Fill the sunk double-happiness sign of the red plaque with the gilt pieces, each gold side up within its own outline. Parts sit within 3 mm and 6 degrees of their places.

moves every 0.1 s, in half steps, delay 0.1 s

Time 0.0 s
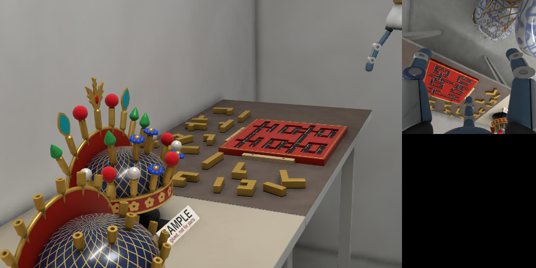C518 R628569578500600501455501411142t500418647i571541647m429541647e665472514

hold
R498500498500502500500t500506500i495497500m505497500
R496502496500504500500t500512500i490494500m510494500
R485506491500512500500t500511500i490494500m510494500
R473510482500524500500t500509499i491495499m509495499
R458518473500538500500t500506500i491495500m509495500
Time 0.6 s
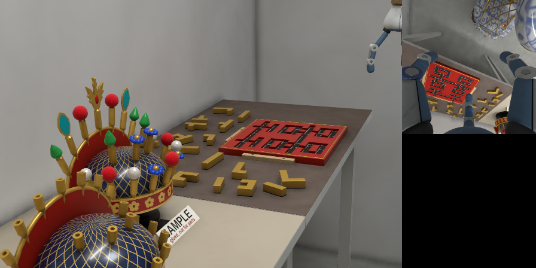C518 R625570577500600501448501414123t500430647i560535647m440535647e665472514

R445524466500550500500t500505500i490495500m510495500
R437530461500556500500t500506500i490494500m510494500
R435536459500558500500t500507500i490494500m510494500
R435538459500560502500t500508500i490494500m510494500
R435536459500560502500t500508500i490494500m510494500
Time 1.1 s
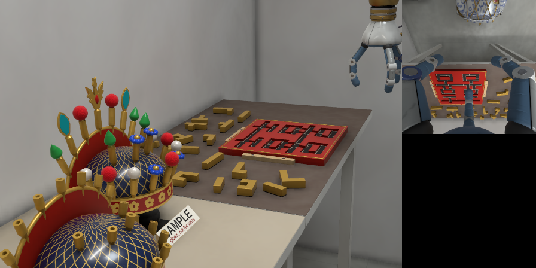C518 R609578567501600501414501450094t500440647i545526647m455526647e657473514

R437536459500560502500t500508500i490494500m510494500
R435538459500560502500t500508500i490494500m510494500
R435536459500558502500t500508500i489494500m511494500
R435536459500558502500t500511500i489494500m511494500
R435536459500560502500t500512500i489494500m511494500e438522481
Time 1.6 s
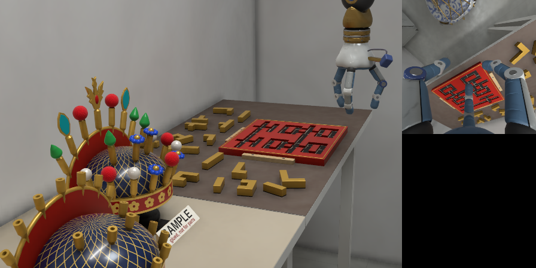C518 R590588555501600501400501504061t500454647i530517647m470517647e643476514

R433536459500560502500t500512500i495497500m505497500
R435536459500558502500t500512500i495497500m505497500
R435538459500558502500t500513500
R435536459500560502500t500504499i493496498m507496498
R435536459500560502500t500513494i481489490m519489490
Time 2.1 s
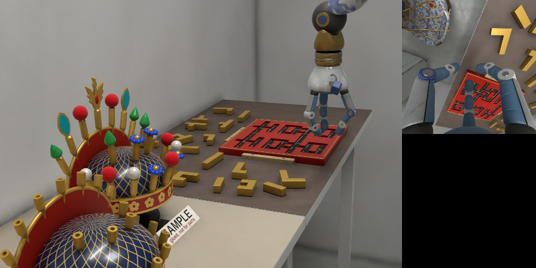C518 R572599544501600501419500558034t500473647i521512647m479512647e625484507

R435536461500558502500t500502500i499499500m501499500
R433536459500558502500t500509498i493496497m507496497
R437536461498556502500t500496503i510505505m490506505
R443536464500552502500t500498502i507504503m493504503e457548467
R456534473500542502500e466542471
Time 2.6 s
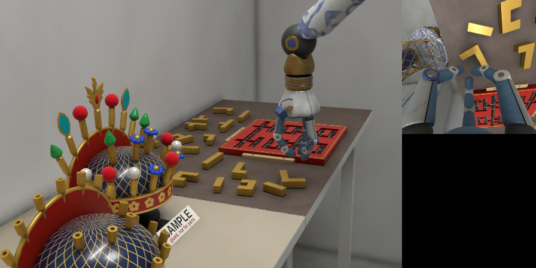C518 R554610533501600501461500592021t500479646i515508645m485509645e610496499

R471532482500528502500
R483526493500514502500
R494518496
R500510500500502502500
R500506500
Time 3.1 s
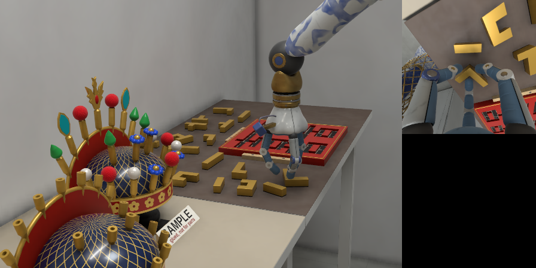C518 R548617529501600501479499598029t500477647i519511647m481511647e603504494

hold
hold
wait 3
R500494500
R502490502
R504484504
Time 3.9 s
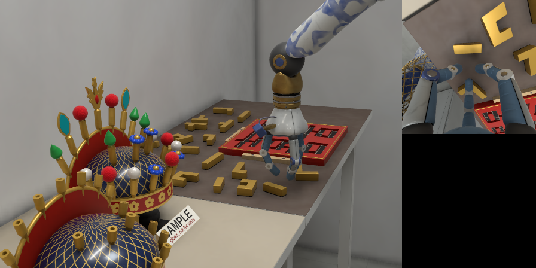C518 R548617529500600501480499598029t500477647i519511647m481511647e603504494

R509482509500502500500
R529492534500506500500
R549504556500512500500
R542510549498510500500
R526514526500506500500
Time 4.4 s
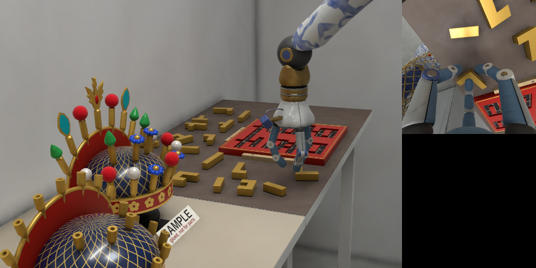C518 R554615536500600501484499599029t500477647i519511647m481511647e606501498

R511512511
R502508504
hold
R500500500
hold
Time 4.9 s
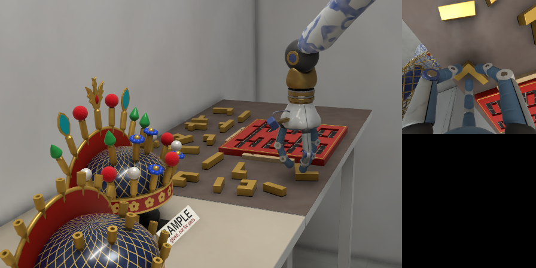C518 R558617540500600501487499599029t500477647i519511647m481511647e606501500

hold
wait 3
R500506500
R502512500498500500500
R502516500
R500518500
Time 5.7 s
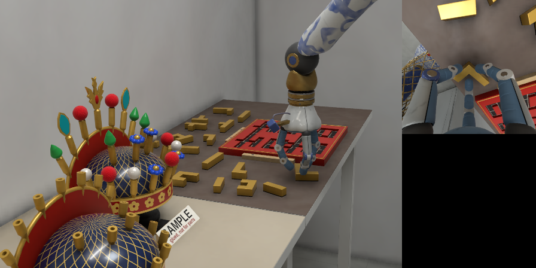C518 R558619540500600500487500599029t500477647i519511647m481511647e605501500

R500516500
R500510500
R500504500
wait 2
Rt500506500i495497500m505497500
hold
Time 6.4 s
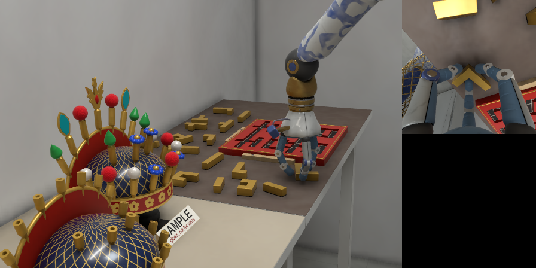C518 R558622540500600500487500599029t500477647i519511647m481511647e603503501

Rt500506500i495497500m505497500
Rt500503498i497498498m503498498
R500496500t500502498m503498498
R500490500
R502478500
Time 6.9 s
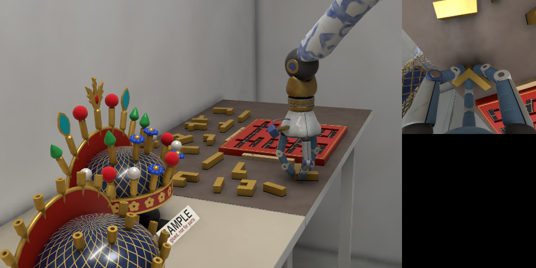C518 R558622540500600500487500599020t500482646i516509646m484509647e604503501

R502466500
R502462506
R503464516
R509472539500504500500
R520486573500510500500e496502528
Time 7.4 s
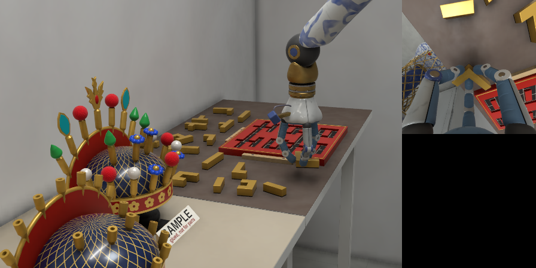C518 R558613541500600500487500599020t500482646i516509646m484509647e607499501

R526494600500512500500
R529498614500512498500
R532500624500514500500
R532500626500514500500
R532498626502514500500
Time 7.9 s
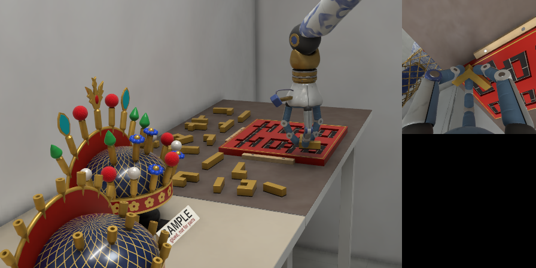C518 R566612569500600500498500600020t500482646i516509646m484509647e606501515

R532500626502514500500
R534500626502514500500
R534500626502514500500
R529500616502512502500e504548576
R526504602500512502500
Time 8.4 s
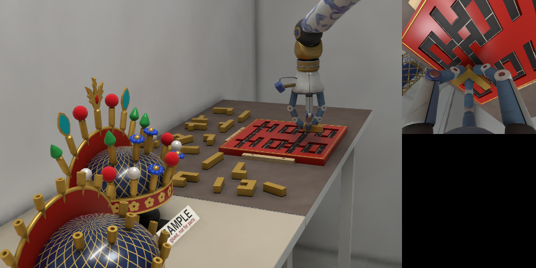C518 R575612604501600500512500599020t500482646i516509646m484509647e605511538

R520506575500508500500
R511506543502504500500
R503506518
R500504506
hold
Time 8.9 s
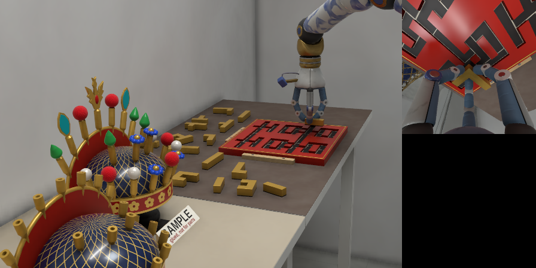C518 R580613621501600500518500598020t500482646i516509646m484509647e607520550

hold
hold
Ri498500499m503498498
hold
hold
R500504500502502498500
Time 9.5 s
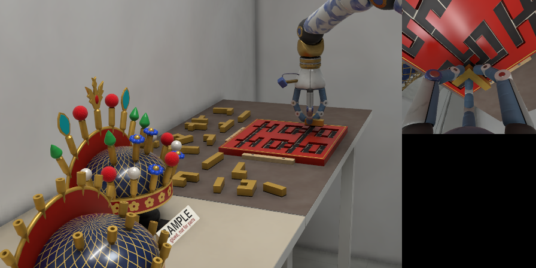C518 R580614622501600500518500598020t500482646i516509646m484509646e607520550

R500510500502502496500
R500516500
R500518500
R500516500
R500514500
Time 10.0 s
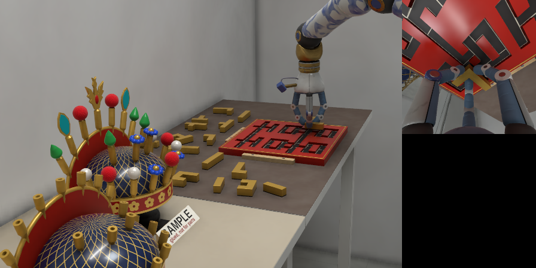C518 R580617622502600501519499598020t500482646i516509646m484509646e606522550

R500514500
R500510500
R500504500
hold
hold
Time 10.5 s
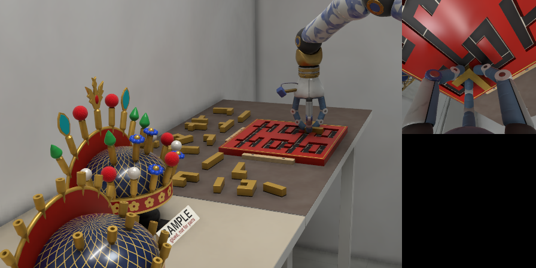C518 R580620622502600501519499598020t500482646i516509646m484509646e606524551

R500500500t500501500i499499500m502499499
Rt500499500i500500501m501500500
Ri501501500m499500500
Rt500498500i502501500m498501500
Rt500498500i503502500m498501500
hold
Rt500498500
hold
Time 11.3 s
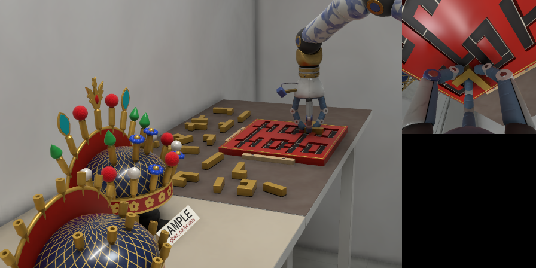C518 R580620622502600501519499598026t500479646i518511646m482510646e606524551

R500496500
R500486500i501501500
R502474500
R502462500m499501500
R500462500t500499500
R500470500
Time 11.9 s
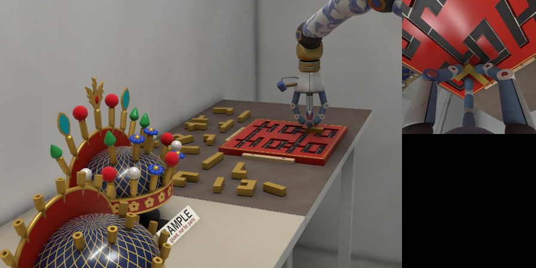C518 R580615622502600501519499598027t500478646i519511646m481510647e607521550

R500482500
hold
R500498500i501500501
hold
hold
R500494500
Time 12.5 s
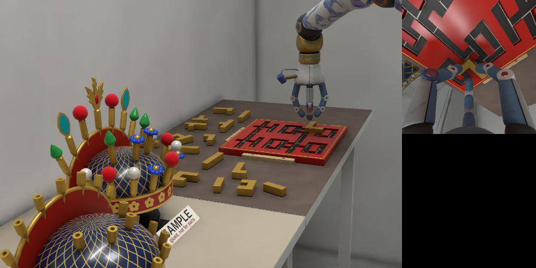C518 R580610622502600501519499598029t500478646i520512647m481511647e607519550

R500482500e496484496
R500466500e496466496
R500456500e500454498
R502450500e502452498
R500448500e502454498
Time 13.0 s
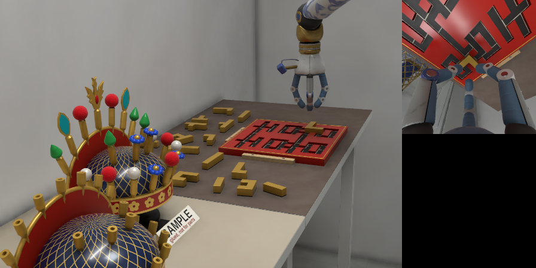C518 R580602622502600501519499598029t500478646i520512647m481511647e607512549

R500456500e500458498
R500470500e498462500
R500486500
hold
hold
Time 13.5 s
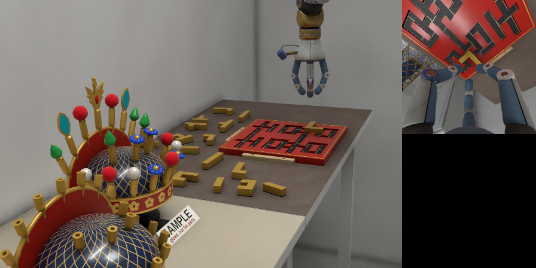C518 R580594622502600501519499598029t500478646i520512647m481511647e607502549

hold
hold
hold
B503500500
B507501500
B513501500
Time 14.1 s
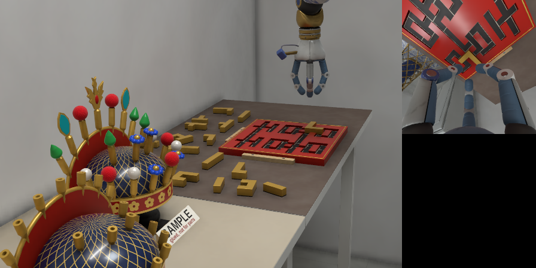C518 R580593622502600501519499598029t500478646i520512647m481511647e606502549

B519501500
B524502500
B528502500
B532502500
B535502500
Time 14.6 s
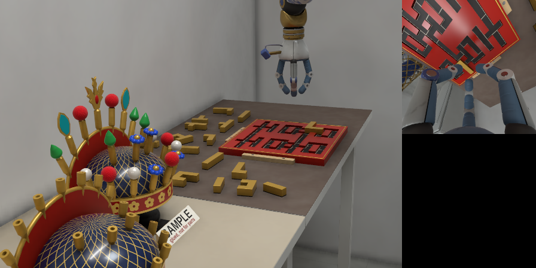C518 R568593627502600501519499598029t500478646i520512647m481511647e596502554

B538503500
B540503500
B541503500
B541503500
B541503500
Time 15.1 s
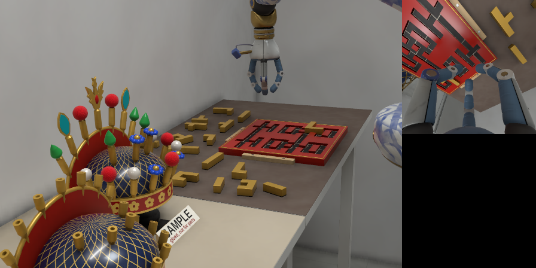C518 R548593635502600501519499598029t500478646i520512647m481511647e576502562

B540503500
B538503500
B536502500
B532502500
B528502500
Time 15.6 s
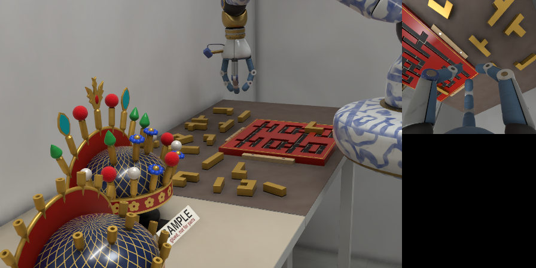C518 R528593644503600501519499598029t500478646i520512647m481511647e556502570

B524502499
B519501500
B513501500
B508501500
hold
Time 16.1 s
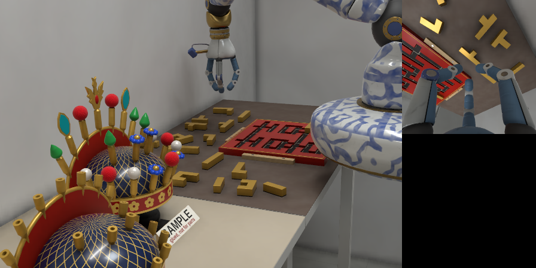C518 R518594648503600501519499598029t500478646i520512647m481511647e545502575

hold
hold
hold
hold
R500502496500504500500
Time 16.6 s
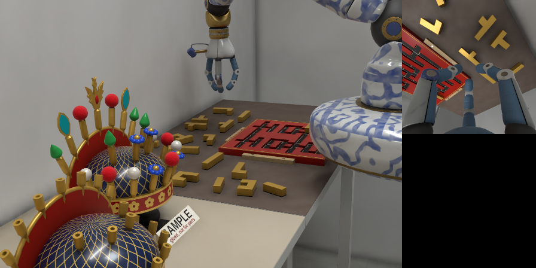C518 R518593648502600501519499598029t500478646i520512647m481511647e544502575

R497504488500510500500
R490512473500522500500
R484522453500538502500
R477534432500556502500
R472546420500568502500
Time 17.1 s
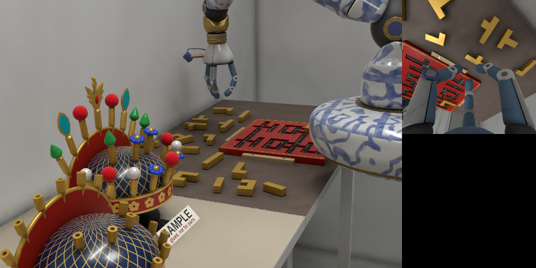C518 R515597640502600501541499591029t500478646i520512647m481511647e542502571

R472556418498568502500
R476558426498562502500
R482556445500546500500
R487552465500528500500
R495540482500514502500
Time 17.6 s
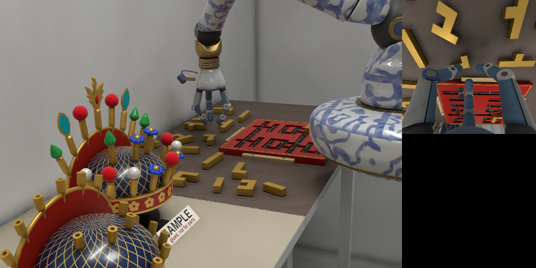C518 R508613621501600500583499557029t500478646i520512647m481511647e534505557

R500526496e492518499
R500514500
R500508500500500500500
hold
hold
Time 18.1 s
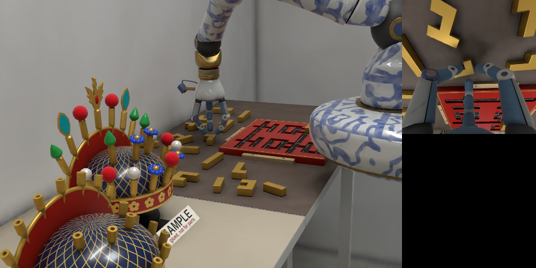C518 R508618620500600500585500553029t500478646i520512647m481511647e532509556

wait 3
R502504498
R502508498
R502514498
R500516500
R500512500
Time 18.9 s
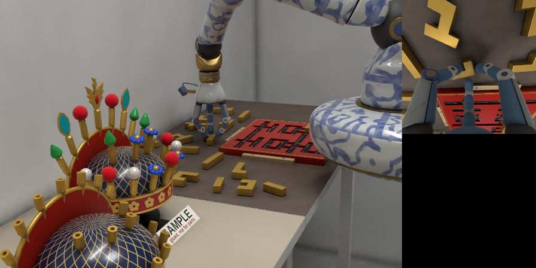C518 R508621619500600500585500553029t500478646i520512647m481511647e532510557

R500508500
hold
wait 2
Rt500504501i495497500m504498500
hold
Rt500505500i495497499m504497500
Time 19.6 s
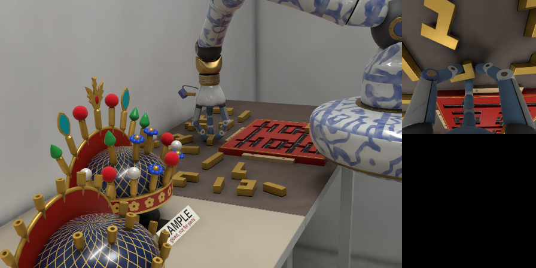C518 R508622619500600500585500553028t500478646i519511647m481511647e531511557

Rt500502499m502499499
Rt500503498i496498498m503498498
hold
R500496500t500502499
R500488500i497498499
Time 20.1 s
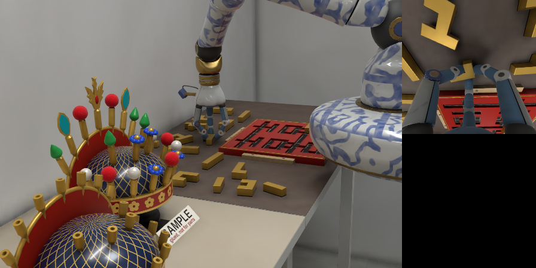C518 R508622619500600500585500553020t500482646i515509647m484509646e531511557

R502476500
R502464500
R502460498500496500500
R506464496500488500500
R513472489500470498500
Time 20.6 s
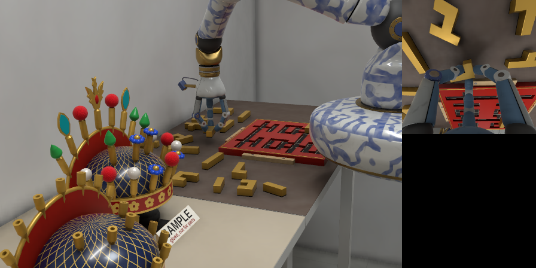C518 R508615619500600500584500554020t500482646i515509647m484509646e533506556

R523484480498446500500
R532494473498426500500
R540498469500412500500
R542500467500406500500
R541500465500404500500e530458504
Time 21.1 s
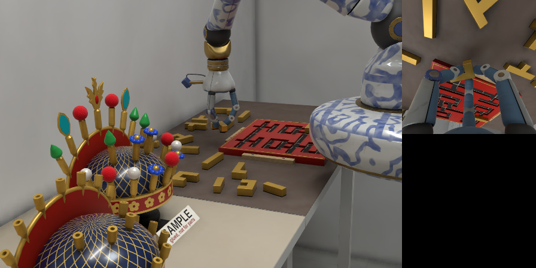C518 R515611613500600500542500591020t500482646i515509647m484509646e539495555

R541500465500402500500
R541500465500402500500
R542500467500404498500
R542500467500404498500
R542500467498404500500
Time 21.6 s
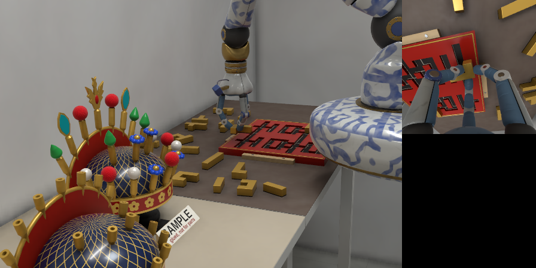C518 R527611603500600500452500588020t500482646i515509647m484509646e549484558

R544500467498404500500
R542500467500404500500
R541500465500404498500
R538500467500410498500
R534504473500422500500
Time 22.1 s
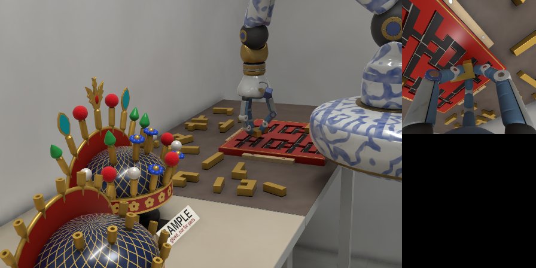C518 R538611594500600500401500514020t500482646i515509647m484509646e560476563

R527506480498442500500
R515506487498466498500
R506506494500486498500
R502506498500496500500
hold
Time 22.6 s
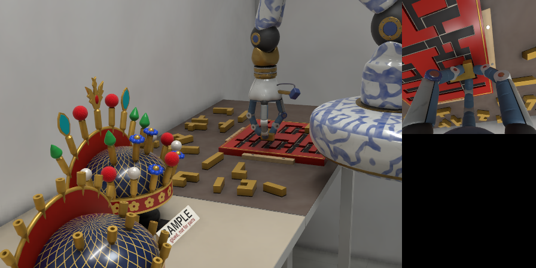C518 R543613588500600500405500467020t500482646i515509647m484509646e565474566

hold
hold
hold
Ri497497498m503500499
hold
hold
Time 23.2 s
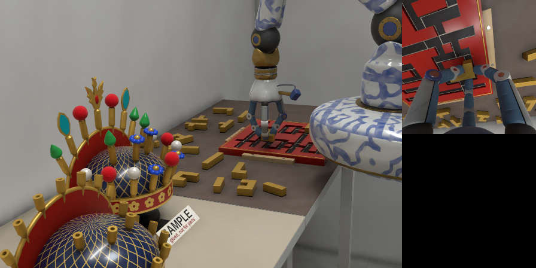C518 R544613589500600500406500467020t500482646i515509647m484509646e565474566

R500504500498498498500
R500510500498496498500
R500516500m502498500
R500518498
R500516498
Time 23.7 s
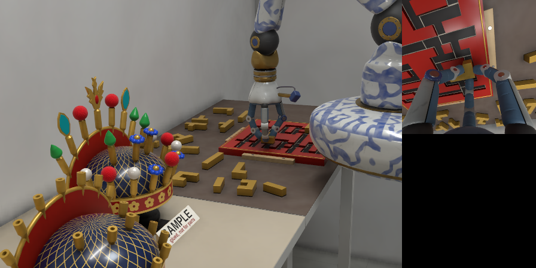C518 R544615588501600499406500465020t500481646i515508646m485510646e563476568

R500514500
R500512502
R500510500
hold
hold
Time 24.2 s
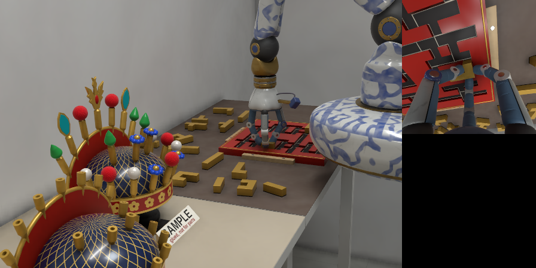C518 R544619588501600499406500465020t500481646i515508646m485509647e561479570

hold
Rt500501500i499499499m501499499
Rt500499500i499500500m500499500
Ri501500500m499501500
Rt500498500i502501500m498501500
Rt500498500i502501500m498502500
Rt500497500i503502500m497502500
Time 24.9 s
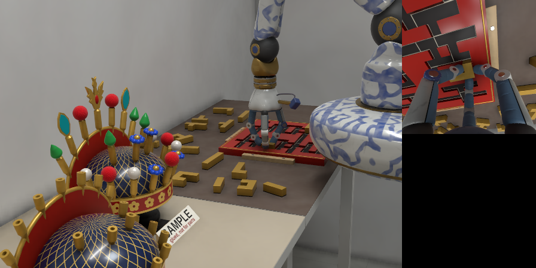C518 R544619588500600499406500465023t500480646i516509646m484510647e561479570

Rt500496500i505503500m495503500
Rm496502500
hold
hold
R500496500
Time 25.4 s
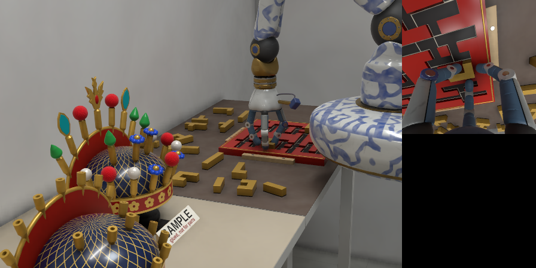C518 R544619588500600499406500465033t500475647i521512646m479513647e561479570

R500488500
R500476500
R500466500
R487466493
R469474482498504500500
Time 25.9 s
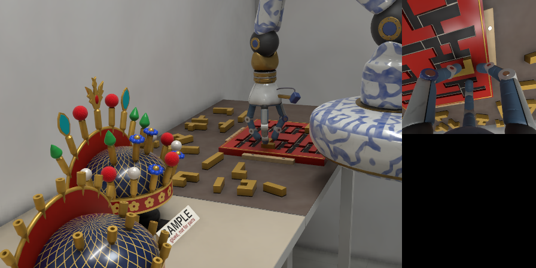C518 R543614588500600499406500465034t500475647i522512646m478513647e564475567

R444484470500508500500
R416492456500510500500e454508449
R399498446500512500500e445518442
R391500440500514500500e448524444
R389500440500514500500
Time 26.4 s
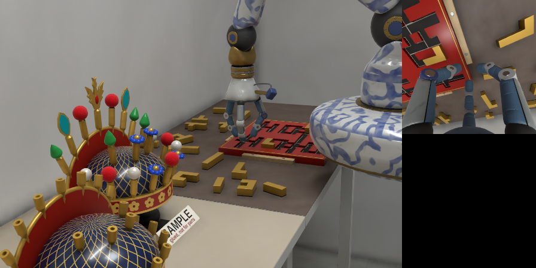C518 R525610579501600499404500473034t500475647i522512646m478513647e556476555

R389498440502514502500
R389498442502514502500
R391498440500512502500
R391502440500512502500
R391506442500514502500
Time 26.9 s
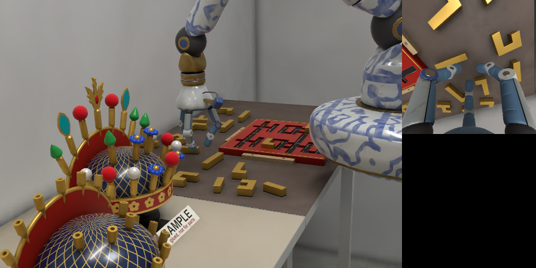C518 R494610563501600499401501486034t500475647i522512646m478513647e542485541

R402512447500512502500
R421520458500510502500
R448524472
R473524488500502504500
R492520499
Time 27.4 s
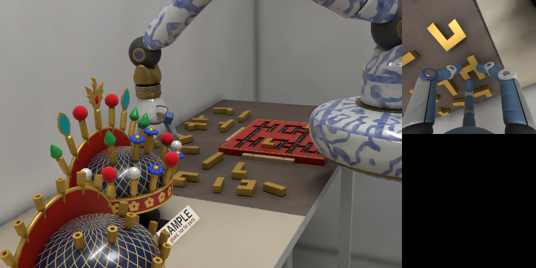C518 R470614550501600500400501496034t500475647i522512646m478513647e532501533

R498514502500502502500
R500510502
R500504502500500500500
hold
hold
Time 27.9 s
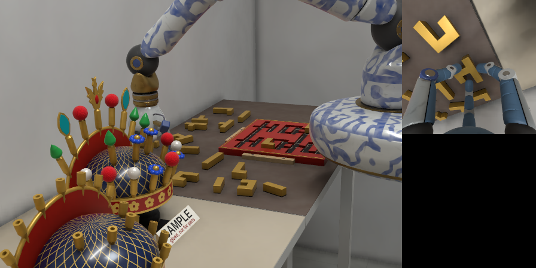C518 R469618550500600500400500497034t500475647i522512646m478513647e530504533

hold
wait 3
R502504498
R502510496
R500514498500498500500
R500516500
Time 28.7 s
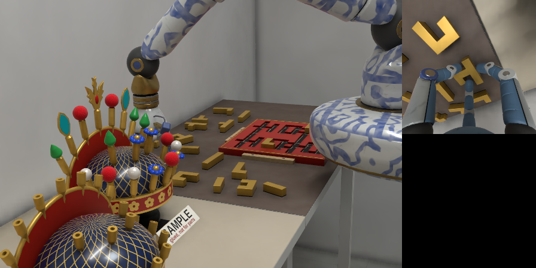C518 R469620549500600500400500497034t500475647i522512646m478513647e530504532

R500512500
R500508500
hold
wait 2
Rt500505500i496498500m504497500
hold
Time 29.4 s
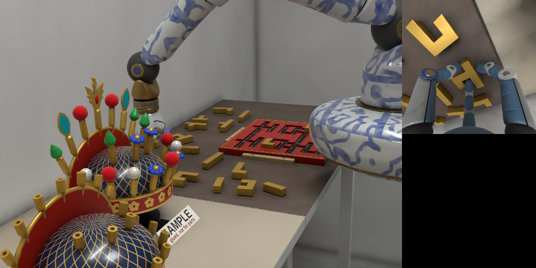C518 R469622549500600500400500496034t500475647i522512646m478513647e529506533

Rt500505500i496498500m505497500
Rt500505500i496498500m505497500
Rt500502500i498499500m502499500
Rt500501499i497498498m503499498
R500496500
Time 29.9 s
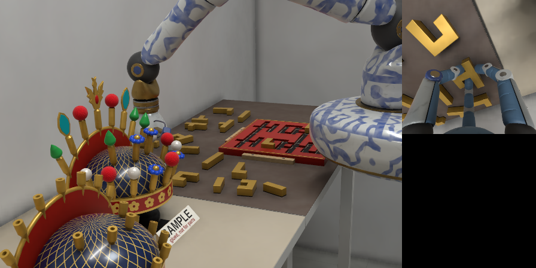C518 R469622549500600500400500496023t500482647i518510647m483509647e529506533

R500488500t500503499i495497498m504498498
R502476500i495498499
R502466500
R506460502500498500500m504499499
R515462507500494500500
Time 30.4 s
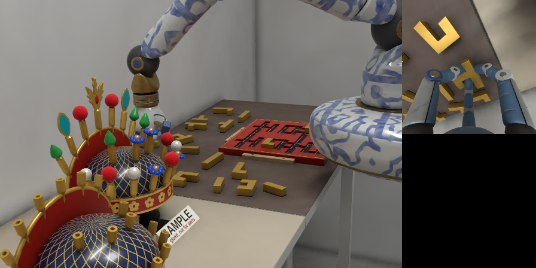C518 R469617549500600500400500496022t500482646i518510647m484509646e531503532

R537472517500482500500m504500499
R568484529500466500500e531448518
R593494539500452500500
R610498544500444498500
R616500547500440498500
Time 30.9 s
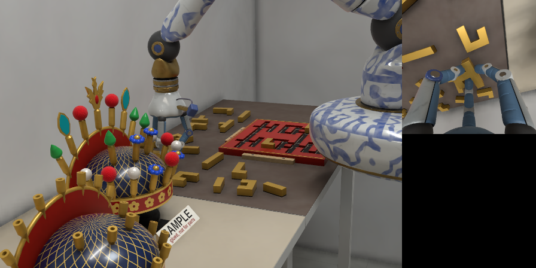C518 R484611555499600500404499471022t500482646i518510647m484509646e539490537

R618500549500440498500
R618500549500440498500
R618500549500438498500
R618500549500438498500
R618500547500440498500
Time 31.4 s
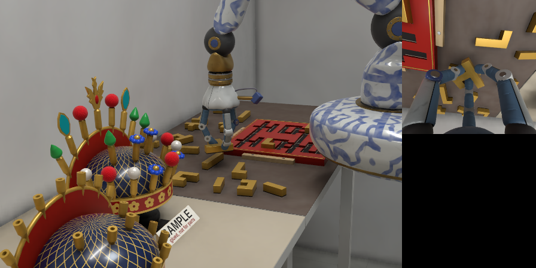C518 R516611568499600500436499423022t500482646i518510647m484509646e554477553

R618500547500440498500
R618500547500440498500
R610502546500444498500
R597504541500450498500
R572506528502462498500
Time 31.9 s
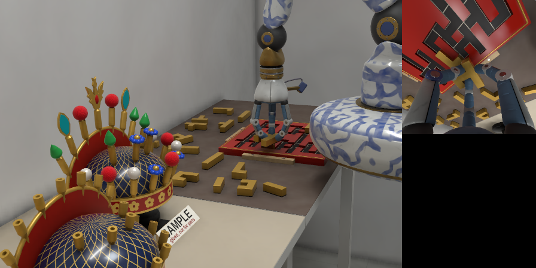C518 R549611580499600499488499401022t500482646i518510647m484509646e572471568

R541508517502478500500
R519506507500490498500
R506504504
hold
hold
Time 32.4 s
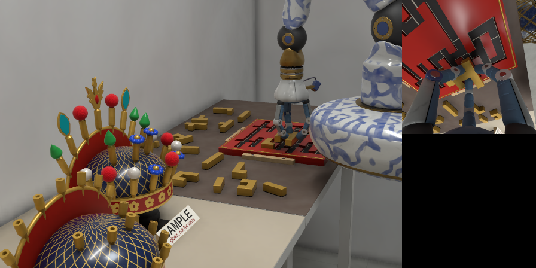C518 R560613585500600499508499400022t500482646i518510647m484509646e577471573

hold
hold
R500500500
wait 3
R498504500
R496510500498498498500
R498514500
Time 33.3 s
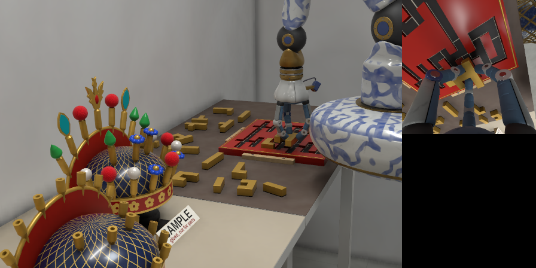C518 R560613585500600500508500400022t500482646i518510647m484509646e576472573

R500518500500498498500
R500516500
R500514500
R500512500
R500510500
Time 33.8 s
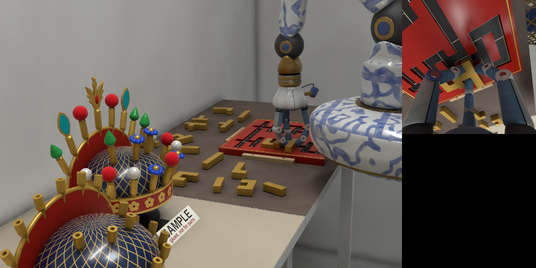C518 R559618585501600499509499400022t500482646i518510647m484509646e572475575

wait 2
Rt500501500i496498499m502500500
Ri499499500m501500500
Rt500499500i501500500m499500500
Rt500498500i501501500m499501500
Rt500498500i502501500m498501500
Rt500497500i502501500m498502500
Rt500497500i503502500m497502500
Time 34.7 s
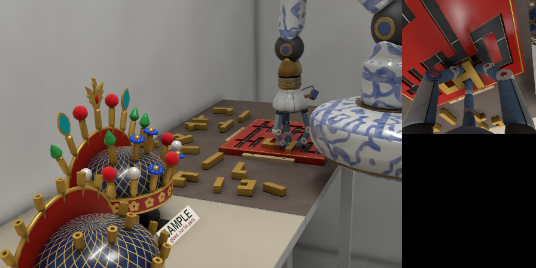C518 R559619585501600499509499400025t500480647i520511647m483510647e571476576

Ri502501500
Ri500500499
Ri499500500
hold
R500492500
R500482500
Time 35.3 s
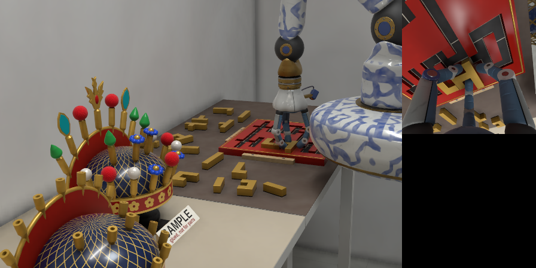C518 R559619585501600499509499400030t500478647i521512647m480511647e571476576

R500470500t500499500
R494464498500504500500i500499499
R475468494500512500500i499499499
R453476490500524500500
R421488484500538500500
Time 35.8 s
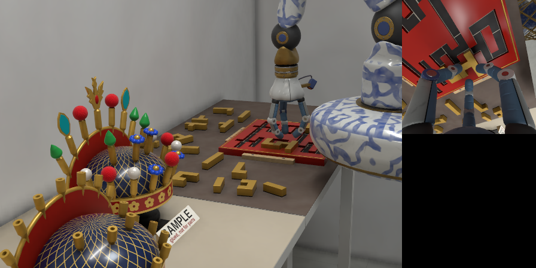C518 R555611584501600499503499400030t500477647i520512646m480512647e576471572

R394496476500552500500
R380500473500558500500
R378500473500560502500e428524457
R378500475502562502500e430528453
R376498474502562502500
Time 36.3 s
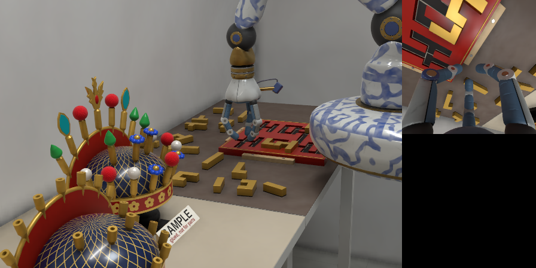C518 R525610578501600499452500412030t500477647i520512646m480512647e561475562

R376498474500562502500
R376498474500560502500
R376500474502560502500
R376500474502562502500
R378498475502562502500
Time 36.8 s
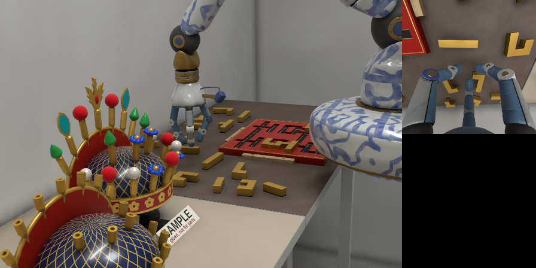C518 R490610571501600499411501454030t500477647i520512646m480512647e544486551

R378500475502562502500
R376504476502560504500
R380510477500558504500
R400518482500550502500
R423524486500538502500
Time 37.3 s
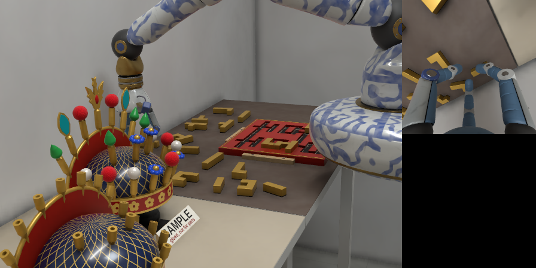C518 R457611564501600500400501510030t500477647i520512646m480512647e528510542

R455526491500522504500
R482526501500510504500
R494520504
R498514504
R498506502
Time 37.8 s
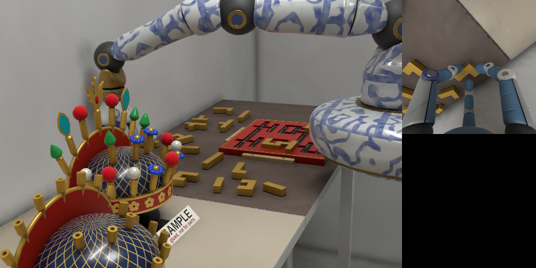C518 R448618562500600500403500524030t500477647i520512646m480512647e524530543

hold
hold
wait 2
R500504502
R500508502502502500500
R500514500
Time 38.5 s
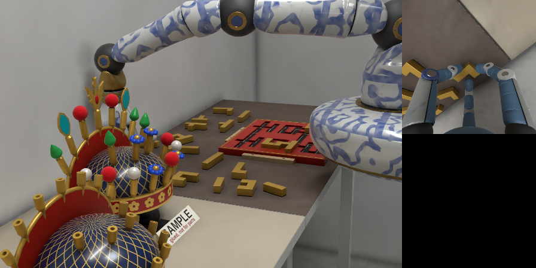C518 R448619563500600500403500525030t500477647i520512646m480512647e524531543

R500516500500500500500
R500512500
R500508500
R500504500
hold
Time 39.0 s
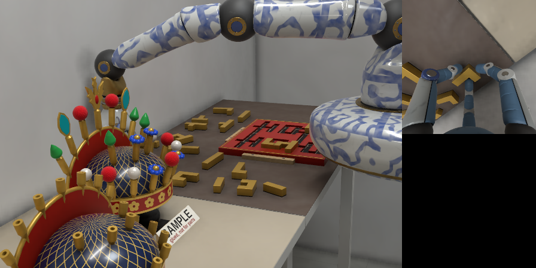C518 R448622563500600500403500525030t500477647i520512646m480512647e523533543

hold
Rt500503500i498499500m502499500
Rt500505500i496498500m504497500
Rt500505500
Rt500505500i496498500m504497500
Ri496498500m504498500
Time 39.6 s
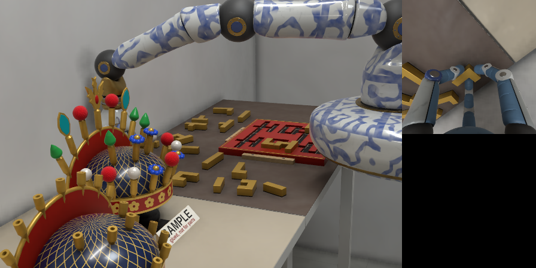C518 R448622563500600500403500525022t500482647i517510646m483509647e523533543

Rt500502499i498499499m503498498
Rm503498498
R500494500
R500484500
R500472500
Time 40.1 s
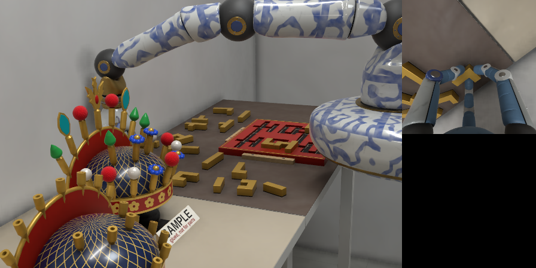C518 R448621563500600500403500525020t500482647i516509646m484509647e523533543

R500464500
R502462500
R502464500
R500472500
R500480500
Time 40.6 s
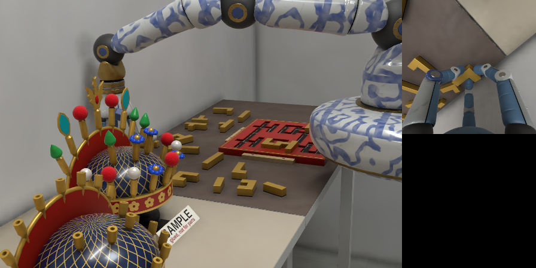C518 R448612563499600500403499525020t500482647i516509646m484509647e524526543

R500490500
hold
hold
hold
B496495500
B489487500
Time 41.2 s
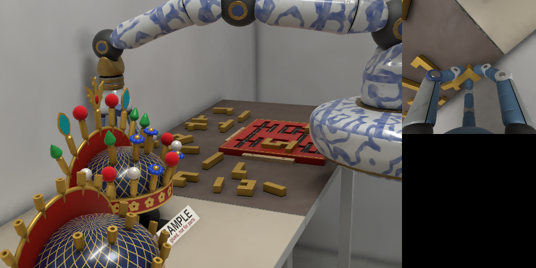C518 R448610563500600500403500525020t500482647i516509646m484509647e524525543

R504496502 B481478500
B475471500
B471466500
B470464500
B470465500
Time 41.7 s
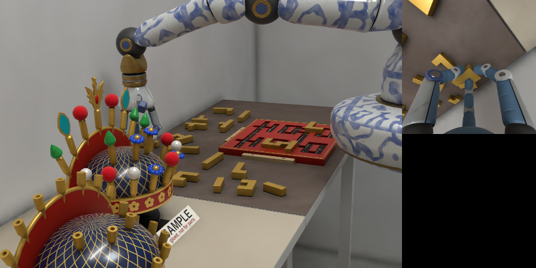C518 R464610569500600500403500525020t500482647i516509646m484509647e540525549

B473468500
B477473500
B483480500
B490489500
hold
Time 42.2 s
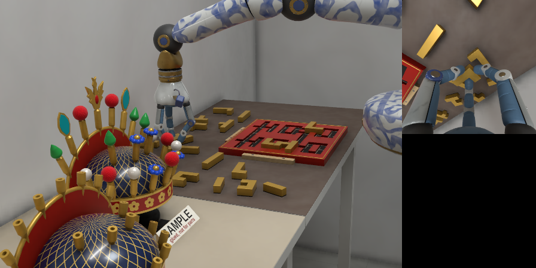C518 R484610578499600500403499525020t500482647i516509646m484509647e559525557

hold
hold
hold
R508498501500496500500
R520500502500490500500
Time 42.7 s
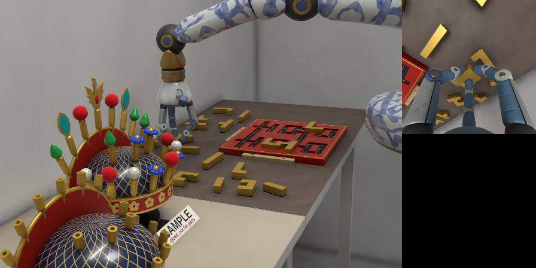C518 R484610578500600500403500525020t500482647i516509646m484509647e561525558

R553498508500476500500
R585498511500460500500
R609498514500448500500
R625500514500440498500
R634500516500438498500
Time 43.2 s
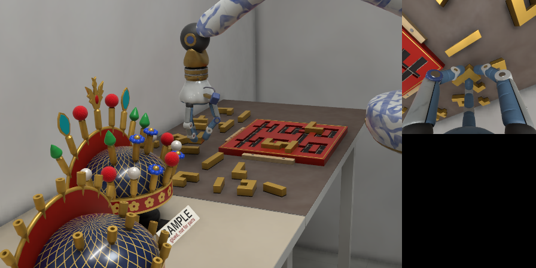C518 R502610580499600500400499495020t500482647i516509646m484509647e568503557

R634500516500438498500
R634500516500438498500
R634502518500438496500
R632502518500438496500
R632502518500438498500
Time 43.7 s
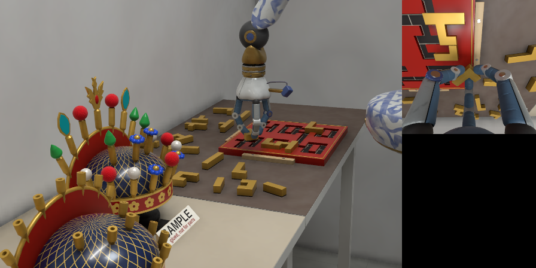C518 R538610583498600500420499440020t500482647i516509646m484509647e584481566

R634502516500438498500
R630502516502438496500
R616506515502444496500
R595508511500454498500
R563510507500470498500
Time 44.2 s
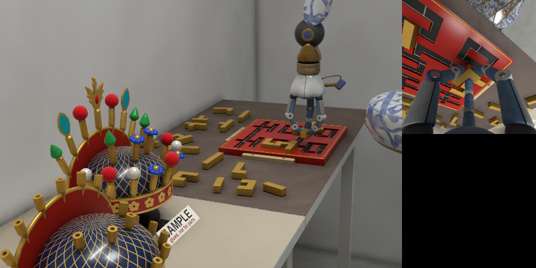C518 R573611587498600501467500406020t500482647i516509646m484509647e601472576

R532510504500486498500
R512508501500494498500
R502506502
hold
hold
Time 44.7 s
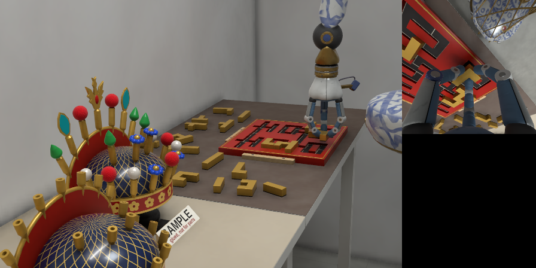C518 R582613588499600500482500402020t500482647i516509646m484509647e603472579

hold
hold
hold
R498504500502498500500
R498510500502496500500
R498514500
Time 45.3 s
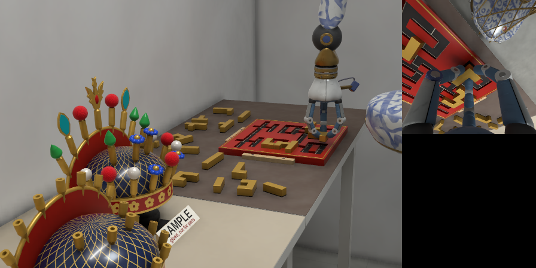C518 R582614588499600501483501401020t500482647i516509646m484509647e602472578

R500516502
R500514502
R500514500
R500512500
R500508500
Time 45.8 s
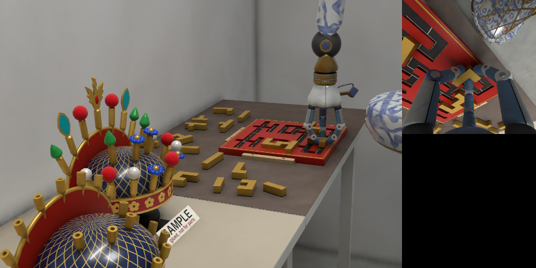C518 R582618588499600501484501401020t500483646i516509646m484510647e598475579

R502506500m502496498
hold
R500500500i499500500
Rt500502499m502497499
Rm502498499
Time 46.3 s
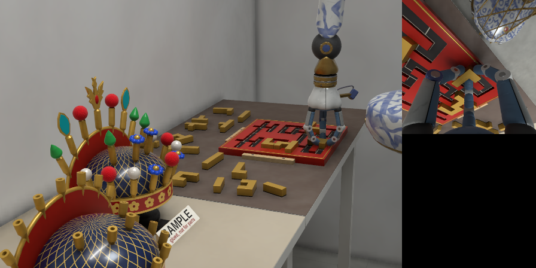C518 R582619588499600501484501401020t500482646i516509646m484509646e597476580

Rt500501500m501499500
Rt500499500i501500500m499500500
Rt500498500i501501500m499501500
Rt500498500i502501500m498501500
Rt500497500i503502500m498501500
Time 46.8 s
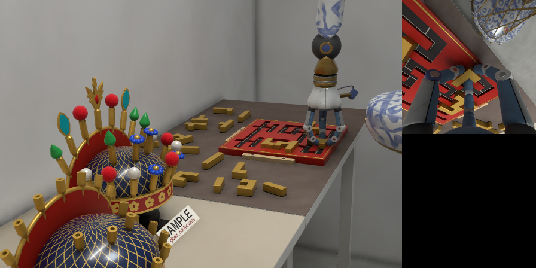C518 R582619588499600501484501401023t500481647i517509646m483510646e597476580

Rt500494500i505503500m496502500
Rt500495500
Rm497502500
hold
R500498500
R500490500
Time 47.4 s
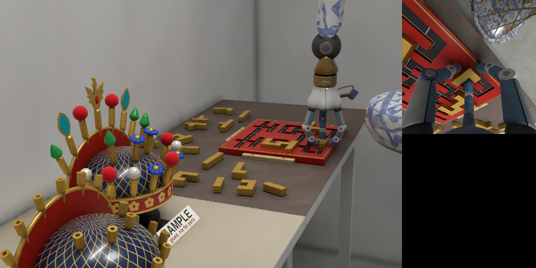C518 R582619588499600501484501401034t500475647i522512646m479512646e597476580

R502482500
R502472498
R498466494
R486470481500504500500
R475478462500510500500
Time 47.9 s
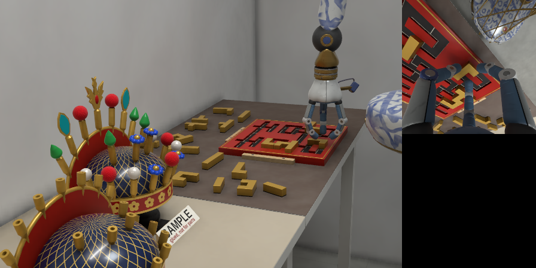C518 R582613588499600501484501401034t500475647i522512646m478512646e602472578

R459488435500518500500
R445496412500524500500
R438500400498526500500
R438500398498526500500
R438500398498526500500e470510422
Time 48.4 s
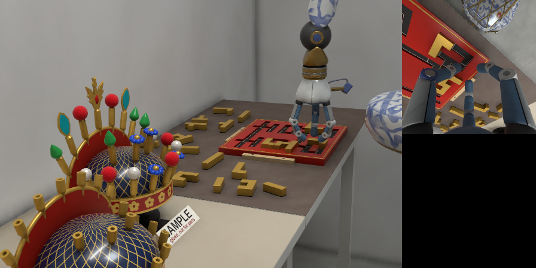C518 R569610569500600501466501406034t500475647i522512646m478512646e596470562

R436500397498526500500
R436498397498526502500
R436500399498526502500
R436504399498526502500
R440508402498526500500
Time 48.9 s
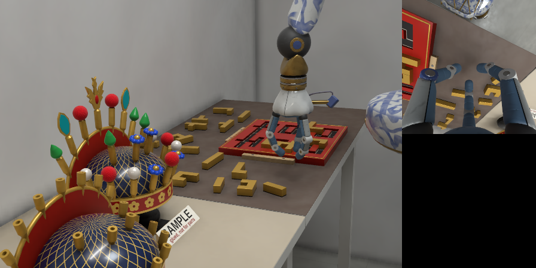C518 R552610540500600501443501418034t500475647i522512646m478512646e589475541

R449516418500522500500
R461522437500516502500
R477524464498510502500
R491522487
R498516498
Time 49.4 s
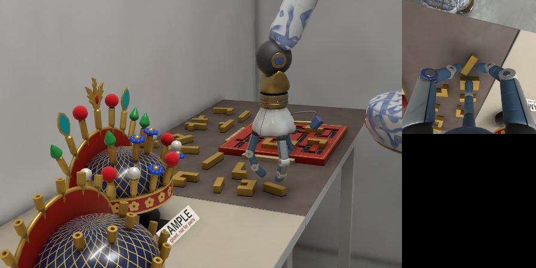C518 R539615520500600501429501429034t500475647i522512646m478513646e583484527

R500510500
R500506500
hold
hold
hold
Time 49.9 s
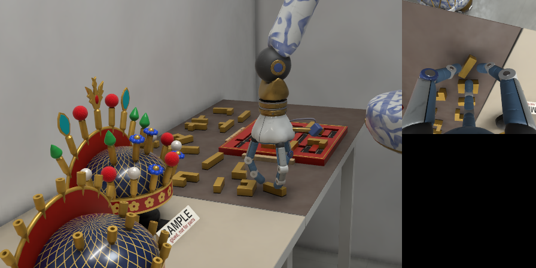C518 R539618520500600500429500430034t500475647i522512646m478513646e581486527

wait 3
R500504500
R502508500
R502514500
R500516500
R500512500
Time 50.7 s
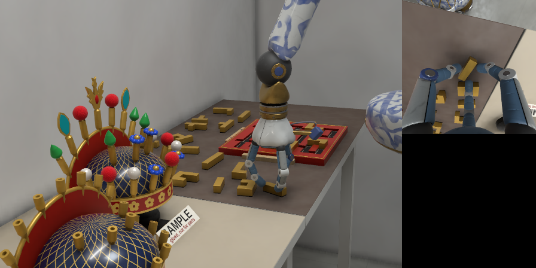C518 R539621520500600500429500430034t500475647i522512646m478513646e580487527

R500508500
hold
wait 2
Rt500505500i496498500m504498500
hold
Rt500505500m504498500
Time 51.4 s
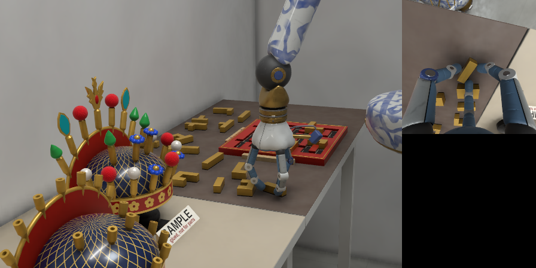C518 R539622520500600500429500430033t500476647i521512646m479512646e579488527

Rt500504500i496498500m504498500
Rt500501500i499500500m501499500
Rt500502499i498499499m502498499
R500496500t500504499i497497499m503497499
R500488500
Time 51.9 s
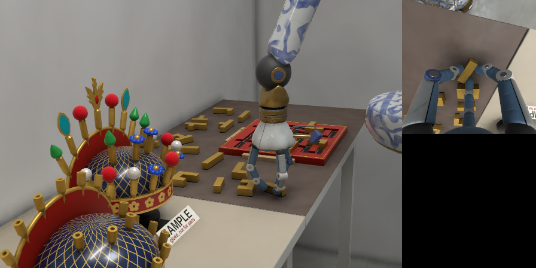C518 R539622520500600500429500430024t500480647i517511646m483510646e579488527

R502476502m502498499
R502466502
R500462506
R503464516
R511474541500496500500
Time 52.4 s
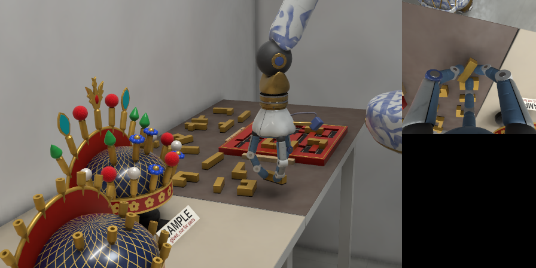C518 R539614521499600500429500430022t500480647i516510646m484510646e583483528

R520486575500492500500
R526494602500492500500
R531498620500490498500e507482570
R534500628500488498500
R534500632500488500500
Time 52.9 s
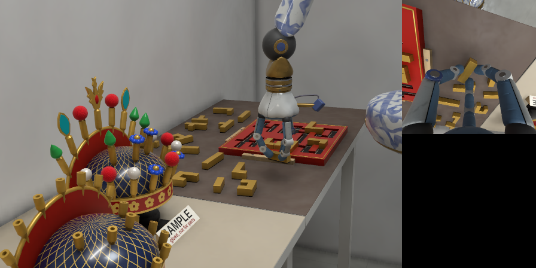C518 R546611546500600500435499424022t500480647i516510646m484510646e586477542

R534500632502490500500
R536500630502490500500
R534500628500490500500
R534498630500488500500
R534500630502488500500
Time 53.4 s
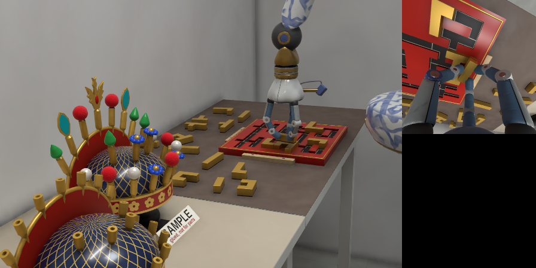C518 R556611582499600499443499418022t500480647i516510646m484510646e591476567

R534500630502490498500
R532500630502490500500
R534500630502490500500
R532500622500490500500e529522562
R528504606500490500500
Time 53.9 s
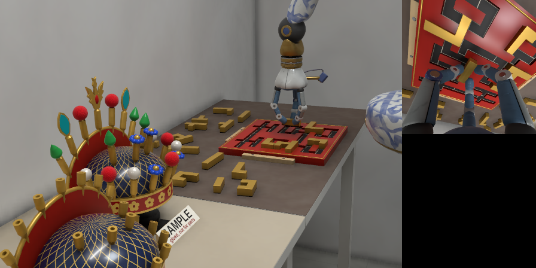C518 R566611618499600500452499412022t500480647i516510646m484510646e600479589

R520506579502492500500
R512506545
R506506520
R500504506
hold
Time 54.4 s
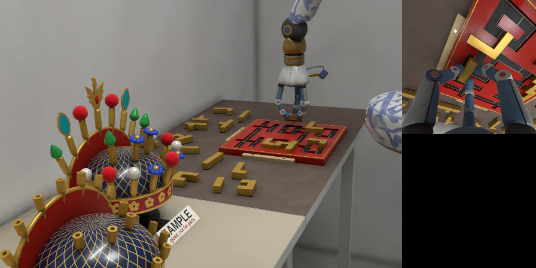C518 R570613634500600500457500410022t500480647i516510646m484510646e604485599

hold
hold
hold
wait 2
R502504500502498498500
R502510500504498498500
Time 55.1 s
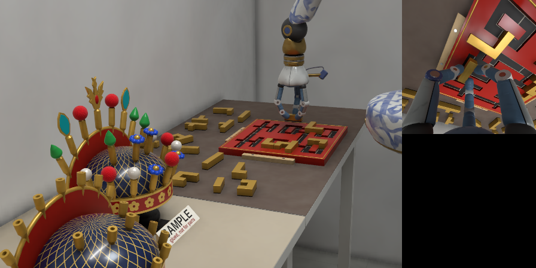C518 R570613634500600500457500410022t500480647i516510646m484510646e604485599

R500514500504500498500
R500518500
R500518500
R500514502
R500512500
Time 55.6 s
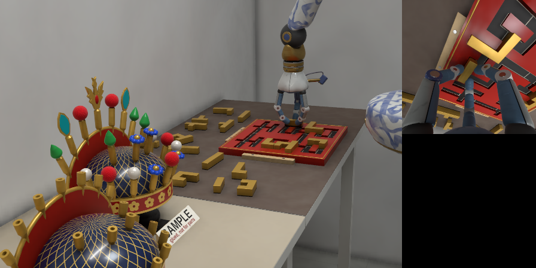C518 R570618634501600502457502410022t500480647i516510646m484510646e601487599

R500510500
hold
hold
R500500500t500503498i499499499
Rt500501500m500499500
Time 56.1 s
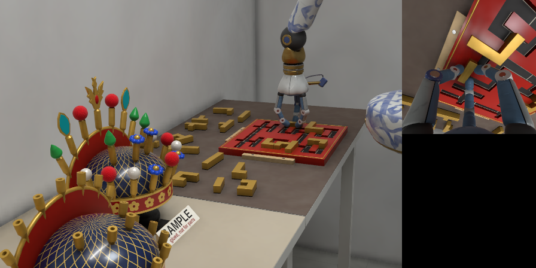C518 R570619634501600502457502410022t500481647i516510646m484510646e601488600

Rt500499500i501500500m499500500
Rt500499500i502501500m499501500
Rt500498500m498501500
Rt500497500i503501500m497501500
Rt500495500i504502500m495502500
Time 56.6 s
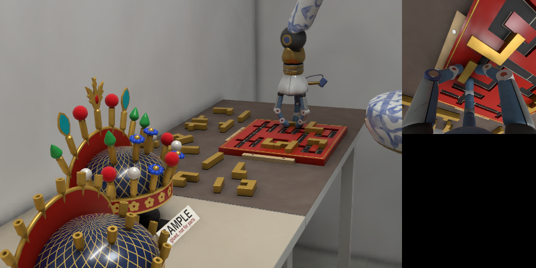C518 R570619634501600502457502410026t500478647i518511646m483511646e601488600

Rt500497499i503501500m497501500
hold
Rm499500500
R500498500
R500490500
R500480500
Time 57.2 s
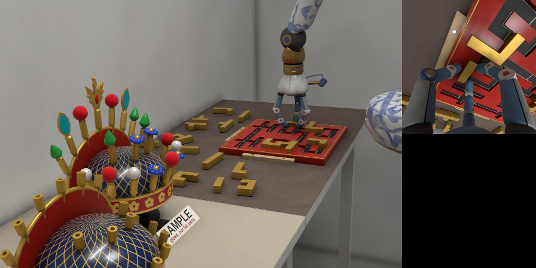C518 R570619634501600502457502410033t500475647i521512646m479512646e601488600

R500470500
R502464500
R502466498
R500476498
R498488500
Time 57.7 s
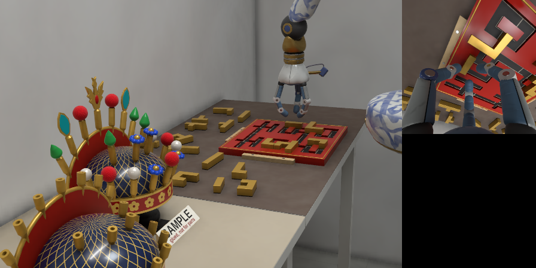C518 R570611634501600502457503410033t500475647i521512646m479512646e604483597

hold
R500498500
hold
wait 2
B502497500
B507488500
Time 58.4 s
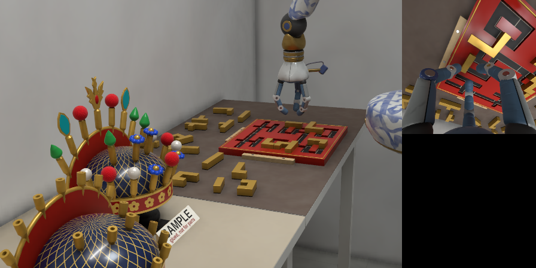C518 R570610634501600502457503410033t500475647i521512646m479512646e604482596

B514475500
B521463501
B526456501
B528452501
B528452500
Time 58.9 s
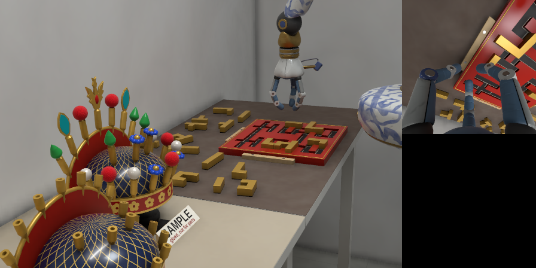C518 R569610651501600502457503410033t500475647i521512646m479512646e603482614

B525456500
B521463500
B515474501
B508487501
hold
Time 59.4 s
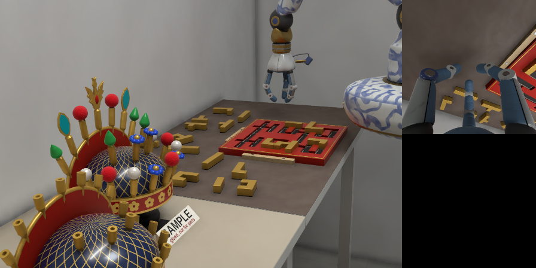C518 R567610677501600502457502410033t500475647i521512646m479512646e602482639

hold
hold
hold
R492500505500504500500i501500500m499500500
R479498508500512500500
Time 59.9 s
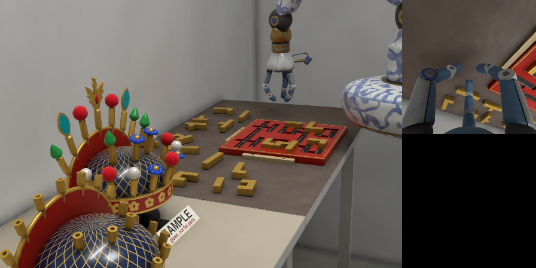C518 R567610677501600502457502410033t500475647i521512646m479512646e602482640

R452498522500526500500
R423498536500542502500
R397498548500556504500
R384500553500564504500
R380504555500566502500
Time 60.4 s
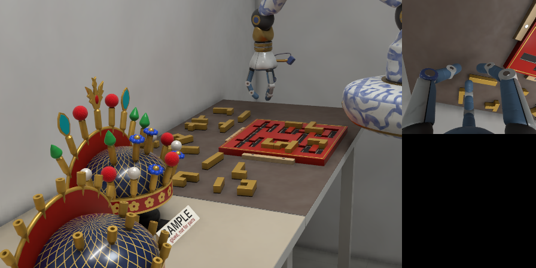C518 R551609685501600501431502427034t500475647i522512646m478512646e592491641

R382510553500564502500
R399518544500554504500
R422526534500540504500
R456528522500524502500
R481528510500510502500
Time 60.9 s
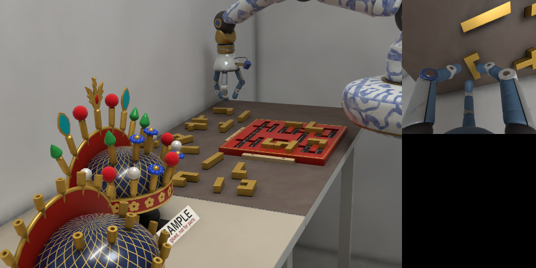C518 R522613698500600500404500473034t500475647i522512646m478512646e578523645

R494520504
R498514502
hold
hold
hold
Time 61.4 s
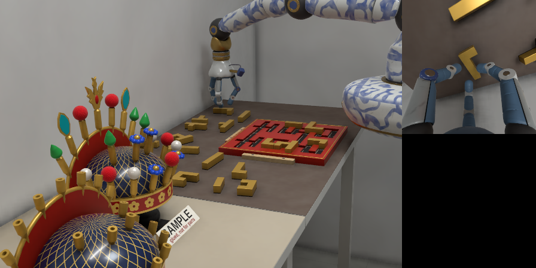C518 R520618699500600500403500478034t500475647i522512646m478512646e577532646

hold
hold
R498504500
R496510500
R498514500
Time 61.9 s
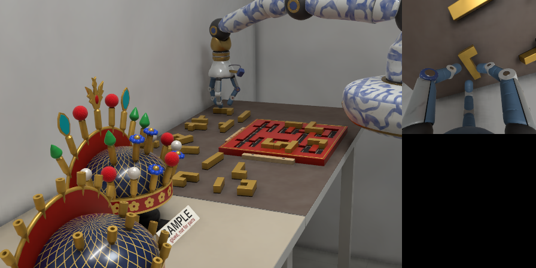C518 R519619700499600500403499478034t500475647i522512646m478512646e577533646

R500516500
R500514500
R500510500
hold
hold
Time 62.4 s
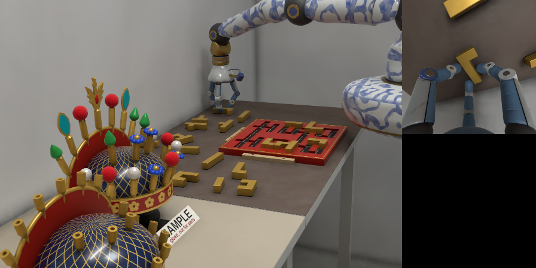C518 R519622700499600500403499478034t500475647i522512646m478512646e577537646

hold
Rt500505500i496498500m504498500
hold
Rt500505500m504498500
Rt500504500i496498500m504498500
Rt500502499i498499499m502499499
Ri497498499m502499499
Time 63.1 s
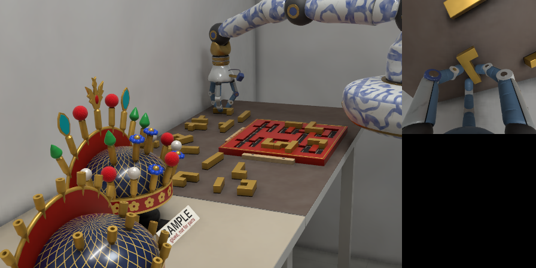C518 R519622700499600500403499478025t500481647i518511646m482510646e577537646

R500496500t500502499i496498499m503499499
R500488500
R502476500
R502464500
R504460496502498500500
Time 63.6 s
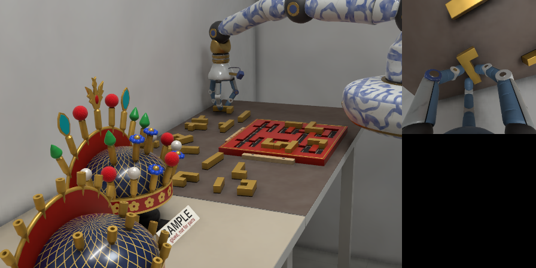C518 R519620700499600500403499477023t500482646i518511647m483509646e577534646

R507462487500494500500
R520470468500484500500i497497498
R538484443500470500500
R554492420500458498500
R563498407500450498500
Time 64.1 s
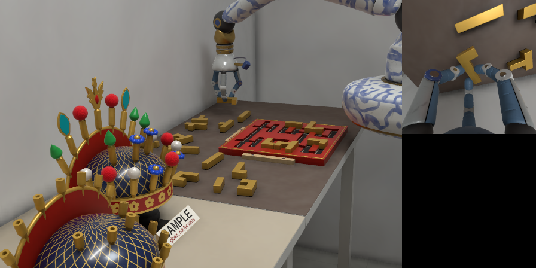C518 R524611692499600501406499465022t500482646i518510647m484509646e578513642

R567500401498446498500
R566502399498446498500
R568502398498448498500
R568502398498448496500
R566502399500446496500
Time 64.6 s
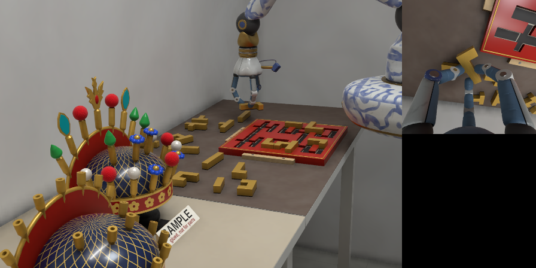C518 R541611665498600501435499424022t500482646i518510646m484509646e587488633

R566502399500446498500e523454460
R566502399498448498500
R566502399498448498500
R561502405498450498500
R554504418500456498500
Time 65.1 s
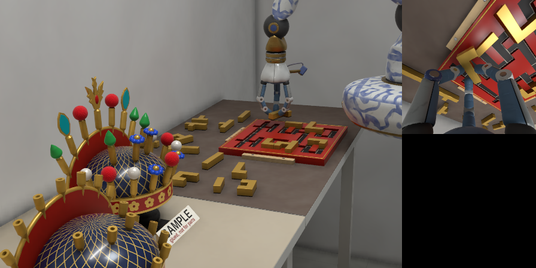C518 R558611636498600501481500402022t500482646i518510646m484509646e594476622

R539506439500466498500
R521508464498482498500m501501500
R509508485498492498500
hold
R502502500
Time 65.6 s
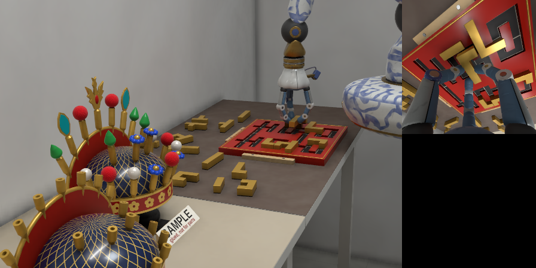C518 R567613622499600500508500400022t500482646i518510646m484509646e594473616

hold
hold
hold
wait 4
R498504500498500498500
R496510498498498496500
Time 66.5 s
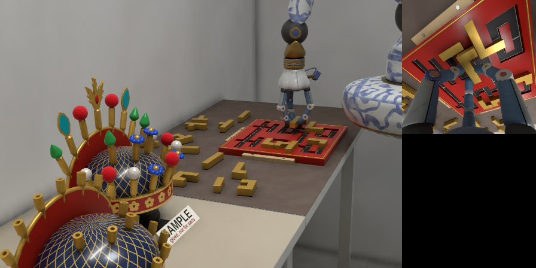C518 R567613622500600500508500400022t500482646i518510646m484509646e594473616

R498514500
R500516500
R502516500
R500514500
R500512500
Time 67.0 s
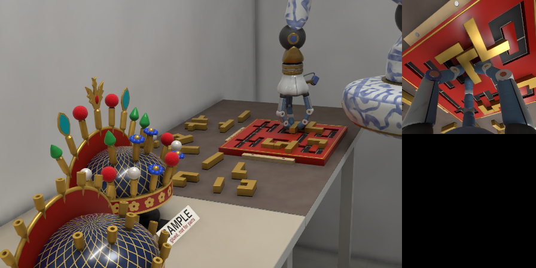C518 R567618622501600499508499400022t500482646i518510646m484509646e591477618

R500510500
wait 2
Rt500501500i497498499
Ri499499500
Rt500499500i501500500m499500500
Rt500498500i501501500m499501500
Rt500497500i502501500m498501500
Rt500497500i502501500m497502500
Rt500497500i503502500m497502500
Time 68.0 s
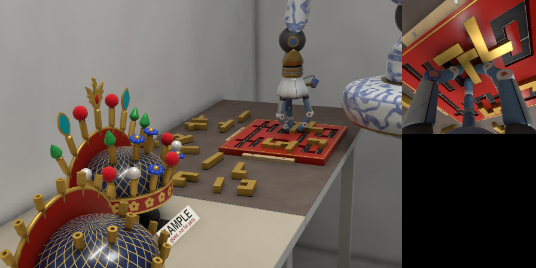C518 R567619622501600499508499400026t500480646i520511647m483510646e589478618

Rt500497500i501501500m497502500
Rt500497500i501501500
hold
hold
R500492500
R500482500
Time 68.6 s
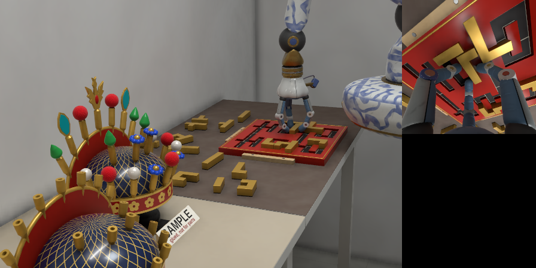C518 R567619622501600499508499400033t500475646i522512647m479512646e589478618

R500472500
R498466504498502500500
R483470513498512500500
R462478525500524500500m499501500
R433488541502538500500
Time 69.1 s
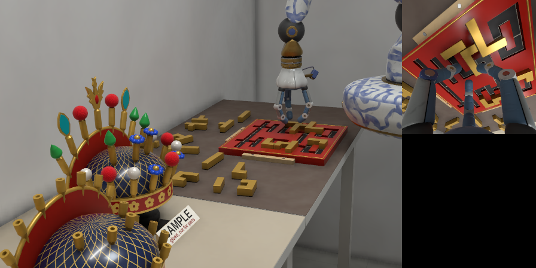C518 R565612623501600498504498400034t500475646i522513647m479512646e595474618

R412496557502550500500
R403498564500556500500e457538509
R399498566502558500500e452544508
R397500566502558502500e453550510
R399500566502558502500
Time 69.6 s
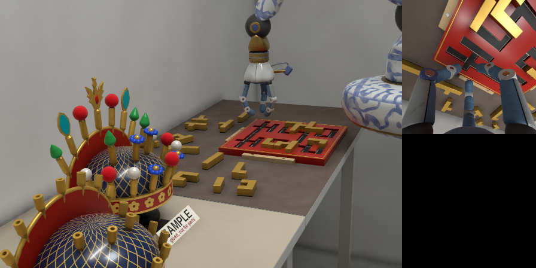C518 R542610639501600499459499409034t500475646i522513647m478513646e586482621

R399498566502560502500
R399500566502560502500
R399504566502558502500
R401510564504556504500
R416516555504548504500
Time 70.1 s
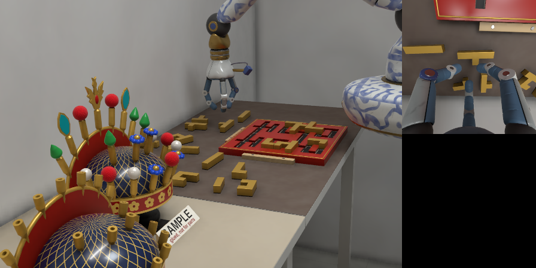C518 R514611657501600498416500446035t500475646i522513647m478513646e573502625

R437522543502536502500
R462526525502522502500
R485526511
R496518504500502502500
R498512502
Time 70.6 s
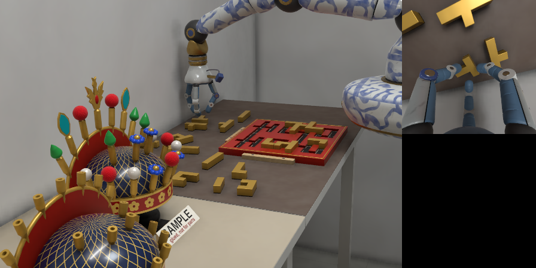C518 R500616667500600500404500472035t500475646i522513647m478513646e566526628

hold
hold
hold
hold
hold
R502504500
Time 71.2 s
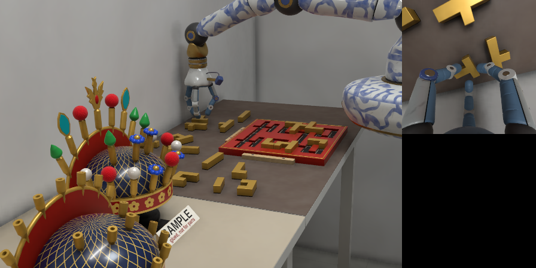C518 R500618667500600500404500473035t500475646i522513647m478513646e566527628

R502510500
R500514500
R500516500
R500514500
R500508500
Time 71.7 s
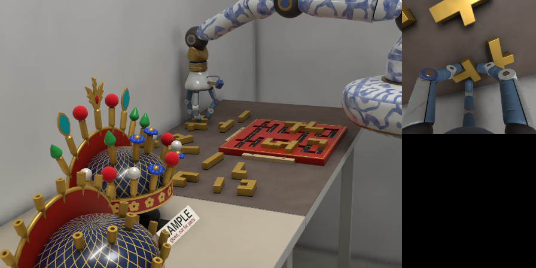C518 R500621667500600500404500473035t500475646i522513647m478513646e566529629

hold
R500500500
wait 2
Rt500504500i496497500m504498500
hold
Rt500504500i495497500
Rt500504500i495498500m504498500
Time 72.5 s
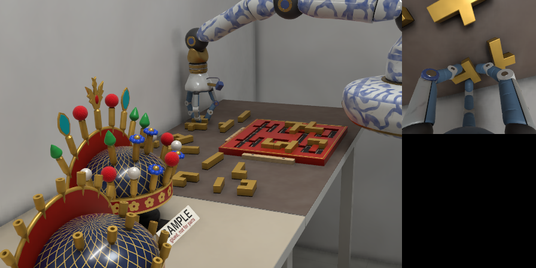C518 R500622667500600500404500473029t500478646i519511647m480512646e566530629

Rt500504500i499500499m504498500
Rt500499500i500500499m504498500
Rt500502499i495497498m502499499
hold
R500496500
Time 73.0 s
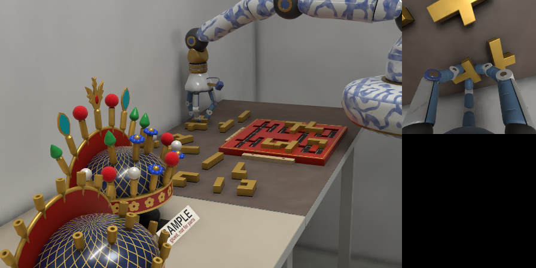C518 R500622667500600500404500473024t500480646i518510647m483509647e566530629

R500488500m503500499
R500476500
R500466500
R504462498500504500500
R508462495500512500500
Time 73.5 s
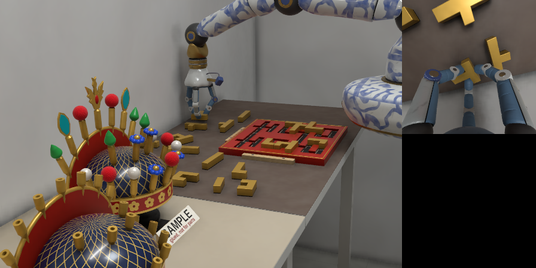C518 R500618667500600500404500473023t500481646i517510647m483509646e566527628

R517472491500530500500
R527484482500556500500
R536492473500578500500
R544498471500590498500
R548500470500596498500
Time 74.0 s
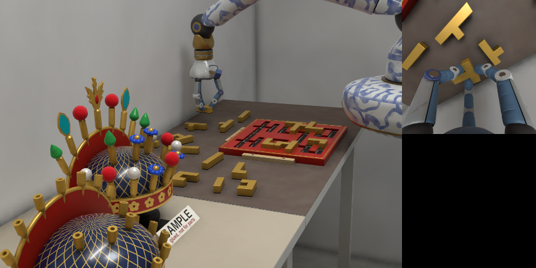C518 R505611663499600500401499513023t500481646i517510647m483509646e568512624

R548498470500598500500e502454454
R548498468500598500500
R548500468500598500500
R548500470500598500500
R546500468498598498500
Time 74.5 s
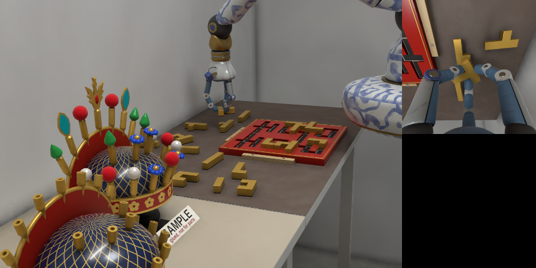C518 R519611655499600501452499588023t500481646i517510647m483509646e569499612

R546500468498598498500
R546500468500596500500
R548498468500596500500
R548498468500598498500e504488450
R546500468500598498500e502492448
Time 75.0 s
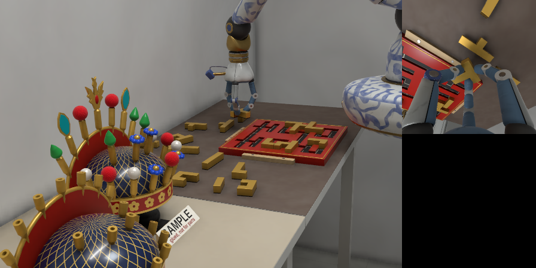C518 R532611646499600500543500590023t500481646i517510647m483509646e571492600

R544502469500598500500e504490454
R544502471500592500500e505492460
R540504475500580498500e503496464
R529506480500560498500e500502474
R515508489500534500500e499504486
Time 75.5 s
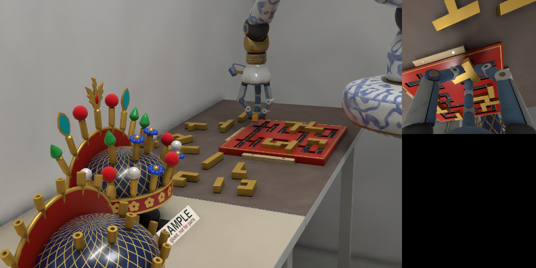C518 R544612637500600501597500524023t500481646i517510647m483509646e572490588

R508506495500514500500
R504504498
R500504500
hold
hold
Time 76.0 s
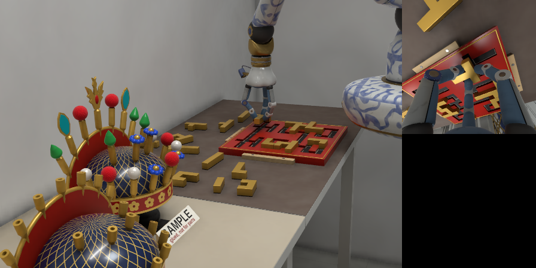C518 R546613636500600501600500507023t500481646i517510647m483509646e572490586

R500498500
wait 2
R500504500500498498500
R500510500502496498500
R500514500
R500516500
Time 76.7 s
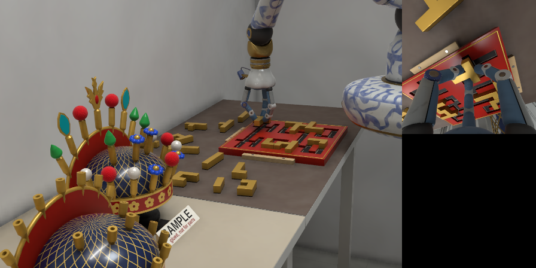C518 R546615636501600502600499509023t500481646i517510647m483509646e571491586

R500516500
R500514500
R500512500
R500508500
R500504500
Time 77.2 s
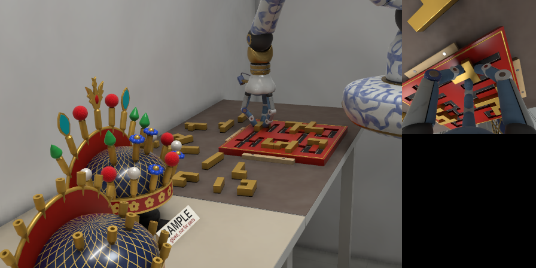C518 R546619636501600502600499509023t500481646i517510647m483509646e569494587

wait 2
Rt500501500i496498499m502501500
Ri499499500m501500500
Rt500499500i501500500m499500500
Rt500498500i501501500m499501500
Rt500498500i502501500m498501500
Rt500497500i502501500m497502500
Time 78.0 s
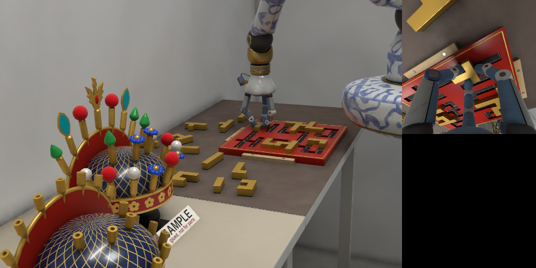C518 R546619636501600502600499509026t500479646i519511647m482509647e569494587

Rt500496500i503502500m497502500
Ri503502499
Rm498502500
Rt500499500
hold
R500492500
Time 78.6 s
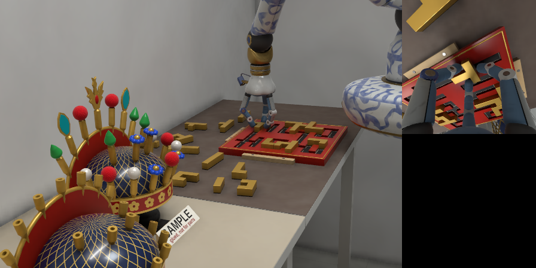C518 R546619636501600502600499509034t500475646i522513646m478512647e569494587

R500484500
R500474500500498500500
R498468502500496500500
R494472502500482500500
R484480505500462498500
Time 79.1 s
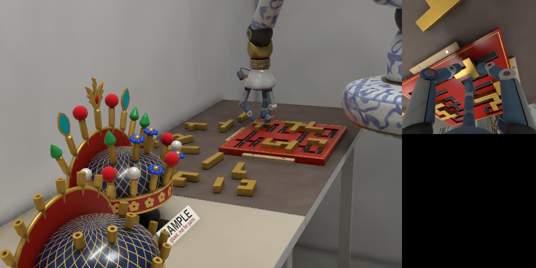C518 R546614636501600502599499511035t500475646i522513646m478513647e571491586

R473490508498436498500
R465496511498416498500
R461498513498406500500
R459500513498402500500
R457500513500400500500
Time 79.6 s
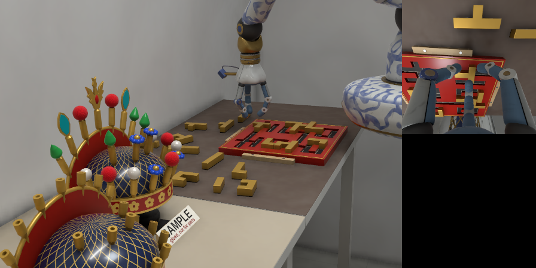C518 R538611638501600501573498569035t500475646i522513646m478513647e572490592

R457500513500400500500
R459498513498400500500e495512533
R459498513498400500500
R457500513498400500500
R457500513498400500500
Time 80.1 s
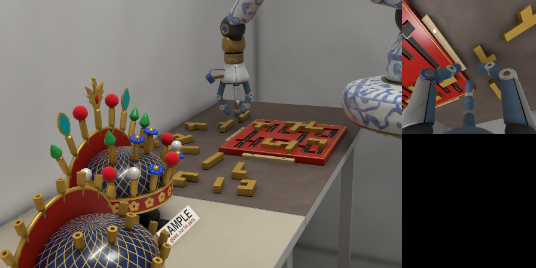C518 R526611642501600501484499599035t500475646i522513646m478513647e571493601

R457500513500400502500
R459500513500400502500
R459498513498400500500
R457498513498400500500
R459500513500400500500
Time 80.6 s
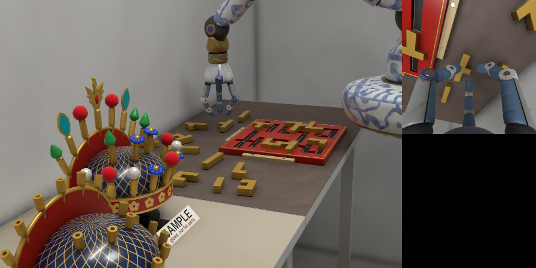C518 R514611646501600501410500543035t500475646i522513646m478513647e569499612

R459500511500400500500
R457500511498402500500
R457502513498400502500
R459504513500400502500
R461508513500406502500
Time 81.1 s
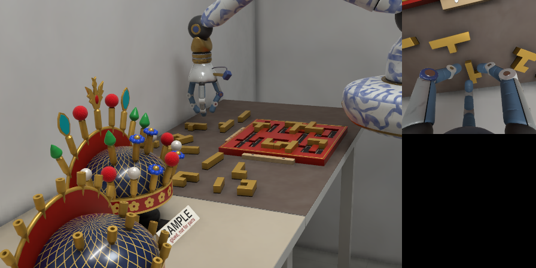C518 R502611650500600500413500450035t500475646i522513646m478513647e568509621

R465514509500420500500
R473520508500438500500
R484522503500462502500
R494520500500484502500
R498516500
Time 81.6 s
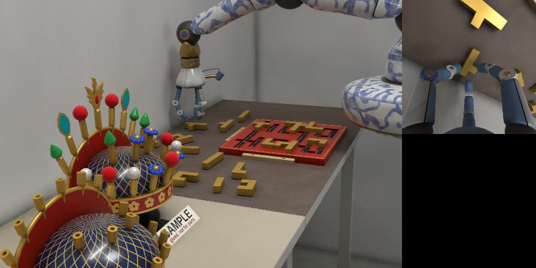C518 R494616652500600500463500407035t500475646i522513646m478513647e565524625

R500510500
R500504500
hold
hold
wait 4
R500504500
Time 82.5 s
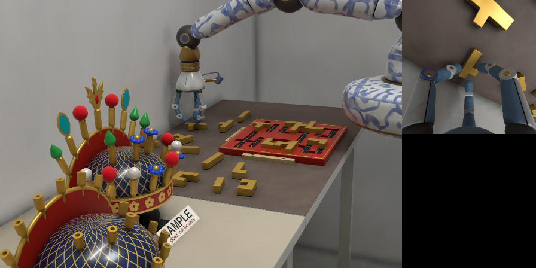C518 R493618652499600500464500407035t500475646i522513646m478513647e565525625

R502510500
R500514500
R500516500
R500512500
R500508500
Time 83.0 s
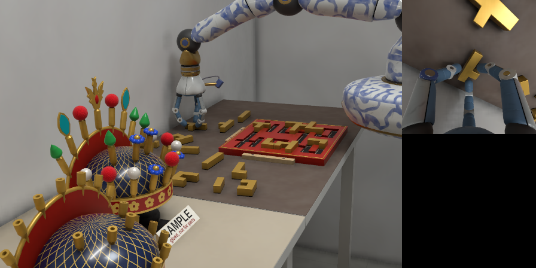C518 R494621652500600500464500407035t500475646i522513646m478513647e564528625

hold
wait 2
Rt500503500i498499500m502499500
Rt500505500i496498500m504498500
Ri496498500m504498500
Rt500505500i496497500m504498500
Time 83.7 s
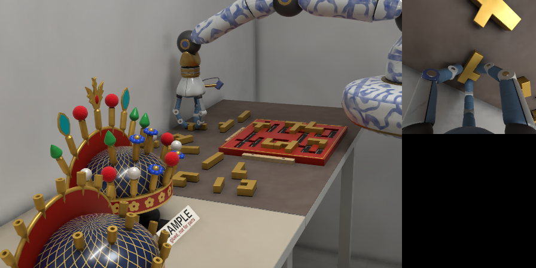C518 R493622652499600500464500407029t500478647i520512647m480511647e564528625

Rt500504500i496497500m504497500
Rt500499500i496497500m502499500
Rt500503498i497498498m503498498
Ri499499498
R500498500t500505499i499499499m502498499
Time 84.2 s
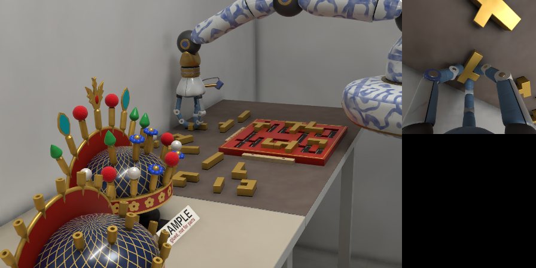C518 R493622652499600500464500407023t500480647i516510646m484510646e564528625

R500492500i499498500
R500482500
R500470500
R502460500
R511462493500504500500m501496499
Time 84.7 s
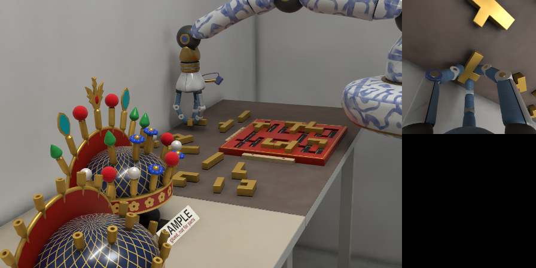C518 R493617652499600500464500407023t500481647i516510647m484511646e565525625

R521466482500512500500
R543476463500528500500e514418477
R570488440500544498500i498498499m503498499
R590496425500554498500
R598498418500560500500
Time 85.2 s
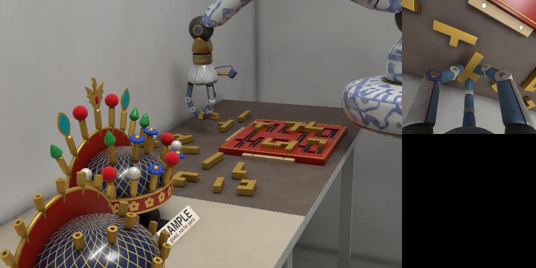C518 R505611642499600500442500419022t500481647i516510646m484510646e569505620

R602500414498564498500
R601500412498564498500
R601500412500562498500
R601500412500562498500
R601500412498564498500
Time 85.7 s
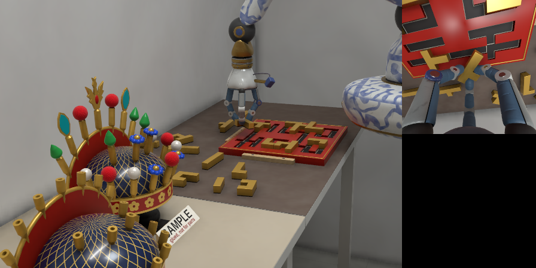C518 R533611617499600501406499466022t500481647i516510646m484510646e579483604

R601500412498564498500
R599502412498562498500
R598502414498560498500
R588504423500554498500
R575506436500546498500
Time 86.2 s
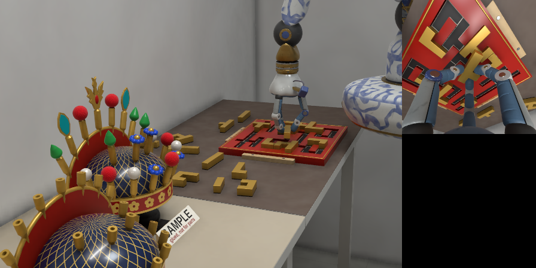C518 R560611593499600501403499524022t500481647i516510646m484510646e589473587

R549506458498530498500m502496499
R523506480498514498500
R508506493498506498500
R502504498
R500502500
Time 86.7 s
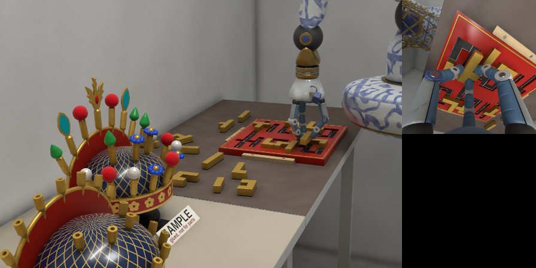C518 R570613585500600500410500544022t500481647i516510646m484510647e591471581

hold
hold
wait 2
R498504500500500496500
R498508500500498494500
R500512500498498496500
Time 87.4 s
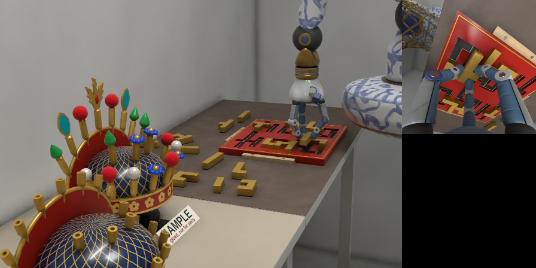C518 R569614585501600500410501543022t500481647i516510646m484510647e590472581

R500514500498500498500
R500510500
R500506498
hold
hold
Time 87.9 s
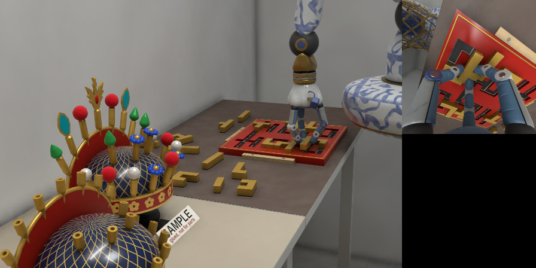C518 R569617585503600499410503543022t500481647i516510646m484510647e587474582

hold
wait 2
R502502502
R502506502
R500508500
R500508500
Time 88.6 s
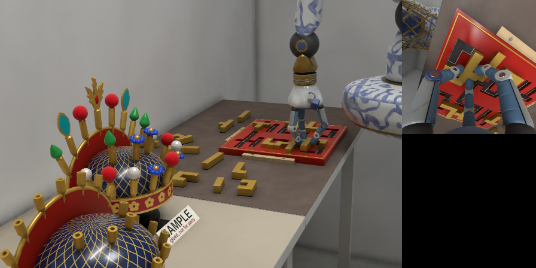C518 R570618585503600499410503543022t500481647i516510646m484510647e586475583

R500508500
R500506500
R500504500i499497499
hold
hold
R500500500502500500500t500502499i500499499m501499499
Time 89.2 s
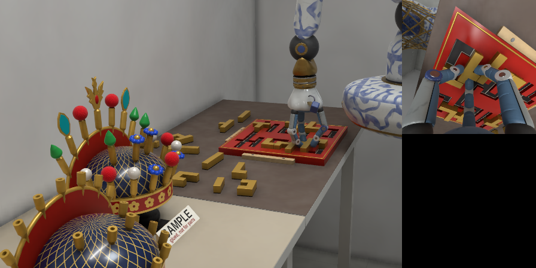C518 R570619585503600499410503543022t500481647i516510646m484510647e585476583

Rt500501500i500501500m500501500
Rt500499500i501501500m499501500
Rt500498500i502501500m498500500
Rt500497500i503501500m497501500
Rt500497500i503501500m497501500
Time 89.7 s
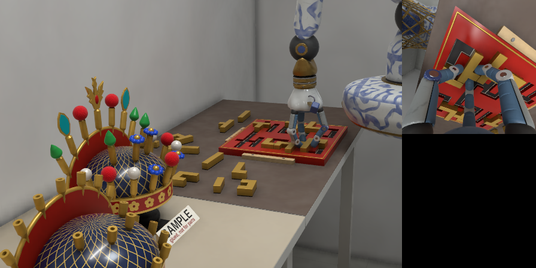C518 R569619585503600500410503543026t500479647i517511646m483511647e585477582

hold
hold
R500496500
R500488500
R500478500
R500470500t500500499
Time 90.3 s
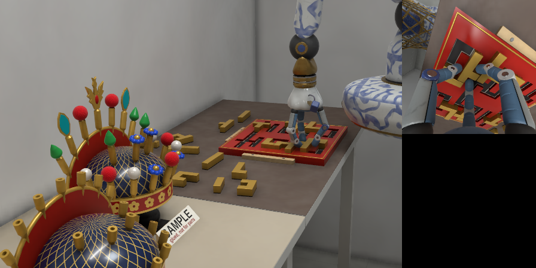C518 R569618585503600500410503543031t500476647i519512646m480512647e586476582

R491470491500506500500
R476476480500518500500i501499500e519492464
R455486463500532500500
R434494445502546500500
R421498436502554502500
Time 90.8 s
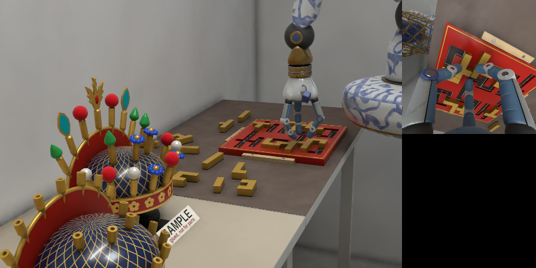C518 R564611581503600499416503555031t500476646i520512646m480512647e591473574

R414498430502558502500
R414500430502562502500
R414500428502562502500
R412502429500560504500
R414504430500560504500
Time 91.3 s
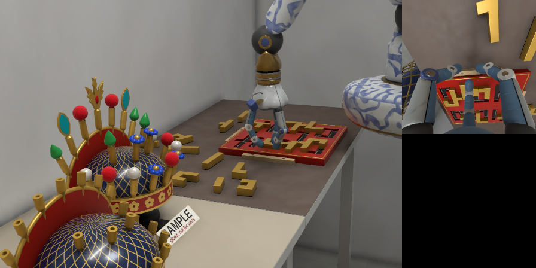C518 R541611562503600500459501591031t500476646i520511646m480512647e589484554

R423510438500554504500
R436518449500544504500
R457522467500532502500
R479524486500516502500
R492520497
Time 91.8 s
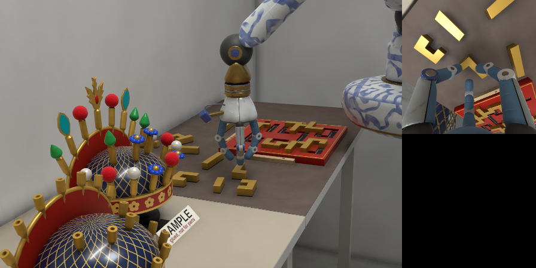C518 R522615547501600501503499600031t500476646i520511646m480512647e584499542

R498514500498502502500
R500508502
hold
hold
hold
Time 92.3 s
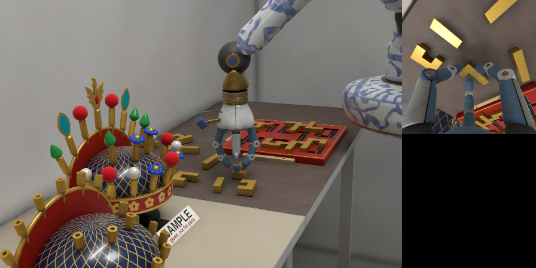C518 R520618546500600500506500600031t500476646i520511646m480512647e583502542

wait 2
R500504500
R500510500500498500500e500510494
R500514500
R502514498
R500512500
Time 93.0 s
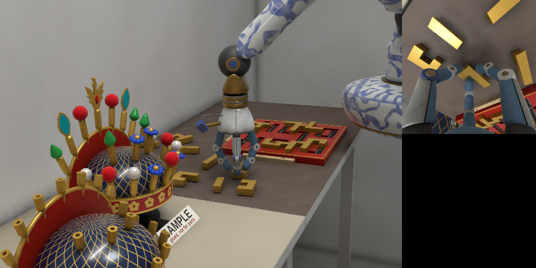C518 R521621546500600500505500600031t500476646i520511646m480512647e582503541

R500508502
R500504500
hold
R500500500
hold
Rt500502500i498499500m502498500
Rt500505500i496498500m504497500
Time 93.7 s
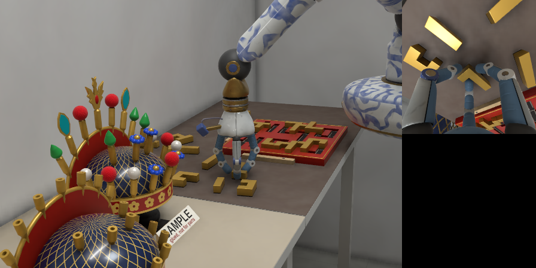C518 R521622546500600500505500600031t500476646i520511646m480512647e582505541

Rm504497500
Rt500505500i496498500m504497500
Rt500504500i496498500m504498500
Rt500501499i498499499m503499498
R500498500t500501499m503498498
R500492500
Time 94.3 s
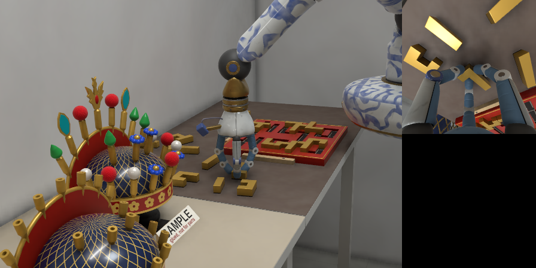C518 R521622546500600500505500600021t500482647i516509647m484509647e582505541

R500482500i498499499
R502470502
R502462504
R505460510
R512466521500502500500
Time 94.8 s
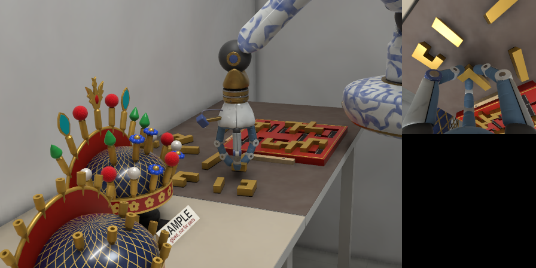C518 R521616547500600500505500600021t500481646i516509646m485509646e584501542

R526478552
R538490581500504498500
R550498600500506498500
R557500610500506500500
R557498616502506500500e498464552
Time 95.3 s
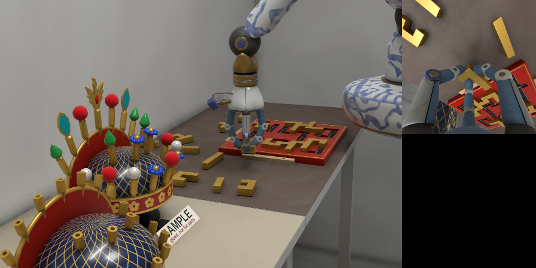C518 R529611563500600500508500600021t500481646i516509646m485509646e585490550

R557500618502506498500e494470555
R557500616500506498500e491472565
R559500616500506500500
R559500616502506500500
R557502612502506498500
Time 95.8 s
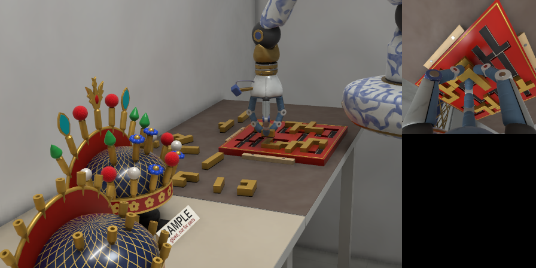C518 R546611595499600500514500599021t500481646i516509646m485509646e584481569

R550504602502506498500
R543504585
R528506554500502500500
R514508529500502500500
R505506512
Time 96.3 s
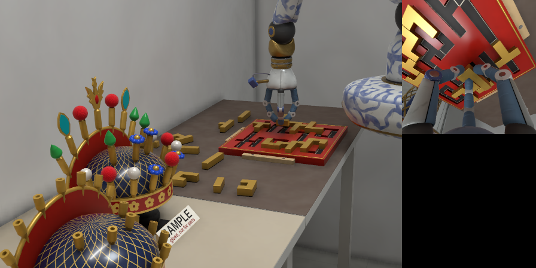C518 R559612620500600500518500598021t500481646i516509646m485509646e583478587

hold
hold
R500500500
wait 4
R500500500
hold
hold
R500504500
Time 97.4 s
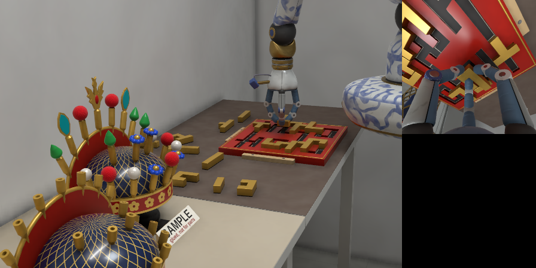C518 R560613621500600500518500598021t500481646i516509646m485509646e582479589

R502510500500500502500
R502514500
R502516500
R500518500
R500516500
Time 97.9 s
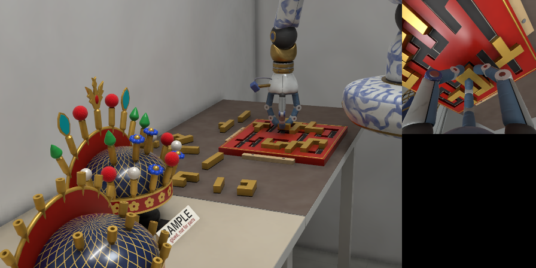C518 R560616621499600500518500598021t500481646i516509646m485509646e580480591

R500512500
R500508502
R500504500
hold
hold
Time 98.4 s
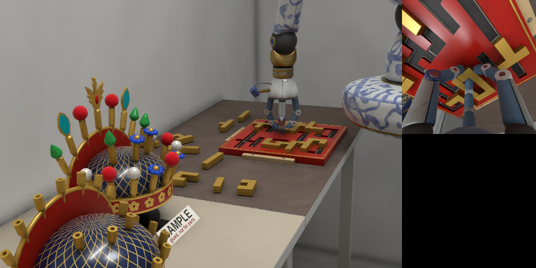C518 R560619621499600500518500598021t500481646i516509646m485509646e579482593

R500500500
Rm501499499
Rt500501500i499500500m500499500
R500498500t500499500i501500500m499500500
R500490500t500498500i501501500m499501500
R500480500i501501500m499501500
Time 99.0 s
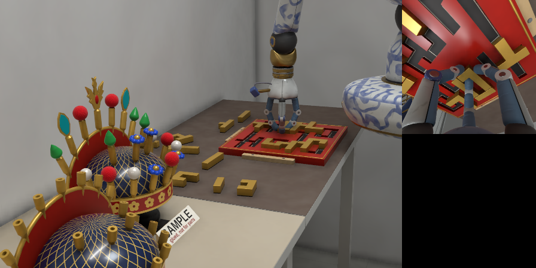C518 R560619621499600500518500598022t500481647i517509646m484509647e579482593

R500470500
R502462500m499501500
R502466500m499501500
R502476500
R500488500m499500500
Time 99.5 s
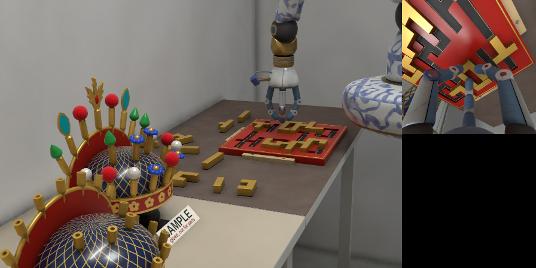C518 R560611621499600500518500598025t500479646i518510646m483510646e584477589

hold
hold
hold
B500502500
B500508500
B501515500
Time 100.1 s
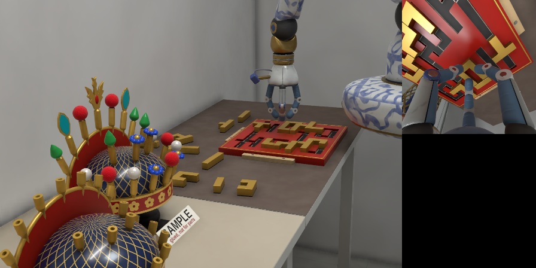C518 R560610621499600500518500598025t500479646i518510646m482510647e584476588

B501523500
B502530500
B502537500
B502542500
B502546499
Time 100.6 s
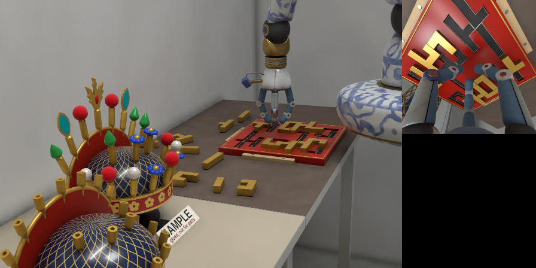C518 R552610607499600500518500598025t500479646i518510646m482510647e577476575

B503548499
B503550500
B502550500
B502549500
B502546500
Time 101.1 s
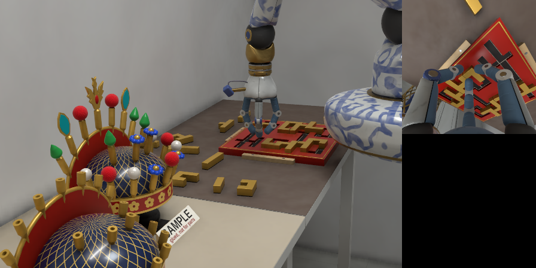C518 R538610583499600500518500598025t500479646i518510646m482510647e564476552

B502542500
B502537500
B502532500
B502525499
B501518499
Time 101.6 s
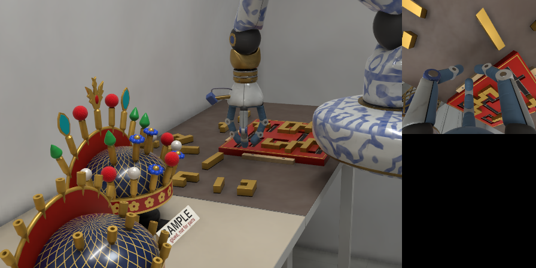C518 R528610565499600500518500598025t500479646i518510646m482510647e553476533

B500510500
hold
hold
hold
hold
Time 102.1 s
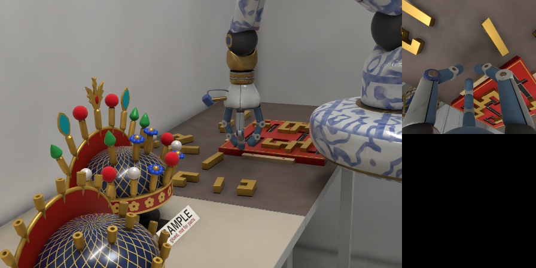C518 R526610562499600500518500598025t500479646i518510646m482510647e551476528

hold
hold
R496500504500494500500t500497500i502502500m498501500
R493498511500484500500t500495500i504503500m496502500
R482498527500460500500
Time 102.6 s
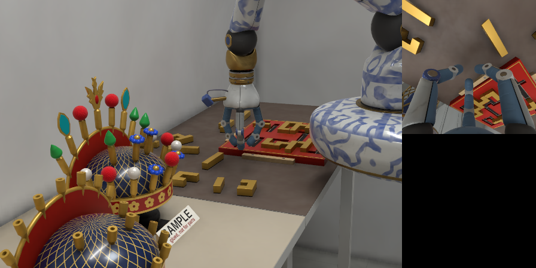C518 R525610562499600500515500599028t500478646i519511646m481511646e551476529

R469498545500436500500
R460500557502416500500
R455498564502404500500
R453498568500400500500
R453498568500400500500
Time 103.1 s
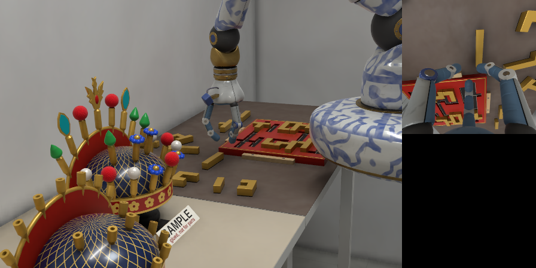C518 R516610576500600500445500584034t500475646i522513646m478512647e548479539

R453498568502400500500
R453500568502400502500
R453500568500400500500
R453498568500400500500e494534557
R453500566500400502500e494538555
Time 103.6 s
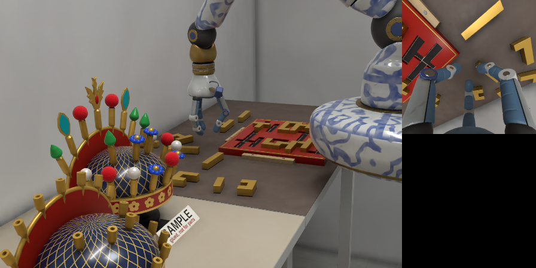C518 R503609596500600500400500502035t500474646i522513646m478512647e546487557

R453500566500400502500
R453504566500400500500
R455510564502404500500
R462518553502420502500
R471524540500438502500
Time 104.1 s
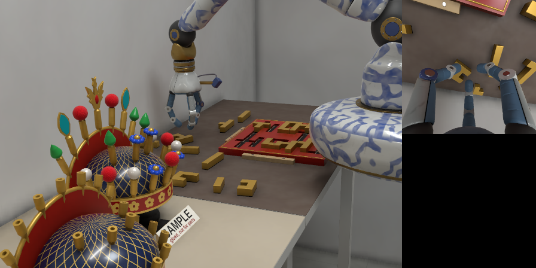C518 R490611614501600500439501421035t500474646i522513646m478512647e544500573

R484526523500462500500
R493526509500484500500
R498520502
R500514500
hold
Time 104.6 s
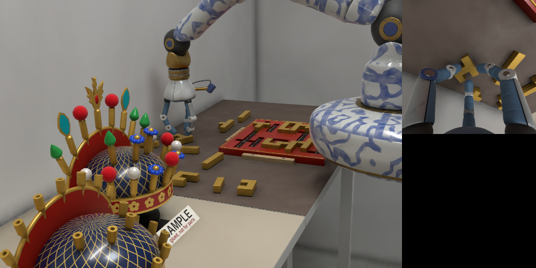C518 R487617618500600500460500408035t500474646i522513646m478512647e543511579

hold
hold
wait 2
R500504502
R500510502
R500514502500498502500
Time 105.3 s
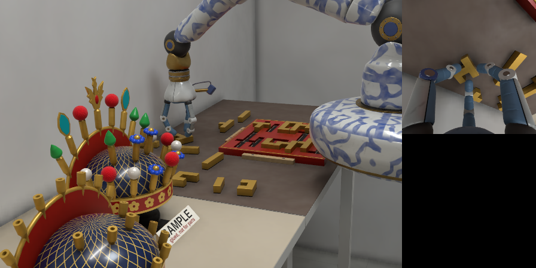C518 R487618618500600500459500409035t500474646i522513646m478512647e543511579

R500516500
R500512500500500500500
R500508500
R500504500
hold
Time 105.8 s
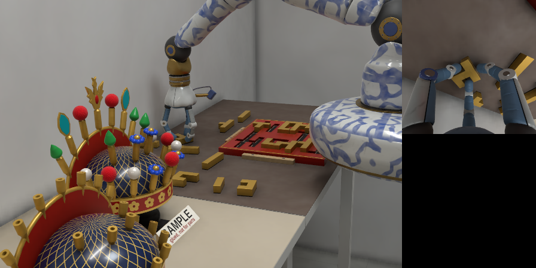C518 R487622618500600500460500408035t500474646i522513646m478512647e542513580

hold
Rt500503500i498499500m502499500
Rt500505500i496497500m504498500
Rm504498500
Rt500505500i496497500m504498500
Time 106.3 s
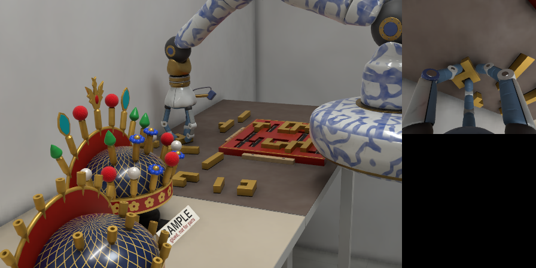C518 R487622618500600500460500408029t500478646i519511646m480511647e542514580

Rt500501499i499499499m502499499
Rt500502499i497499499m503499499
R500498500t500502499i496498498m503498498
R500492500i496498499m503499499
R500482500
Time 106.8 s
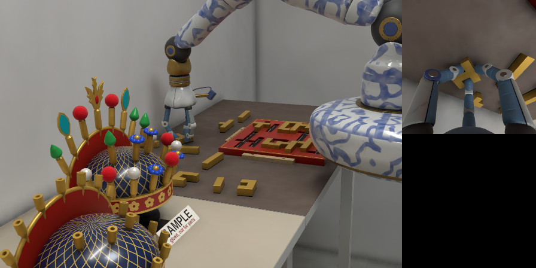C518 R487622618500600500460500408023t500481646i518510646m483509646e542514580

R500470498m502500500
R502462498500502500500i497497499
R508462497500508500500
R520466494500520500500
R543478489500544500500
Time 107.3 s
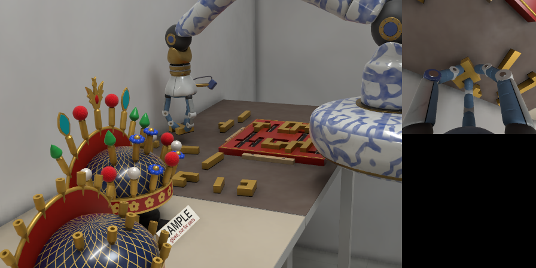C518 R488613618500600500456500410023t500481646i518510647m484509646e544508578

R565490481500568500500
R582496476500586500500
R590498473500596498500
R594500471498600498500e515450463
R594500473498602500500
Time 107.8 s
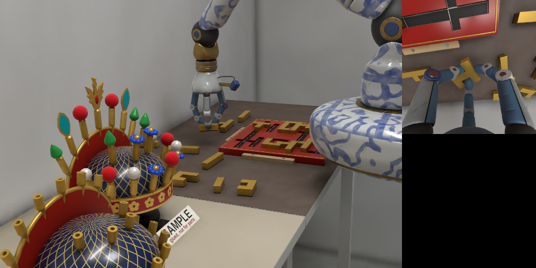C518 R508611612500600501406500465023t500481646i518510647m484509646e550492572

R594498473500600500500
R594500471500600498500
R594500471498600498500
R594500473498600498500
R594500473500600498500
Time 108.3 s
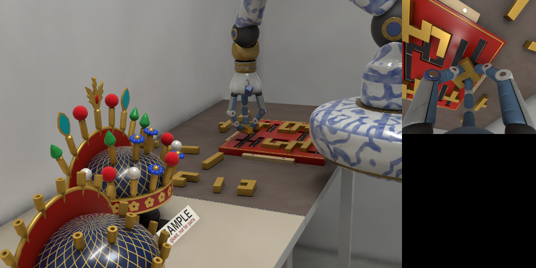C518 R535611603500600501418499558023t500481646i518510647m484509646e556480564

R590502473500598500500
R582504476500588500500
R569506479498572498500e512490497
R545506486498548498500e504498500
R521506492500524498500e500502504
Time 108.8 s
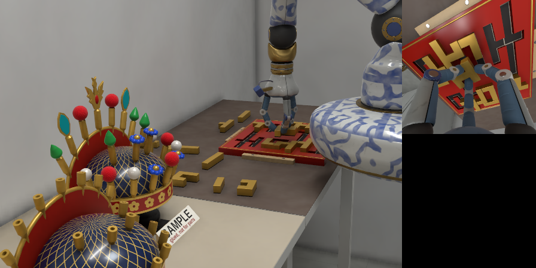C518 R557612596500600500486500599023t500481646i518510647m484509646e562475562

R508506497e498502504
R502504500e496504502
Re498502500
R500500500500500500500
hold
hold
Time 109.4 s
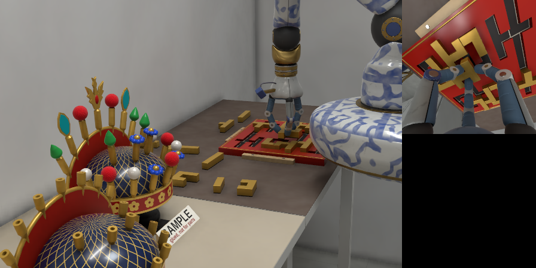C518 R559613596501600501493499600023t500481646i518510647m484509646e562475563

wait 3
R500504500502500500500
R502510500504500500500
R502514498
R500518500
R498518500500500502500
R500514502
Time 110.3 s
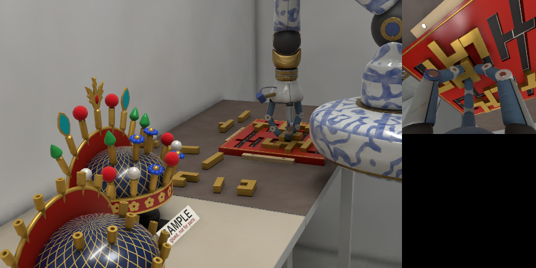C518 R559616596501600502493498600023t500481646i518510647m484509646e561477566

R500510500
R500510500
hold
hold
hold
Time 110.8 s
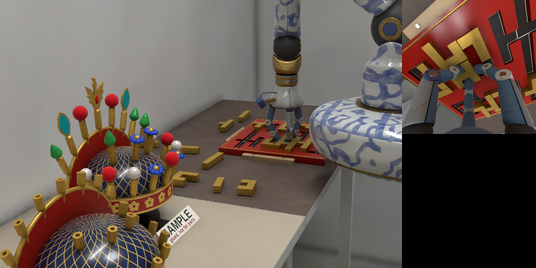C518 R559619596500600502493498600023t500481646i518510647m484509646e562479569

Ri497499499
Rt500501500i499500500m501500500
Rt500499500i501500500m499500500
Rt500498500i501500500m499501500
Rt500497500i502501500m498501500
hold
Rt500499500
R500492500m498502500
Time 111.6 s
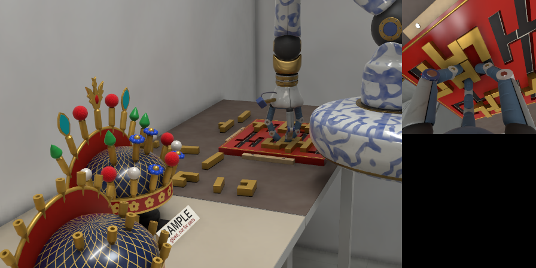C518 R559619596500600502493498600027t500478646i520511647m482509646e562479569

R500482498t500499500
R498470498
R494466498500502500500
R477470492500508500500
R455478483500516500500
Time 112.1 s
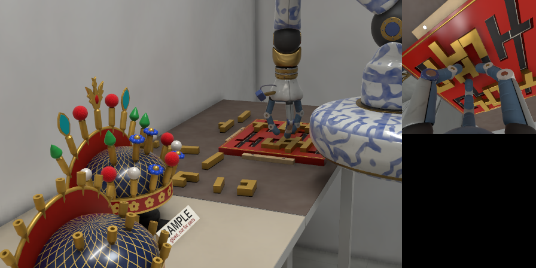C518 R558613596500600503494497600030t500477646i521511647m480511646e562475563

R424488476500526500500
R401496468498534500500e436526425
R387500463498538500500e436534421
R383500461500540500500
R383500461500542502500
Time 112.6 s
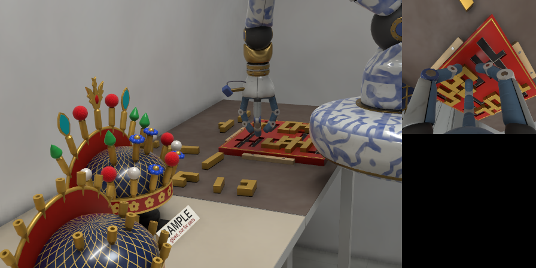C518 R536610589501600502520498598030t500477646i521511647m480511646e549479545

R382500459500542502500
R382500459500540502500
R383500461498540502500
R383504463498540502500
R387510463500540502500
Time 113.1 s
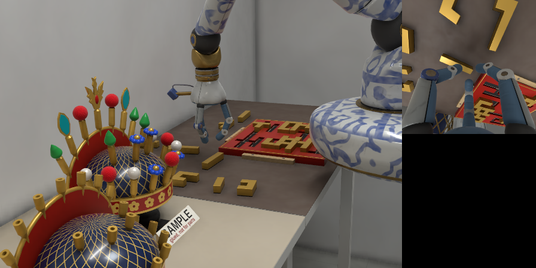C518 R503611578501600501556498583030t500477646i521511647m480511646e537492528

R405516469500534502500
R428522478500526502500
R457524489500516502500
R482524495
R496518500498502504500
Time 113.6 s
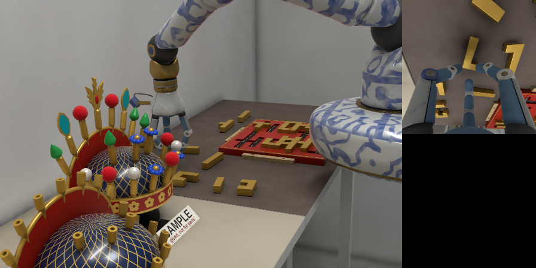C518 R480616571502600501576498564030t500477646i521511647m480511646e529508523

R500512502
hold
R500500502500500500500
hold
hold
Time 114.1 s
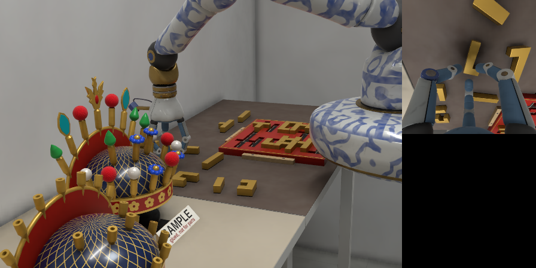C518 R479618571500600500577499564030t500477646i521511647m480511646e528509524

R502500500
hold
hold
hold
R500504500
R500510500
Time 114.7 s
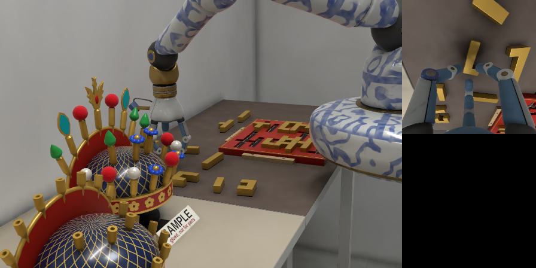C518 R479619571500600501577499564030t500477646i521511647m480511646e528509524

R500514500
R500514500
R500512500
R500508500
R500504500
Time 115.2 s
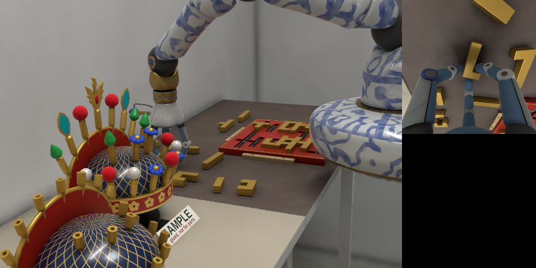C518 R479622571500600500577499564030t500477646i521511647m480511646e527511524

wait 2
Rt500502500i496499499m501499500
Rt500504500i494497499m503498500
hold
Rt500504500i496498500m504498500
Rt500504500m504498500
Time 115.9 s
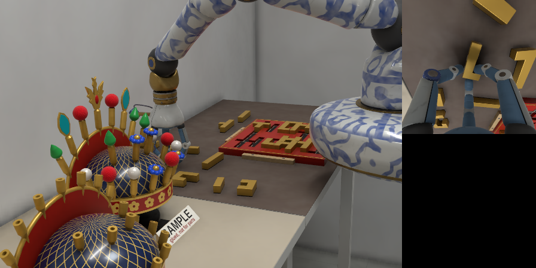C518 R479622571500600501577499564023t500480646i516509646m482510646e527511524

Rt500499500i499500500m501500500
R500498500t500501499i497498498m502499498
R500492500e501500492
R500482500m502499499
R502470500i498499499
R502462502
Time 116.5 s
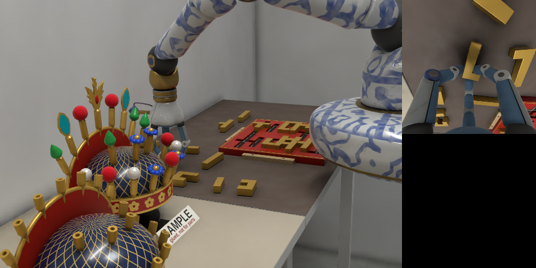C518 R479620570500600501577499564021t500481646i515509646m483509646e528511523

R508462505500494500500
R519468513500482500500
R540478527500458500500
R564490543500436498500
R581496556500420498500
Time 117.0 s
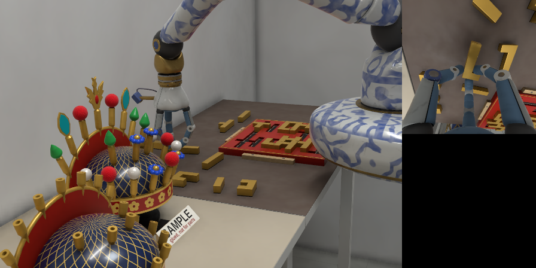C518 R484612574500600501565500576021t500481646i515509646m483509646e531502525

R589498563500412500500
R593498563500408500500
R595500563500406498500
R593500563500406498500
R591500563500408498500e542470573
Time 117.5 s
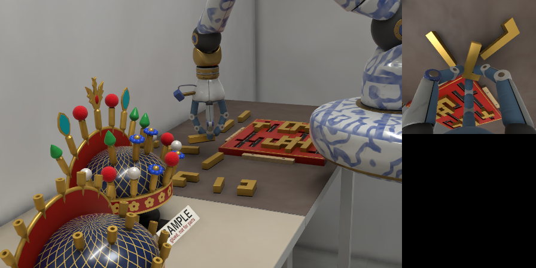C518 R509611590500600501488499599021t500481646i515509646m483509646e541488543

R583502556500418498500
R568506545500430498500
R545506531500454500500
R523506516500478500500
R508506505500492498500
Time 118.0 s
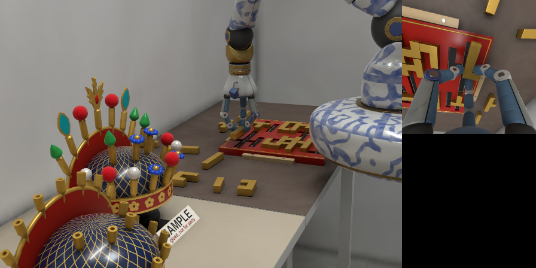C518 R529612603500600500427499568021t500481646i515509646m483509646e551483561

hold
R500500500500500500500
R500500500
hold
hold
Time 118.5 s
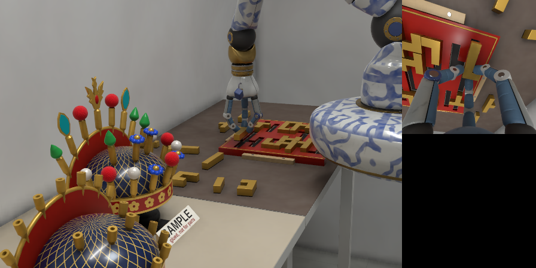C518 R530613604500600500424500565021t500481646i515509646m483509646e551483562

hold
R498504502
R498510502
R498514500498500500500
R500516500
R500518500
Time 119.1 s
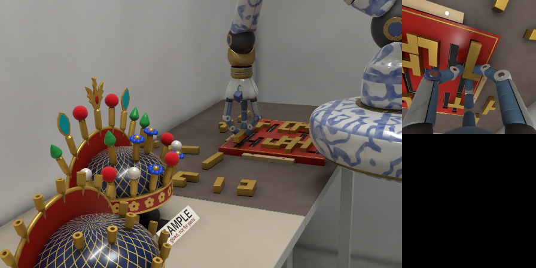C518 R530615604500600500424500565021t500481646i515509646m483509646e551485563

R500516500
R500512500
R500510500
R500506500
hold
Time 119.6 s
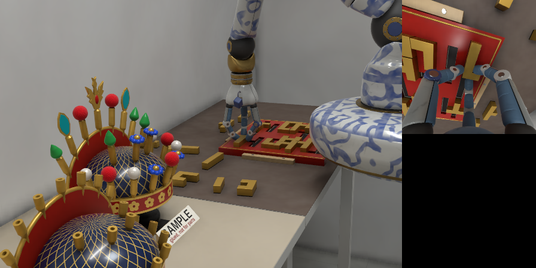C518 R530619604500600499424501565021t500481646i515509646m483509646e549487565

hold
Ri499500500m501500500
Rt500500499i499500500m501500500
Rt500499500i501500500m499500500
Rt500498500i502501500m498501500
Rt500497500i502501500m498501500
Rt500497500i503502500m497502500
Rt500497500i504503500m497502500
hold
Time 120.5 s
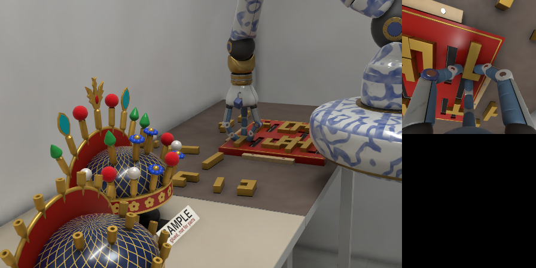C518 R530620604500600499424500565028t500477646i518510646m481511646e549487565

hold
hold
R500496500
R500488500
R500480500i501500500
R500472500500498498500t500499500m499501500
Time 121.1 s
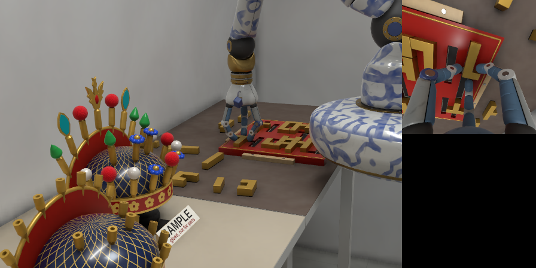C518 R530618604500600499424500565032t500476646i521512646m479512646e550487565

R488470497500490498500
R465474493500478500500
R437484489500458500500
R406494483500438502500
R386502479500426502500
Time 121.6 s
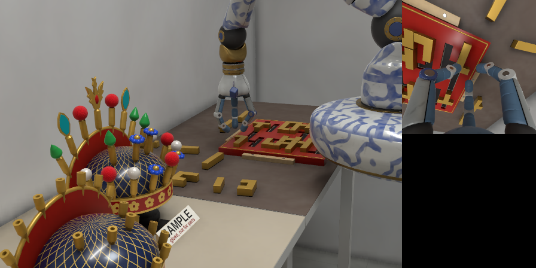C518 R522612603501600500414501550034t500475646i521512646m478513646e549485561

R380506479502420500500
R390510480502426502500e461548495
R411514485500440502500
R439518491500460502500
R469522494500480502500
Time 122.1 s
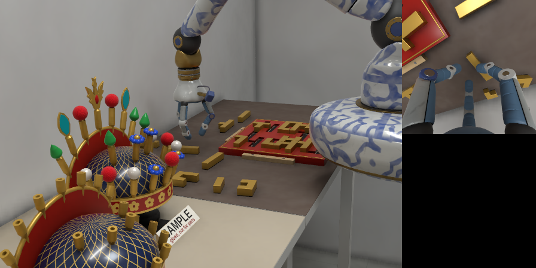C518 R492614598501600500401501485034t500475646i521512646m478513646e540497560

R490518497
R498510500
R502506500
R502504500500500500500
hold
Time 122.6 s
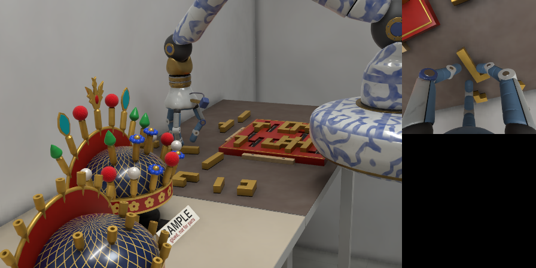C518 R488618597500600500403500476034t500475646i521512646m478513646e537501561

hold
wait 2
R500504500
R500508500
R500512500
R500516500
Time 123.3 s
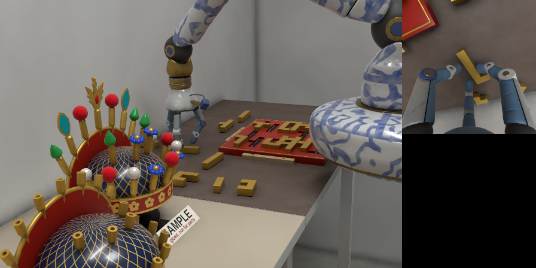C518 R488619597500600500403500476034t500475646i521512646m478513646e537502561

R500514500
R500508500
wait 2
R500500500t500501500i498499500m502499500
Rt500504500i496498500m504498500
hold
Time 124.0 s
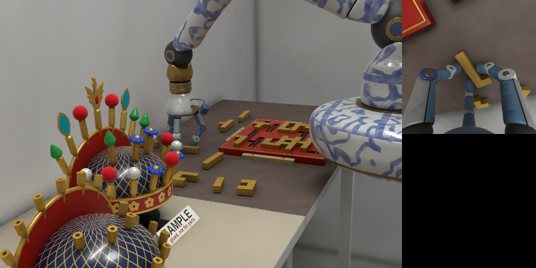C518 R488622597500600500403500476033t500475646i521512646m478512646e536504561

Rt500504500i496498500m504498500
Rt500504500i497498500m504498500
Rt500502500i499500500m501499500
Ri497498499m502499499
Rt500500499i497498498
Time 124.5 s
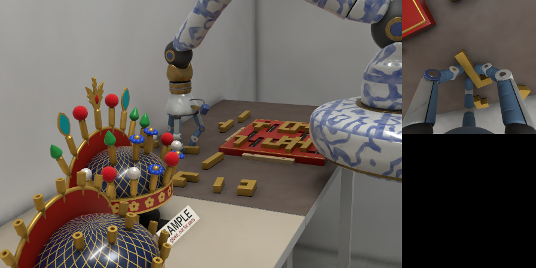C518 R488622597500600500403500476024t500480646i518510647m483510647e536504561

Rt500502499i495497498m503499499
R502492500
R502482500i496498499
R500470500
R502462500
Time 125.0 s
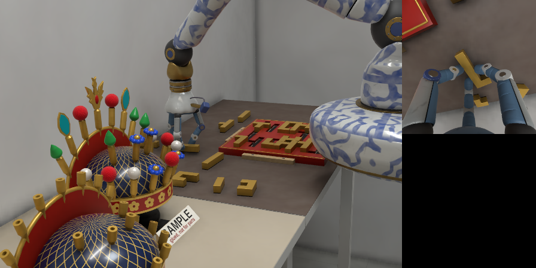C518 R488620597500600500403500476023t500480646i517510647m483509646e537502561

R510460501500506500500
R526466504500516500500
R559480507500534500500
R591490513500552500500
R616496515498566500500
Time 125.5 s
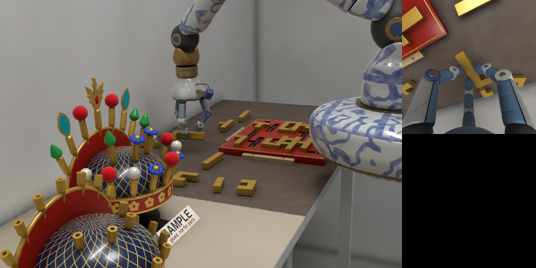C518 R495612598500600501401500490023t500481646i517510647m483509646e542493559

R628498518498574500500
R632500518500576498500
R632500518500578498500e535468505
R632500518500578498500
R632500520500576498500
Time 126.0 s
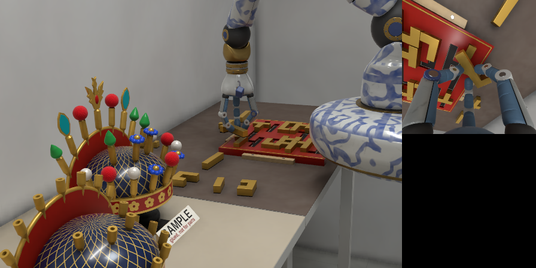C518 R530611602499600501417499556023t500481646i517510647m483509646e553481561

R632500520500576500500
R628500518500574500500
R616504515498568498500
R595506513498556498500
R563506509500536498500t500501500i496497498
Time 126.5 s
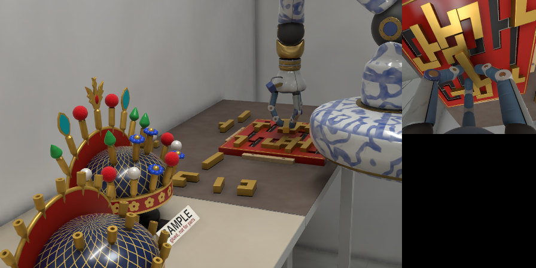C518 R565611607500600500474499597023t500481646i517510647m483509646e567475570

R533506505500518498500
R512506501
R502504500
R498502500502500500500
hold
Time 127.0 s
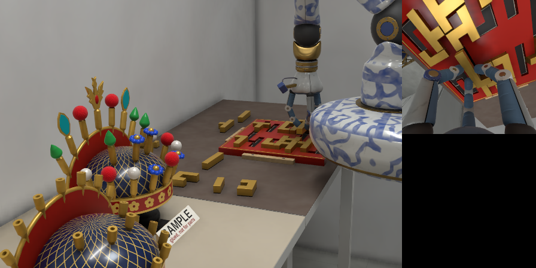C518 R575613608500600500492500600023t500480646i517510647m483509646e570476573

hold
hold
hold
R502504500500500502500
R502510502502498502500
R502514502502498502500
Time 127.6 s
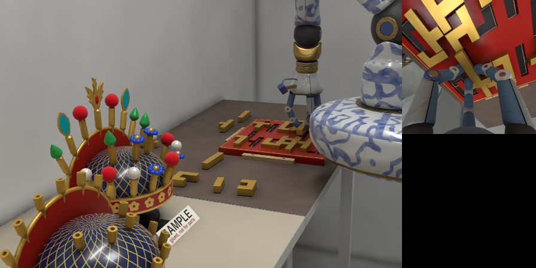C518 R575614608500600501492499600023t500480646i517510647m483509646e571476574

R500516500
R500516500
R500516500
R500512500
R500510500
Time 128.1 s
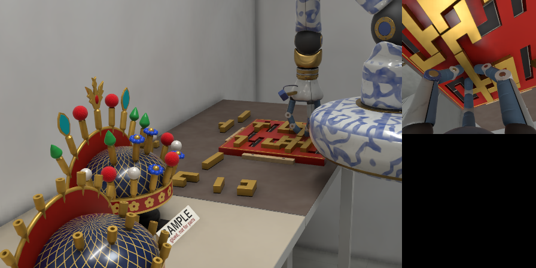C518 R575618608499600502492498600023t500480646i517510647m483509646e572478579

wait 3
Ri497498499m502501500
Rt500501500i499499500m501500500
Rt500499500i501500500m499500500
Rt500498500i501501500m499501500
Rt500497500i502501500m498501500
Rt500497500i502501500m497502500
Rt500497500i503502500m497502500
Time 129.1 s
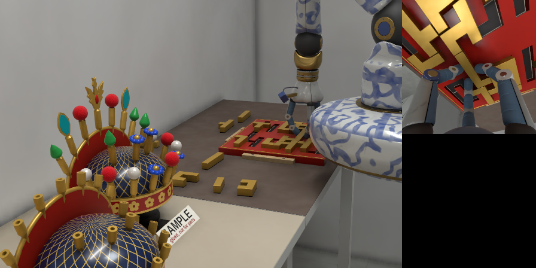C518 R575619608499600502492498600026t500479646i519511647m482509646e572479580

hold
Rm498502500
Rt500499500
R500498500
R500490500
R500480500
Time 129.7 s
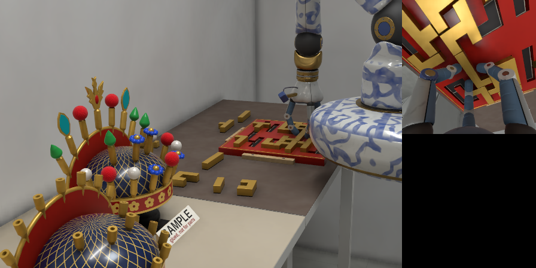C518 R575619608499600502492498600034t500475646i522512647m479512646e572479580

R500470498
R496462496500496500500
R483466487500482500500
R466476475500466500500
R445488458500444498500
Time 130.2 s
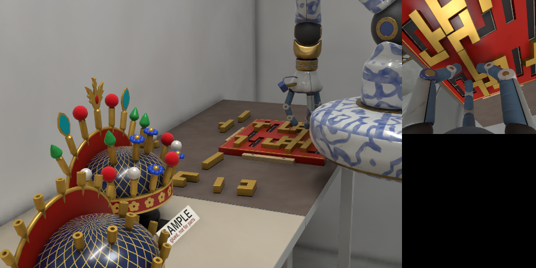C518 R573611607499600502485498599034t500475646i522512647m479512646e572474572

R425496444500422498500
R413500437500412498500e467498456
R413500435500410498500e464500455
R411500435500410500500e471502458
R411500435500408500500e473504462
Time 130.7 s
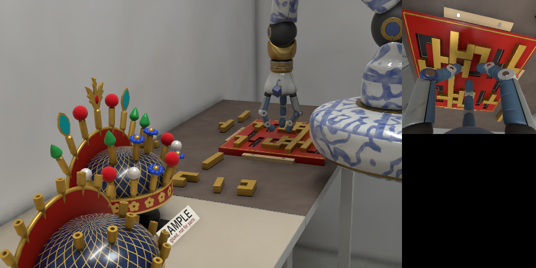C518 R552610592500600501424499565034t500475646i522512647m479512646e564472560

R413500435500408498500
R413500435500410500500
R411500435498410500500
R411498435498410500500
R411500435500410500500
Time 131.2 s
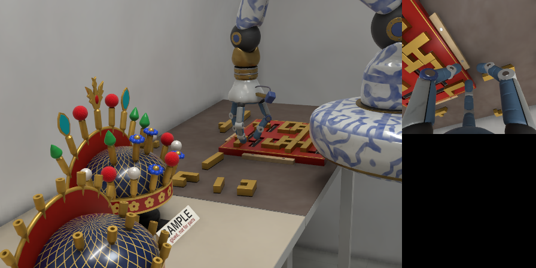C518 R527610574500600501402500482034t500475646i522512647m479512646e556474550

R411500435500410500500
R413500435500410500500
R413500437498410500500
R413504437498410500500e465532489
R415510438500414502500
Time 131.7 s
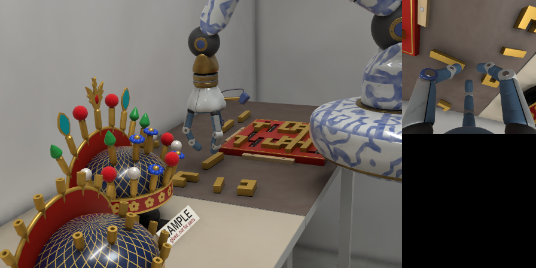C518 R502610556500600500452501412034t500475646i522512647m479512646e548480545

R428518445500426502500
R445522460498444502500
R468526478498468502500
R487526491500486502500
R498518498
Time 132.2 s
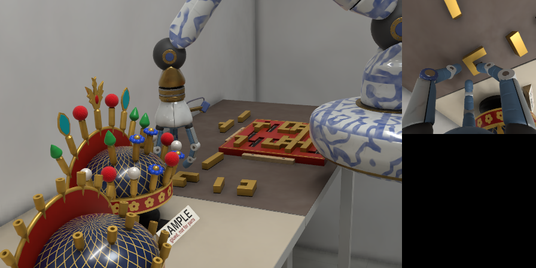C518 R485615543500600500511500401034t500475646i522512647m479512646e539491544

R500512500
hold
hold
hold
hold
hold
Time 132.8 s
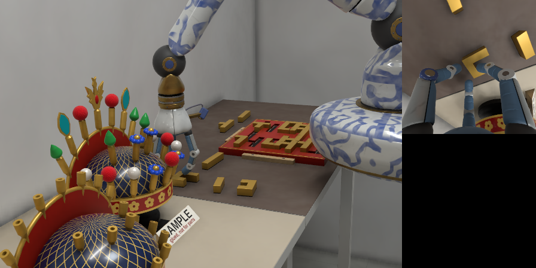C518 R484618543499600500513500401034t500475646i522512647m479512646e537493543

R502504500
R502510500
R500514500
R500516500
R500512500
R500508500
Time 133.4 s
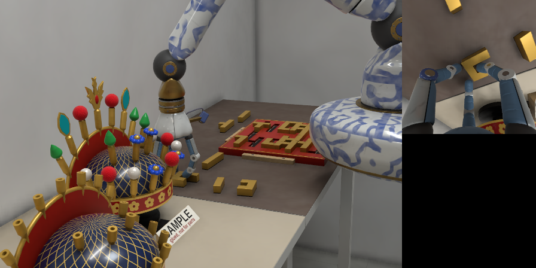C518 R484621543499600500513500401034t500475646i522512647m479512646e536495544

hold
hold
hold
Rt500504500i494497499m504498500
hold
Rt500504500m504498500
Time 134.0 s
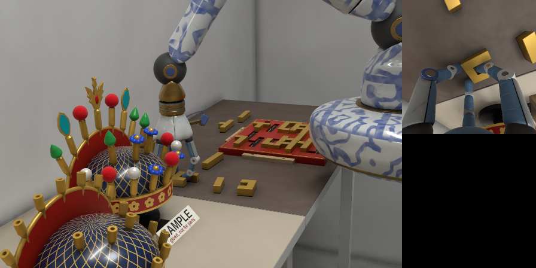C518 R484622543499600500513500401029t500477646i519511647m480511646e536495544

Rt500504500i497498500m504498500
Rt500501499i497498499m502499499
hold
R500496500t500502499i495497498m503499499
R500488500
R500476500
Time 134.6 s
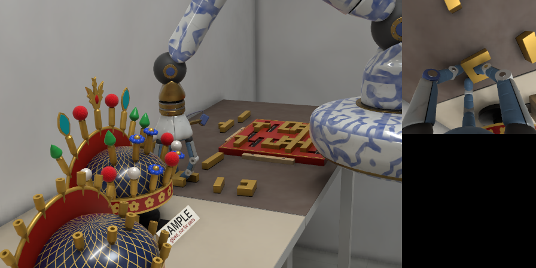C518 R484622543499600500513500401024t500480646i517510647m483509646e536495544

R500466500m503500499
R504462504500502498500
R513462511500504498500
R532472526500514500500
R560486544500524500500
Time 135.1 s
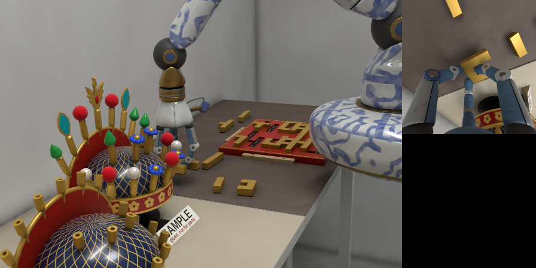C518 R485613544500600500511500401023t500480646i517510647m483509646e540489544

R579494558500532500500
R592498569500540500500
R600498574500542498500
R602498576500542498500
R600500576500542500500
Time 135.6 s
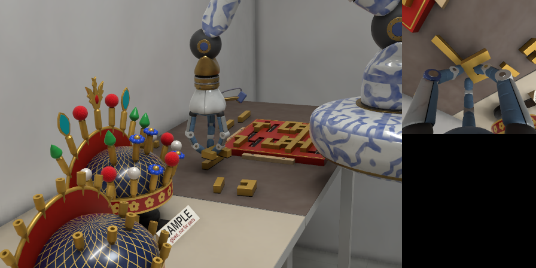C518 R508611560499600500479500402023t500480646i517510647m483509646e551479551

R600500574500542500500
R600500574500542498500
R600500574500544498500e541488537
R600500574500542498500e543490539
R600500574500542498500e547492542
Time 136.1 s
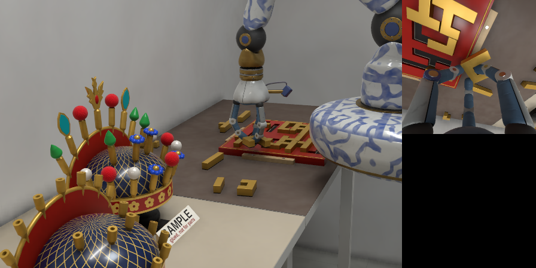C518 R536611581499600500441500419023t500480646i517510647m483509646e564473562

R600498574500542500500
R600498574500542500500
R600500574500542498500
R600500574502542498500
R600500574502542498500
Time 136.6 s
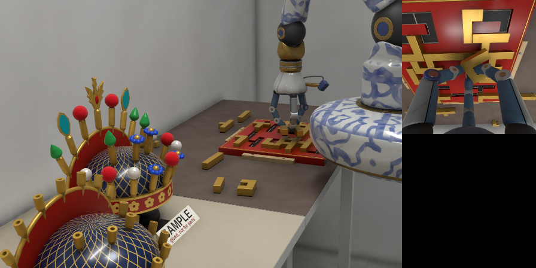C518 R564611601499600500414499449023t500480646i517510647m483509646e579472575

R600500574500542500500
R594502571500540500500
R581502562502536498500
R560504546502526498500
R534506525500514500500
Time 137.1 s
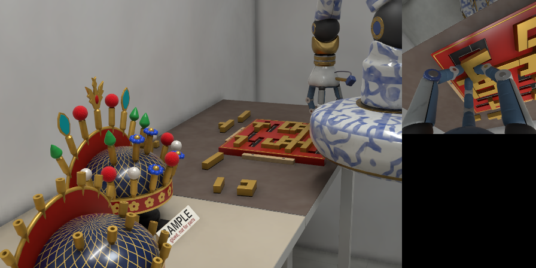C518 R591612621499600500401499486023t500480646i517510647m483509646e594475585

R515506511500506500500
R504504504
R500502502502500498500
hold
hold
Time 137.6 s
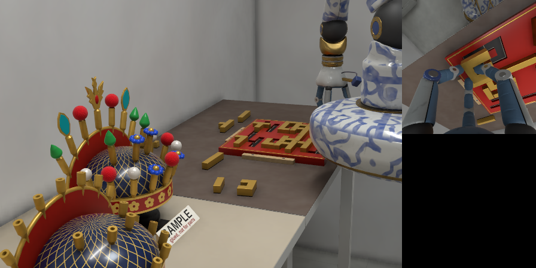C518 R596613624500600500400500493023t500480646i517510647m483509646e597477587

hold
hold
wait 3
R498506500496500500500
R498510500494498500500
R500516500
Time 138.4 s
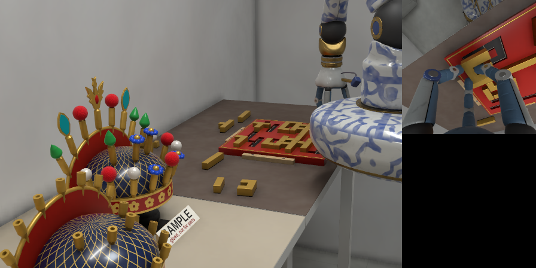C518 R595614624500600499400500492023t500480646i517510647m483509646e596478588

R500518498
R500518500
R500516500
R500512500
R500510500
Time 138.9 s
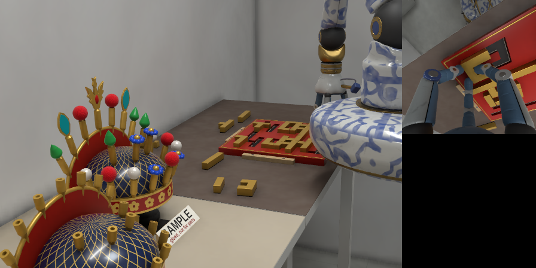C518 R595619624500600498400500491023t500480646i517510647m483509646e596481592

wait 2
Rt500501500i497498499m502501500
Ri499499500m501500500
Rt500499500i501500500m499500500
Rt500498500i501501500m499501500
Rt500498500i502501500m498501500
Rt500497500i502501500m498502500
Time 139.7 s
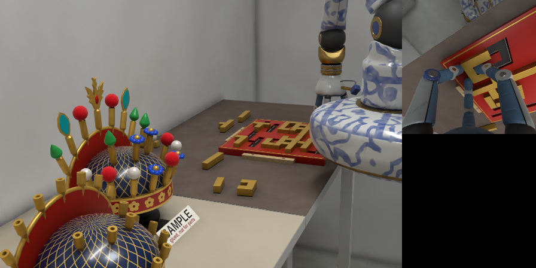C518 R595619624500600498400500492025t500479646i518510647m483509646e596482592

Rt500497500i503502500m497502500
Ri503502500m497502500
hold
Rm499501500
hold
R500492500
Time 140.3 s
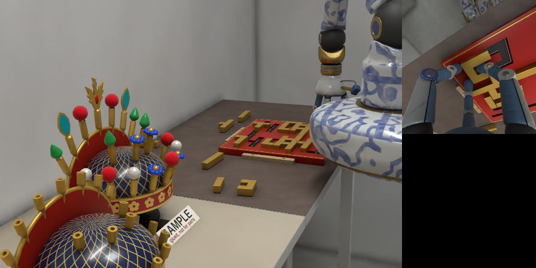C518 R595620624500600498400500492032t500476646i521512647m479511646e596482592

R500482500
R500472500
R496464502500504500500m499501501
R483468515500514500500t500499500e481486481
R466478531500524500500
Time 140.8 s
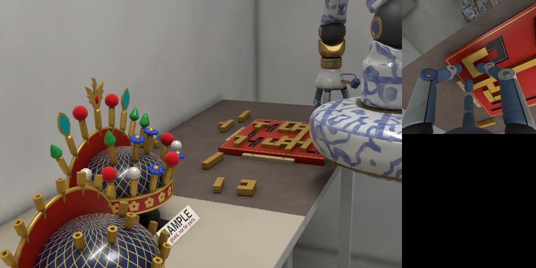C518 R595614624500600498400500493033t500476646i522512647m479511646e596478588

R446490552500540500500
R429496570500556500500
R420498578500562498500
R416498581502564498500
R416500581502566500500
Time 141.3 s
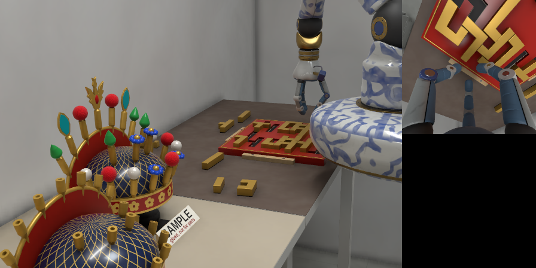C518 R580611640500600498406501535034t500475646i522512647m478512647e583484590

R416500583502566500500
R416500583504566500500
R416500581504564500500
R418504583504564500500
R422508580504564502500
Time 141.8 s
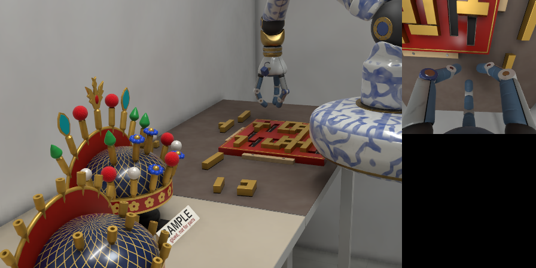C518 R556611663500600499445501583034t500475646i522512647m478512647e567503596

R433516567502554502500
R450522552502540502500
R472526530502524502500
R491526513502510502500
R500518506
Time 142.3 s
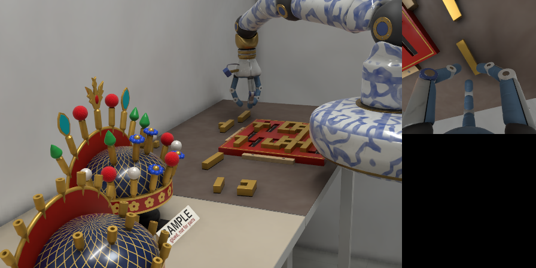C518 R540615678500600499486501599034t500475646i522512647m478512647e565530604

R500512504
hold
hold
hold
hold
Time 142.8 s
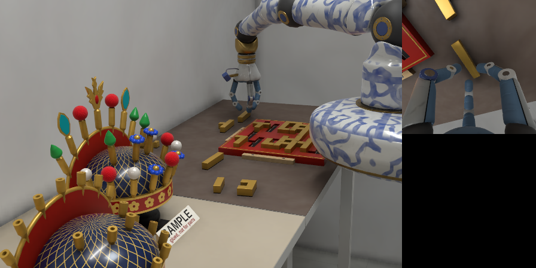C518 R540618679500600500487500599034t500475646i522512647m478512647e565533605

hold
R502504502
R502510502
R500514502
R500514500
R500514500
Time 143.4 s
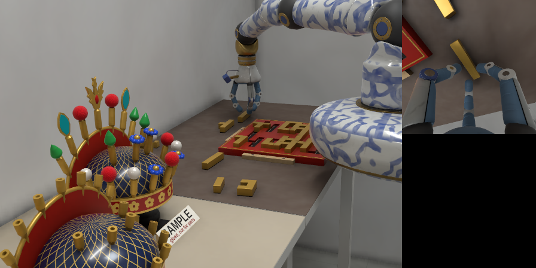C518 R540620680500600500487500599034t500475646i522512647m478512647e566535605

R500510500
hold
hold
hold
Rt500504500i496498500m505498500
hold
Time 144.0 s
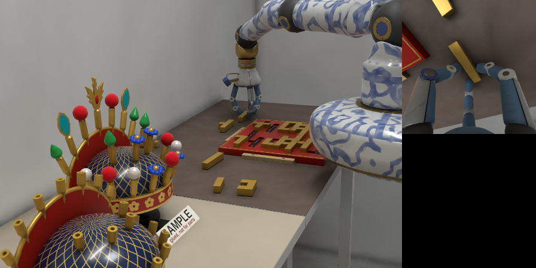C518 R540622680500600500487500599034t500475646i522512647m478512647e566537605

Rt500504500i495497500m505497500
Rt500504501i496498500m503498500
Rt500501500i498499499m502499499
Ri497498498m503499498
R500496500t500500499
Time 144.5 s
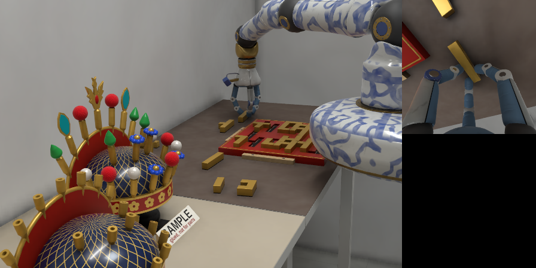C518 R540622680499600500487500599024t500480647i518510647m483509647e566537605

R500488500
R500476500
R500466498i497499499
R504462494
R505462488500502500500
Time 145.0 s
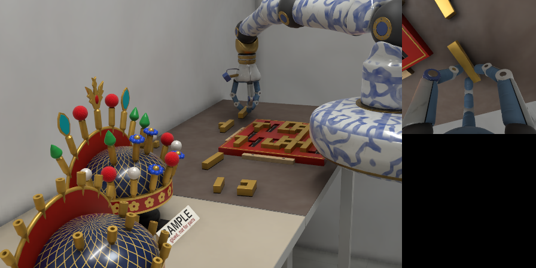C518 R540618680499600500487500599023t500479646i518510646m484509646e566533605

R514470469
R526484442500502498500e469408456
R534492419500504498500
R541498407
R544500398498504500500
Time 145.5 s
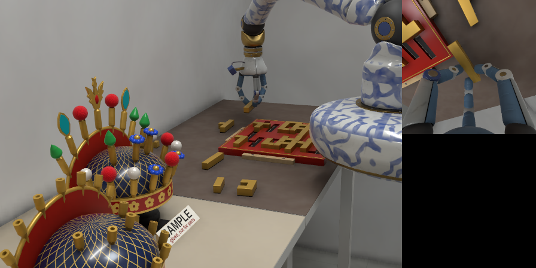C518 R545611668500600501489499599023t500479646i518510646m484509646e560511596

R544500396498504498500
R541502405498504498500
R536506417498504498500
R527508438
R515508463
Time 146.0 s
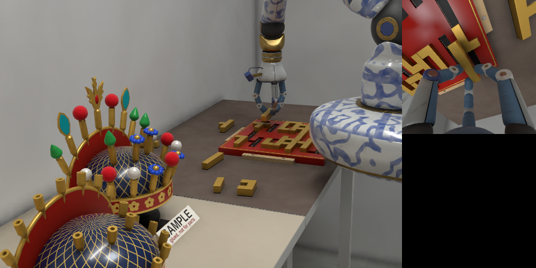C518 R556612641500600501492499600023t500479646i518510646m484509646e561491583

R507506485
R502504496
R500504500
R500502500
hold
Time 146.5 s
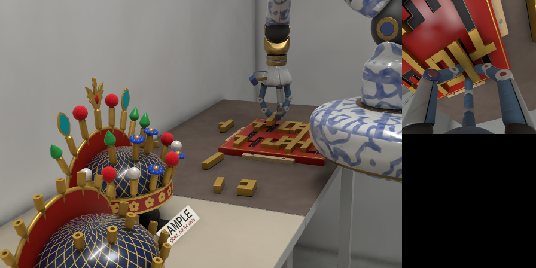C518 R558613636500600500492500600023t500479646i518510646m484509646e561489582

hold
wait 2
R500504498500502502500
R500510496
R500514498500502502500
R500516500
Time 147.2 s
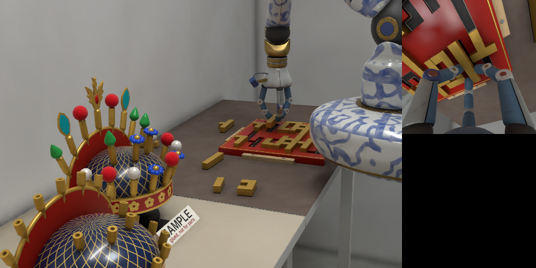C518 R558615635500600500493500600023t500479646i518510646m484509646e562489582

R500516500
R500514500
R500512500
R500510500
hold
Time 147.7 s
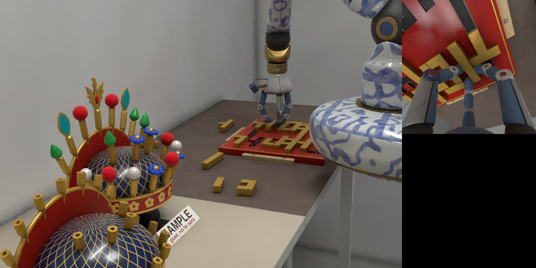C518 R558619635499600500494500600023t500480646i518510646m484509646e561492584

R500502500
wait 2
R500494500
R500490500
R500488500
R500488500
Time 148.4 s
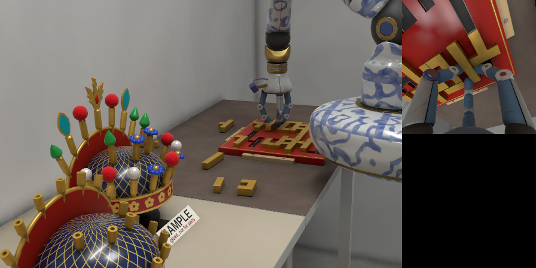C518 R558618635499600500494500600023t500480646i518510646m484508645e561491584

hold
hold
hold
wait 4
R500500500506500498500
R502500502510502495500
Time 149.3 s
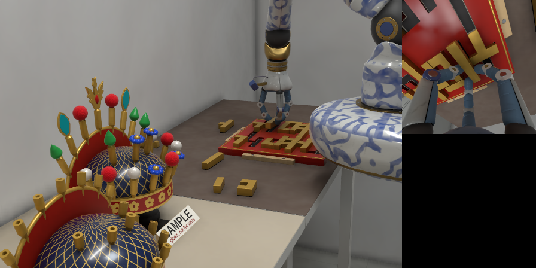C518 R558617636499600501494499600023t500480646i518510646m484508645e562491584

R500502502510502495500
R500504502506500498500
R500506500
R500508500502500500500
R500510500
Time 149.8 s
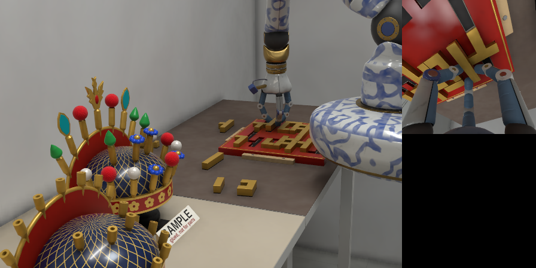C518 R558618636502600507494493600023t500480646i518510646m484508645e559491582

R500508500
R500504500
hold
hold
Ri498499499m501500500
Rt500498500i500500499m498502500
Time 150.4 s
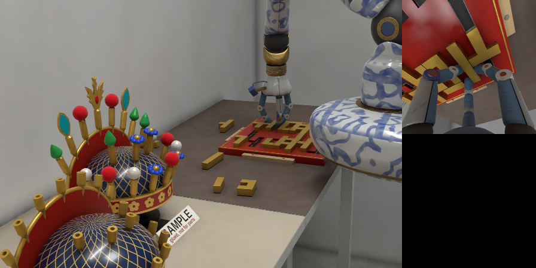C518 R558619636502600507494493600023t500480646i518510646m484508645e559491582

Rt500496501i503502500m495504501
Ri503502500m495504501
Rt500495501i503502500m496503501
Rt500495501
R500496498t500494501
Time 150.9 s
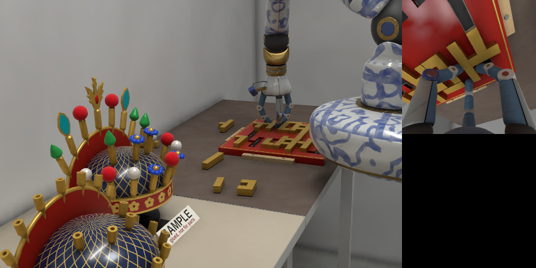C518 R558619636502600507494493600030t500478646i521512646m480512646e559491582

R500488498
R500476500t500499501
R500464500t500501500
R488462495500494500500t500502500
R467470489500486500500
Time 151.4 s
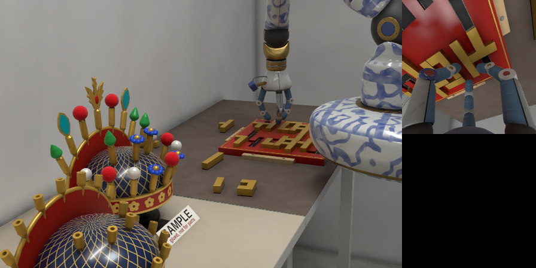C518 R558614636502600507494493600035t500474647i522513646m479512647e560488580

R438480483500474502500
R412492475500464504500
R393498468500456504500
R385500467502452504500
R383500465502450504500e466516475
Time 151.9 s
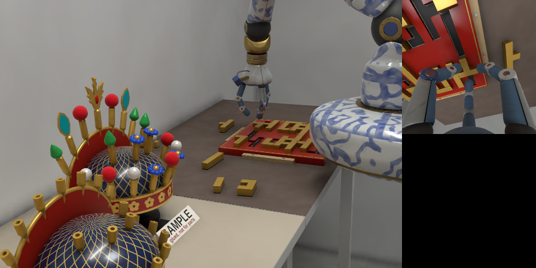C518 R539610631498600508467492594034t500475647i522513646m479512647e556486573

R383500465502450504500
R383500465504450506500
R385500465504452506500
R383498465506452506500
R383500465508452505500
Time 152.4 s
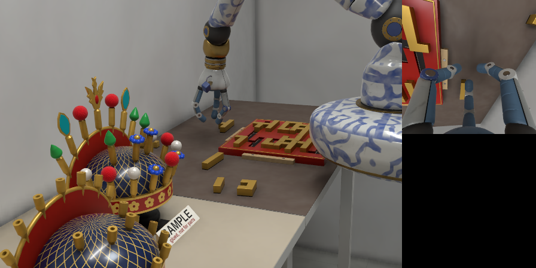C518 R506610621491599508428488568034t500475647i522513646m479512647e547492567

R385502465508452505500
R385506465508452505500
R395510470506456504500
R416516474506464504500
R445520484504476504500
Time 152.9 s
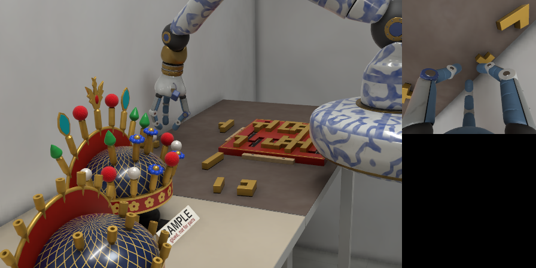C518 R474611612484598509406482528034t500475647i522513646m479512647e537504564

R471522492502490504500
R490518499502496502500
R498512500
R500506500
hold
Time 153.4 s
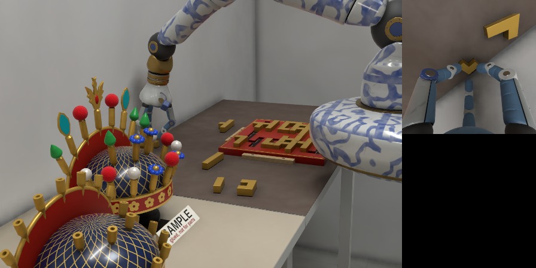C518 R465616610482598509403480516034t500475647i522513646m479512647e534512564

hold
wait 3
Rt500494500i505503500m495503500
Rt500492500i506504500m493504500
Rt500494500
hold
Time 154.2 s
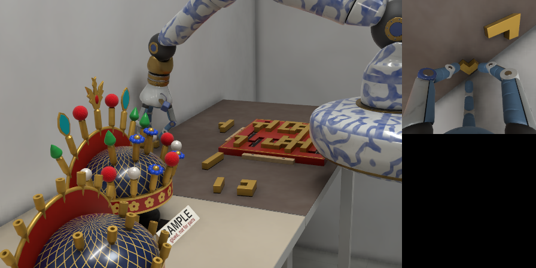C518 R465617610481598509403480517043t500470647i525515646m475515647e534512564

hold
hold
R500504502
R498510502
R496518500
R496524500
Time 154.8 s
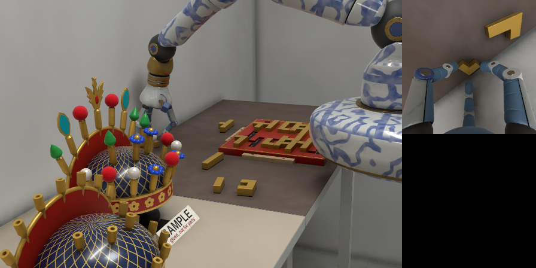C518 R465618610481598509403480517049t500468647i528516646m472516647e534513564

R496522502
R498514502
R500508500
hold
hold
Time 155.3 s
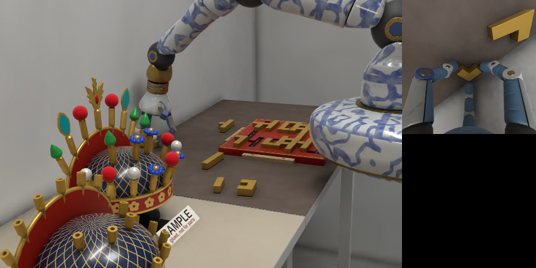C518 R464622610481598509403480517049t500468647i528516646m472516647e533517565

R500500500t500503500i498499500m503498500
Rt500505500i496498500m504497500
Rt500505500m504497500
Rt500504500i496497500m504498500
Rt500501499i499499499m502499499
Rt500502499i498498499m503498499
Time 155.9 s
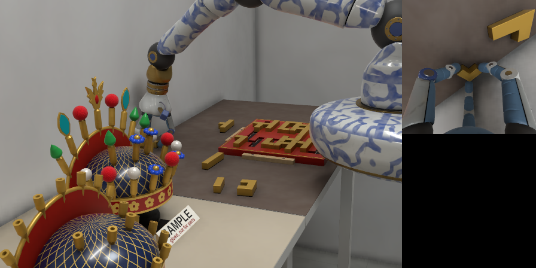C518 R464623610481598509403480517040t500473647i525515647m475514647e533517565

Ri498499499
R502500500
R508498497
R517498493
R525498488
R529500486
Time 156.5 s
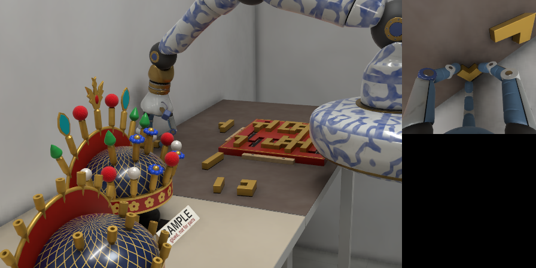C518 R466622610481598510403480517040t500473646i525514646m476514647e533515565

R527500486
R519498490
R510498495
hold
R502500500
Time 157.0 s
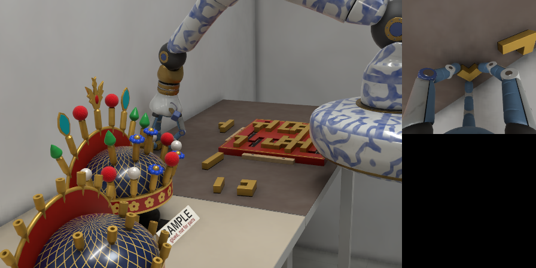C518 R472622607481598510403480517040t500473646i525514646m476514647e535509564

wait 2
Rm502499499
Rt500501500i499500500m501500500
Rt500499500i501500500m499500500
Rt500498500i501501500m499501500
Rt500498500i502501500m498501500
Rt500497500i503502500m498501500
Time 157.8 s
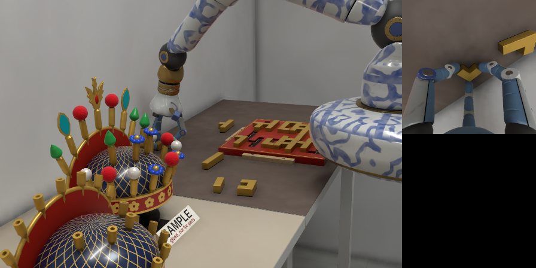C518 R472622607481598509403480517042t500471647i526515646m475514647e535509564

Rt500497500i502501500m497502500
hold
R500498500
R500490500
R500482500
R500470500
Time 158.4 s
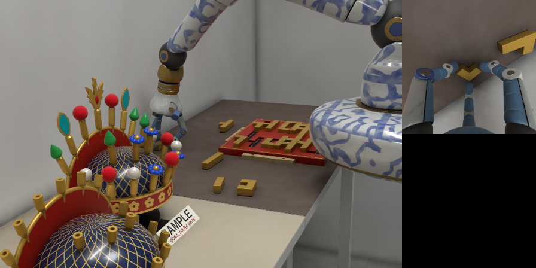C518 R472621607481598509403480517048t500468647i528516646m472516647e535508564

R500464500500496500500
R500468500502484496500
R500476502503466490500
R496486504503444486500e499514512
R496496504503426482500
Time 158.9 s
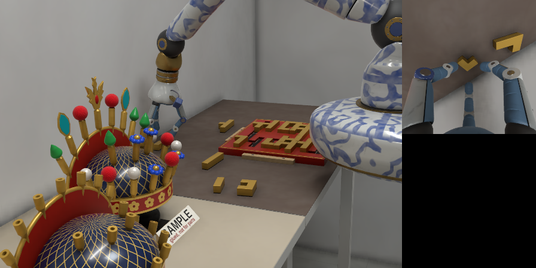C518 R472614607484598509401483503049t500468647i528516646m472516647e537504564

R496502504502416480500
R496506506501414482500
R496512506497428484500
R498516502497444488500
R498516500498466494500
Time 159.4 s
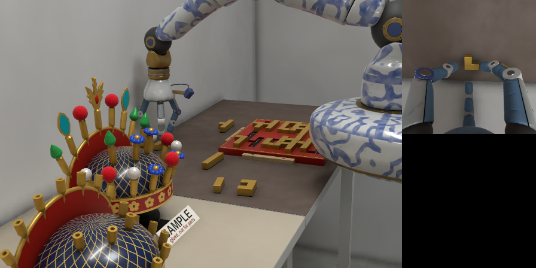C518 R471614608497600501424499435049t500468647i528516646m472516647e536514570

R500514500498486498500
R500512500
R500508500
hold
hold
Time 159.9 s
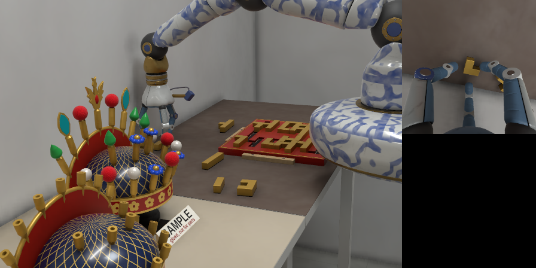C518 R471618608500600500435500424049t500468647i528516646m472516647e535519571

R500500500
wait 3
Rt500505500i496498500m505497500
hold
Rt500505500i496498500m505497500
Rt500505500i496498500m505497500
Rt500504500i496498500
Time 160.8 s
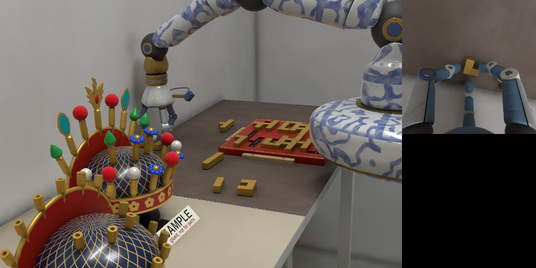C518 R471618608500600500435500424039t500473647i524514646m476514647e535519571

Rt500501500i500499500m501499500
Rt500503499i497498499m504498498
Rt500501500i499499500m501500500
Rt500502499i497499499m503498499
hold
R500502500t500499501i500500501m499500501
R500506500500498500500t500499501m498501501
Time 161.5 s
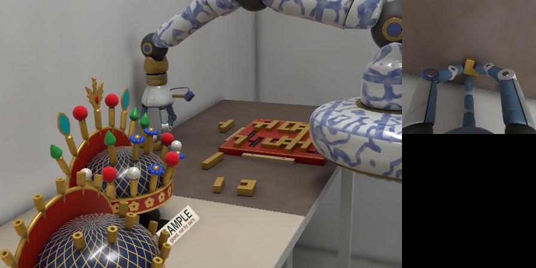C518 R471618608500600500435500424027t500478646i519511645m482510646e535519571

R500510500
R500514500500498500500
R500516500
R500512500
R500506500
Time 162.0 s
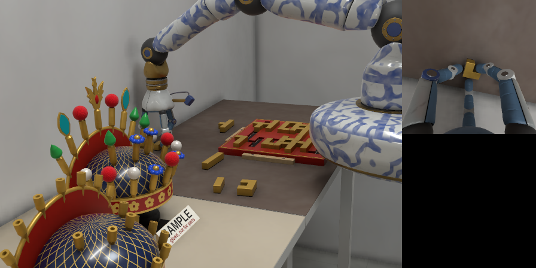C518 R471622608500600500436500423030t500477647i520512647m480511647e535522572

hold
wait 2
Rt500505500i495497500m505498500
hold
Rt500505500i495497500m505497500
Rt500502499i497498499m503498499
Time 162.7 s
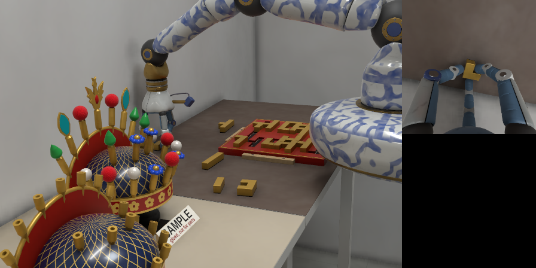C518 R471622608500600500436500423023t500481647i517510647m483510647e535522572

Rt500502499i496498498m503498498
hold
R500494500i497499498
R500488500i498499499
R502476500
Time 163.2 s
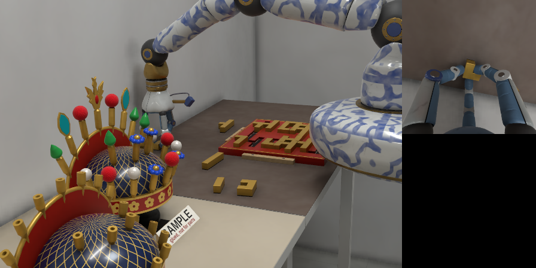C518 R471622608500600500436500423020t500482647i516509647m484509646e535522572

R502466500
R506460500
R514462499
R538472499
R572484498
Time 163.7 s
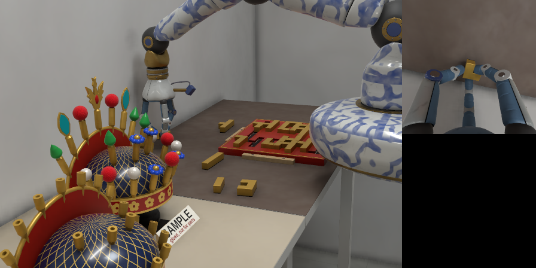C518 R473613608499600500436500423020t500482646i516509647m484509646e537514571

R598492496500502500500
R614498495
R620500495
R624500494
R624500494e550444500
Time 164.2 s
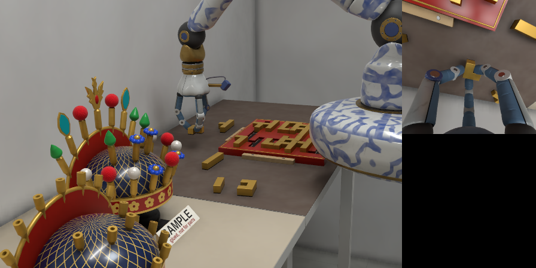C518 R499611606498600501436499423020t500482646i516509647m484509646e550493572

R624500494500502498500
R624502494
R622502495
R614502495498502496500
R600504494t500502499i498498499m502500500
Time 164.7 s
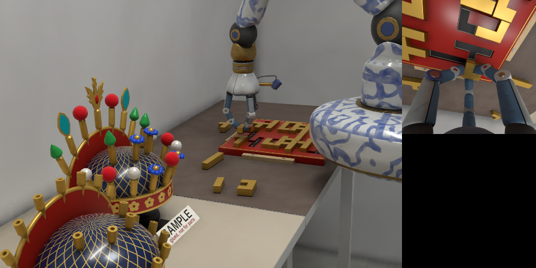C518 R533611605498600501435500424020t500482646i516509647m484509646e565479573

R574506496
R544506499
R520506498
R506506500
hold
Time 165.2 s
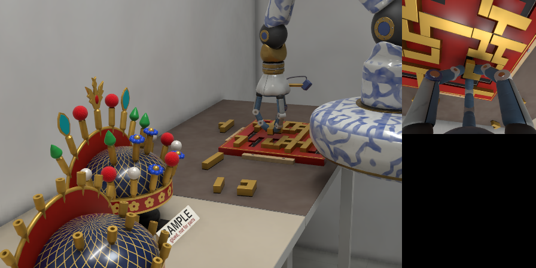C518 R551613603500600500435500424020t500482646i516509647m484510647e573476576

hold
hold
Rm503498498
hold
hold
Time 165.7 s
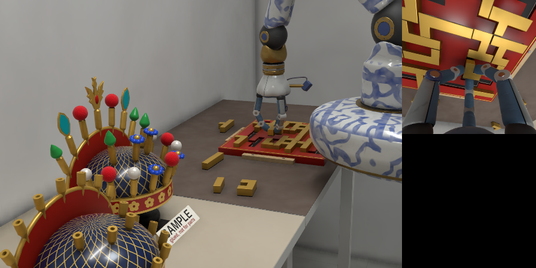C518 R551613603500600500435500424020t500482646i516509647m485509646e573476576

R500504500500502502500m502499499
R500510500500506504500
R500514502
R500518500
R500518500
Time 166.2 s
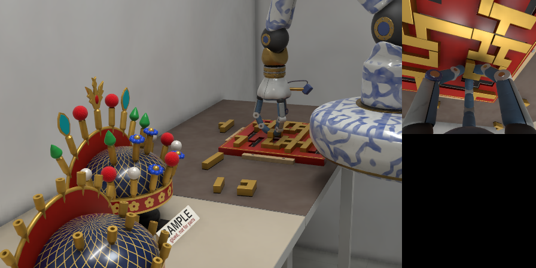C518 R551616604498600500433499426020t500482646i516509647m485509646e573478578

R500514500
R500512500
R500510500
hold
hold
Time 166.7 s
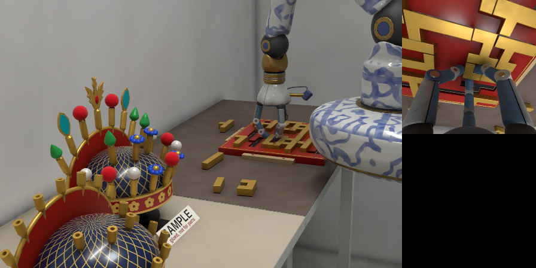C518 R551619603498600500433499426020t500482646i516509646m485509646e571480580

hold
Ri498499499m501499499
Rt500501500i499500500m501500500
Rt500499500i501500500m499500500
Rt500498500i501501500m499501500
Ri502501500m499501500
hold
Ri501500500
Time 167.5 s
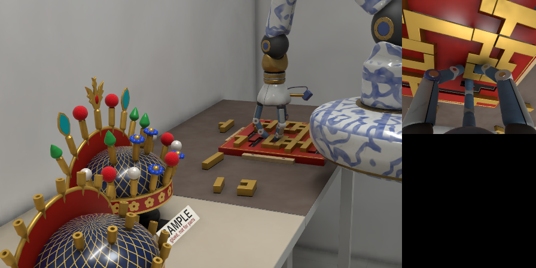C518 R551619603498600500433499426024t500480646i517510646m483510646e571480580

R500492500
R500480500i501500500
R500470498
R498464494500498500500t500499500m499500500
R488468479500492500500i500501500
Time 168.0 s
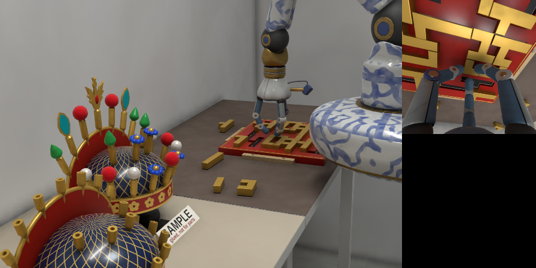C518 R551614603498600500433499426024t500480646i518510646m483510646e573478578

R477478456500482500500
R458488427500472498500
R444496404500462498500
R440500394500456500500
R439500390500456500500
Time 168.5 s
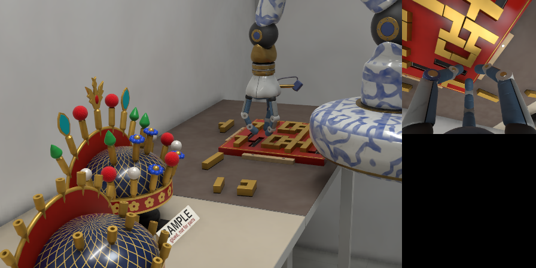C518 R540610585499600501454500411026t500479646i518511647m482510646e569473567

R437500389500456500500e457500433
R435500387500456500500
R435500387500456500500
R437500389498456498500
R439504388498456498500
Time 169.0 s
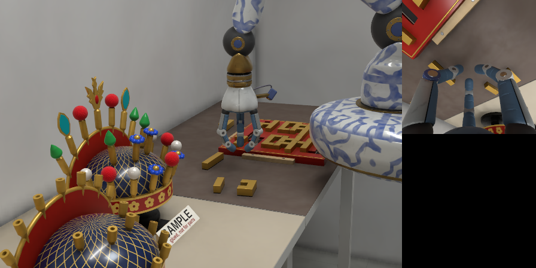C518 R522610554499600501495501400026t500479646i518511647m482510646e557473549

R440510394498458500500
R449516410498464502500
R461522431500472500500
R477524460500484500500
R491524485498494502500
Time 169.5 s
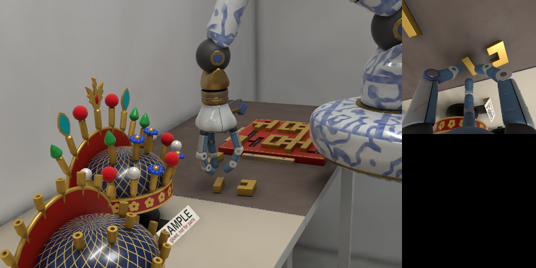C518 R508615529501600501528500404026t500479646i518511647m482510646e547479537

R498518498498498502500
R500510500
R500504500
hold
R500500502
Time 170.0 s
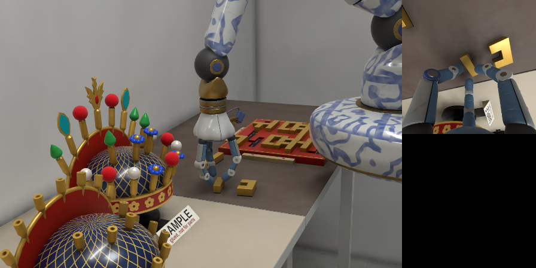C518 R508618528500600500530500405026t500479646i518511647m482510646e544483536

hold
hold
R500504500t500497500i503501500m497502500
R500508500t500496500i504502500m496502500
R500514500t500496500
R500516500
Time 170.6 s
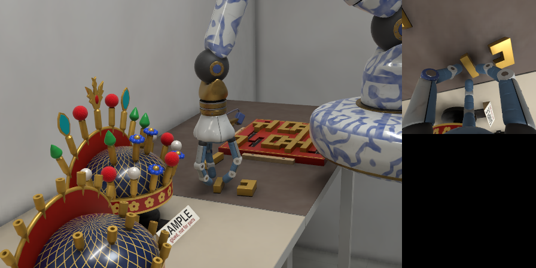C518 R508619529500600500530500404032t500476646i521512646m479512646e544483536

R500512500
R500508500
hold
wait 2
Rt500504500i496498500m504498500
hold
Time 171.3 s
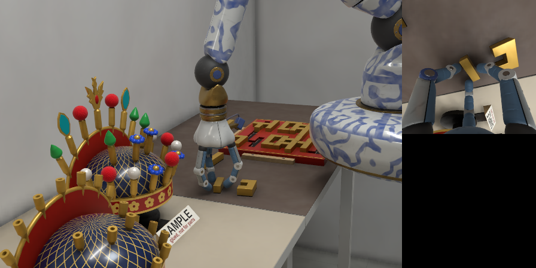C518 R507622529500600500530500404034t500475646i522513647m478513646e542485535

Rt500504500i496497500m504498500
Rt500504500i496497500m504498500
Rt500501500i498499499m502499499
Rt500501499i497499498m502499498
R500496500
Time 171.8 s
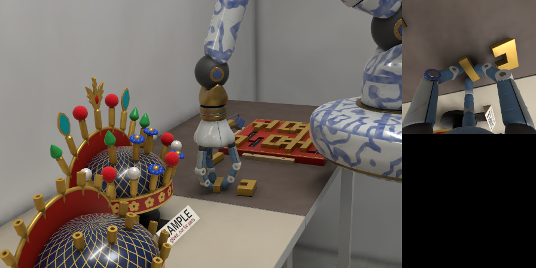C518 R507622529500600500530500404025t500480647i518510647m483510647e542485535

R500488500m502499499
R502478500
R502466500
R502462506500504500500
R505466516500512500500
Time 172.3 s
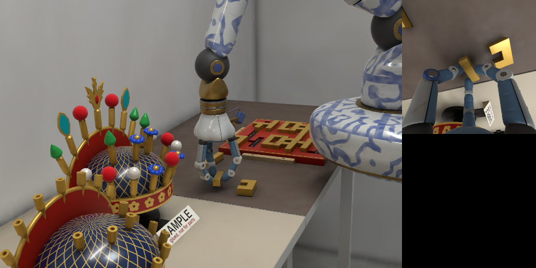C518 R508617528499600500530500405024t500480646i518510646m483509645e545482536

R513474537500532500500
R525484568500556498500e521482518
R535494594500576500500
R541498609500590500500i498498499
R543498617500598500500
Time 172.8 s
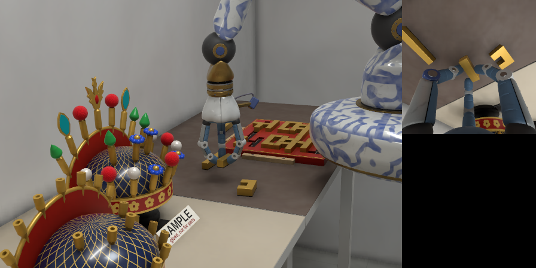C518 R513612543499600500489500401024t500480646i518510646m483509645e551476541

R545500619500598500500i498499499
R545500619500598498500
R543500619500598498500
R543500617502598500500
R545500617502598500500
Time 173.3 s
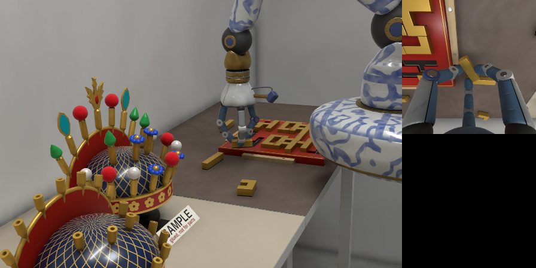C518 R526611576500600499413499451024t500480646i518510646m483509645e556476555

R543498619502596500500e503516538
R543498619500596500500e497520538
R543500617500598500500e495526540
R543500619502598500500e495532542
R543498619502596498500
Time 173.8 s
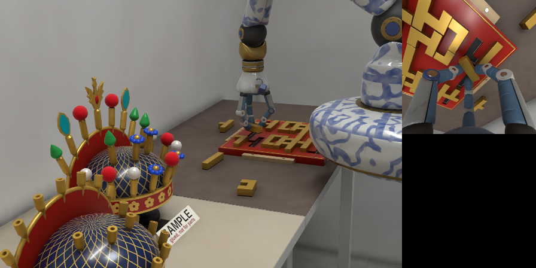C518 R539611609500600499410500543024t500480646i518510646m483509645e557481567

R543498617502596498500
R541502609502592500500
R536504598502580500500
R526506572502560500500
R515506541502534502500
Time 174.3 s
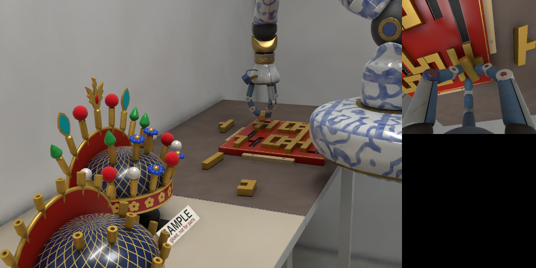C518 R551612640501600499476501597024t500480646i518510646m483509645e556493580

R507506517502514502500
R502504506502504500500
hold
R498500498
hold
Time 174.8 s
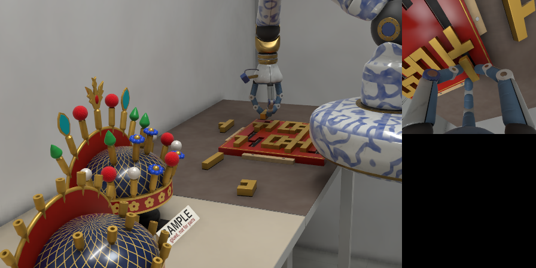C518 R553613645500600500493500600024t500480646i518510646m483509645e556497583

hold
R500500500
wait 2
R502504500
R502510502498500502500
R500516502
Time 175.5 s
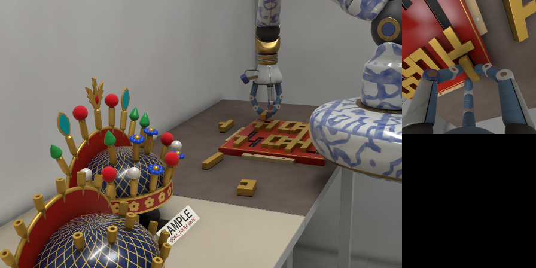C518 R553614645500600500492500600024t500480646i518510646m483509645e556497583

R500520500
R500518498
R500514500
R500512500
R500512500
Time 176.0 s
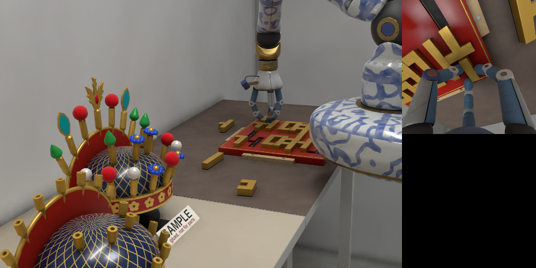C518 R553619645499600499492501600024t500480646i518510646m483509645e556500586

hold
hold
hold
Ri498499500m500501500
Rt500498500i500501500m498502500
Rt500496501i503502501m496504501
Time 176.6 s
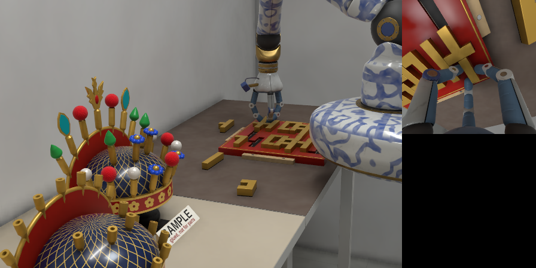C518 R553620645499600499492500600024t500480646i518510646m483508645e556501586

Rt500496501i504502501m496504501
Ri504502501m497503501
Ri504502501
R500498500t500498501m498501501
R500490500t500499500i503502500m498501501
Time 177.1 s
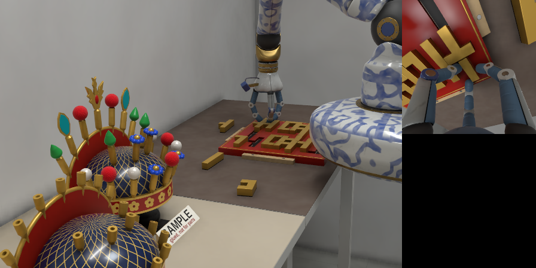C518 R553620645499600500492500600032t500476647i521512647m480512646e556500586

R500480500i501501500
R500470498i499500500
R486470503
R463476509500498500500
R435488517500496498500
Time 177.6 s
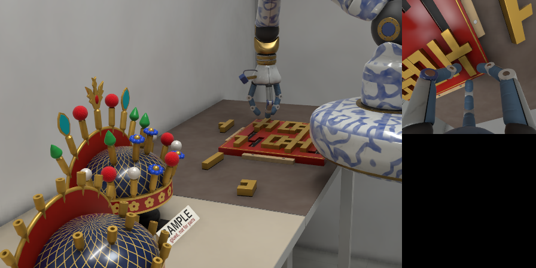C518 R550613646499600500492500600035t500475647i522513647m478513647e556497584

R406498523502496498500e460548495
R398508526502496500500e462558499
R411516521500496500500
R439518515500496502500
R467518509
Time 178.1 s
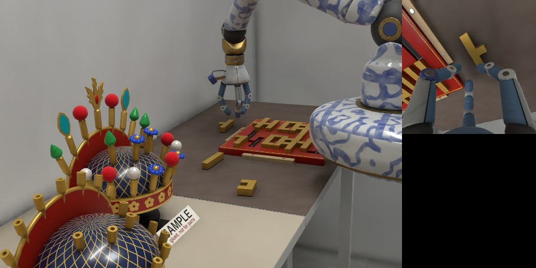C518 R527615652501600499488501599034t500475647i522513647m478513647e548510584

R488516505
R498512502
hold
R502502500
hold
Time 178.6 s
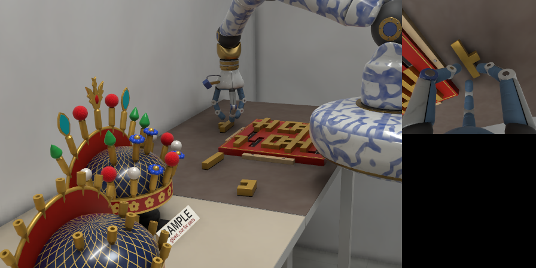C518 R524618653500600500488500599034t500475647i522513647m478513647e547515585

hold
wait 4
R500504500
R500510500
R500514500
R498514500
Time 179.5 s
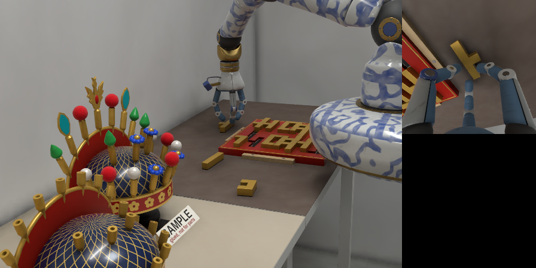C518 R524620653500600500488500599034t500475647i522513647m478513647e547515586

R498512500
R500508500
R500504500
hold
hold
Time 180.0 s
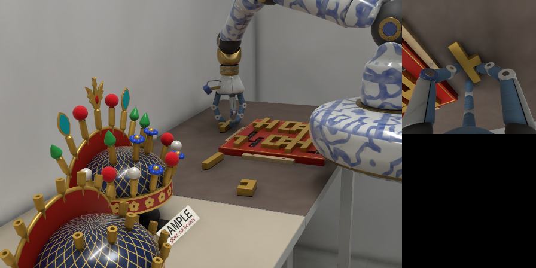C518 R524622653500600500488500599034t500475647i522513647m478513647e547517586

Rt500503500i497498500m503498500
Rt500505500i495497500m505497500
Rt500505500
Rt500505500i496497500m504497500
Rt500502499i496498498m504498498
hold
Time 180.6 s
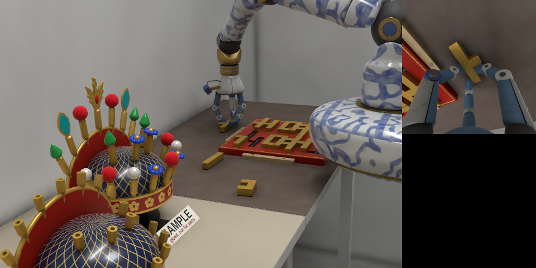C518 R524622653500600500488500599024t500481647i518510647m483510647e547517586

Rt500503499i495497498m504498498
R502492500m503499499
R502482500
R500470500m503500500
R500462498m503501500
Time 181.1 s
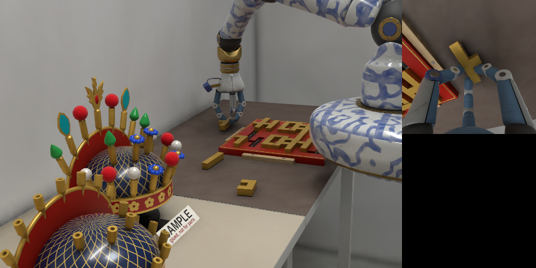C518 R524620653500600500488500599022t500482646i517510647m484508646e547516586

R505460490
R510466477
R518478448500502498500
R528490422
R536496401500504500500
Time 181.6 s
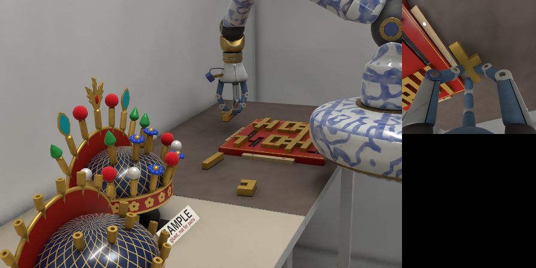C518 R527611645500600501488499599022t500482646i518510647m484509647e547505580

R542500390e503432438
R543500384498504498500e507438437
R543502386498504498500e514444445
R540504399
R531506413498502498500
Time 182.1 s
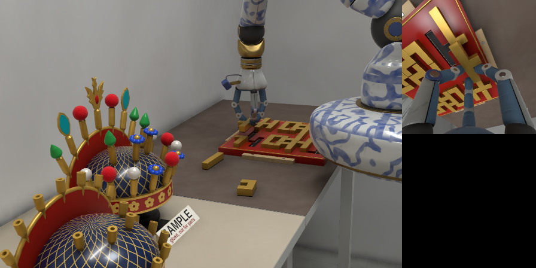C518 R538611615500600501491499600022t500482646i518510647m484509647e549487564

R520508444
R510508473
R505506490
hold
R500502500
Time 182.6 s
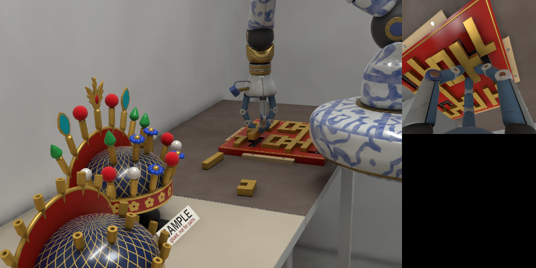C518 R542613604500600500492500600022t500482646i518510647m484509647e551482559

hold
hold
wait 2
R502504500500500502500
R502508500498500504500
R502512500498500504500
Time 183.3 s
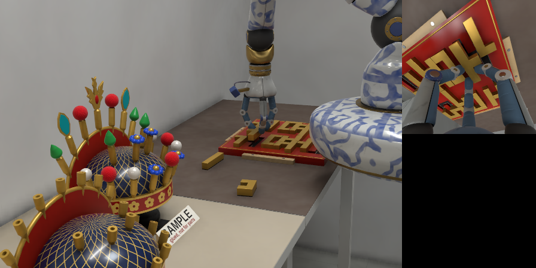C518 R542614604500600500492500600022t500482646i518510647m484509647e552482560

R500518500
R500518500
R500514500
R500510500
R500510500
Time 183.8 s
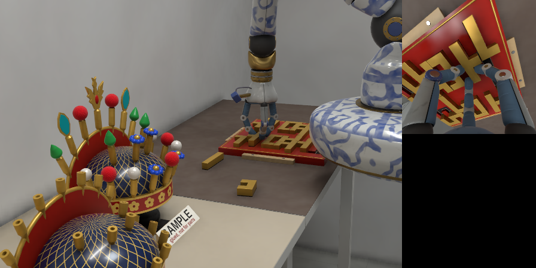C518 R542618604498600499492500600022t500482646i518510647m484509647e552484564

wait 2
R500500500
hold
Rt500501499i496497498m502501499
Rt500501500i499499500m501500500
Rt500499500i501500500m499500500
Rt500499500i501501500m499501500
Rt500498500i502501500m498502500
Rt500497500i502501500m497502500
Rt500495500i503502500m495503500
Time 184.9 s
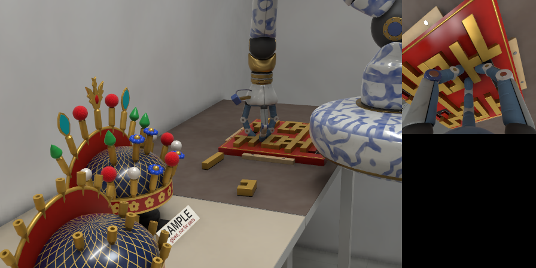C518 R542619604498600499492500600025t500481646i519511647m483509646e551485565

hold
Ri502501499
Rm499501500
R500498500i500500499
R500492500
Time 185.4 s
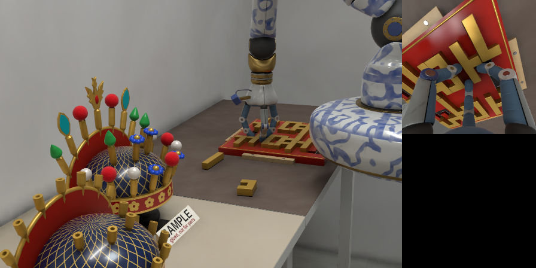C518 R542619604498600499492500600034t500476646i522513646m479512646e551485565

R500484500
R500474498500498500500
R498468496500496500500
R485472485500488500500
R470482472500476500500
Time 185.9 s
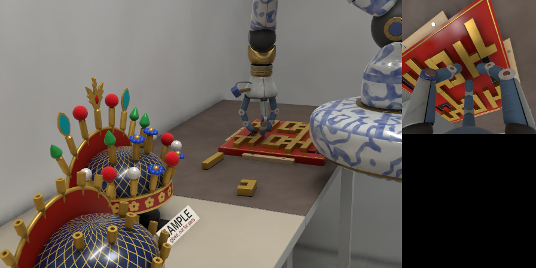C518 R542613603498600500489500599033t500476646i522513646m478512646e553481562

R448490454502460498500
R431496439502448498500
R422500430502442500500
R422500430502438500500
R422504428500438498500
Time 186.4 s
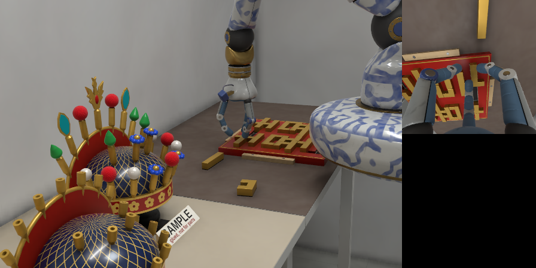C518 R524612588499600500447499585033t500476646i522513646m478512646e550480551

R424508430500442498500e473518458
R435514443500450500500e475520466
R450518456500462500500
R472520474500478500500
R487520489500490502500
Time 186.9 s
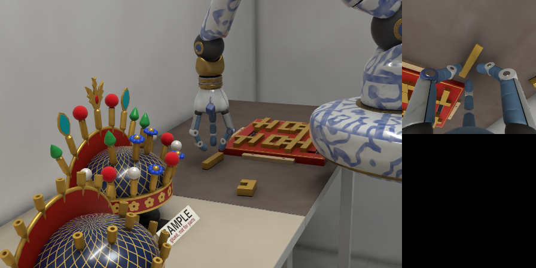C518 R507615572501600501415500552033t500476646i522513646m478512646e543485541

R496514498
R500510500
hold
hold
hold
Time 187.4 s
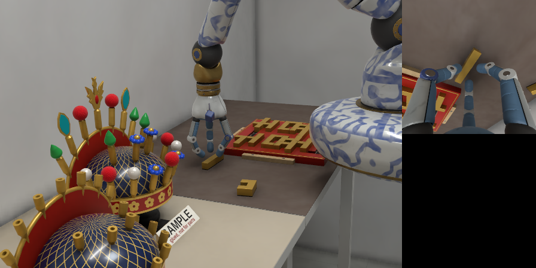C518 R506618572500600501413499550033t500476646i522513646m478512646e541487541

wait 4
R500504500
R500510500
R500514502
R500514502
R502512500
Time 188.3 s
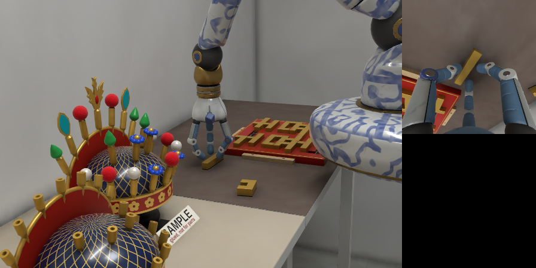C518 R506620572500600501413499550033t500476646i522513646m478512646e540489542

R502508498
R500504498
hold
hold
Rt500502500i499499500m502499500
Rt500504500i497498500m504498500
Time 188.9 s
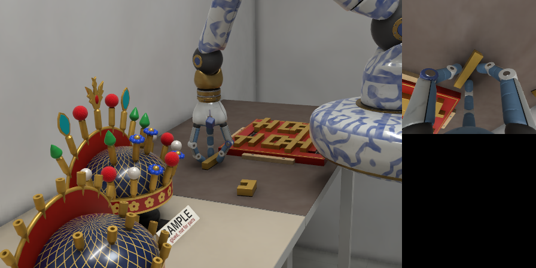C518 R506622572500600501413499550033t500476646i522513646m478512646e539490543

Rt500504500m504498500
Rt500504500i497498500m504498500
Rt500503500i497498500m503498500
Rt500499500i496498500m500499500
Rt500502499i498499499m502498499
Rt500503499m503498498
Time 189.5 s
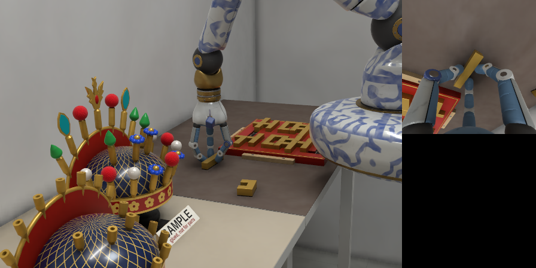C518 R506622572500600501413499550025t500480647i518511647m483510647e539490543

R500498500t500504499
R500492500i500499500
R500484500i500498500m501498500
R502472500
R502462502
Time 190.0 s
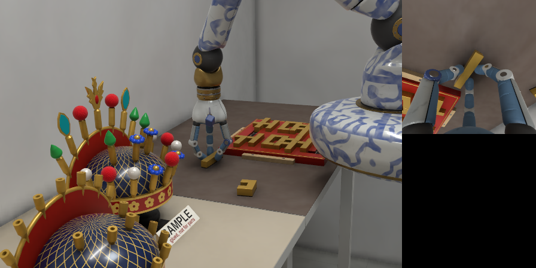C518 R506620572499600501413499550023t500480647i517511646m484510646e540489542

R507462510i498499499m502498499
R514468521
R530478548500498498500
R546490575500496498500
R557498594498496500500
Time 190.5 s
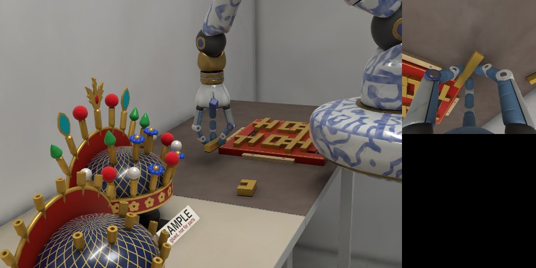C518 R510612577500600501413499549023t500480647i517511646m485510646e545483544

R564498601500496500500
R566498605500494500500i500498500
R566500603500494500500
R559504594
R548506579502498500500
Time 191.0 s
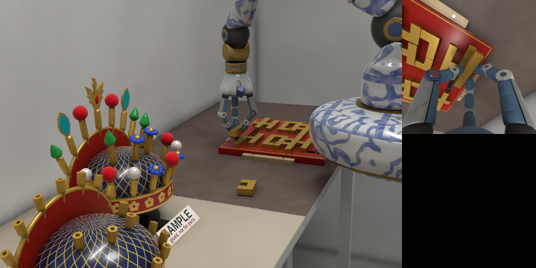C518 R528611605500600500411500545023t500480647i517511646m485510646e553482563

R532506550
R516506525502498500500e499508512
R507504510
R500504502
hold
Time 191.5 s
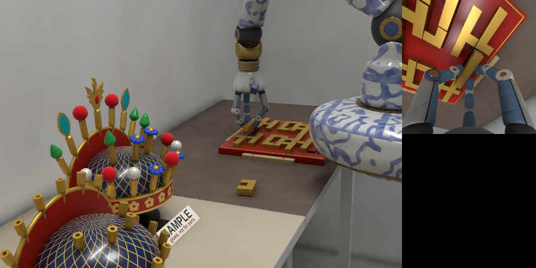C518 R535613617500600500410500543023t500480647i517510646m485510646e556485571

hold
hold
hold
hold
R500504500500500496500
R500510500
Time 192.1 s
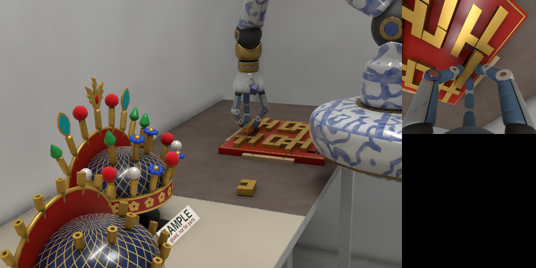C518 R535613617500600501410500543023t500480647i517510646m485510646e556485571

R500514500500500498500
R502516500
R500516500
R500514500
R500512500
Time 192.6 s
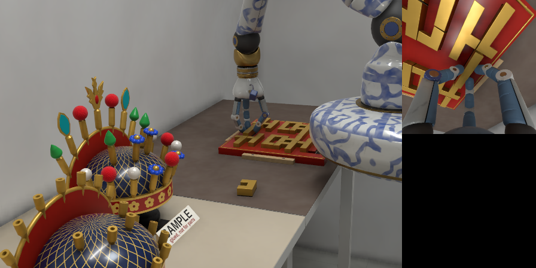C518 R535618617502600500410502543023t500480647i517510646m485510646e553488572

R500510500
R500506500
hold
hold
Rt500502499i499499499
Rt500501500i500499500m500499500
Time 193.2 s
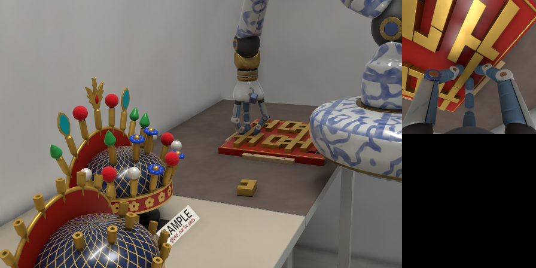C518 R535619617502600500410501543023t500480647i517510646m485510646e553490573

Rt500499500i501500500m499500500
Rt500499500i502501500m499501500
Rt500498500i502501500m498501500
Rt500498500i502501500m498501500
hold
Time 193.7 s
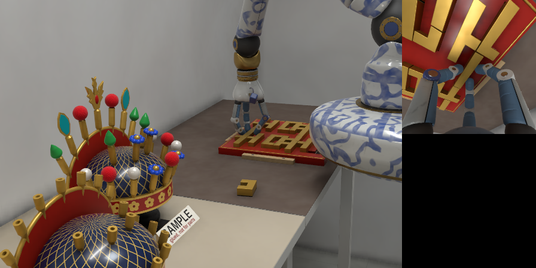C518 R535619617502600500410501543026t500478647i519511646m483511646e553489573

Rm498501500
R500498500m498500500
R500490500
R500482498
R500472498i501500501
R496464498500496500500
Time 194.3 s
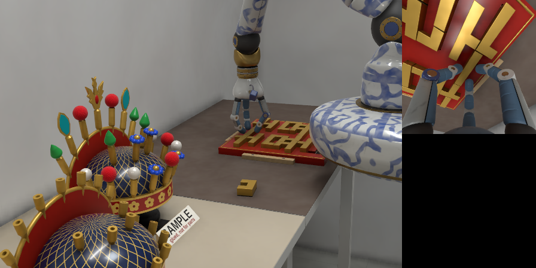C518 R535617617502600500410501543029t500477647i519512646m481512646e553488572

R477468492500484500500m499500500
R454476481498468500500
R423488468498448498500
R398496458498430500500
R384500453498420500500
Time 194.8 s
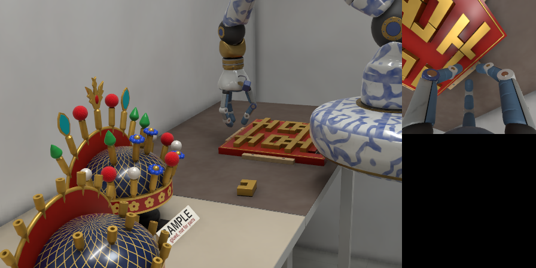C518 R522610611502600500401502513031t500477647i520512647m480512646e553485568

R382500453500416502500
R382500451500416502500
R380500449498416502500
R380500451498416502500e459552487
R382500451498416502500
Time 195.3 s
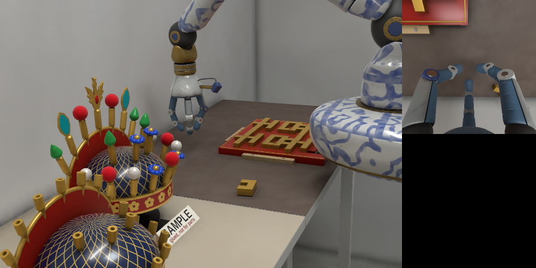C518 R489610598502600500422501437031t500477647i520512647m480512646e543495564

R382504451500418502500
R388510453500422504500
R404518457498432504500
R427522470500448502500
R459526483500470502500
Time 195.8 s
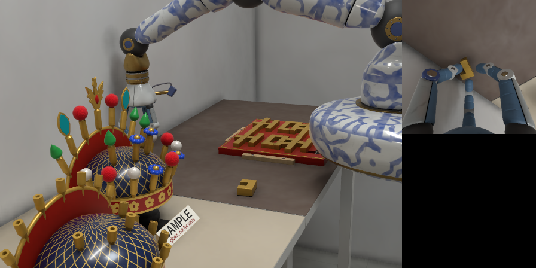C518 R459613586501600500483500401031t500477647i520512647m480512646e531517561

R483524491500488502500
R492518501
R494512502500500502500
R496506502
hold
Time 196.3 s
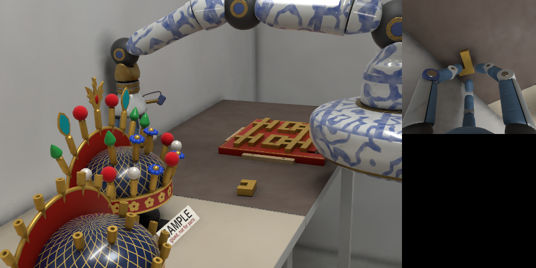C518 R455618585500600500493500400031t500477647i520512647m480512646e528529560

hold
hold
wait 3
R500504500
R498508500
R498514500
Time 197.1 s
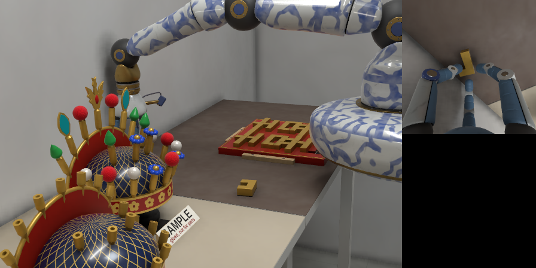C518 R455619585500600500493500400031t500477647i520512647m480512646e528529560

R500516500
R502514500
R500508500
hold
hold
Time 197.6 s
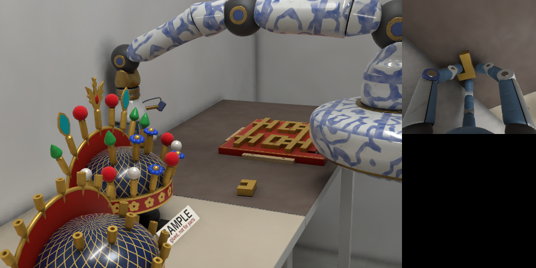C518 R455622585500600500493500400031t500477647i520512647m480512646e528533560

hold
Rt500506500i495497500m504498501
hold
Rt500506500i495497500m504497500
Rt500502499i498498499
Rt500503499i496498498m504498498
hold
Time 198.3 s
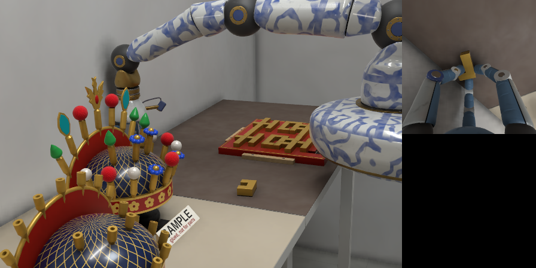C518 R455622585500600500493500400021t500483647i516510647m483510647e528533560

R500496500
R500490500
R502480500
R502468500
R500462502
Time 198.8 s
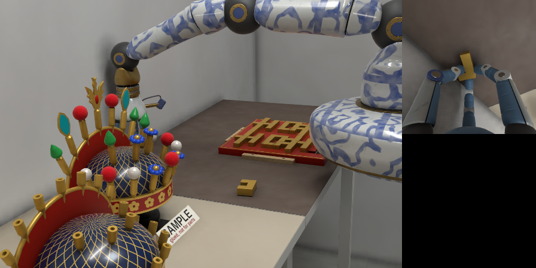C518 R455620585500600500493500400020t500483647i516510647m484509647e528530560

R500462502
R502468500
R502474500
R500484500
hold
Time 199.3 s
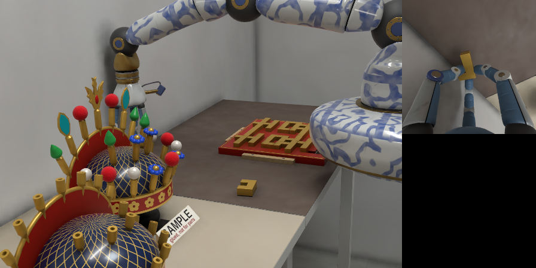C518 R455611585500600500493500400020t500483647i516510647m484509647e529524560

Ri498497499m502499499
hold
hold
B496500500
B484500500
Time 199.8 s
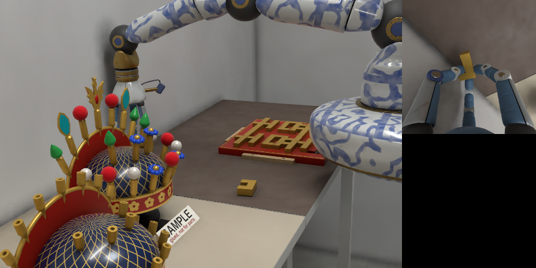C518 R455610585500600500493500400020t500483647i516509647m484510647e529524560

B469500500
B456500501
B449500501
B449500500
B455500500
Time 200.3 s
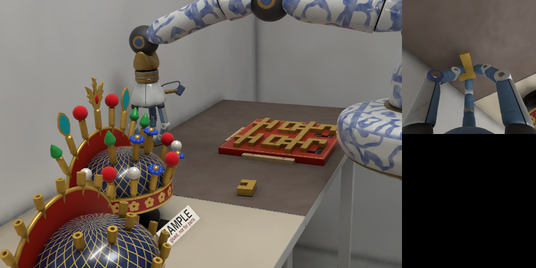C518 R471610576500600500493500400020t500483647i516509647m484510647e545524551

B467500500
B483500500
hold
hold
hold
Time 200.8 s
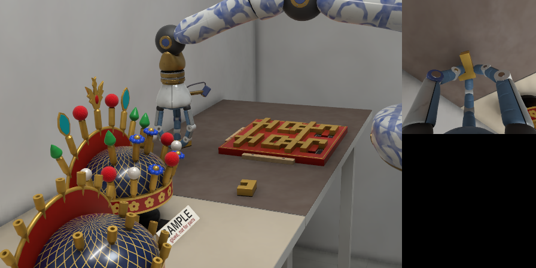C518 R484610570500600500493500400020t500483647i516509647m484510647e558524545

hold
hold
Rt500503498i497498498m502498499
hold
hold
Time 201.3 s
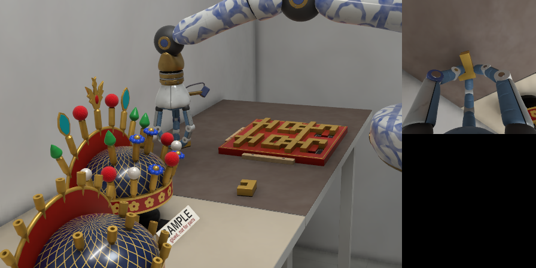C518 R484610570500600500493500400020t500483647i516509647m484510647e558524545

hold
R508500501
R520498502500498500500
R548498502500494500500
R579498504500490500500
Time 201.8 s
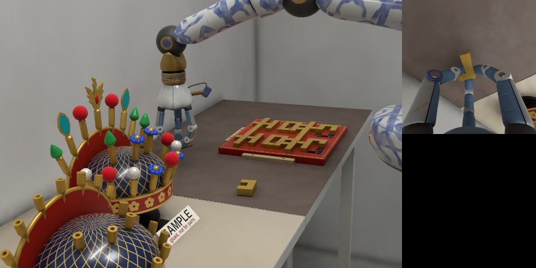C518 R486610570500600500494500400020t500483646i516509646m484509647e559520545

R603498504500486500500
R617498505500486498500
R625500504500486498500
R625500506498484498500
R625500506498484498500
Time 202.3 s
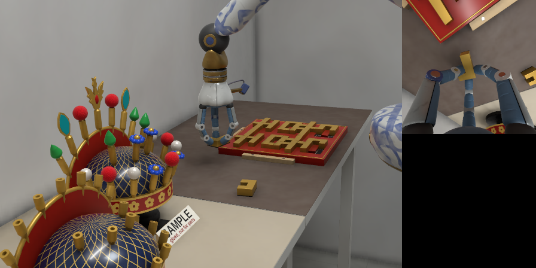C518 R513610571499600501506501400020t500483646i516509646m484509647e573494549

R623500505500484496500
R623500505500484496500
R623502505500486498500
R623502505500486498500
R619502505498486496500
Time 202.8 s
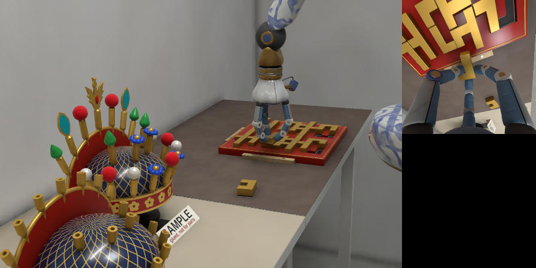C518 R547610572498600501521501402020t500483646i516509646m484509647e589479553

R607504504498486496500
R589508503500488498500
R558510501500492498500
R530512502
R510510501
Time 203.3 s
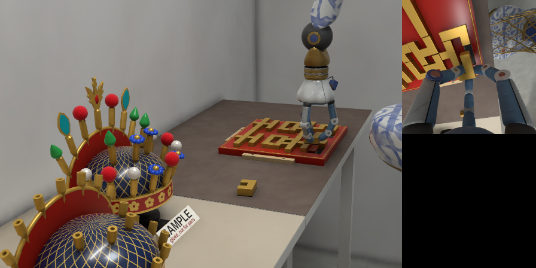C518 R573611573499600500532500405020t500483646i516509646m484509647e601473556

R502506500
hold
hold
hold
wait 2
R500504502500500504500
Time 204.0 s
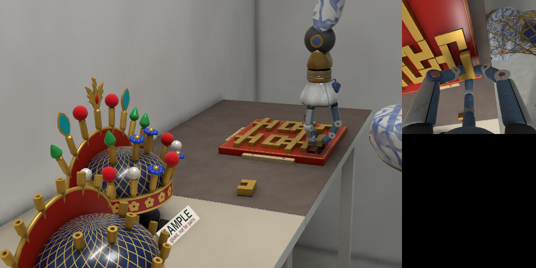C518 R575613573500600500532500405020t500483646i516509646m484509647e601474557

R500510504500498506500
R500514504
R500518502500500502500
R500518500
R500516500
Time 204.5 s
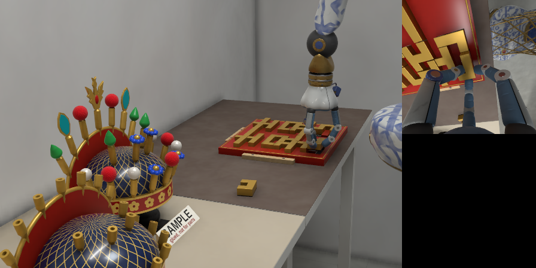C518 R575616573497600500533501406020t500483646i516509646m484509647e600476559

R500512500
R500510500
hold
hold
hold
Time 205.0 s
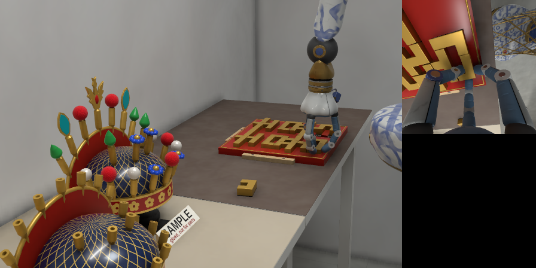C518 R575619573497600500533501406020t500483646i516509646m484509647e598479561

Rt500502499i498499499m502499499
Rt500501500i499500500m501500500
Rt500499500i501500500m499500500
Ri501500500m499501500
Rt500498500i502501500m498501500
hold
Rm499500500
R500492500
R500482498
R500472498t500499500
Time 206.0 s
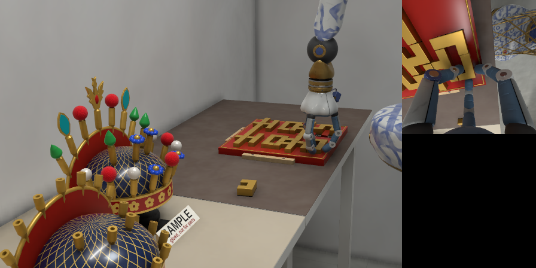C518 R575619573497600500533501406025t500480647i518511646m481510647e598478560

R496468496500502500500
R485470483500512500500
R469478464500524500500e481486457
R447490442498538498500e457494443
R428496425498550498500e445502434
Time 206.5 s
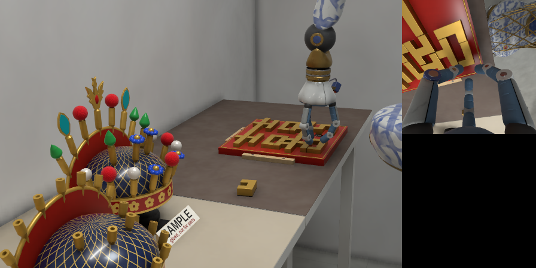C518 R571611569497600501524501403026t500479647i518511646m481510647e599473553

R419500414500556500500
R419500410500558500500
R419498410498560500500
R419500410498560500500
R419504410498558500500
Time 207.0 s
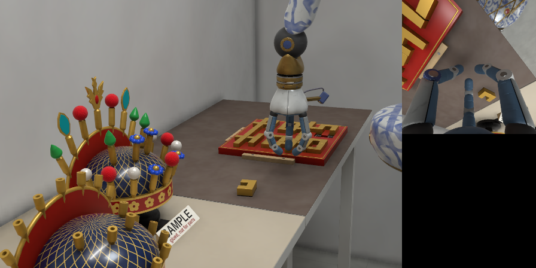C518 R550611546499600501471500404026t500479647i518511646m481510647e584475533

R421508412498556500500
R432514427500548500500
R449520444500536500500
R471522468498522500500
R487522489
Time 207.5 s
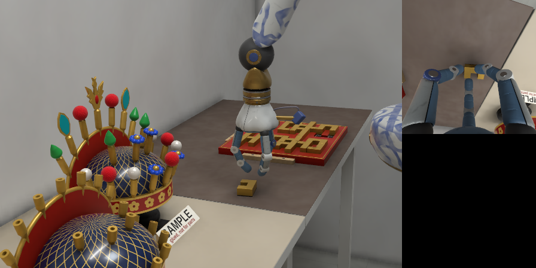C518 R530614525500600501430501428026t500479647i518511646m481510647e573483514

R496516498500502502500
R500510500
hold
hold
R500500500
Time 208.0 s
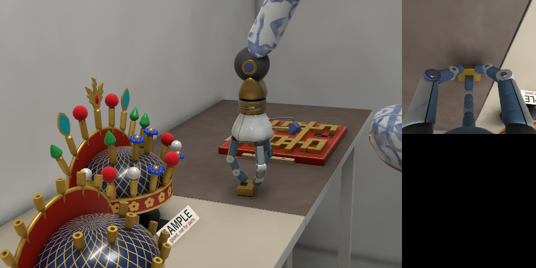C518 R529618524500600501427500431026t500479647i518511646m481510647e571486513

hold
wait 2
R500504500t500495500i504502500m497502500
R500508498
R500512498m497502500
R502516500
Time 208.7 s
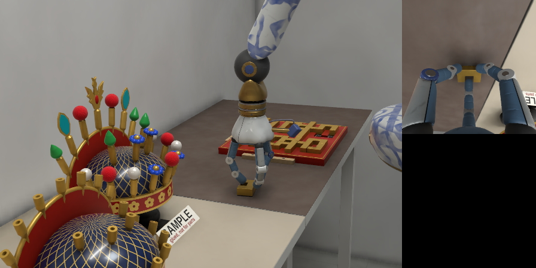C518 R528619523500600501427500431033t500475647i521512646m479512647e570486513

R502514502
R500508500
hold
R500500500
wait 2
Rt500505500i496498500m505497500
hold
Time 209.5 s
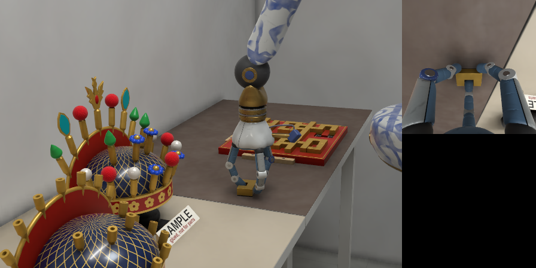C518 R529622523500600501427500431035t500475647i522513646m478512647e569488514

Rt500505500i496498500m505497500
Rt500504500i496498500m504498500
Rt500502499i497498499m504498498
hold
R500496500i498500499
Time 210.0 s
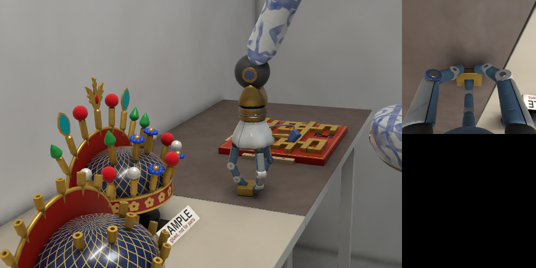C518 R529622523500600501427500431024t500480647i518510647m483510647e569488514

R500488500i499501499e506492496
R500476500e511486493
R502466500e518478495
R504462506498502500500e520476498
R509464513498508500500e520476504
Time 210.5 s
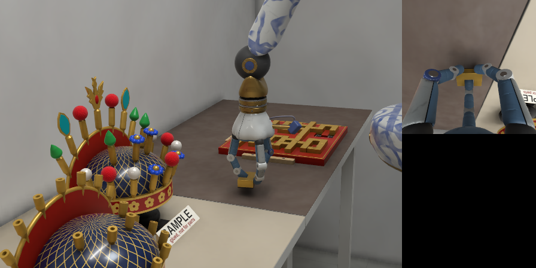C518 R529616523500600500427500431024t500480646i518510646m483510647e571485513

R525474534500520500500
R543486563500538500500
R559494586500552498500
R570498601500560498500
R574500607500564500500
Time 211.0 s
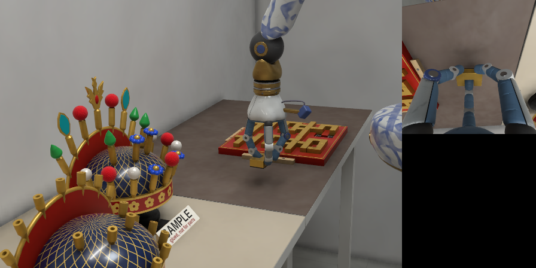C518 R540611539500600500409500459024t500480646i518510646m483510647e577479519

R575500609500564500500
R575500609500564498500
R575498609500566498500i498501500m503497499
R574498607502566500500e516504551
R574500607502564500500e514508549
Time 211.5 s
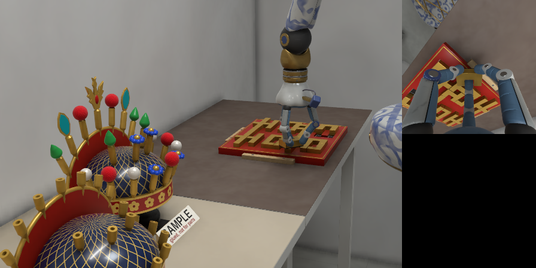C518 R561611569500600500402500521024t500480646i518510646m482510647e583476536

R572500607500564498500
R573500609500564498500i499499499m503499498
R570502603502560500500
R563504589502554500500
R545504567502540500500i499501500m503498499
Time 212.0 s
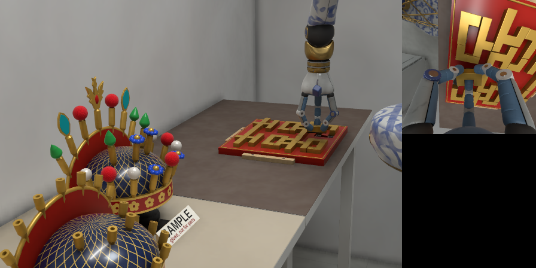C518 R582612598500600500431500573024t500480646i518509645m483510646e588480552

R525506538502522500500
R511506515502510500500
R502504504i498500500
R500502500
hold
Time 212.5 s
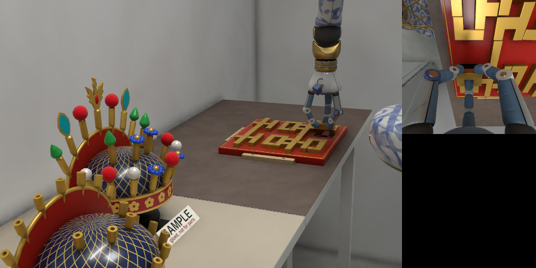C518 R587613606500600500444500583024t500480646i517510646m482510647e589483558

hold
hold
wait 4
R498504500498502498500i498501500
R498510502496502498500
R500514502i498501499
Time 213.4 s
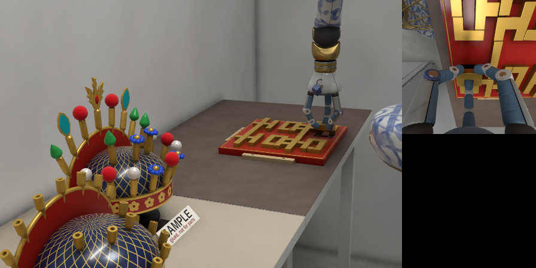C518 R587614606501600500444501583024t500480646i517510646m482510647e588484558

R502518500
R500516500i499499499
R500514500
R500512500
R500510500i499500500
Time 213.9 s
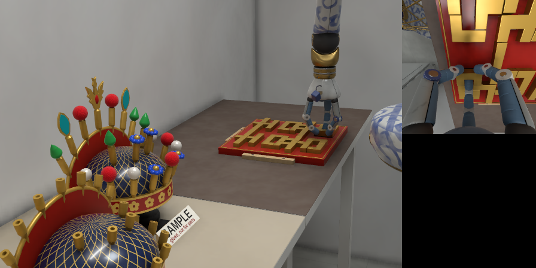C518 R587618606501600499444502583024t500480646i517509646m482510647e587487561

hold
hold
hold
R500500500m502499500
Rt500499500i500500499m500499500
Ri501501500m499500500
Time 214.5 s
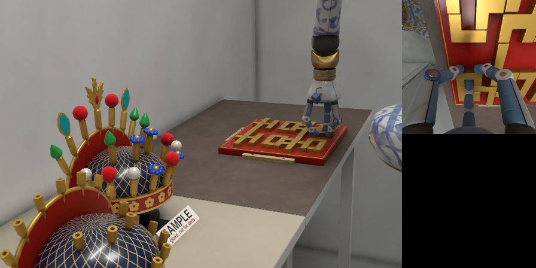C518 R587619606501600499444501583024t500480646i518509646m482510647e587488562

Rt500498500i502501500m498501500
Rt500498500i502502501m498502500
Rt500497500i503502500m498502500
Ri502501500m498502500
hold
R500496500m499500500
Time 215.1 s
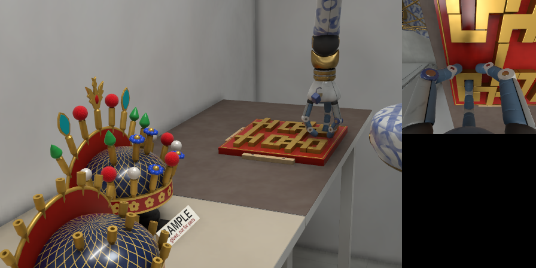C518 R587619606501600499444501583031t500476646i521511646m479512647e587488562

R500488500
R500480500i500501500
R502472500t500499500
R502472498e501484482
R500476498i501501501e497488484
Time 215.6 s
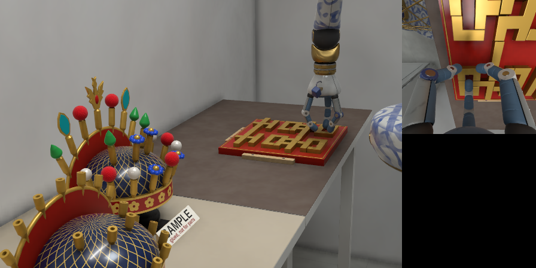C518 R587614606501600499444501583032t500476646i521512646m479512647e588485560

R498486500e499494490
Re500498496
hold
hold
hold
R502492500t500494501i505503500m495503500
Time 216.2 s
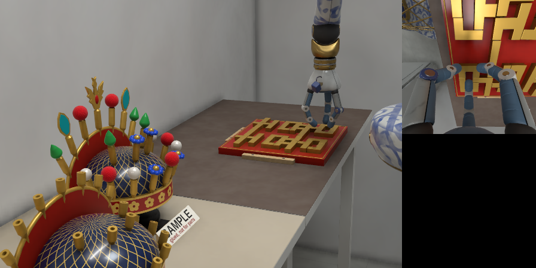C518 R587612606501600499444501583034t500475646i522513647m479512647e588483557

R502484500t500489501i509505500m490506500
R500464500t500485500i513507499m487508499
R500444500i510506500m490506500
R500430498
R500426498
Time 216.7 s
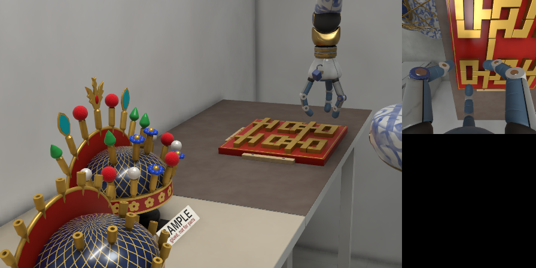C518 R587602606501600499444501583063t500460647i534520647m466520647e590479553

R500428500
R502436500
R502458500
R500480500
R498492502
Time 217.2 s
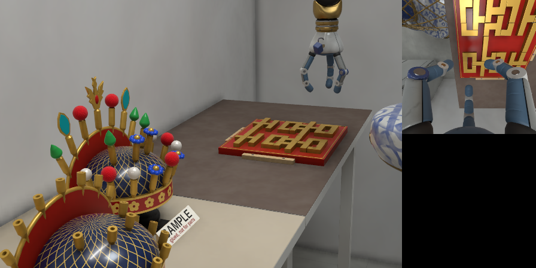C518 R587586606501600499444501583066t500459646i536521647m465520647e596470544

hold
hold
hold
hold
hold
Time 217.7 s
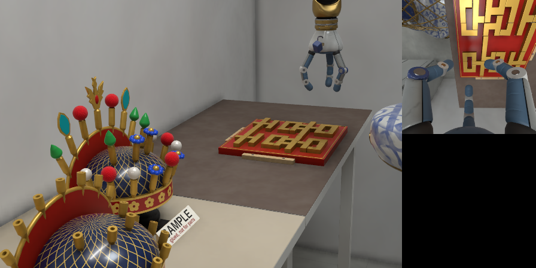C518 R587586606501600499444501583066t500459646i536521647m465520647e596470544

hold
hold
hold
hold
hold
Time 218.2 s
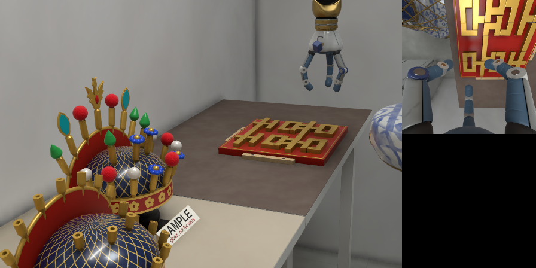C518 R587586606501600499444501583066t500459646i536521647m465520647e596470544

done
